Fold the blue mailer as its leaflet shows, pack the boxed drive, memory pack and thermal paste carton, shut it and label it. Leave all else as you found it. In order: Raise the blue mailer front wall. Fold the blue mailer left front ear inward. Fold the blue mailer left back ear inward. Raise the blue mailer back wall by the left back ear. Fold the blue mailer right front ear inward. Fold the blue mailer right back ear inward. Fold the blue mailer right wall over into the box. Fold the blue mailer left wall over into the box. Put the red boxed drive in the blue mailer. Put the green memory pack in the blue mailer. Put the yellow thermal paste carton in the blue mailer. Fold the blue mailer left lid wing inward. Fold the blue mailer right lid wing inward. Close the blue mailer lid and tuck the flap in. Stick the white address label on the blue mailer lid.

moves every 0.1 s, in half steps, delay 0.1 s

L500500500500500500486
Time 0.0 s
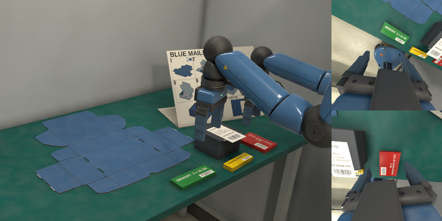C523 R584649591500600500552500586094e648593543 L534625509500600500552500586094e589591457

R486498486 L517508500500516500500
R466496463 L540520500500540500469
R449494442 L558528501500556500500
R437492429 L564530501500564500460
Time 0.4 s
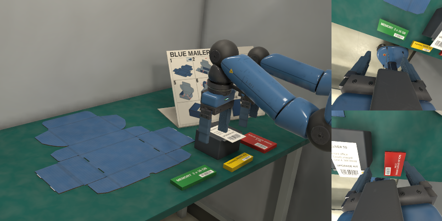C523 R579649586500600500552500586094e647592542 L540628510500600500568500574080e592592455

R430490423 L566532502500566500500
R428490422 L566534502500566500472
R428492424 L565534502502566499500
R431492425 L565534502502566499481
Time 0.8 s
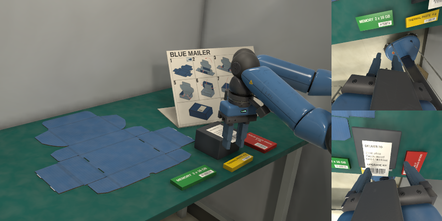C523 R564647569500600500552499586094e639591540 L555635510500600500595500531030e601594449

R431492425 L565532502500566500500
R429492426 L566532502500566500484
R435492430 L564532501500564500500
R444492439 L559530500499560498500
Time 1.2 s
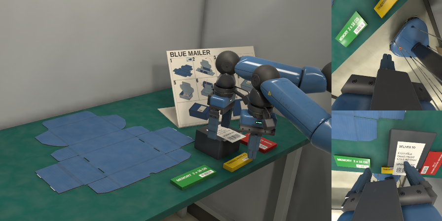C523 R548645553500600500552499586094e628587537 L569643510499600500598501480000e608595442

R463494460 L543522502499544498500
R484498485
hold
L501498502502500499500
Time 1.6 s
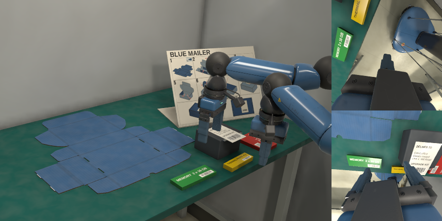C523 R541645545500600500552500586094e621583535 L577647510500600500590500456000e610596439

hold
R502498499
B501501499
B505505497
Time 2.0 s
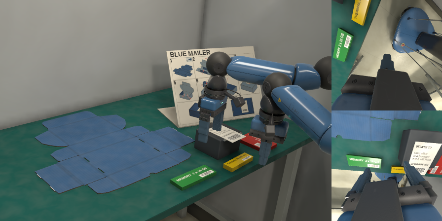C523 R542645545500600500552500586094e621583535 L577647511500600500590500456000e610596438

B510511494
B514517491
B519522488
B523526485
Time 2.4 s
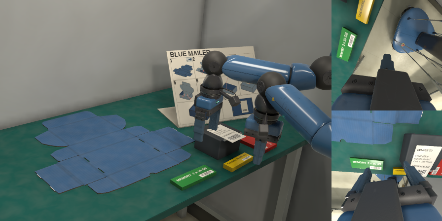C523 R537644546500600500553500585094e617583534 L571646510500600500589500454000e604596437

B527529483
B529533481
B532536479
B534538477
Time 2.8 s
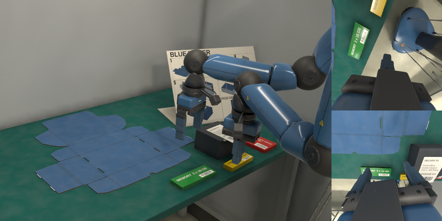C523 R523644547500600500558500581094e603583531 L555647510500600500586500449000e586596435

B537539476
B537540476
B537541476
B537541476
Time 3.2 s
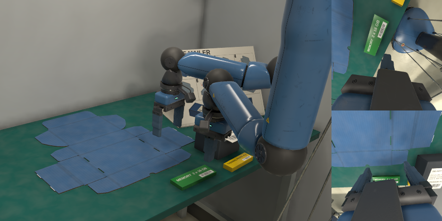C523 R506645550500600500564500577094e585583528 L535647510500600500582500443000e560596434

B537540477
B535539478
B532536479
B530533480
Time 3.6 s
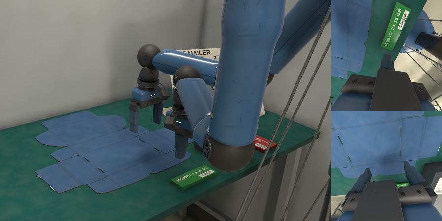C523 R488645554500600500569500572094e566583527 L515647512500600500578500437000e534596434

B527529483
B523526485
B518522487
B514517490
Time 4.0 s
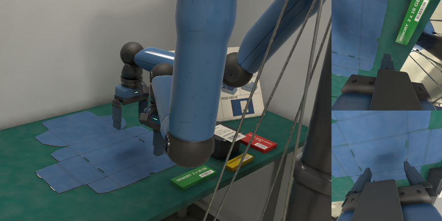C523 R476645558500600500573500568094e551583526 L500647515501600500574500433000e515596436

B510511494
B506506497
hold
hold
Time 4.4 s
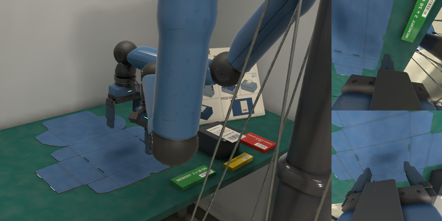C523 R472645559500600500574500567094e545583526 L496647516501600500573500432000e507596437

hold
hold
R497500499
hold
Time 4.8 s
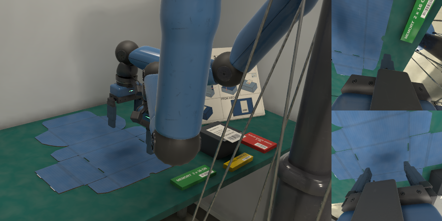C523 R473644559500600500574500567094e546583526 L497647516500600500573500432000e507596437

hold
hold
hold
hold
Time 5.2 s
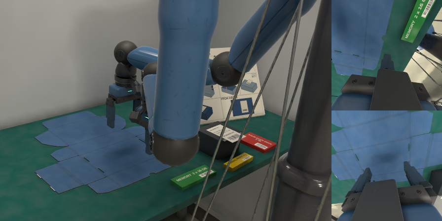C523 R472645559500600500574500567094e545583526 L496647516500600500573500432000e507596437

R500508500e500510500 L500508500e500510500
R500524500e500526500 L500524500e500526500
R500538500e500538500 L500536500e500538500
R500538500e500540500 L500538500e500540500
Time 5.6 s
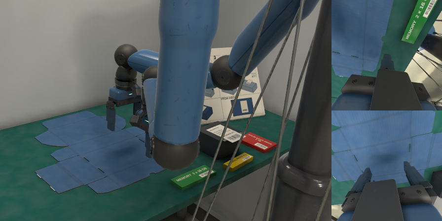C523 R473647559500600500574500567094e545586526 L496649516500600500573500432000e507598437

R500528500e500532500 L500530500e500532500
R500514500e500516500 L500514500e500516500
hold
hold
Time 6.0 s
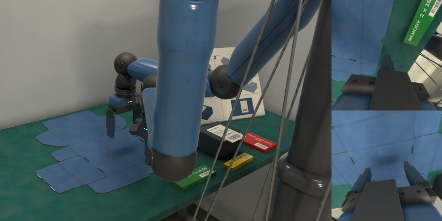C523 R472654559500600500574500567094e545592526 L496656516500600500573500432000e507605437

hold
hold
R499518498 L499520498
R498538494 L498538494
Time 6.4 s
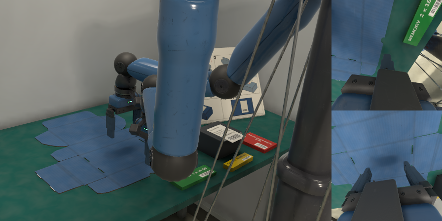C523 R472654559500600500574500567094e545592526 L496656516500600501573500432000e507605437

R497546492 L498544494
R498540494 L498542494500498500500
R501524496 L501526496
hold
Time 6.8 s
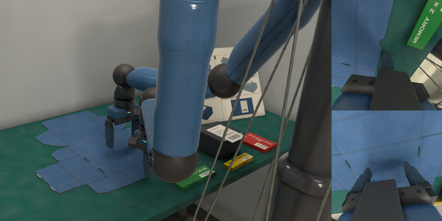C523 R472663558500600500574500567094e544592526 L496666515500600500574500433000e507605436

hold
hold
R500520500500498500500 L498512501
R500538500 L498526501
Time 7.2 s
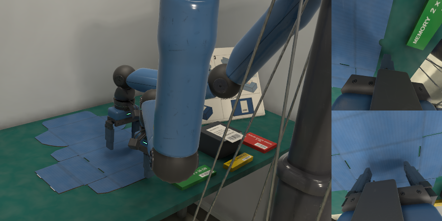C523 R472664558500600500574500567094e544592526 L496666515500600500574500433000e507605435

R500536500 L496526501
R502524499502500499500 L497520503
R506520498503500497500 L496512506501500502500
R509524497505500496500 L492506507
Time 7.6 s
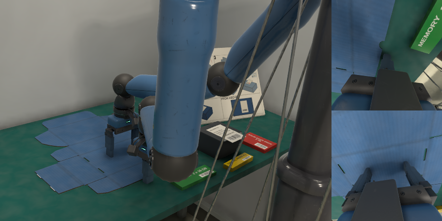C523 R472670558500600500573499568093e543591527 L495671515500600500574500433000e507605436

R509526497 L486504514505500502500
L481504519509500501500
R511526496 L485504516514502493500
L488502513522502484500
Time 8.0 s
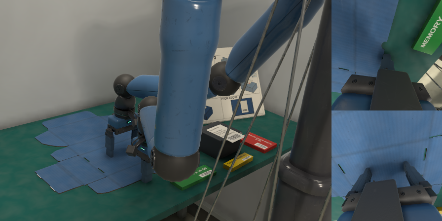C523 R472670558499600501574500568093e543590527 L494671517500600504574502433000e507605437

L491502510527500480500
L491500510529504481500
L488500508524516489500
L488502508517526500500
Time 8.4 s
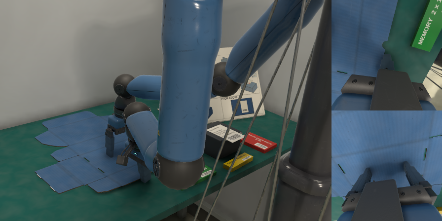C523 R472670558499600502574500568093e543591527 L494670517516596521572503430000e509605430

L490502508519520512500
L488502508525508523500
L488500508528502526500
L488498508531500527500
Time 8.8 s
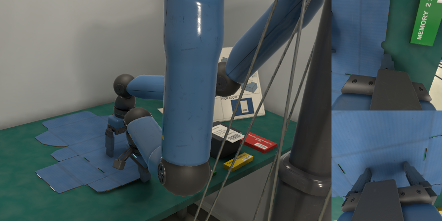C523 R472670558499600501574500568093e543591527 L494670517512594531563517424000e511604424

L487496511531498527500
L486494514528496526500
L479486514527496522500
L473480514525498517500
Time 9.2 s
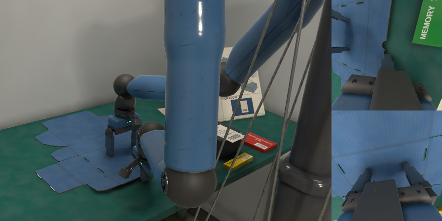C523 R472670558499600501574500568093e543591527 L493669517493585553558546433000e513602412

L464474513517498513500
L455468512509496507500
L448464516
L444466522498496501500
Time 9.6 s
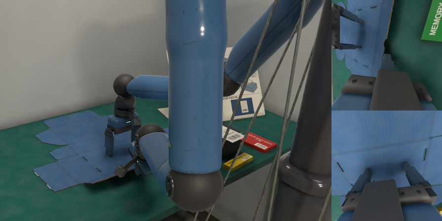C523 R472670558499600502574500567094e543591527 L487663518488579561555556438000e515600408

L439472526493496498500
L438480528489494498500
L440492534484494497500
L441506538480494497500
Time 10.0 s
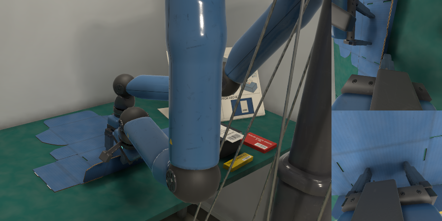C523 R472670558499600501574500567094e543591527 L476658523489583555558551436000e516602417

L450520539476494494500
L458532536474494488500
L466542529473496484500
L474538518478498485500
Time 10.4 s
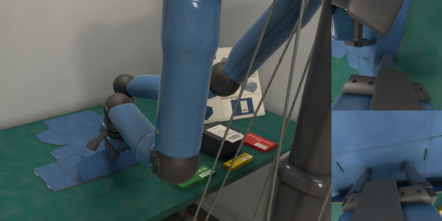C523 R472670558499600501574500567094e543591527 L468661530492590542562537431000e508605435

L478506493490498497500
L476480468502496512500
L470456447510496522500
L478440433515496524500
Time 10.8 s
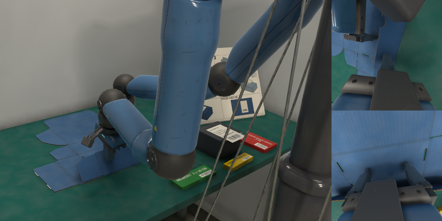C523 R472670558499600502574500567094e543591527 L464661529494594535564530430000e506605438

L490454419515496524500
L499478409514498521500
L506506409512500515500
L505532420510500511500
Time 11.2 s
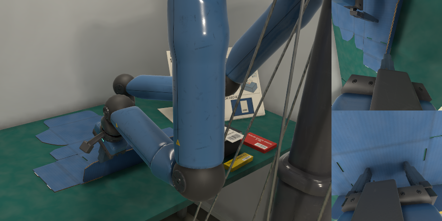C523 R472670558499600501574500567094e543591527 L462652509477586546558550436000e518603419

L495562457507500508500
L482580498
L463554528
L451518541
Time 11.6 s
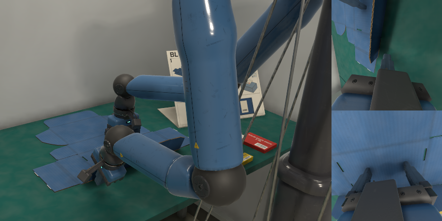C523 R472670558499600501574500567094e543591527 L461666502473583550556555438000e527600412

L456496543496498495500
L469486543491500493500
L481482547488500489500
L489484553487500488500
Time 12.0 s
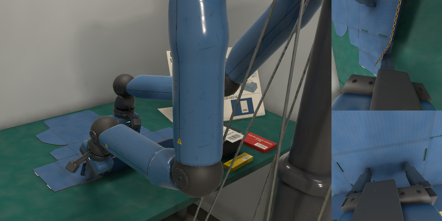C523 R472670558499600501574500567094e543591527 L452664511477586546558550436000e518603423

L502486561483500483500
L517488566478500480500
L524492555479500482500
L529498541484500485500
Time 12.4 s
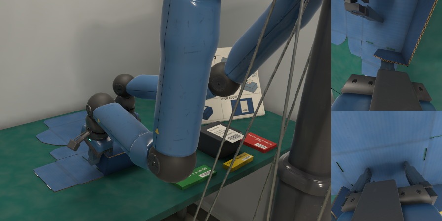C523 R472670558499600501574500567094e543591527 L454661524488593533563533430000e507605436

L545504531483500483500
L560510525481500481500
L566514513485500486500
L561518499490500491500
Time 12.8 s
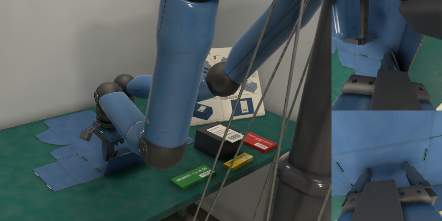C523 R472670558499600501574500567094e543591527 L465662530499598520567516427000e501604447

L537512495495500493500
hold
hold
L499504503
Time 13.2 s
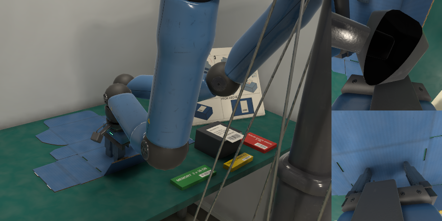C523 R472670558499600501574500567094e543591527 L472664529503598517567511427000e503604446

hold
hold
hold
L494496502500500500510
L480472503498500501507
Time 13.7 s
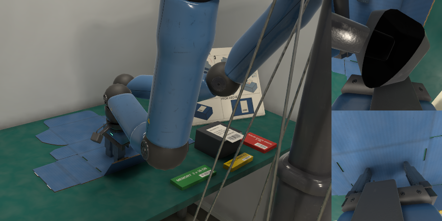C523 R472670558499600501574500567094e543591527 L472664529503598518567511427000e503604446

L461448503496500499513
L435446508494500500500
R511524496 L411458513490500501521
R508514499501498496500 L397482515489498504500
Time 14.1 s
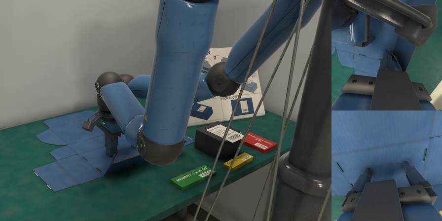C523 R472670558499600501574500567094e543591527 L464655530502599515567510426004e499603451

R503504501497498499500 L397504515491498503500
R503502501 L436508510494500502500
hold
hold
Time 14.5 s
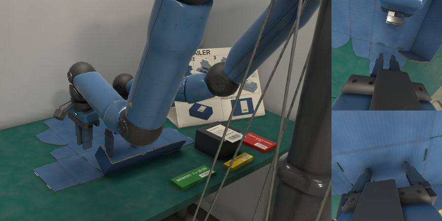C523 R472670558500600500574500567094e543591527 L444654533501600508567506426021e489599462

L502498499
R500502500 L500500500
hold
hold
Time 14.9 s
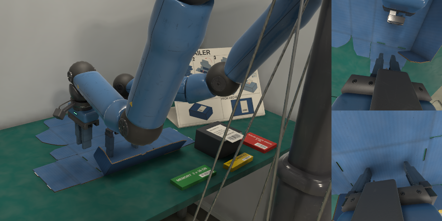C523 R472670558500600500574500568094e543591527 L445653533500600508567506426021e489599462

hold
R522496477 L454506508494500502503
R545492452 L409514513491500505500
R558496437 L407520514493500505500
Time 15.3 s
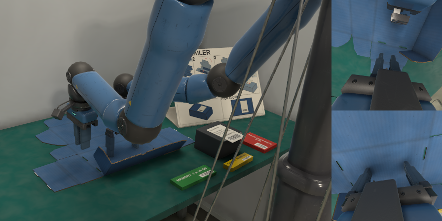C523 R474670556500600500574500568094e546593525 L441654534500600507567505426021e487597464

R561502432 L426526512494500502500
R557504439 L456524507
R545502452 L482518502
R526502472 L497510499
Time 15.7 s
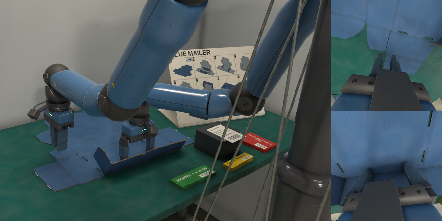C523 R486670542499600501574500568094e562601516 L424659536498600502567503426024e476590474

L500502500
hold
R500500500
R499498503
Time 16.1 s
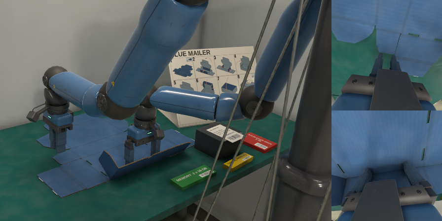C523 R489670539500600500574500568094e565602515 L424661536498600503567503426024e475589474

R485494516
R469492532
R454494548
R444498556500502500500 L496504499
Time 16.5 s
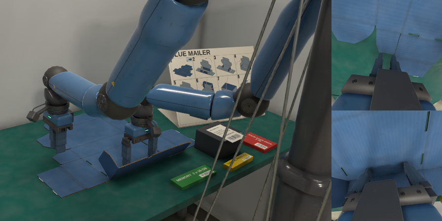C523 R486669542500600500573500568094e561600517 L424661536498600503567504426024e475590474

R447500553 L475524490497504499500
R460502542500502500500 L457540479497508499500
R478508523 L468544482497508499500
R496516506502500499500 L489538493497506497500
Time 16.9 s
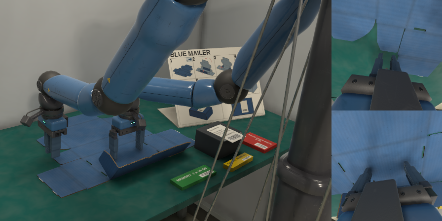C523 R475669554500600500574500567094e548594524 L419666534498600501565502424024e471587475

R508520497503500497500 L503522501
R513524495505500496500 L509508507
R513526495504500494500 L510506511
L508504512501500502500
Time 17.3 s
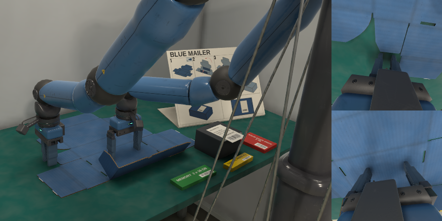C523 R474670555499600501575500567094e546593525 L418671534500600500563500422024e468583479

L505502509508500506500
R513526493 L505500509517502511500
L505498507520502514500
L505498507521500516500
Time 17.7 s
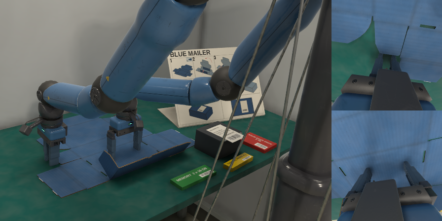C523 R474670555500600501575500567093e546593525 L419671534494600505563508423024e473588474

L507498508517490511500
L507498508510484505500
L507488508504490499500
L510476511
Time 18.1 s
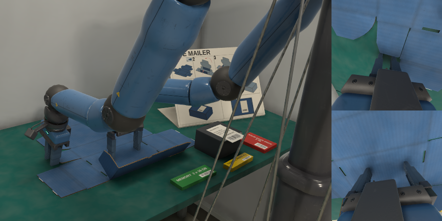C523 R474670555499600501575500567093e546593525 L419670534484598515566522428024e479594467

L514468514499500496500
L517466517498500494500
L524468525497498492500
L533470533495500491500
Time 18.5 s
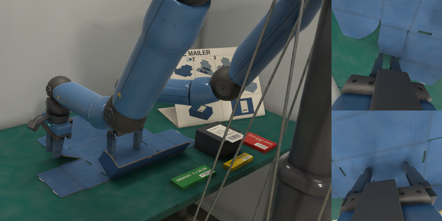C523 R474670555499600501575500567093e546593525 L421663536485598514567520429024e480594467

L548476546495504491500
L558486556495506491500
L558500556492504490500
L552510550490502491500
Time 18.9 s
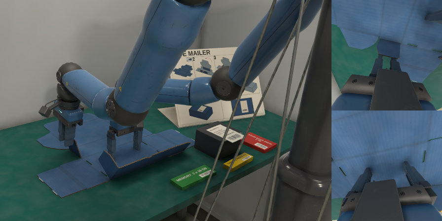C523 R474670555499600501575500567093e546593525 L430657544491599509566513426024e481592473

L543526542491500493500
L536538536494500494500
L527546529495500493500
L516546520495500493500
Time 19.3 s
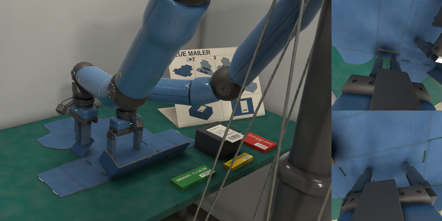C523 R474670555499600501575500567093e546593525 L441662553496600503566504425024e480586484

L506530511496500495500
hold
hold
hold
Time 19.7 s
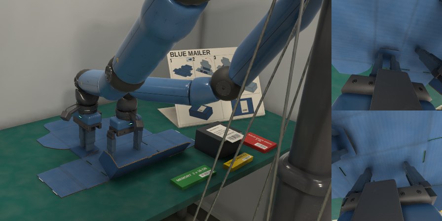C523 R474670555500600501575500567093e546593525 L443668556500600500567500425024e478579491

hold
hold
hold
L498500501500500500540
L499486503500500500540
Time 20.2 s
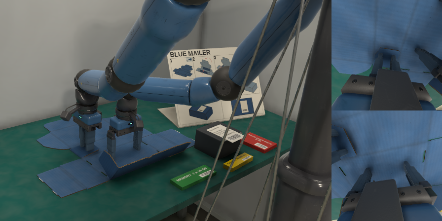C523 R474670555499600501575500567093e546593525 L443668556500600500567500425024e478579491

L497472503500500500540
L485466493494500496540
L469468479490500491540
L463474473487500488540
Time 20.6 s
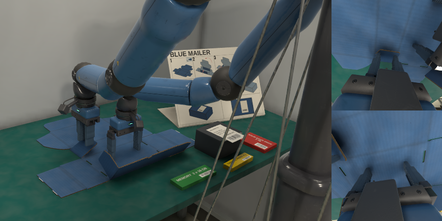C523 R474670555499600501575500567093e546593525 L441662554502600498567497425042e478581489

L464482470485500488540
L473492478490500491530
L483502487
L491504493
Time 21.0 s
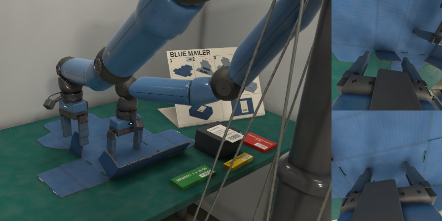C523 R474670555500600501575500567093e546593525 L435659549509599490566486426094e471575492

hold
hold
hold
hold
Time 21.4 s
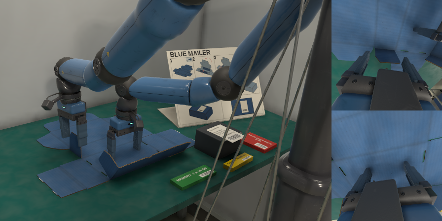C523 R474670555499600501575500567093e546593525 L434659548509599490566486426094e470575491

hold
L497504503
hold
hold
L496502501
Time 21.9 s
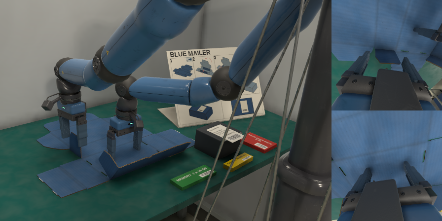C523 R474670555499600501575500567093e546593525 L434659548509599490566486426094e470574492

hold
L500500500
L511488488498500501500
L522476473497500499500
L532470463
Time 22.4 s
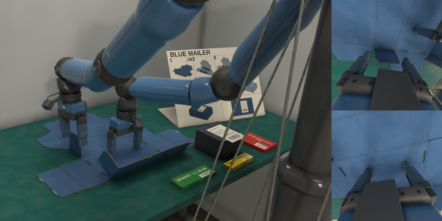C523 R474670555500600501575500567093e546593525 L434658548509599490566486426094e472577490

L535466460
L541474454
L545488448
L546502445494500494500
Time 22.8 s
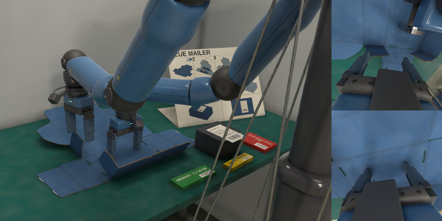C523 R474670555500600501575500567093e546593525 L441650541508599491566488426094e480589478

L546512445490500491500
L546522445485500488500
L542528451485500488491
L525532470494500496500
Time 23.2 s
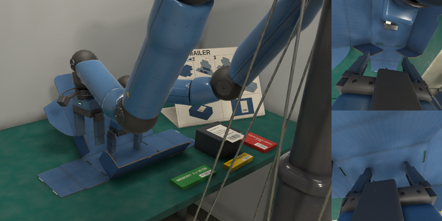C523 R474670555499600501575500567093e546593525 L450647531509599490566487426094e487596469

L508532487503500503477
L499526496
L496520501494500496484
L497522503492498494500
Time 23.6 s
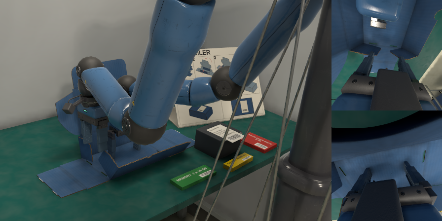C523 R474670555499600501575500566093e546593525 L454650526507599492566489426070e490599463

L496520506494498494484
L496524506
R513522495 L496522508497500499486
R513498493 L494526508501500502500
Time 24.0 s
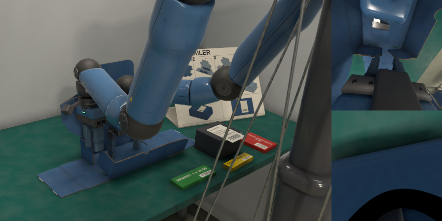C523 R474670555499600501575500566093e546593525 L454652527510599488566484427038e489597466

R518468496502498493460 L494524508506500506495
R527440505502498499460 L495528510519500517500
R545432514502500506460 L499530509526500525500
R566446519501500510460 L501528508
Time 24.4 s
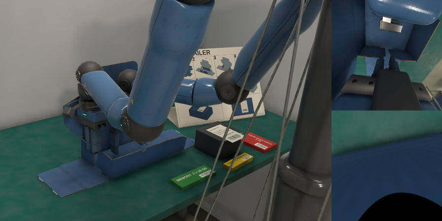C523 R478663554501600502574498567087e551596523 L453654528504600495567494426017e491599463

R578458523500500513460 L502528506497502499500
R581464524500498513460
R580464522500498513460 L496526501496500495500
R582470515500500513471
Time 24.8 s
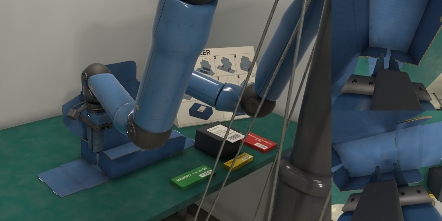C523 R495652558491600503574505567029e569602518 L454654529498600501567502425017e493600460

R587478507500500513500 L496526499497500499500
R589490494501498515500
R585502482503498514500
R573508478501500510500
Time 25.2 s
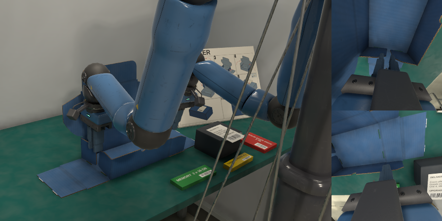C523 R515646559479598503572513568000e587605508 L454654530499600501567501426018e493600460

R557510482501500508500
R529508492
hold
hold
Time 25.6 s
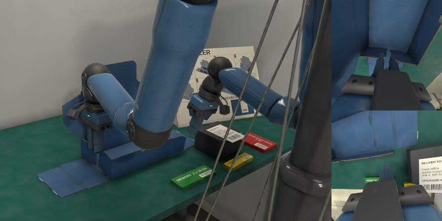C523 R528647554472596505571517568000e599603496 L454654530499600501567501425018e493600460

hold
hold
hold
R493504505
R492506507
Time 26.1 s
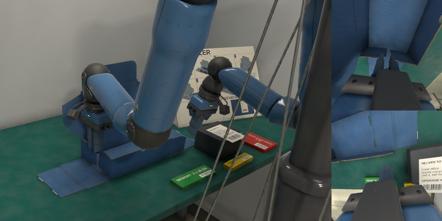C523 R528648554473596505571517568000e599603496 L454654530499600501567501425018e493600460

hold
hold
hold
L494526502497498499491
L493526505
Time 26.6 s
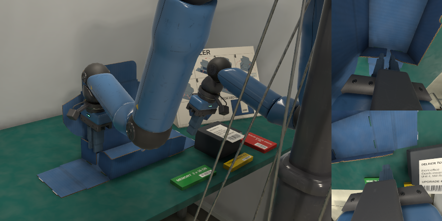C523 R527648555473596505571517568000e598603497 L454654530499600501567501426018e493600460

L493526505498498501500
hold
L492526503
hold
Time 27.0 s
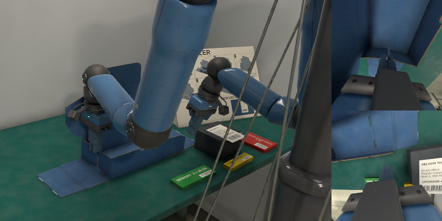C523 R527648555473596505571517568000e598604496 L454656530499600500567501426006e493600461

hold
hold
hold
hold
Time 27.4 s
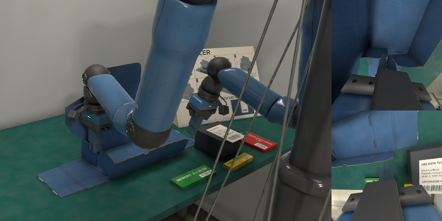C523 R527648555473596505571517568000e598603497 L454656530499600500567501426006e493600461

hold
R471508508499500498510
R445518513498500494527
R425528510499498490500
R413536501497500486540
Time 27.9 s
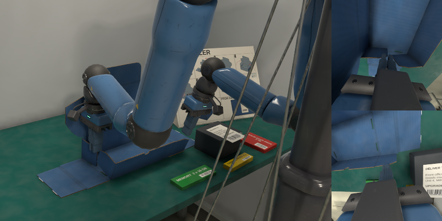C523 R523649556474596504571516568000e595604501 L454655530499600500567501426006e493600461

R408538497497500486540
R408536497497500486540
R408536499497500486533
R410536498497500486536
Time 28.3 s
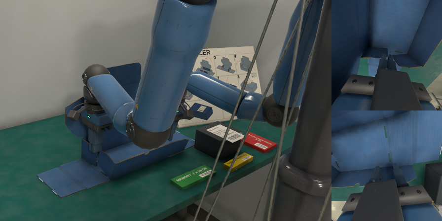C523 R503657555485599503573509568045e579604513 L454656530499600500567501426006e493600461

R410538498497500486500
R412536497497500486520
R421532498498500488500
R436528499497500492500
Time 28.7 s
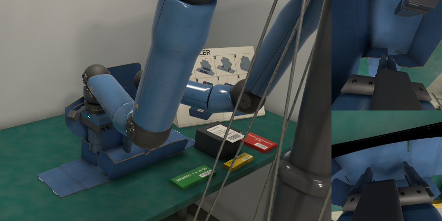C523 R483665554496600501573502568094e557599521 L454656530499600500567501426006e493600461

R464526500499500496500
R489526500501500497500
R504526499503500497500
R508526499502500495500 L492516503499498498525
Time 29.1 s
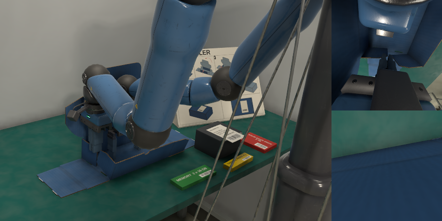C523 R475670554500600501573499568093e546593525 L454656530499600500567501426006e493600461

R508528499 L489512504
L483504506497500497537
R510528499 L479498507495500498500
L477500508495498498538
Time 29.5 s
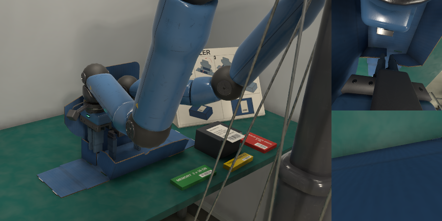C523 R475670554500600501573500568093e546593525 L454654529501600499567499426020e492599461

R510528499502500493500 L477508508
L479514505494498496523
L485516501491498493500
L491520499488498491516
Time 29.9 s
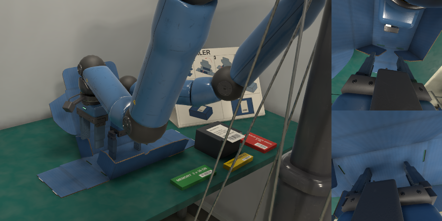C523 R475670554499600501573500568093e546593525 L451649531501600499567499426070e490598464

L496518499488500491500
L497520497488500491509
L497518499488498489500
L499518496488498489500
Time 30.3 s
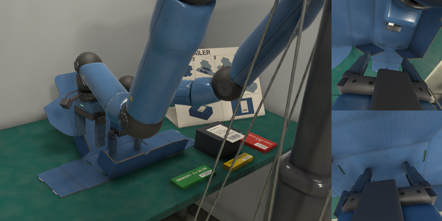C523 R475670554499600501573500568093e546593525 L450648531503600496567494426093e488597467

L499516496488500489500
L501516496
L510518486497500497500
L519522476506500504493
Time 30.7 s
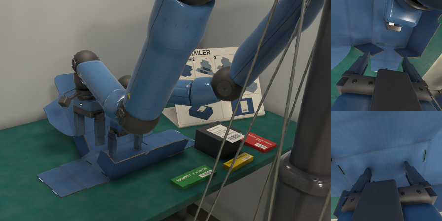C523 R475670554500600501573500568093e546593525 L450647531507599492567489427094e487596469

L515524482510500509500
L504522492510500511477
L497520499506500506500
L498520501503500501462
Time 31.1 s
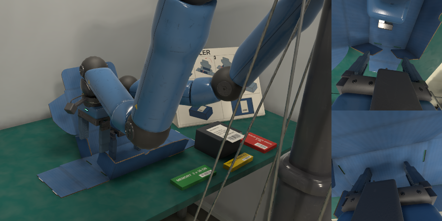C523 R475670554500600501573500568093e546593525 L453650528499600501568501426093e493600459

L499518503
L501518502500500500476
L501518502
R508524499 L501520502500500500486
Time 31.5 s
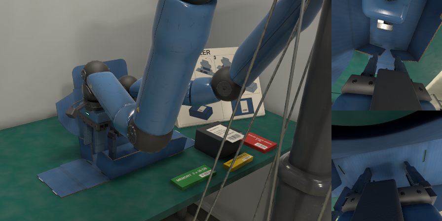C523 R475670554500600501573500568093e546593524 L453652528497600503568504426048e494601458

R508500499 L501524502
R513470500504500494460 L501522504500500500493
R525440506504500501460 L503526503
R547430513502500506460 L505526502
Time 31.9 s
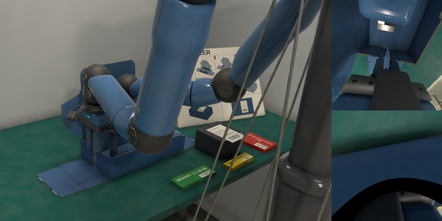C523 R476668554502600502573498568094e548594523 L453654528497600504568505427018e495601457

R569444520500500511500 L505526502495500498500
R579458525500498513460 L503524503491500493500
R583464524500498513460
R582464522500500513460
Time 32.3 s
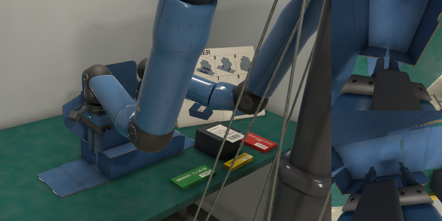C523 R490654557494600503573503568059e564601519 L454655529498600502568503427017e494601459

R584468517500500513460
R587476507501498515469 L497524499497500499500
R590490496501498515500
R588504484500498513500
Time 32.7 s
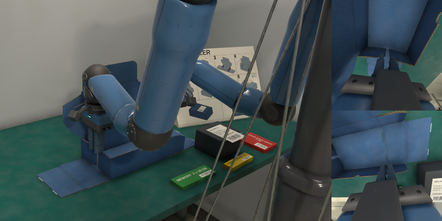C523 R509647560482598504572511569002e582605512 L455655529499600501568502427017e494600459

R575508479500498511500
R559508481501500508500
R531508491501500504500
R506504500
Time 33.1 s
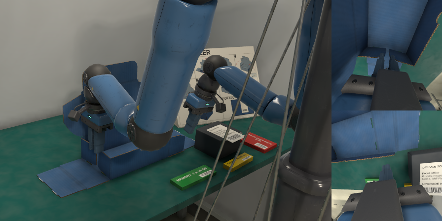C523 R527647555473596504570517570000e597604498 L455655529499600501568502427017e494600459

hold
hold
R491534505
R486566509
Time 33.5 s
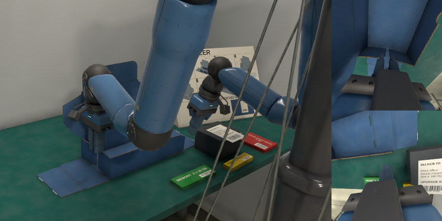C523 R528648555473596504570517570000e598603496 L455655529499600501568501427017e494600459

R480582516
R475582524
R465552540497502499500
R456520554494502496500
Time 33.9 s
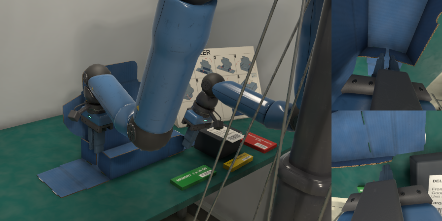C523 R524664558473596504570517570000e596604499 L455655529499600501568501427017e494600459

R441506549490500491500
R432502535486500486500
R426502514481500483500
R426502495478500480500
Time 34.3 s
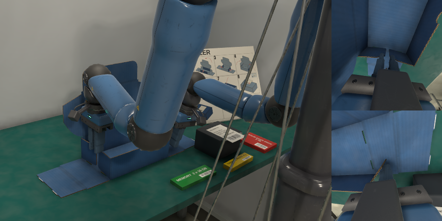C523 R515667566477597498571517568000e581604513 L455655529499600501568502427017e494600459

R439500484481500481500
R451500477483500483500
R461502461481500483500
R466500446479500482500
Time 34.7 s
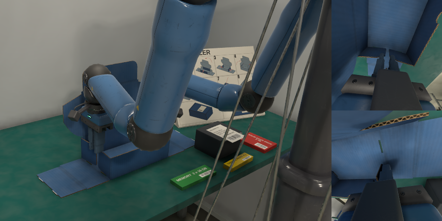C523 R500667564493598482574517565000e565600525 L455655529499600501568501426017e494600459

R480500437482500485500
R491500439488500489500
R499502460
hold
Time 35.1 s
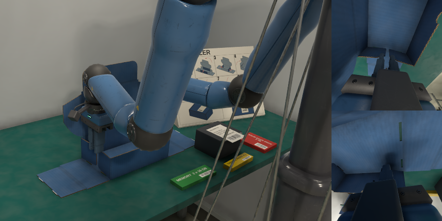C523 R496666551504595470576517563000e559598526 L455655529499600501568501426017e494600459

hold
hold
hold
hold
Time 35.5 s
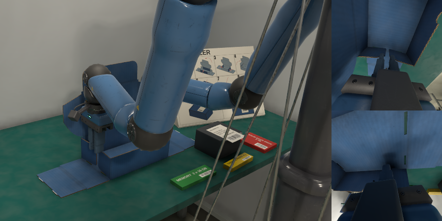C523 R496666549504595470576517563000e560599525 L455655529499600501568501426017e494600459

hold
R497498503501500502500
R499472515505500513500
R502444529511502524500
R509430548513502531500
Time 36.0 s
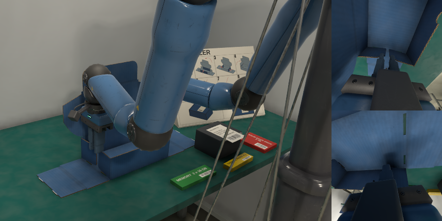C523 R496663550500596472575519564000e562600524 L455655529499600501568501426017e494600459

R515434567510502535500
R523464587502500529500
R527496599495500521500
R529510604493500517500
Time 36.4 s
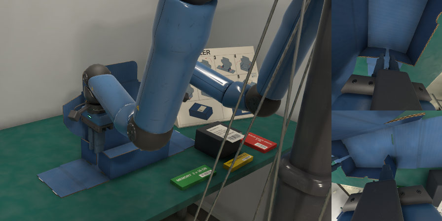C523 R500650564476595478569532564000e571602523 L455655529499600501568502426017e494600459

R527514605493500515500
R509514603492500513500
R489514600495500510500
R459518587498500505500
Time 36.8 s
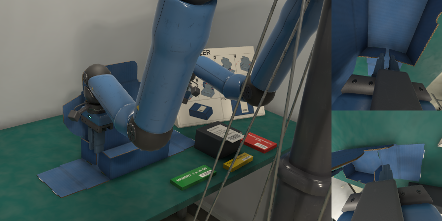C523 R505652586464589472564545562000e569598536 L455655529499600501568502426017e494600459

R433526568
R433544522
R448562474504500501500
R488550449508500506500 L497522497
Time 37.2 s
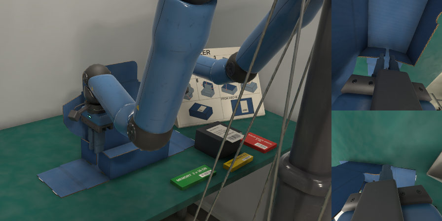C523 R495658600462588471563548561000e559588552 L455655529499600501568501426017e494600459

R527522444512500511500
R537506436517502511500
R523504426518502508500
R500504422520502502500
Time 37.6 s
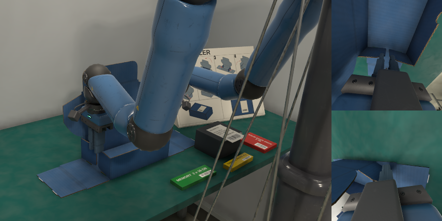C523 R498664588456587479560546565000e568598536 L455655529499600501568501426017e494600459

R481504424521504495500
R472502440521504493500
R469502460518504491500
R454502472519506489500
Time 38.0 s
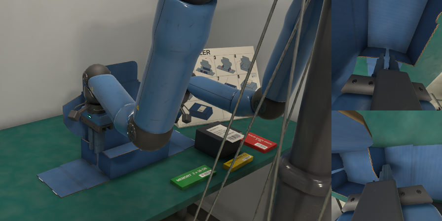C523 R496665572457590495563534570000e576603519 L455655529499600501568501426017e494600459

R439502473521508488500
R429502485519508489500
R429500502514506493500
R450500507509502497500
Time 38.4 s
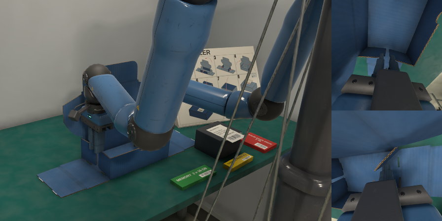C523 R484665567465593511569517571000e571603518 L455655529499600501568501426017e494600459

hold
R494502502
hold
hold
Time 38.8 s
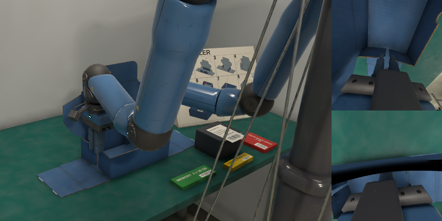C523 R478664567467593516570513571000e566601519 L455655529499600501568501426017e494600459

hold
hold
R499500503
R508480499496500495500
R520452495493502487500
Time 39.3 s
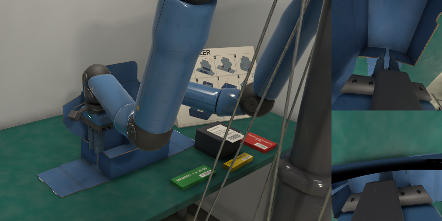C523 R478664567467593515570513571000e566601519 L455655529499600501568501426017e494600459

R537436502491502482500
R555432510490502478500
R570452528490502478500
R581480548493502479500
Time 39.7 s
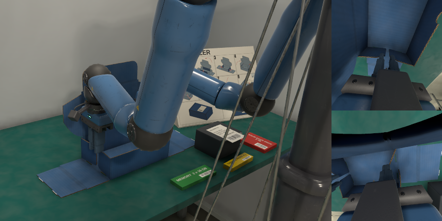C523 R489650568480597510572508569000e567602520 L455655529499600501568502426017e494600459

R587502558496502482500
R585516561497500484500
R582528562495496487500
R577538562495496487500
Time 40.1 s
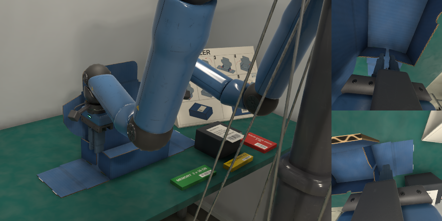C523 R508650580491599506573502569000e570602523 L455655529499600501568501426017e494600459

R570546560494494489500
R566552559495492491500
R557550554495492493500
R546542545496494495500
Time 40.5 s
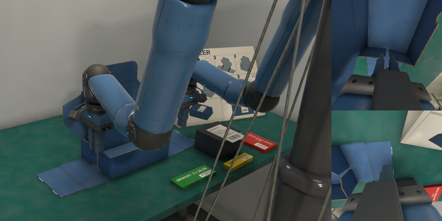C523 R524660593498600501569500572000e572601528 L455655529499600501568501426017e494600459

R527526529
R508510512
hold
hold
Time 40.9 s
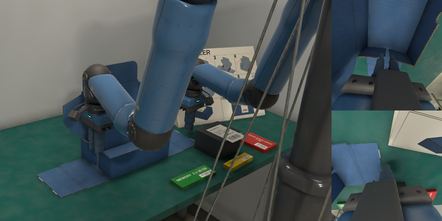C523 R530665598499600500568501574000e572600531 L455655529499600501568501426017e494600459

R496502501499500498500
R496502501
R496506501
R496516501
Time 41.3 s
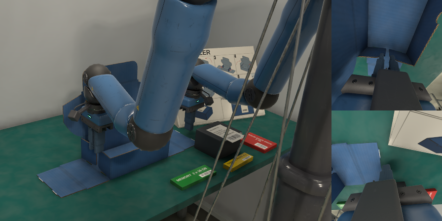C523 R530665598500600500568500574000e572600531 L455655529499600501568501426017e494600459

R496520501
hold
hold
hold
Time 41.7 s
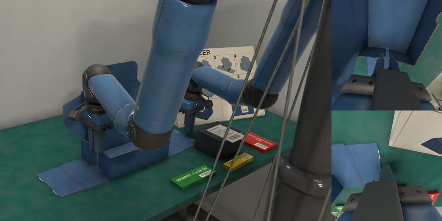C523 R530668598500600500568500574000e572600531 L455655529499600501568501426017e494600459

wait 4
R497514499
R499524496
R496522495
R492512494
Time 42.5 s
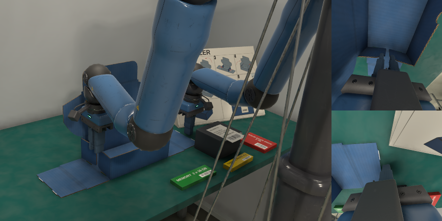C523 R530669597500600500568500574000e572600531 L455655529499600501568501426017e494600459

R487504494503500501500
R487504492504500505500
R490504495510500511500
R492502496517500519500
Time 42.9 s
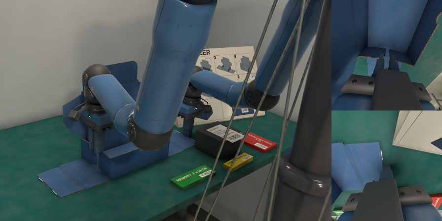C523 R528671596499600502568500574000e573601529 L455655529499600501568502426017e494600459

R493502498519500525500
R493502498520502527500
R492500496515514518500
R492500494506526506500
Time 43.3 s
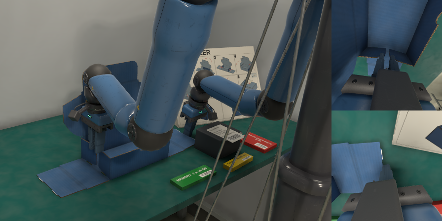C523 R528670596485598515568500573000e580604519 L455655529499600501568502426017e494600459

R492492496501520502500
R490480495
R487464492497500499500
R483452489495500498500
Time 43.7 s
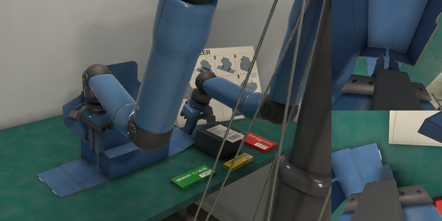C523 R528668595482596523577499563000e582604515 L455655529499600501568501426017e494600459

R478448487495500498500
R473450484495500498510
R470458481495500498506
R469462479495500498520
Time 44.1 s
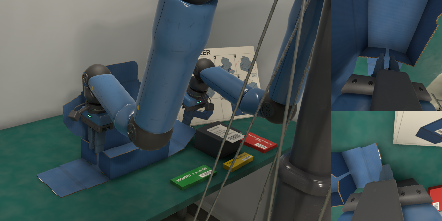C523 R525657592484597520577499563000e581604516 L455655529499600501568502426017e494600459

R463464475495500498500
R457464469494500496539
R454468467492498496500
R454472467492496496534
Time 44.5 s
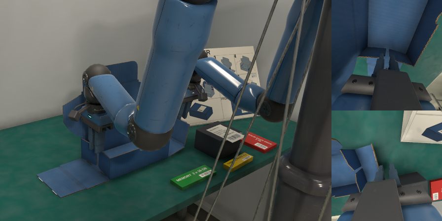C523 R519648586487598517577499564024e578604518 L455655529499600501568502427017e494600459

R457482469491496499500
R460494470488494502518
R463504473483494506500
R465510474479494512504
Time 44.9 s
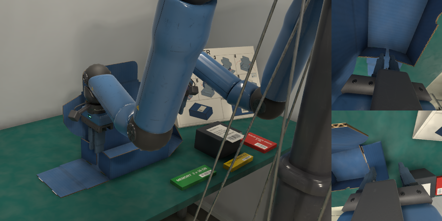C523 R510644579487599509575503566070e574603520 L455655529499600501568501426017e494600459

R467516478476494521500
R469524479474494528500
R469528479471494532500
R469528477470494530491
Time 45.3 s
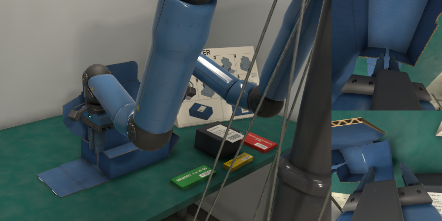C523 R503647573472596491569526567074e574603522 L455655529499600501568501426017e494600459

R466524476480496522500
R465520474491498510487
R465516472509502490500
R467514473525504474495
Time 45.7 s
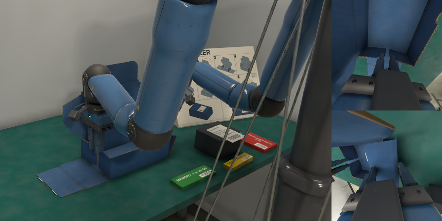C523 R497652567458587476561547563061e574603522 L455655529499600501568501426017e494600459

R476518481527504469500
R488522489527504469500
R495530498529506468500
R497536499525506470500
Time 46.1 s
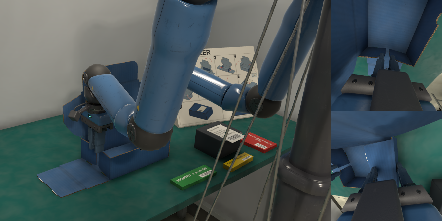C523 R493654564477597496571519568057e571602520 L455655529499600501568502426017e494600459

R498526501514502480500
hold
R496508501
hold
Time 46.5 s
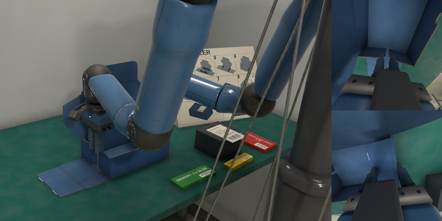C523 R493658563492599510574500567057e567602519 L455655529499600501568502426017e494600459

R495510504501500502495
R486518515512500509500
R477528530523502517493
R475540537527502522500
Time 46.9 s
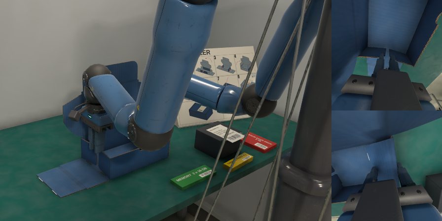C523 R493658564490599514574498567058e568602518 L455655529499600502568502426017e494600459

R480540533528500524493
R489536527524500521500
R495530523519500517493
R505514521512500509500
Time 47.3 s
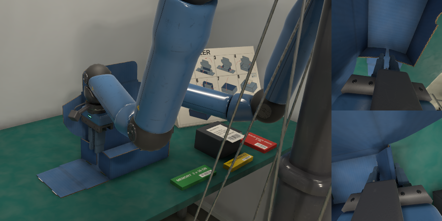C523 R490665570474591532575498567045e574604514 L455655529499600501568502426018e494600459

R508504516505502502493
R507498514
R508498516502500499493
R508500516501500497500
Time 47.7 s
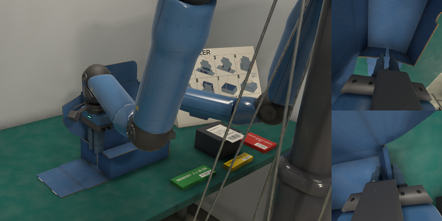C523 R490666572470588536575498566034e577604513 L454655529499600501568502426017e494600459

R507504513501502497493
hold
R503502508501502497493
hold
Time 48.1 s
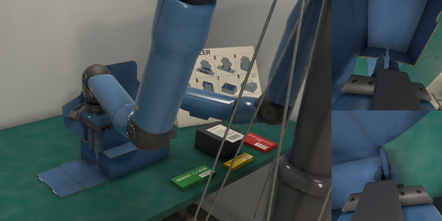C523 R491666573470588536575498566023e577604513 L454655529499600501568501426017e494600459

R503502508501500497493
hold
R502502506501502496495
hold
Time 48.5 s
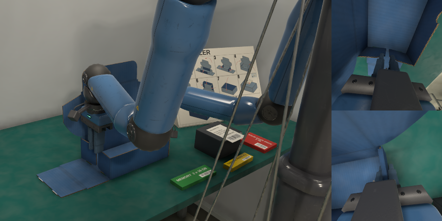C523 R492666574469588536574499567014e578604513 L454655529499600501568502427017e494600459

R499504504501502497495
R502510506
R502516506
R502520506
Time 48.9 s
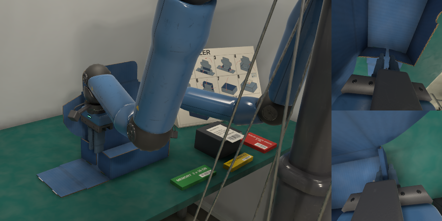C523 R492666574469588536574499567013e578604513 L455655529499600501568502427017e494600459

R502528506
R503534508
R503540508
R505540507
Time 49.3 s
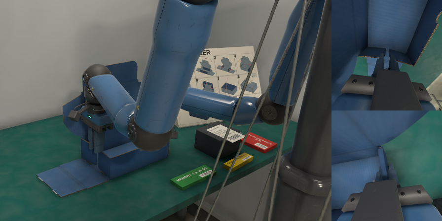C523 R492667574469588536574499567014e577604513 L455655529499600502568502426017e494600459

hold
hold
hold
hold
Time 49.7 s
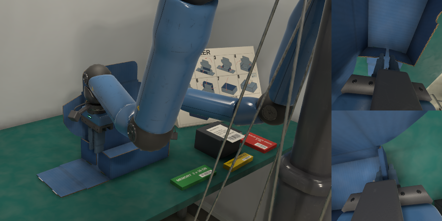C523 R491667574468587537574499567013e577604513 L455655529499600502568502427017e494600459

hold
R504532505 L488498489495492498500
R501526504 L477474476497478497500
R501522502 L458474460500452500500
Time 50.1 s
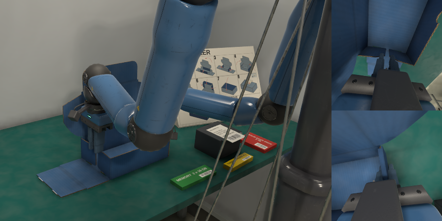C523 R491667574468588537574499567013e577604513 L454654528499600501570501428020e494600459

R501518502 L442484444503428501493
R501516502 L435496438502418499500
L434502439502416499500
L435514442500416500500
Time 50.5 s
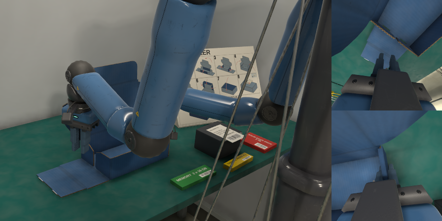C523 R491667574468588536574499567013e578604513 L443650516499600502595502469020e493602454

L434526447500414500500
L435534453497414499495
L438542456497420497500
L453552468499442498497
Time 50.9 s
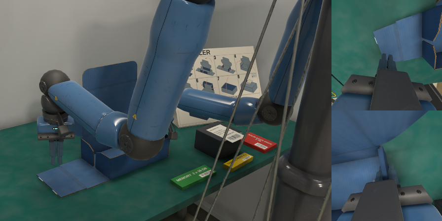C523 R491667574468588536574499567013e578604513 L429654504498600501594501534006e489601451

L470558481499466498500
L484548491
L492532496
L498518501501500502500
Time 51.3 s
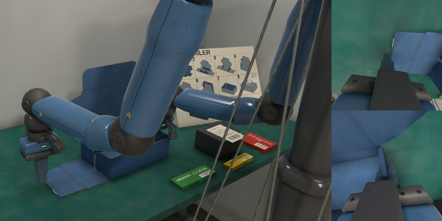C523 R491667574468588536574499567013e578604513 L421665499500600500580500560000e485600452

hold
hold
hold
hold
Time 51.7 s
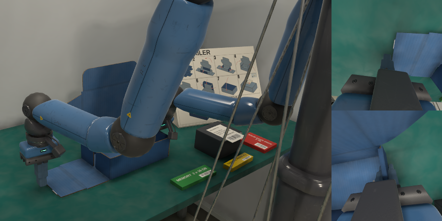C523 R491667574468588536574499567013e578604513 L421667498499600500580500561000e485600451

hold
L499514503
L499526503497500499500
L499522504
L503512508500500500500
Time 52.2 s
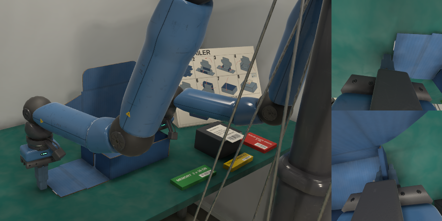C523 R491667574468588536574499567013e578604513 L421671499500600499580500561000e485600452

L507506508503500501500
L510504509505500502500
L507502508512500509500
L502502506521500516500
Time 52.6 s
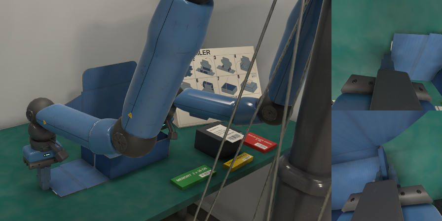C523 R491667574468588536574499567013e578604513 L423671500497600502580501561000e486601451

L502500506528502518500
L503500503528500518500
L506500504517486513500
L506500504508474506500
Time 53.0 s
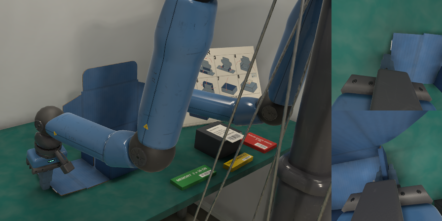C523 R491667574469588536574499567013e578604513 L423670500483596520578501562000e496604443

L506492504503480501500
L504478505
L508464510499500496500
L513452512498500494500
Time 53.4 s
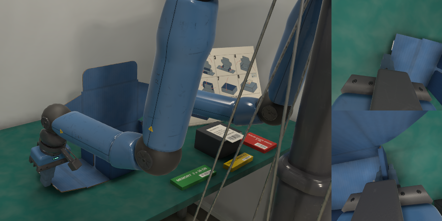C523 R491667574469588536574499567013e578604513 L423668500478596520570501571000e499604441

L517448517498500494500
L520452520496500495506
L523458524496500495500
L524464525496500495520
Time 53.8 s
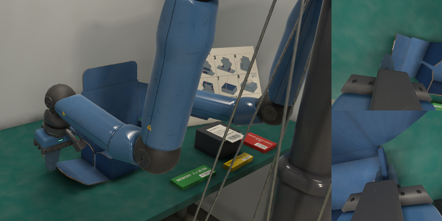C523 R491667574469588536574499567013e578604513 L427655503481597517570501571000e499604442

L530466530496500495500
L534466537495500493526
L537468538495502493500
L535472539497504492525
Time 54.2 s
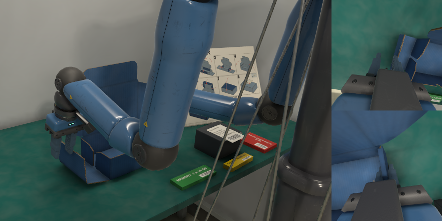C523 R491667574469588536574499567013e578604513 L434647510485598514571501571039e498604445

L534484537499506490500
L532494535500506487518
L531504534505506483500
L528510530512506479503
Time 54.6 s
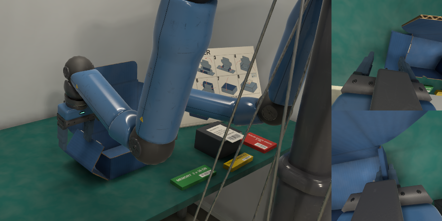C523 R491667574469588536574499567013e578604513 L442644517494599513574496568071e496603449

L525518527518506474500
L522524526525506470500
L523528528529506468500
L525528527529506468493
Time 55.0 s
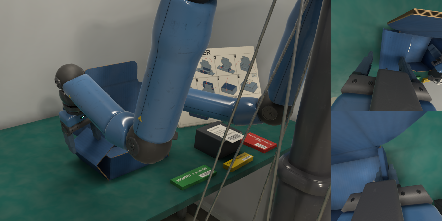C523 R491667574469588536574499567013e578604513 L448648523515595529573470561074e494603450

L527524529520504478500
L528518530509502490500
L530516532491498510500
L529516528477496525493
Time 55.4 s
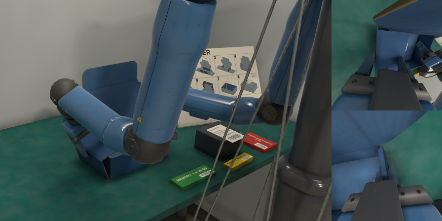C523 R491667574469588536574499567013e578604513 L454652529527588539570455556067e494603449

L522516520473496531500
L510522509470494530496
L501528502470494530500
L500532500472496529500
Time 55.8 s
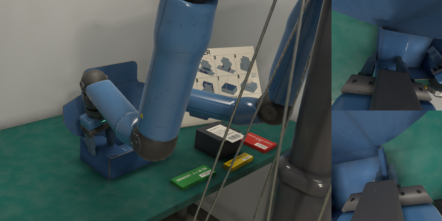C523 R491667574469588536574499567013e578604513 L458655532503598519574485565056e497602452

L500524500483498517500
L498512501493500505500
hold
hold
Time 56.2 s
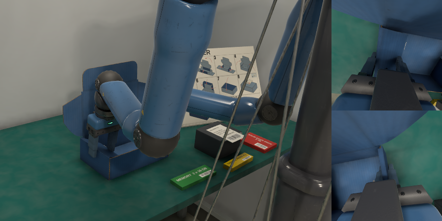C523 R491667574469588536574499567013e578604513 L458658532490599508574501567056e498602455

L486518514512500509495
L473528525520500520500
L466540525526500525493
L466540518526500525500
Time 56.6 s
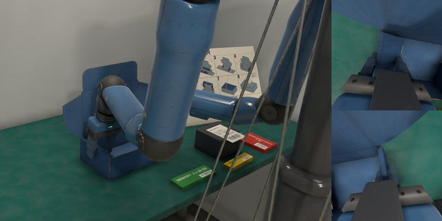C523 R491667574469588536574499567013e577604513 L455661534480596518574503568056e499603453

L469534509523500524500
L475524501517500519493
L481512494510500509500
L483504493503498503493
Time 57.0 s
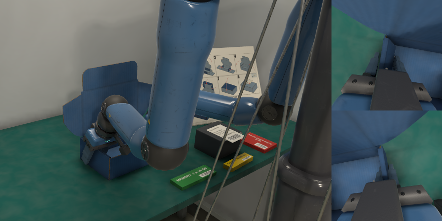C523 R491667574469588536574499567013e578604513 L450667536467589532573503568044e502604446

L485498495
L487498492498500501493
L488498491
L491500493498500501493
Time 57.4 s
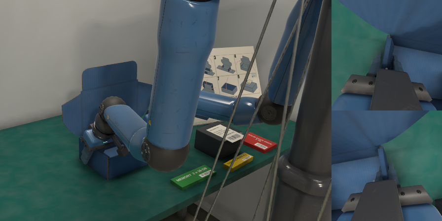C523 R491667574469588536575499567013e578604513 L448667535467588533573502568032e503604445

hold
L494500496496500501493
hold
L495502498496498501493
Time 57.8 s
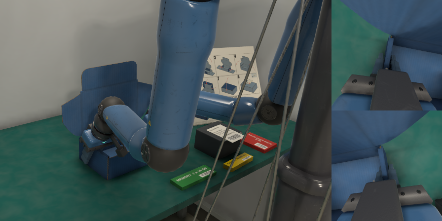C523 R491667574469588536574498567013e577604513 L448666534467588533573502568021e503604444

hold
L497502499498500501493
hold
L498502501496498501495
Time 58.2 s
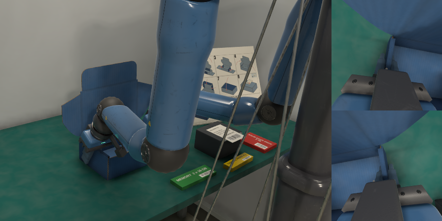C523 R491667574469588536574498567013e577604513 L447666534467588534574501568014e503604444

L498508501
L498516501496498501495
L497522499
L497530499
L497536499
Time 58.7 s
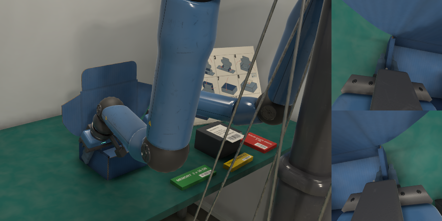C523 R491667574469588536574498567013e577604513 L447666534467588534574502568013e503604444

L497540499496498501504
L497542497
L497538497
hold
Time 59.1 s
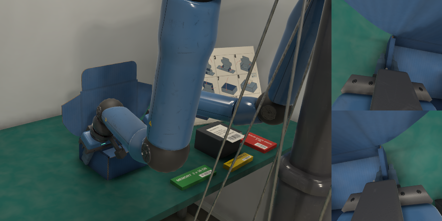C523 R491667574469588536574498567013e577604514 L447667534467588535574501567014e503604445

hold
hold
hold
R498508505501502496511 L494516502496498501510
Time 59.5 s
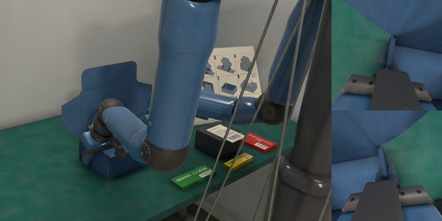C523 R491667574469588536574498567013e577604514 L447668534467588534574502567013e503604445

R493500505501504496521 L492502507496498501521
L491496512
R495498504 L493500509
L498498501
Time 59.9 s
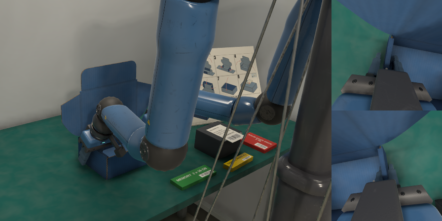C523 R490667574470588536575498566019e577604514 L447668535467589532574503568034e502604446

R500500500502500499500
hold
R502494499499500498500 L502494499
R505468496494500494500 L503472497494500494500
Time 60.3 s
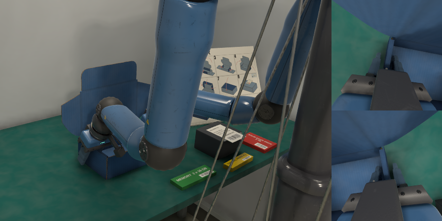C523 R490667574471588537575497566034e576604514 L446667535466588532573503568034e502604446

R508438493485500488505 L506444492487500488500
R513416495479500484500 L509422488484502485500
R522410501479500482526 L507414483483508483505
R536440523485500482500 L488430466492526490500
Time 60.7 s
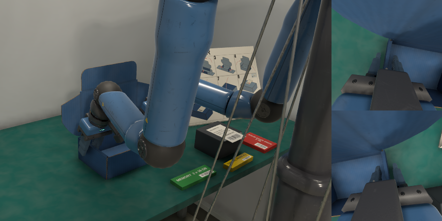C523 R492655573478593528575497566034e573603516 L448656533473593525574503567034e501604448

R549476548490500484535 L471454449503546497509
R558494562495500487500 L462474441511558500500
R563500565497500486519 L460482440514560504503
R574500565495500487500 L460486442515560505500
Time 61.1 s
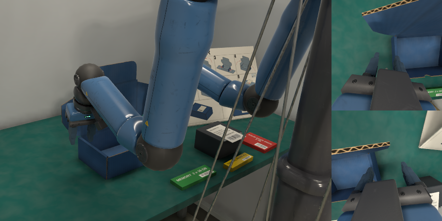C523 R502647582489597520574494567080e570602521 L442645524486594532591500542043e500604444

R586500563495500487500 L460486448515560505500
R596502555493500487500 L462488465513560506500
R600502547492500488500 L464486483513560506503
R603500538492500488500 L466484506515560505500
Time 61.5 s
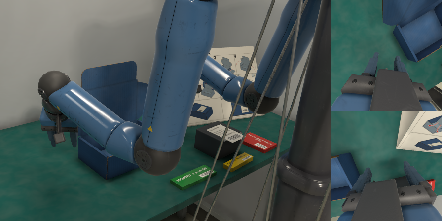C523 R521647596498599516573490567093e572602526 L434642513501589546600501497046e498604442

R606500530492498488500 L468484524515560505500
R608502517490498489500 L469484543515560505500
R608502506490500489500 L469484556515560505500
R609502497488500491500 L472482559513556506500
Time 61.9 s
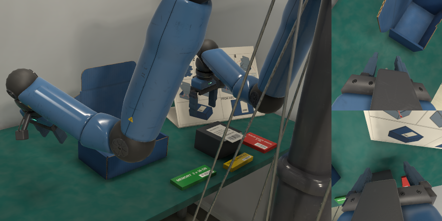C523 R544647602506599508572490569093e577602527 L426638518521583551588507453049e483600449

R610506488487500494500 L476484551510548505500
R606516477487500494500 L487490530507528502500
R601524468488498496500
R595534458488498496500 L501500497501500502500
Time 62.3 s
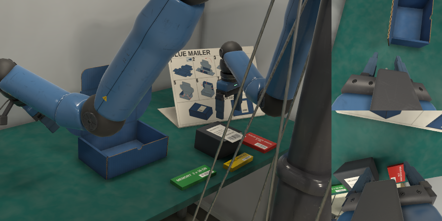C523 R568649600511599499571493570093e583603524 L421635528536580548566514427049e469593459

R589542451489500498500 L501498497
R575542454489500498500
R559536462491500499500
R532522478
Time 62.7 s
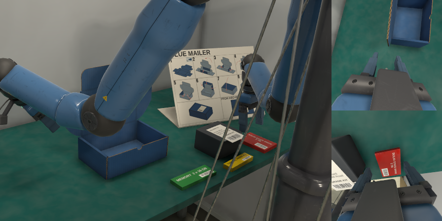C523 R588657590512599490570499571093e587604517 L422635528535580548566515427049e469593458

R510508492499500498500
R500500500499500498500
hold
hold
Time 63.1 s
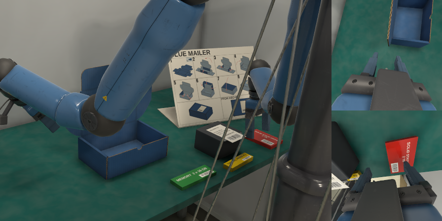C523 R592660587512598488571500571093e587604515 L421635528535580548566515427049e469593458

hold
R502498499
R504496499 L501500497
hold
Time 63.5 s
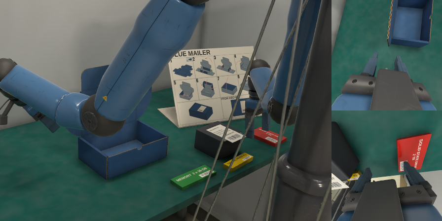C523 R592660587512598488571500571093e587604515 L421635528535580548566515427049e469593458

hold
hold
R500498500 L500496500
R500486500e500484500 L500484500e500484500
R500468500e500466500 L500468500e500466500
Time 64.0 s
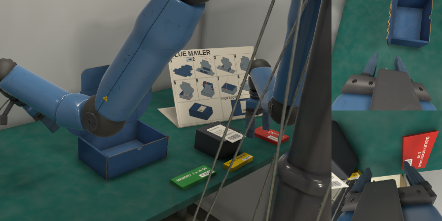C523 R592660587512598488571500571093e587605514 L421635528535580548566515427049e469593458

R500460500e500458500 L500460500e500458500
R502462499e500460500 L502462499e500460500
R500474500e500472500 L502474499e500472500
R500490500 L500490500
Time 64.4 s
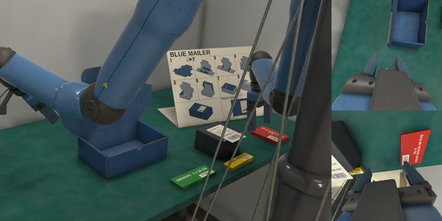C523 R592652587512598488571500571093e587596515 L421627528535580548566515427049e469585458

hold
hold
L500498500
hold
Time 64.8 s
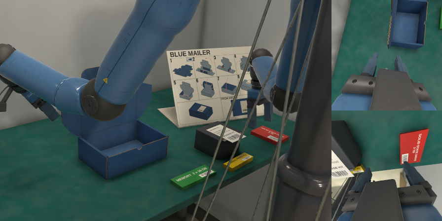C523 R592651587512598488571500571093e587595515 L421626528535580548566515427049e469583458

R500502500
R500512500
R500520500
R500524500
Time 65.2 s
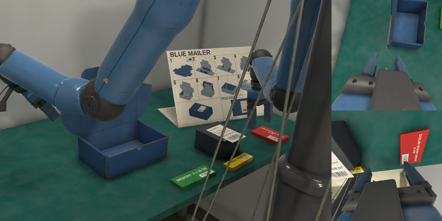C523 R592652587512598488571500571093e587595515 L422625528535580548566515427049e469584458

R500522500
R500512500
hold
hold
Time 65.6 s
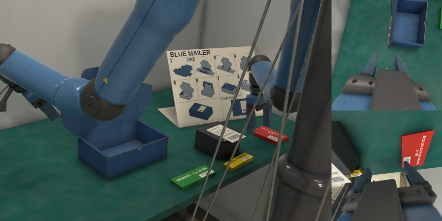C523 R592656587512598487571500571093e587595515 L421626528535580548566515427049e469584458

R516500515506500504500
R532502535509500507500
R543502550510502511500
R550500557513502512500
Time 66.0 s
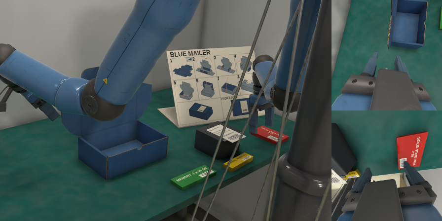C523 R595657591509599491571500571093e588595516 L421626528535580548566515427049e469584458

R548500551512502511500
R538500542510502509500
R528500530
R520500520503500501500
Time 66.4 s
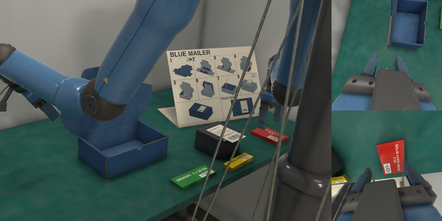C523 R605657602500600499572500570093e590594524 L422626528535580548566515427049e469584458

R510500509
R503498503
hold
hold
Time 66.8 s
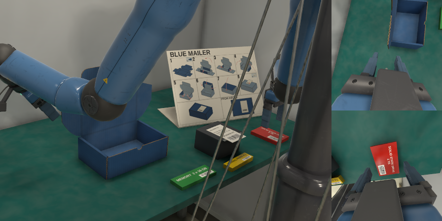C523 R608657605500600500572500570093e592593527 L421626528535580548566515427049e469584458

R499530498
R499560498
R500564500
R501552502
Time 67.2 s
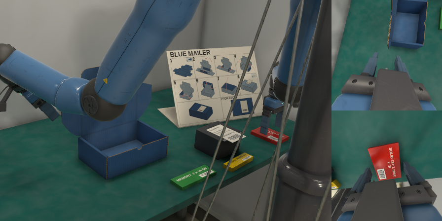C523 R608665605500600500572500570093e592593527 L421626528535580548566515427049e469584458

R500528500
R499506498
hold
R500500500500498500497
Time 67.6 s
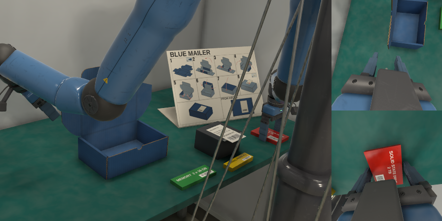C523 R608671605500600500572500570093e592593529 L422626528535580548566515427049e469584458

R500500500
R500500500500500500500
R500500500500500500497
hold
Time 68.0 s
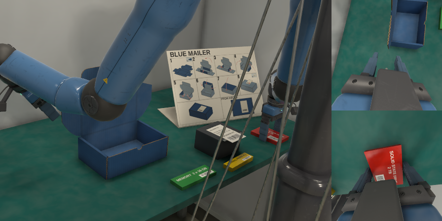C523 R608671605500600500571500570087e592593529 L422626528535580548566515427049e469584458

R500498500500500500497
hold
R500498500500500500497
hold
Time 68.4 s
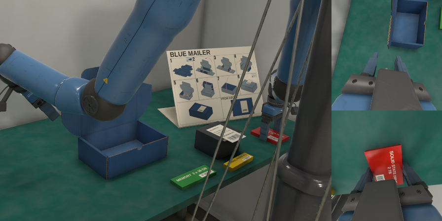C523 R608671605500600500571500570082e592593529 L422626528535580548566515427049e469584458

R500500500500500500497
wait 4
R492472496500498500500
R480444492500494500500
R455436482500486500500
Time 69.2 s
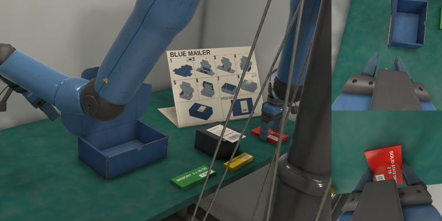C523 R607668605500600500571500571081e592593528 L422626528535580548566515427049e469584458

R432440469500478500500
R421444464500474500500
R418448466500472500500
R415456464498470501500
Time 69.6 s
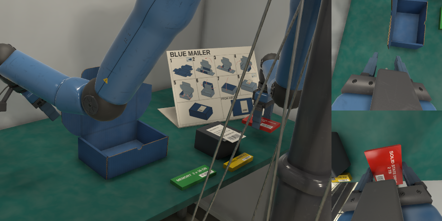C523 R594655599500600501560499580081e588595519 L422626528535580548566515427049e469584458

R410466462498470501500
R407480461500470500500
R407492459501468502500
R405496460499468503500
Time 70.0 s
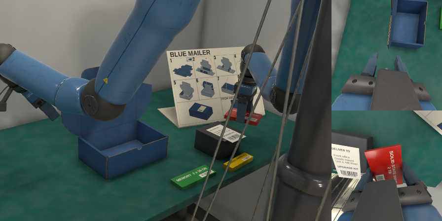C523 R575647591501600500540499592081e587595512 L422626528535580548566515427049e469584458

R403500460498468501500
R404502462500468500500
R403502460501468502500
R403502460499468503500
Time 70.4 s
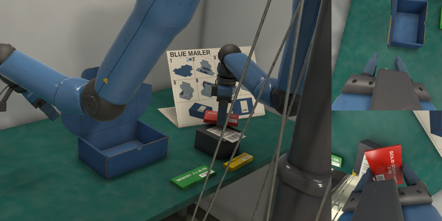C523 R553647582501600501516499599081e586595510 L421626528535580548566515427049e469584458

R403502460498468501500
R405502460498468501500
R403500460499468503500
R403500460501468502500
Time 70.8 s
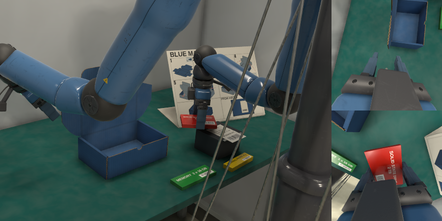C523 R532647573501600500492500600081e583595512 L422626528535580548566515427049e469584458

R403500460500470500500
R403502460498470501500
R401500461499468503500
R403500460501468502500
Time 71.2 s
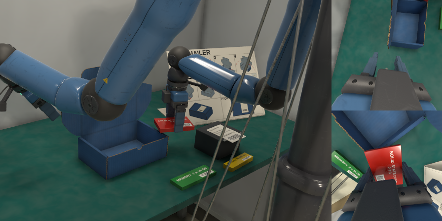C523 R511648564501600500469500595081e575594517 L422626528535580548566515427049e469584458

R405500460500468500500
R405500460498468501500
R406500461499468503500
R416500466501472502500
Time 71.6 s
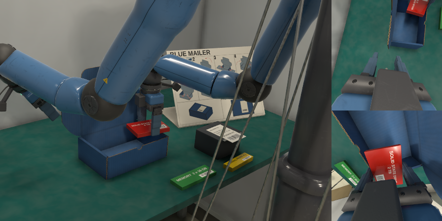C523 R493648557501600500449500586081e561591520 L421626528535580548566515427049e469584458

R430498472500478500500
R452498479
R472498487499496503500
R487498494
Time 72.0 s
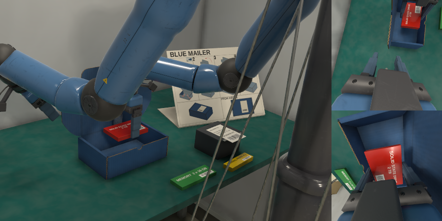C523 R475648550501600500434500575081e549586522 L421626528535580548566515427049e469584458

hold
hold
hold
R501532497
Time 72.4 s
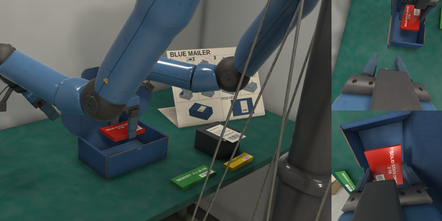C523 R473648549500600500433500574081e548585522 L422626528535580548566515427049e469584458

R503566497
R505584496
R503582497
R501564497
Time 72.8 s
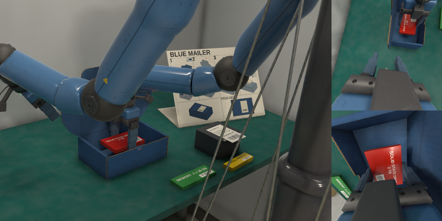C523 R473660548500600500433500574081e547585522 L421626528535580548566515427049e469584458

R501540497502500499513
R501518497
hold
hold
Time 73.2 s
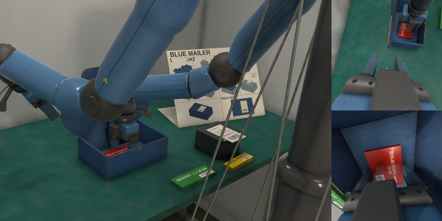C523 R473670548501600500433500574081e544583523 L421626528535580548566515427049e469583458

hold
hold
hold
hold
R500470500
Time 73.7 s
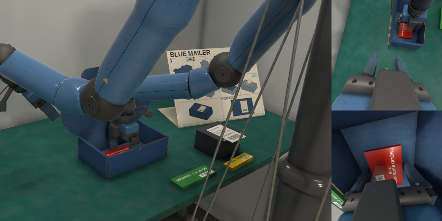C523 R473670548500600500433500574094e544583523 L422626528535580548566515427049e469584458

R500440500
R500418500
R504410499500500500497
R510426492
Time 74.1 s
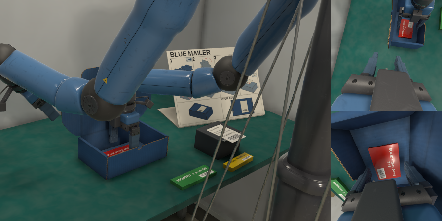C523 R473659548500600501433500574094e547585521 L421626528535580548566515427049e469584458

R519452483
R531474474499502498497
R546490469
R565498462500500500497
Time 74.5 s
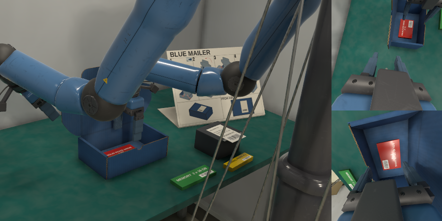C523 R477647544500600501433500575088e553588519 L421626528535580548566515427049e469584458

R580500457
R590500455500502500497
R592500459
R591506463
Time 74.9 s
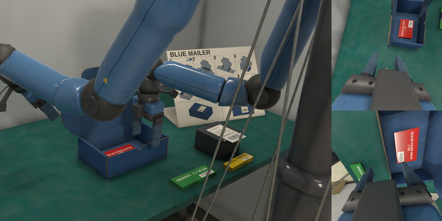C523 R494647535500600501434499575082e571594512 L421626528535580548566515427049e469584458

R592514465
R588524467
R585532470
R576534475
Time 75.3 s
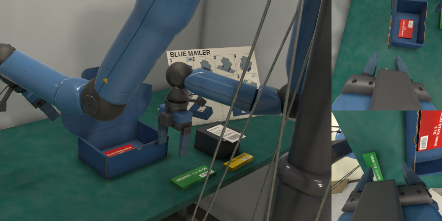C523 R514650527500600501434499575082e592595506 L421626528535580548566515427049e469584458

R563530480
R543520485
R528514490
hold
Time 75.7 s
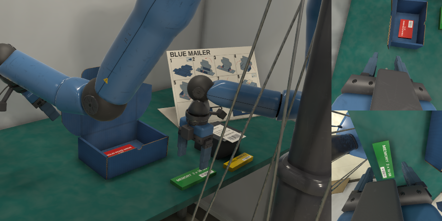C523 R528656522500600501434499575082e606593503 L422625528535580548566515427049e469584458

R502502499
hold
hold
R501530502498500501497
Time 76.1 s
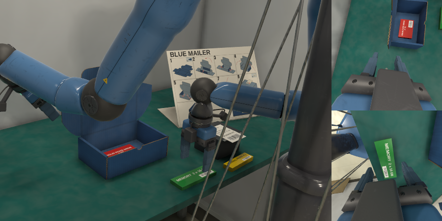C523 R530657522500600501434500575082e607593503 L421626528535580548566515427049e469584458

R502558506
R501562504
R501550502
R500530500
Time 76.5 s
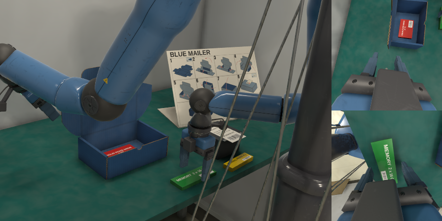C523 R530667522500600500434500575082e606593503 L422626528535580548566515427049e469584458

R502508499500500500497
hold
R500500500500500500497
hold
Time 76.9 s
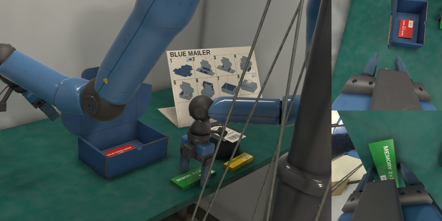C523 R530671522500600500434500575076e605593503 L421626528535580548566515427049e469584458

R500498500500500500497
hold
R500500500500500500497
hold
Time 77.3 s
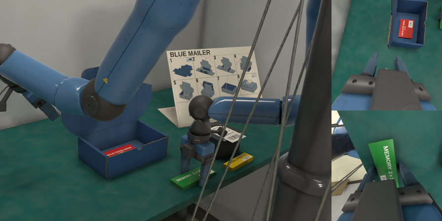C523 R530671523500600500434500575070e605593503 L421626528535580548566515427049e469584458

R500500500500500500497
hold
R500500500500500500497
hold
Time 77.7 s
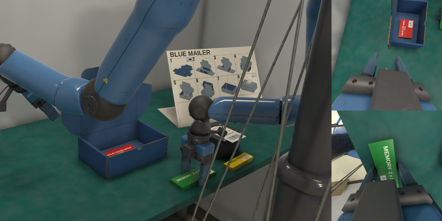C523 R530671523500600500434500575064e605593503 L422626528535580548566515427049e469584458

R500498500500500500497
hold
R500500500500500500497
hold
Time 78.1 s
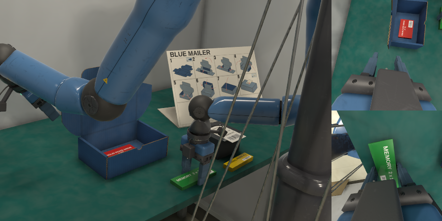C523 R530671523500600500434500575058e605593503 L421626528535580548566515427049e469584458

R500500500500500500497
hold
R500498500500500500497
hold
hold
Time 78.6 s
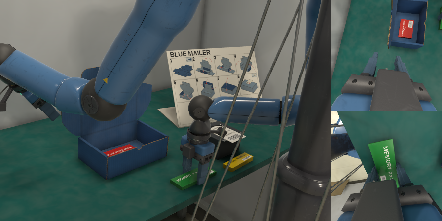C523 R530671523500600500434500575051e605594503 L421626528535580548566515427049e469584458

R502500499
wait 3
R492472503
R483446506
R459440517
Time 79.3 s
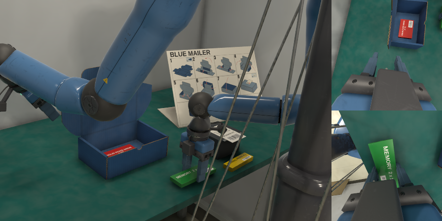C523 R529667523500600500434500575051e605593503 L422626528535580548566515427049e469584458

R438444528
R427446532
R423450534500498500500
R421456534
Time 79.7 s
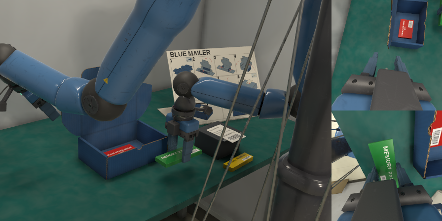C523 R515654529500600500434500575051e594595506 L422626528535580548566515427049e469584458

R419464535
R415476537
R414486539
R412494540
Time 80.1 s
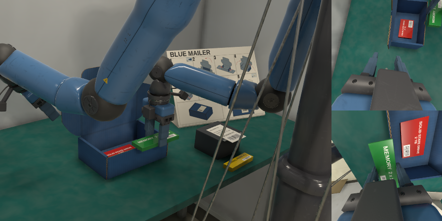C523 R497648537500600500433500575051e575594512 L422625528535580548566515427049e469584458

R413498537
R423500534
R437500527
R455500518
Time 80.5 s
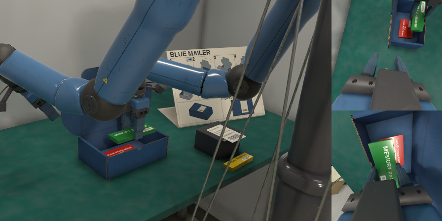C523 R479648545500600499434501575051e556589519 L421626528535580548566515427049e469584458

R472498512
R487498507
hold
hold
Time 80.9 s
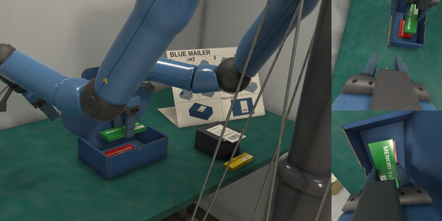C523 R473648548500600500433500575051e549586521 L421626528535580548566515427049e469584458

R500528500
R500556500
R499570503502498499500
R499568503
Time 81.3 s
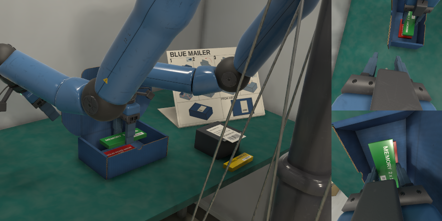C523 R473654548500600500433500575051e548585522 L422626528535580548566515427049e469584458

R500554500
R500532500501500502523
R500514500
hold
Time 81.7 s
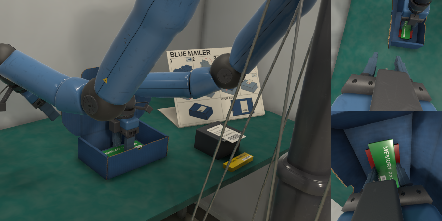C523 R473666548500600500433500574051e545583523 L421626528535580548566515427049e469584458

hold
hold
hold
hold
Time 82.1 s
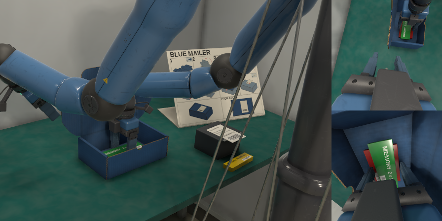C523 R473667548500600501433499574074e545583523 L421626528535580548566515427049e469584458

R502500499
hold
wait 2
R500470500
R502438499
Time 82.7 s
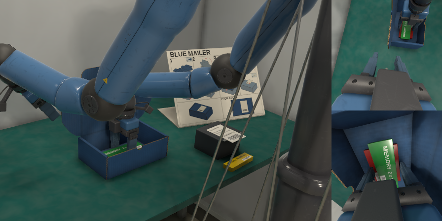C523 R473666548500600500433500574074e545584523 L421626528535580548566515427049e469584458

R506416498
R516410498500500500497
R547426496
R579448495499498498500
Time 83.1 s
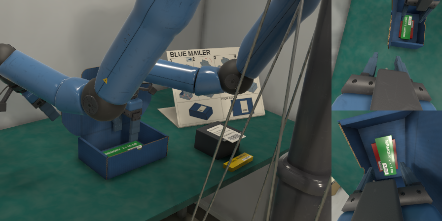C523 R476648548499600501433499574074e550586521 L421626528535580548566515427049e469584458

R594462494499498498497
R597468493
R600474494499498498497
R602482494
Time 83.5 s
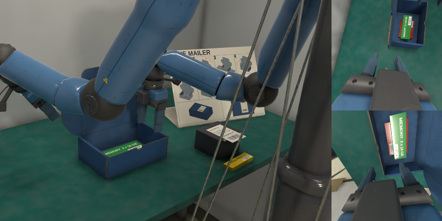C523 R496640546500600501432499573066e567593516 L422626528535580548566515427049e469584458

R601490492500498500497
R602494494500496500500
R602498494499496498497
R602500494
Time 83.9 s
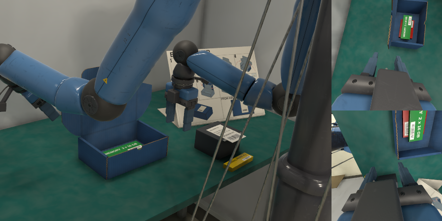C523 R519638545499600500430499572060e586595508 L421626528535580548566515427049e469584458

R602500494500498500497
R599500492
R599504492501498497497
R597512493501498497500
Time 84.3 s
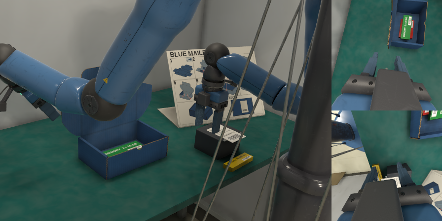C523 R538638543499600500430499571057e602593497 L422626528535580548566515427049e469584458

R583538494500498500497
R566562495
R548570498
R531564497501498497500
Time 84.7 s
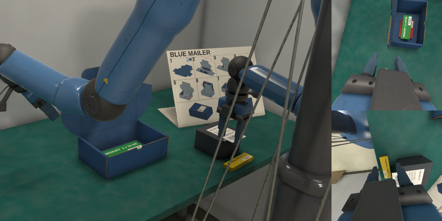C523 R558648542499600500429500570051e610589482 L422625528535580548566515427049e469584458

R519548500
R511530500
R504514501
hold
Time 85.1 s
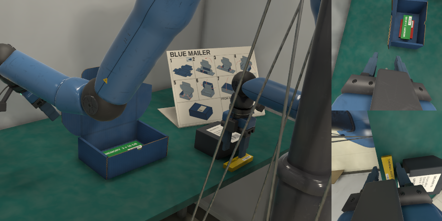C523 R562657542500600500428500569051e609588478 L421626528535580548566515427049e469584458

hold
R501528504500502500500
R502558506
R502562506
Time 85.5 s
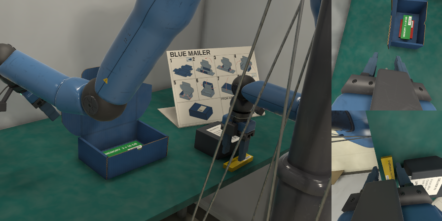C523 R562662542500600500428500570051e609588478 L422626528535580548566515427049e469584458

R503552503
R500530500
hold
hold
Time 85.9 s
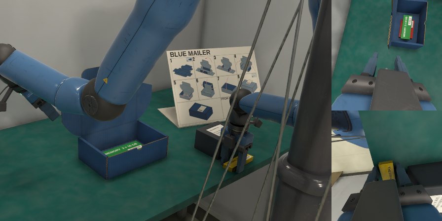C523 R562671543500600500428500570051e607589480 L421626528535580548566515427049e469584458

R502498499500500500497
hold
hold
hold
hold
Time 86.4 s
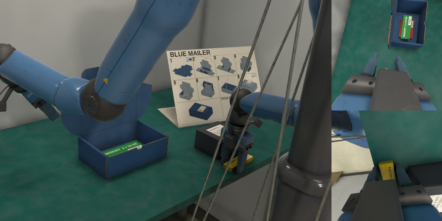C523 R562671543500600500428500570051e607589480 L422626528535580548566515427049e469584458

R500500500500500500497
hold
R500500500500500500497
hold
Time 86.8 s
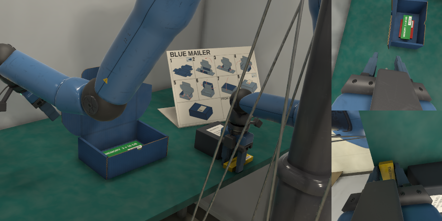C523 R562671543500600500428500570045e607589480 L422626528535580548566515427049e469584458

R500498500500500500497
hold
R500500500500500500497
hold
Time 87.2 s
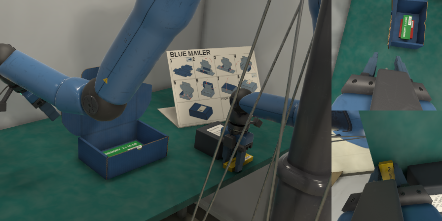C523 R562671543500600500428500570039e607589480 L422626528535580548566515427049e469584458

R502500499500500500497
hold
hold
hold
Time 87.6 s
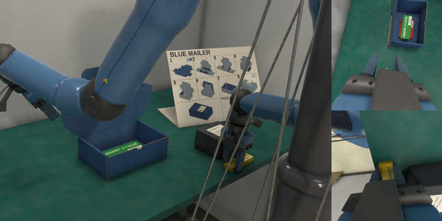C523 R563671543500600500428500570035e607589480 L422626528535580548566515427049e469584458

hold
R504476482
R506448464
R504424471
R497410484500502500500
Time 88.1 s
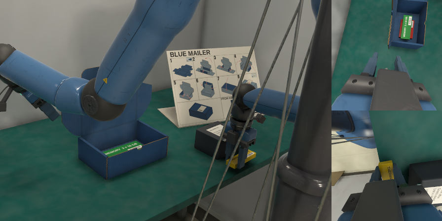C523 R563663538500600500428500570035e611587477 L421626528535580548566515427049e469584458

R471418496
R441438502
R415468507498502501500
R403490507
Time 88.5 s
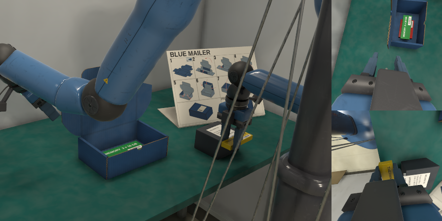C523 R555647537500600501429500571035e614587481 L422625528535580548566515427049e469584458

R398500506500502500500
R398500505
R399500502
R399500504498502501500
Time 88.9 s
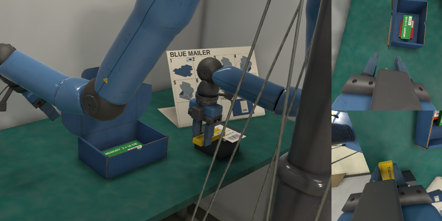C523 R535647539500600501430500572035e604593498 L421626528535580548566515427049e469584458

R400500506
R398500506501502502500
R399500504501502502500
R399500504
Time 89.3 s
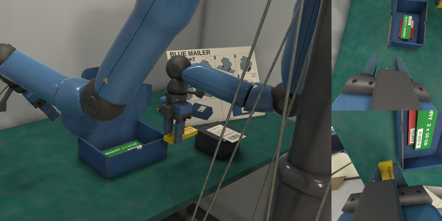C523 R509648540500600500431500573035e585595508 L421626528535580548566515427049e469584458

R399498504500502500500
R399498504
R400500506501502502500
R402500505
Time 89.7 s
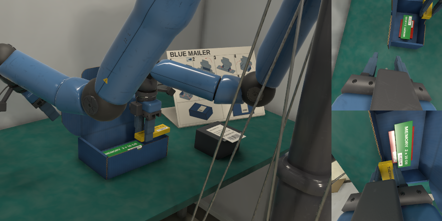C523 R487648541501600500432500573035e565592515 L421626528535580548566515427049e469584458

R413498506
R429498504498502501500
R450498503
R468498501501500502500
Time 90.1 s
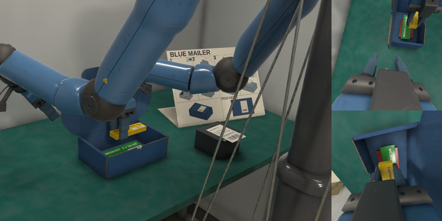C523 R469648542501600500433501574035e547585519 L421626528535580548566515427049e469584458

R485498499
hold
R502500499
hold
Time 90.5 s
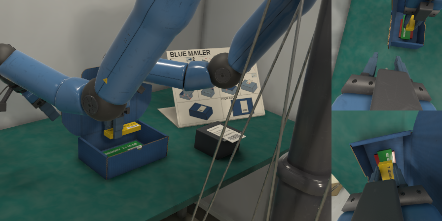C523 R466648542500600500433500574035e542582520 L422626528535580548566515427049e469584458

hold
hold
R502524499
R502548499
R503558497
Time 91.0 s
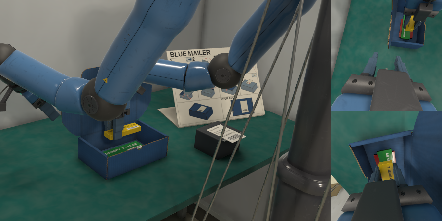C523 R466650542500600500433500574035e543583520 L421626528535580548566515427049e469584458

R501556497
R502544499
R500526500500500500523
R502512499
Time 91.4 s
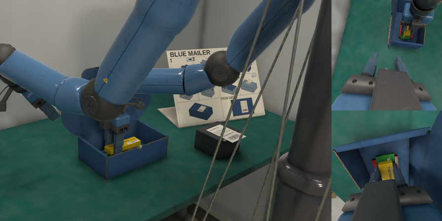C523 R466662541500600500433500574035e540581521 L421626528535580548566515427049e469584458

R502502499
hold
hold
hold
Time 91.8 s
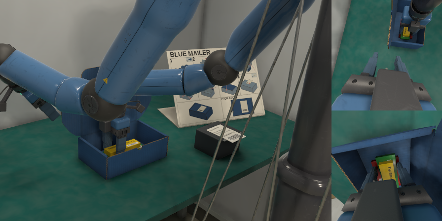C523 R467664541500600500433500574058e540581521 L422626528535580548566515427049e469584458

hold
hold
R500470500
R503440501
R514426510499500503500
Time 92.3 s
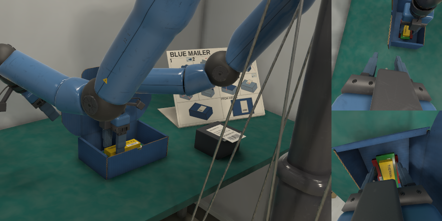C523 R466659542500600500433500574058e541581521 L421626528535580548566515427049e469584458

R530428523499500504500
R551448541498500507500
R566472555496500508497
R575484562495500510500
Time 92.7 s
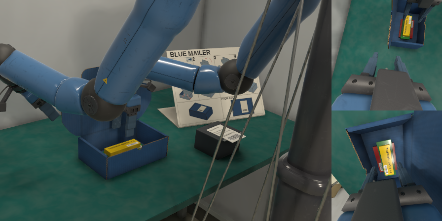C523 R473647546496600499433498574058e550586521 L421626528535580548566515427049e469584458

R575486562495498510500
R575486560497498510500
R575484560497500510497
R574484559497500510500
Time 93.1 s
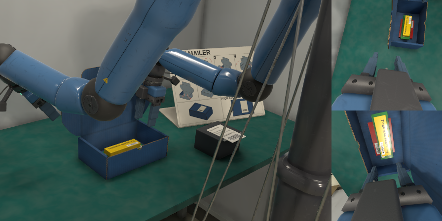C523 R491643562487599496433495574053e564591521 L422626528535580548566515427049e469584458

R573484561497498510500
R573486561497500510500
R571484562497500510497
R560478566497498510500
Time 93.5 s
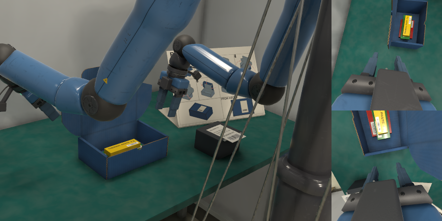C523 R508639575479598493433491574050e573593522 L421626528535580548566515427049e469584458

R538470571496498512500
R494462568496500512500
R452458557496500512500
R438460546497500510500
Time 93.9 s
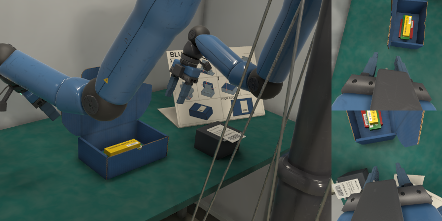C523 R511632590470595490433487573050e573592529 L422625528535580548566515427049e469584458

R444468535498500507500
R459476523498500505500
R475484513
R489492506501500502500
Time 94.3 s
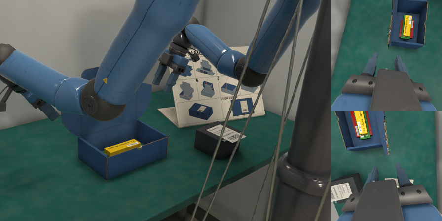C523 R500626597466593487434486574050e566587539 L421626528535580548566515427049e469584458

hold
hold
hold
R488502489493500492496 L512502511494502494496
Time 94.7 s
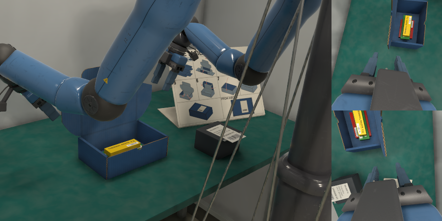C523 R500625598465593488434485574050e565586540 L422626528535580548566515427049e469584458

R477506478486502486500 L525504523487502488500
R469506473487502488500 L530504530485502486500
R468506471488500491500 L532504531488500489500
R469502473491500493496 L532502529493500492496
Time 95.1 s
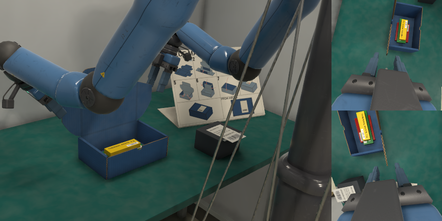C523 R494626593472594480434497575046e560584543 L427627533542581540566503425045e468581462

R474500473494500496500 L530500523496500495500
R486498484497500497496 L517498513497500499496
hold
R500500500500500500496 L500498500500500500496
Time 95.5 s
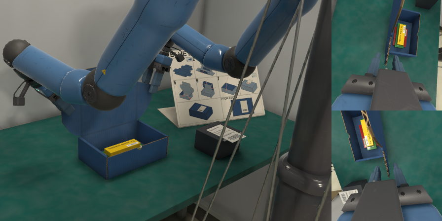C523 R490627589476594476434502575038e556582543 L432627537545581538566498425037e468581466

L500500500
R500500500500500500496 L500500500500500500496
hold
R500498500501500502496 L502498499500500500496
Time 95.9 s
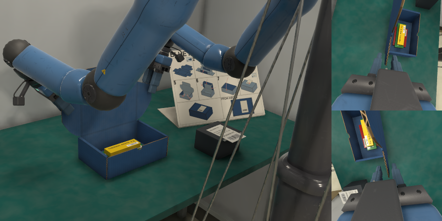C523 R490627589476594476434502575030e556582543 L432627537545581538566498425029e468581466

hold
R502500499500500500496 L502500499500500500496
hold
R500500500500500500496 L500500500500500500496
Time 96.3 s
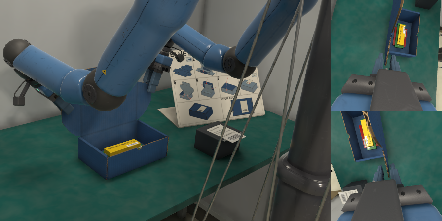C523 R490627589475594476434502575022e556582543 L432627537545581538566498425021e469581466

hold
R500498500500500500496 L499498498500500500496
hold
R502500499500500500496 L500500500500500500496
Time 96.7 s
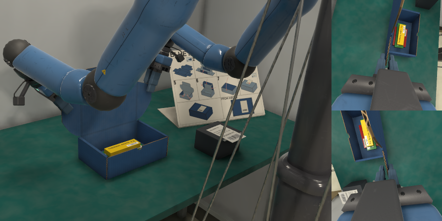C523 R490627589475594476434502575014e556582543 L432627537545581538566498425013e469581466

hold
R500500500500500500497 L500500500500500500497
hold
R499498498500500500497 L500498500500500500497
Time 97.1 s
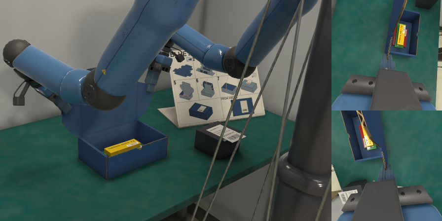C523 R490627589475594476434502575003e556582543 L432627537545581538566498425003e468581466

hold
hold
R501500497500502500500 L502500499500498500506
R504500494500514500500 L505498496500486500500
R507498491502528499506 L510498492500472500500
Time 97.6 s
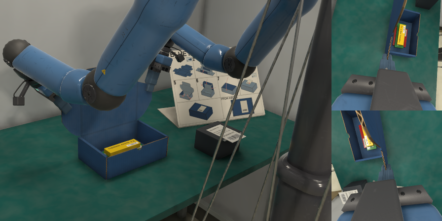C523 R490627589475594476434502575002e557582543 L432627537545581538567498426002e469581465

R509498484502542499500 L515498488500458500500
R512498479502554499500 L521498486500446500500
R510498475501562497500 L525498487500438500500
R507500472499568498500 L528500488500434500500
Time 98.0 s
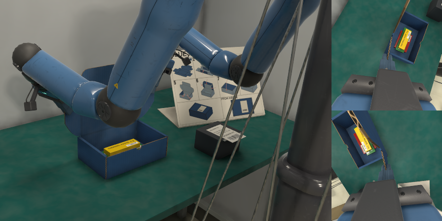C523 R491627586470594484455501589002e562587536 L434627535533581548583498444002e479588457

R503500471499570498500 L530500494500430500500
R500500470502572499500 L529500498500428500500
R496500470503572501500 L530502502501428502500
R493500469503570501500 L532502501503430501500
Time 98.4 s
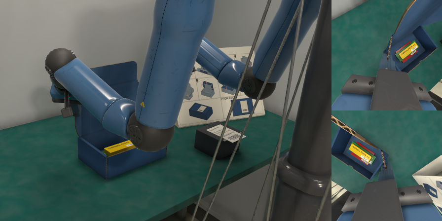C523 R493627580467594504513500599002e569592525 L440627533500582558600499500002e497594445

R493502469505568507500 L534504501508432504500
R495506468508564510500 L534506501511438507500
R501508466510554516500 L533510497516446509500
R505512466514544521500 L533514490524456513500
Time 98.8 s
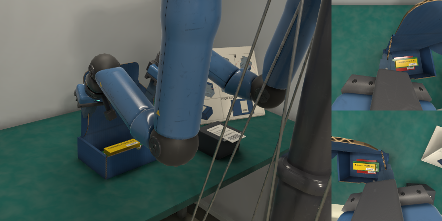C523 R491627573470592525561498579002e574594516 L447627533467578553586501551002e508595435

R512520468520532527500 L531520485529468517500
R516524469525522529500 L529524479533480520500
R520526474527510529500 L524526477532490525500
R520528480528500526500 L519528476528498526500
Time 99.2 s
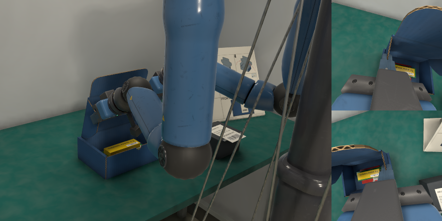C523 R493631566462580547579502561002e589595507 L454631531444560557570498571002e512594421

R518530485527498522500 L514530480526502525500
R515528488523498517500 L510528486522502520500
R512526492521498516500 L509526488519502519500
R510524492521498516500 L507526489517502519500
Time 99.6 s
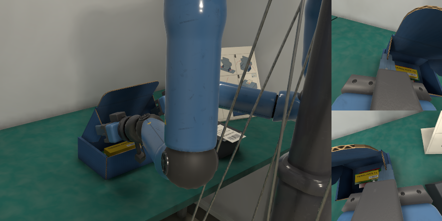C523 R497637562449560562578503562002e603594503 L457637526435535567571497570002e513592413

R510524492521498516500 L506526487517502519500
R510522492521498516522 L507524489517502517500
R504514494 L504514494512502509500
R501504497503500503500
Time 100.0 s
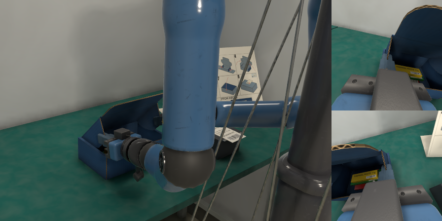C523 R499642560441542569576502564002e608593503 L459642524433516573573498568002e512593414

L500500500
L500500500500500500500
hold
R503496497
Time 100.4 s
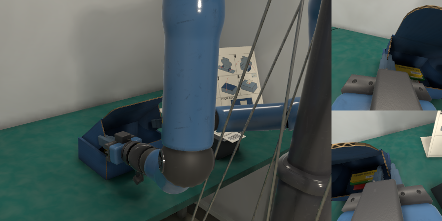C523 R499643560440540569576502565024e608593503 L459643524433514573573498568002e512593414

R519486481
R536476464501500496503
R547468477503502478500
R551464499506506457508
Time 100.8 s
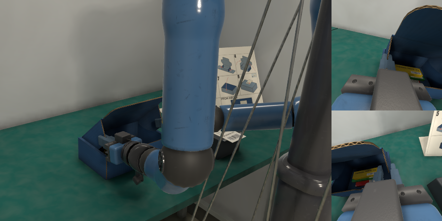C523 R503640556441541569576501564024e613591504 L459643524433514573573498568002e512593414

R550464521507506442500
R546466533507506436506
R541462538508506433500
R533456539509502431509
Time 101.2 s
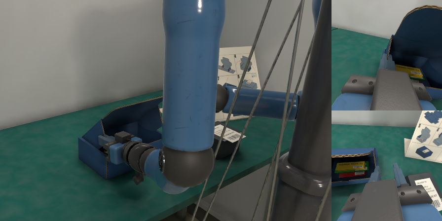C523 R514632559463557574573469561038e615591503 L459643524433514573573498568002e512593414

R513444536511488435500
R488434526509474442509
R456432514505458456500
R432434499500444470505
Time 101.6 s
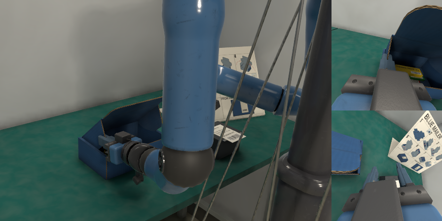C523 R517620565486563576543435563056e603594504 L459643524433514573573498568002e512593414

R425446486492440473500
R428462477486440471500
R434478470480442469500
R440488464479444465500
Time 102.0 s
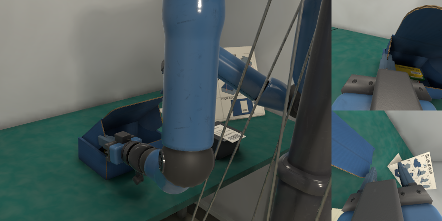C523 R502609563470573562497434575061e591595506 L459643524433514573573498568002e512593414

R444494461478446463500
R449502459479450465500
R459518462484462474500
R473532465490476482500
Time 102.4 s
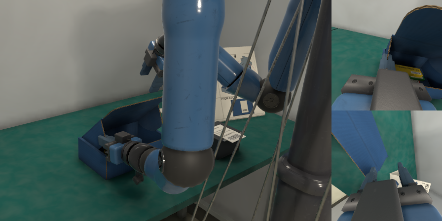C523 R489608555472589536450454573061e573594512 L459643524433514573573498568002e512593414

R494532472496488495500
R510522480503496503500
R515520484510500509500
R515524484513500512500
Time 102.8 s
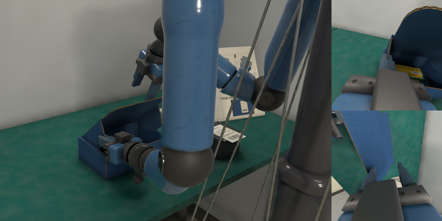C523 R487614548474592530439460568061e572594512 L459643524433514573574498568002e512593414

R512530487515500514500
R509532490515500514500
R507532495516500515500
R504532499516500515500
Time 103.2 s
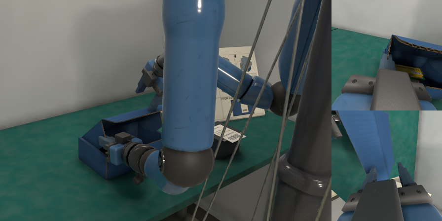C523 R489619545465585540444447563061e584595508 L459643524433513573574498568002e512593415

R501530502515500514500
R498526505513500512500
R499516503
R501508502503500501500
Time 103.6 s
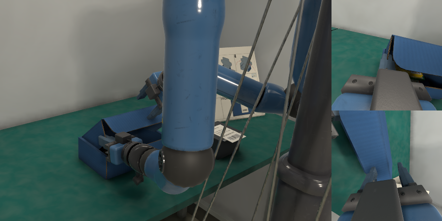C523 R489625545456575549450434556061e593595507 L459643524433513573574498568002e512593414

hold
hold
L500500500499500498522
hold
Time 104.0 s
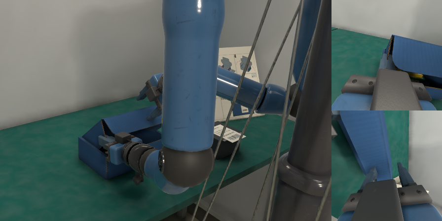C523 R489625546455574550451433555060e594595507 L459643524433513573574498568002e512593414

hold
hold
hold
hold
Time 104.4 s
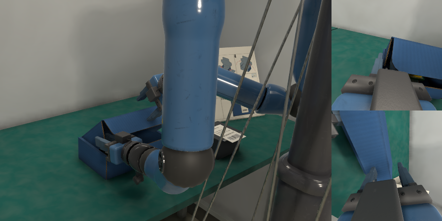C523 R489625545456575550450433555061e594595507 L459643524433514573574497568024e512593414

L503500497
L520496478
L533492454497496499508
R499500503 L507490436489480493500
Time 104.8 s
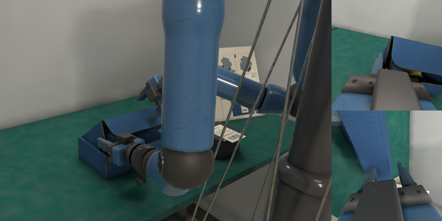C523 R489626545456575549450434556061e594595507 L462642520433514573573498568024e511592412

L468492427478466487520
L433496432469456479500
L416498449467452472527
L418498495476466462500
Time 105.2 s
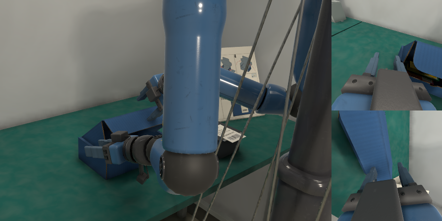C523 R490625545456575550450433555061e594595507 L453641505419535548552504585051e512590404

L423496540489482457512
L431492569502492457500
L442494582507500455511
L451496590505504456500
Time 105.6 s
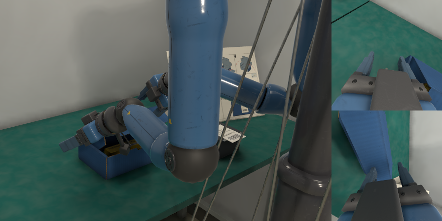C523 R490625545456575550450434556061e594595507 L438640515430562536542494591076e515594420

L463498594502508457507
L487506596489516457500
L515514596475526460500
L539520592464532464500
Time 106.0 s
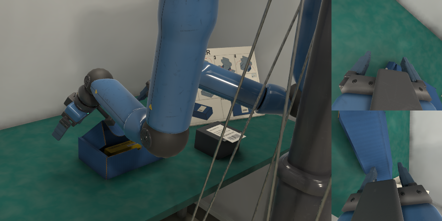C523 R490625545456575550450434556061e594595507 L432641536457582537546484587088e502595443

L555524582458536466505
L556522574458534470500
L549518567462532475500
L547524555469528477500
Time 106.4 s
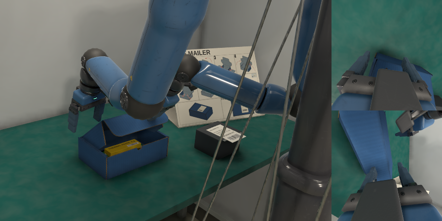C523 R489625545456575550450434556061e594595507 L442645552483597519563495578093e489586470

L546542541477520483500
L544550527485512488500
L534544507492506494500
R499506503503502503500 L523532492
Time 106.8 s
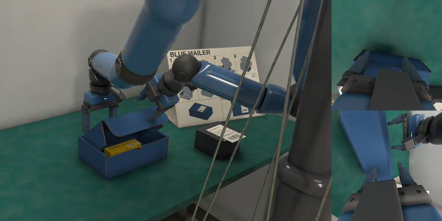C523 R489625545456575549450434556061e594595507 L453654562499600501575500566093e484573489

R501520497509502507500 L512516492
R502534495512500511500
R502542495514500514500
R500540500514500514500
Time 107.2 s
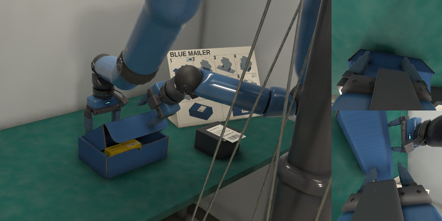C523 R490631544452569554454428552061e597595507 L455656561498600501575500566092e485573490

R494526506512500511500
R488514513509500507496
R488512513507500508500
R491514510507500508500
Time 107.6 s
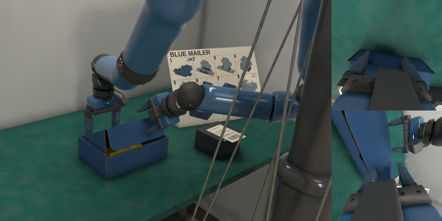C523 R489636545448562559459421546061e600595507 L455656561498600502575500566092e485573490

R497516503506500506500
R502522499506500504500
R505524496508500506496
R508526493509500507500
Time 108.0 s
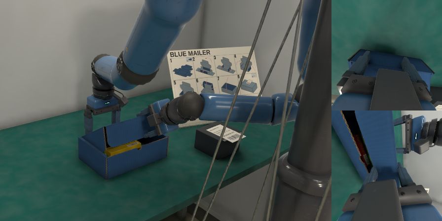C523 R489640546445556562462417542054e600594507 L455656561498600502575500566092e485573490

R508528493507500508496
R507524495501502502500
R509516495481502483500 L504506494
R510506492463502467500
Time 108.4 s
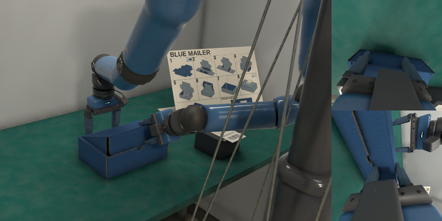C523 R490645544445555563464416541050e601594508 L455656561498600502575500566092e485573490

R513512489459500463508
R514524485466498470500
R514534485475498477509
R511538488485500486500 L502504495500500500500
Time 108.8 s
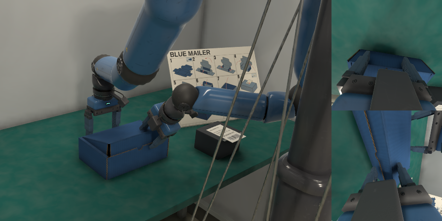C523 R493649541461581544446441560060e596595507 L455657561499600501575500566092e485573490

R506536492491500493500
R503528497
R502522499 L501502497
R502520499
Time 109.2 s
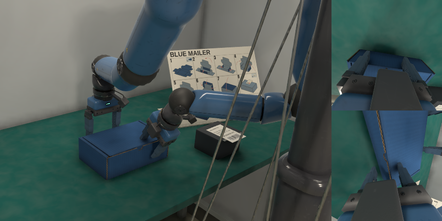C523 R494656540465585540444447563060e594595507 L455657561499600502575500566093e485574490

R502516499
hold
hold
R509486497499500498500 L498472501
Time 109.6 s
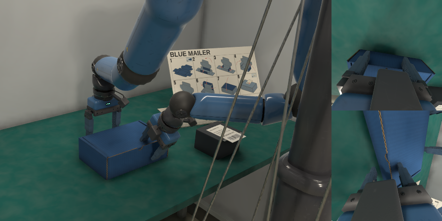C523 R494657540464584541444445563060e594595507 L455657561499600502575500566093e485573490

R520460497500500500496 L490444501500504500496
R535448521507500508500 L469432496503522501500
R553454547515498514496 L450438486507542502500
R562460561519496517500 L439450477510554503500
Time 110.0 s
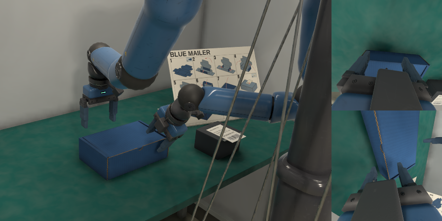C523 R500649543461581544446441560055e600594506 L450646561499600503582499557090e485575487

R561460565519498519496 L433462473510558503496
R559462564521498518500 L431466474510560503500
R559462564521498518496 L433468473510560503496
R561462563519496519500 L433468473510560503500
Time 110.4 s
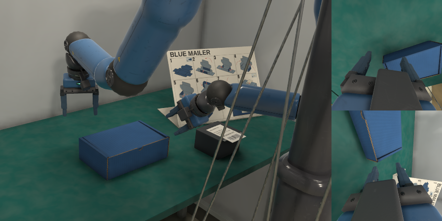C523 R514641557449568553453427549047e616590497 L436637555500599512599498515081e479577481

R560464561519496519496 L435466472510562503496
R553468553519498517500 L437466473510560503500
R543472544515500514496 L438468475510558503496
R525484529511500507500 L436468474508558504500
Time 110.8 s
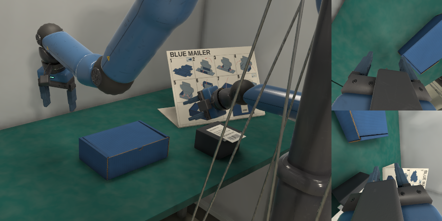C523 R525634568441555559462416539043e617586480 L423630550505598518597500475077e472576478

R508496512505500502496 L436468474508560504496
L441468477510556503500
R500500500500500500496 L448472478510550503496
L469482485505530502500
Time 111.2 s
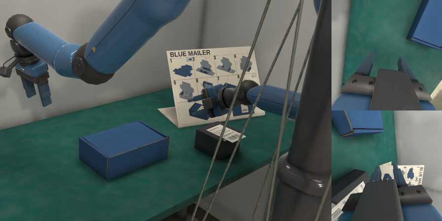C523 R528632572439550562465413535031e614585475 L408622544512597521573506432065e461570478

L491492493501510502496
L501500497500502500500
L503500501500500500496
hold
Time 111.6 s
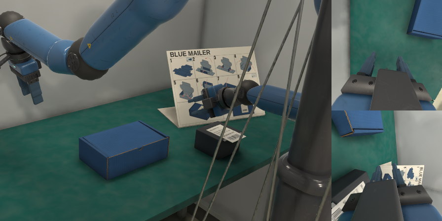C523 R528632572439550562465413535031e614585475 L405621542513597522567507426057e458568478

L500500500500500500496
hold
L500500500500500500496
hold
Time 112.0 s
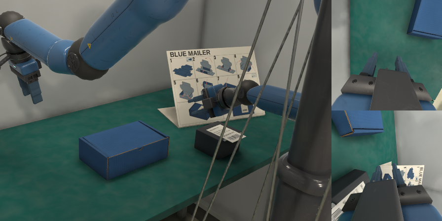C523 R528632572439550562465413535031e614585475 L405621542513597522567507426049e458568478

L500498500500500500496
hold
L500500500500500500496
hold
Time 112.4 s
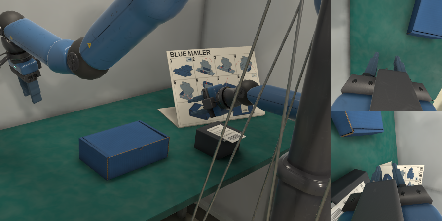C523 R528632572439550562465413535031e614585475 L405621542513597522567507426045e458568478

L500500500500500500496
hold
L500498500500500500496 B494498500
B484493500
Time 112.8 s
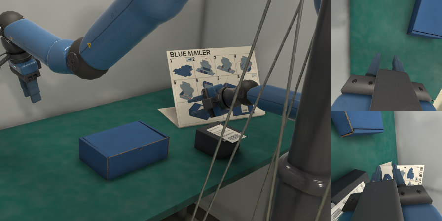C523 R528632572439550562465413535031e614585475 L405621542513597521567507426033e458568478

L505498496500500500496 B472487499
L511492494 B462482498
L513488495501500502496 B454479498
B450478499
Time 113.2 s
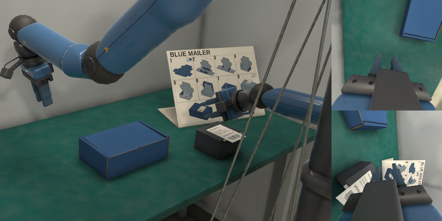C523 R541632566439550562465413535031e625585471 L418622537514597521566507426025e469567473

R503498497500500500500 L504496499501500502496 B450478499
R497500499 B453480498
L494506502499500498496 B459482498
B469486499
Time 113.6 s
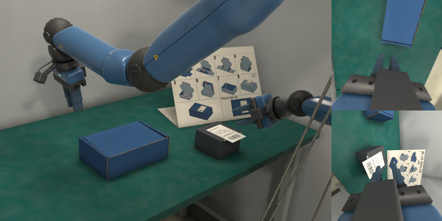C523 R565632556439550562465413535031e648585460 L442620527513597521566508425017e491568464

L494502502500500500496 B480491500
B491496500
L492506503499500498497
hold
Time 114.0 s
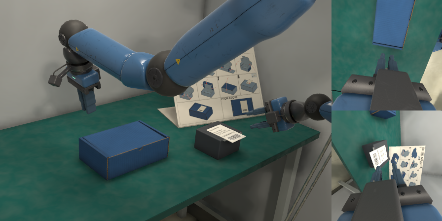C523 R574632552439549562465413535031e658585456 L450620524513597522566508425009e501568459

L494504502499500498497
hold
L506496498501500502497
hold
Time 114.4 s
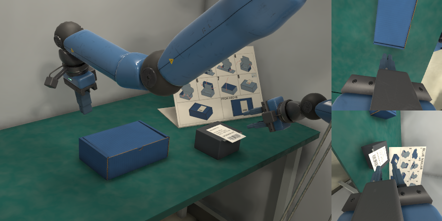C523 R572632553440550562465413536031e657585456 L448621525514597521566507425000e501567460

hold
hold
hold
hold
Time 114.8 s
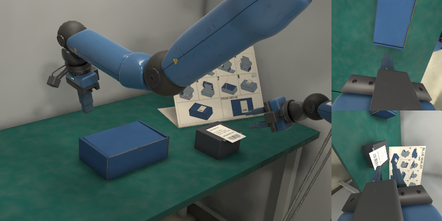C523 R573632553440550562465413536031e658585456 L449621525513597521566507425000e501568459

R500506500e500508500 L500506500e500508500
R502520499e500522500 L502520499e500522500
R502536499e500536500 L502536499e500536500
R500548500e500542500 L500546500e500542500
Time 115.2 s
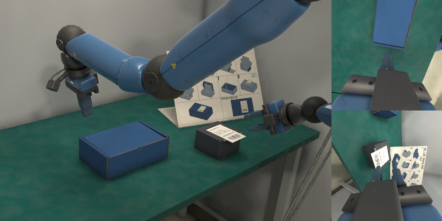C523 R572634553440550562465413536031e657587456 L449624525513597521566507425000e501570460

R500554500e498544501 L500552500e500544500
R500548500e500542500 L498548501e500542500
R500540500e500540500 L500540500e500542500
R500532500e502540499 L500532500e500540500
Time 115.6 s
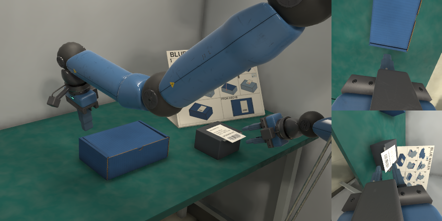C523 R572646553440550562465413536031e657597456 L449636525514597521566507425000e501579459

R502520499e501534497 L502520499e500536500
hold
R500500500
hold
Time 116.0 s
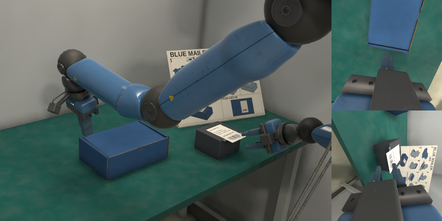C523 R572650553440550562465413536031e657604456 L449639525513597521566507425000e501586459

hold
hold
R488504513500500500493
R475506526
R471508532
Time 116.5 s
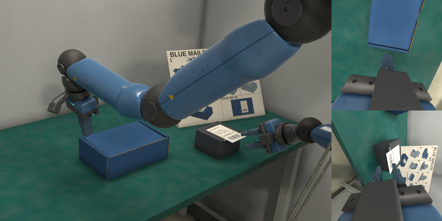C523 R572650553440550562465413536031e657604457 L449639525513597521566507425000e501586460

R473508531
R483506519500498500493
hold
hold
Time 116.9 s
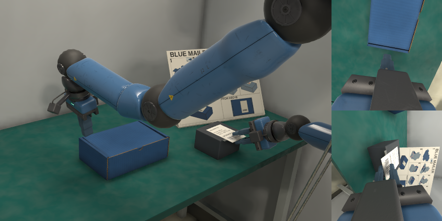C523 R566652560439550562465413535017e652608463 L449639525513597521566507425000e501586459

R501498497500500500493
hold
R500500500500500500497
hold
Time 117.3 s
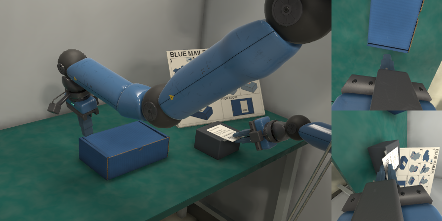C523 R566652560439550562465413535010e652608463 L449639525513597521566507425000e501586459

R500500500500500500497
hold
R502512499
hold
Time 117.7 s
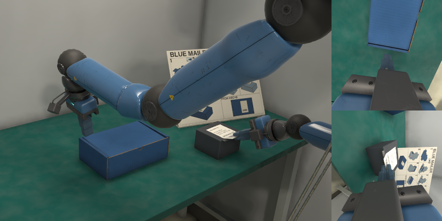C523 R566650560438548563466412534002e652607463 L449639524513597521566507425000e501586460

hold
R511502490
R519486483
R522454477
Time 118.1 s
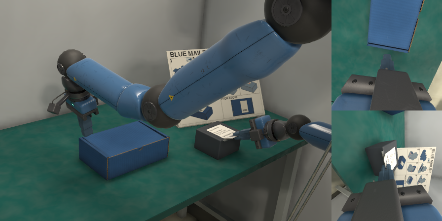C523 R566650560438548563467412534001e652607462 L449639525513597521566507425000e501586459

R508420487
R480414490
R449428488
R420460490500502500500
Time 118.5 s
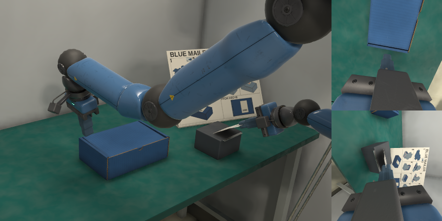C523 R567636556439550562465413535000e656606460 L449639524513597521566507425000e501586460

R403488490
R396498488498502501500
R397498486
R398498483500502500500
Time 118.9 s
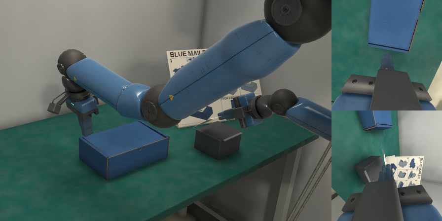C523 R550631554440550562465413536000e651611477 L449639525513597521566507425000e501586460

R399498485
R399498485500502500500
R399500485
R400500487
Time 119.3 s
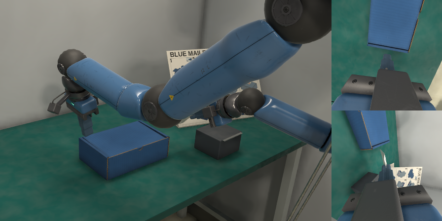C523 R524630551441550564466413536000e633614487 L449639525513597521566507425000e501586459

R398500488500500500500
R397498486500502500500
R401498484
R412498487
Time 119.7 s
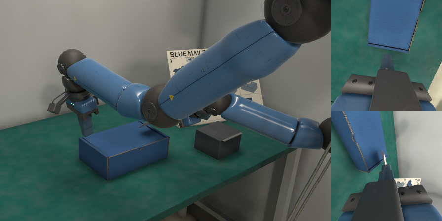C523 R501630548442550565467413537000e612612492 L449639525513597521566507425000e501586459

R428498489498500501500
R450500492
R468500494500500500500
hold
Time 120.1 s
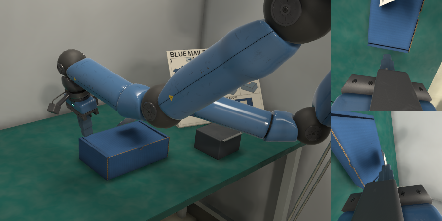C523 R484630545443550565467413537000e597607494 L449639525513597521566507425000e501586459

R497498499
hold
hold
R496516508 L513512512
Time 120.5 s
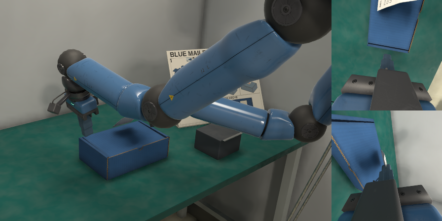C523 R483630545443550565467413537000e595606494 L449639525513597521566507425000e501586459

R491534512 L528528526
R496536506 L540538535
R505530496 L542540536
R511528488 L530538523
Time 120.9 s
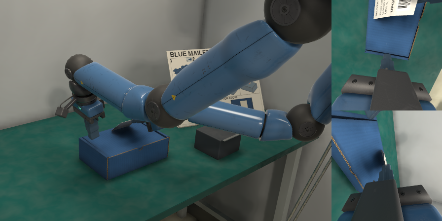C523 R481635547443550565467413537000e594606495 L453643528514597521566507425000e504587461

R514530485 L512532509
R512532485 L503524501
R509532488 L500516500
R506534492 L500512500
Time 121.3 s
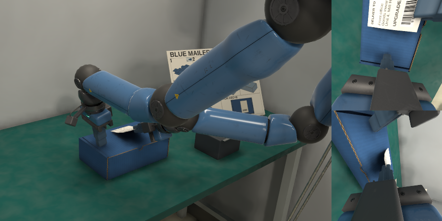C523 R484642544443550565467413537000e596607494 L458651533513597521566507425000e506587463

R505532496500500500507
R502520499
R500504500499500498512
R500496500
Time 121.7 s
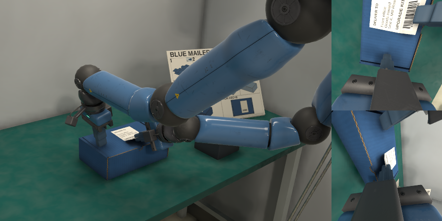C523 R485648542442549565467413537000e597607493 L458651533513597521566508425000e505586463

R500496500500500500516
hold
R500498500
R506498494
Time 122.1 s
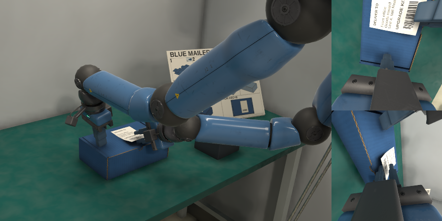C523 R486648542442549565467413537016e597607493 L458651533513597521566508425000e505586463

R514500485
R521496476
R523490470497500499494
R513476483
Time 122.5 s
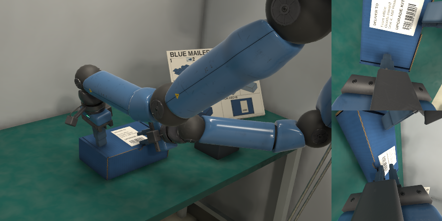C523 R489647539442549565467413537016e601609492 L458651533513597521566508425000e505586463

R496466506497500497494
R469476532490500491495
R451494553484500485497
R444502562478500480497
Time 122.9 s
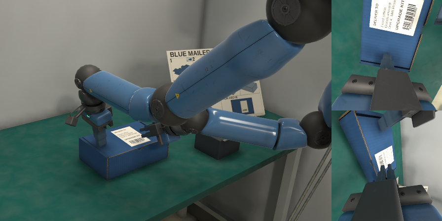C523 R490641538443552563465415539008e600608492 L458651533513597522566508425000e505586463

R442504565478500480500
R442510563481500483500
R447520559485500486500
R457530547490500491500
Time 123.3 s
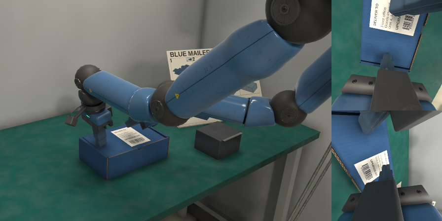C523 R476642553453570553453429552000e581597502 L458651533513597521566508425000e505586463

R470536534
R483524519
hold
hold
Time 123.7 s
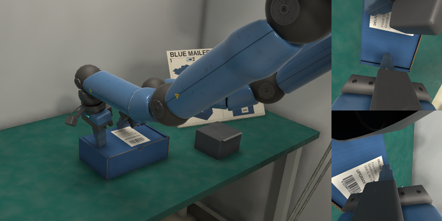C523 R469648561456574550451433555000e569586508 L458651533513597521566508425000e505586463

hold
hold
hold
R496504501
hold
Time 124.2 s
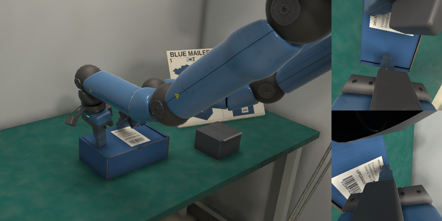C523 R469648561456574550451433555000e569586508 L458651533513597521566508425000e505586463

hold
hold
R498510501
R498518501
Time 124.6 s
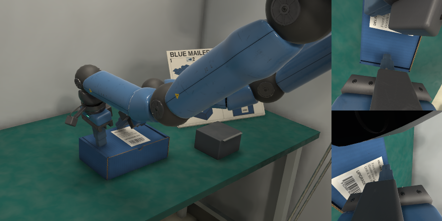C523 R469648561455574550451433555000e569586508 L458651533513597521566508425000e505586463

R498518501
R500514500
R509514490
R522514477497500499500
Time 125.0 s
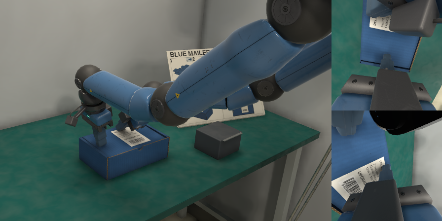C523 R469650561455573551451432555000e568585508 L458651533513597522566508425000e505586463

R529516468
R530516466
R532516465
R532516465
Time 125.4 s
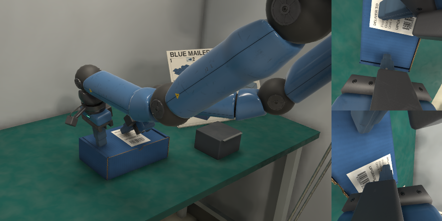C523 R474650555454573551452432555000e575593504 L458651533513597521566508425000e505586463

R531516468
R531516468
R532516465
R532516465
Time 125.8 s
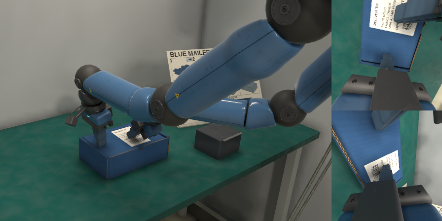C523 R480651548454573551452431554000e583599500 L458651533513597521566507425000e505586463

R531516468
R531510468497502497506 L500508500500500500510
R529486475496500495500 L499482496500500500506
R528458490494500496521 L497456491501500502520
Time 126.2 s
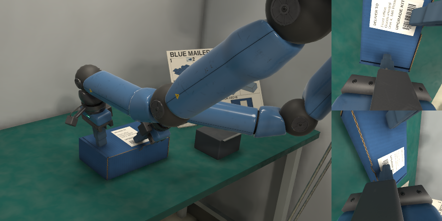C523 R486651542455573551451432555000e589603497 L458651533513597521566507425000e506587463

R542446521490500497500 L486446473505498509500
R563458546487498494526 L481454452507498514538
R571466556487498492500 L479464440509498518500
R569470558486498490525 L476470438509498518540
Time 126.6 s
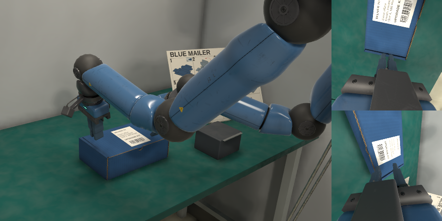C523 R496641548457579544448438559041e596606498 L455641525505597525566516426016e509593457

R568472559486498490500 L474474439509498518535
R568474559485498493524 L473474442509498518540
R568474559485498493500 L473474442509498518500
R568472559487498492520 L475474441509498518527
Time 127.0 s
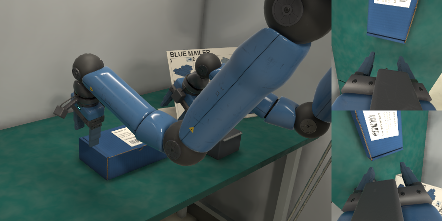C523 R512635561462586534443449565079e601607503 L449635512491594532564530429074e514601446

R563474552489498493500 L478474444509498518500
R551478541489498493500 L481476452508498516500
R528488524 L487486471
R507496508
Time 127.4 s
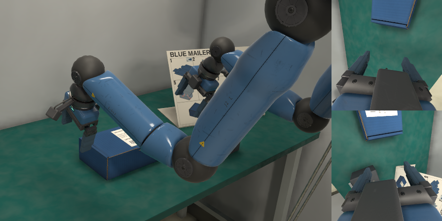C523 R524630570465590526440457568094e603606510 L445629501479590537560542432093e519605438

hold
hold
hold
hold
R502498499 L502498499
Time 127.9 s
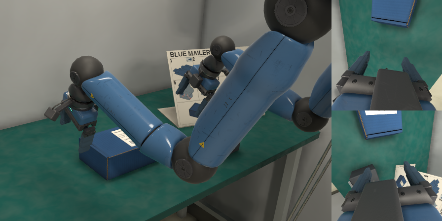C523 R524629571466590526440458568094e603606510 L444629500479590537560542432093e519605437

R504498499
hold
hold
hold
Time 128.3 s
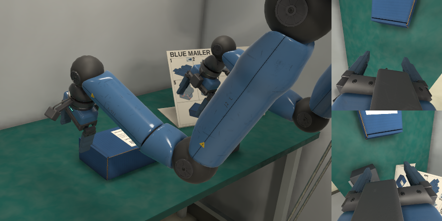C523 R525629571466590526440458568094e603606510 L444629500479590537560542432093e519605437

hold
hold
hold
hold
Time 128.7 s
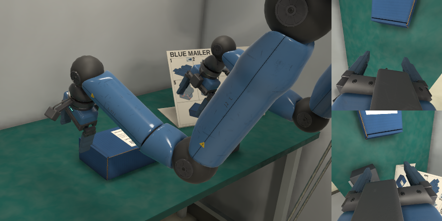C523 R525629571466590526440458568094e603606510 L444629500479590537560542432093e519605437

hold
hold
hold
hold
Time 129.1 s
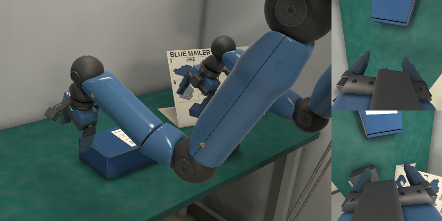C523 R525629571466590526440458568094e603606510 L444629500479590537560542432093e519605437

done
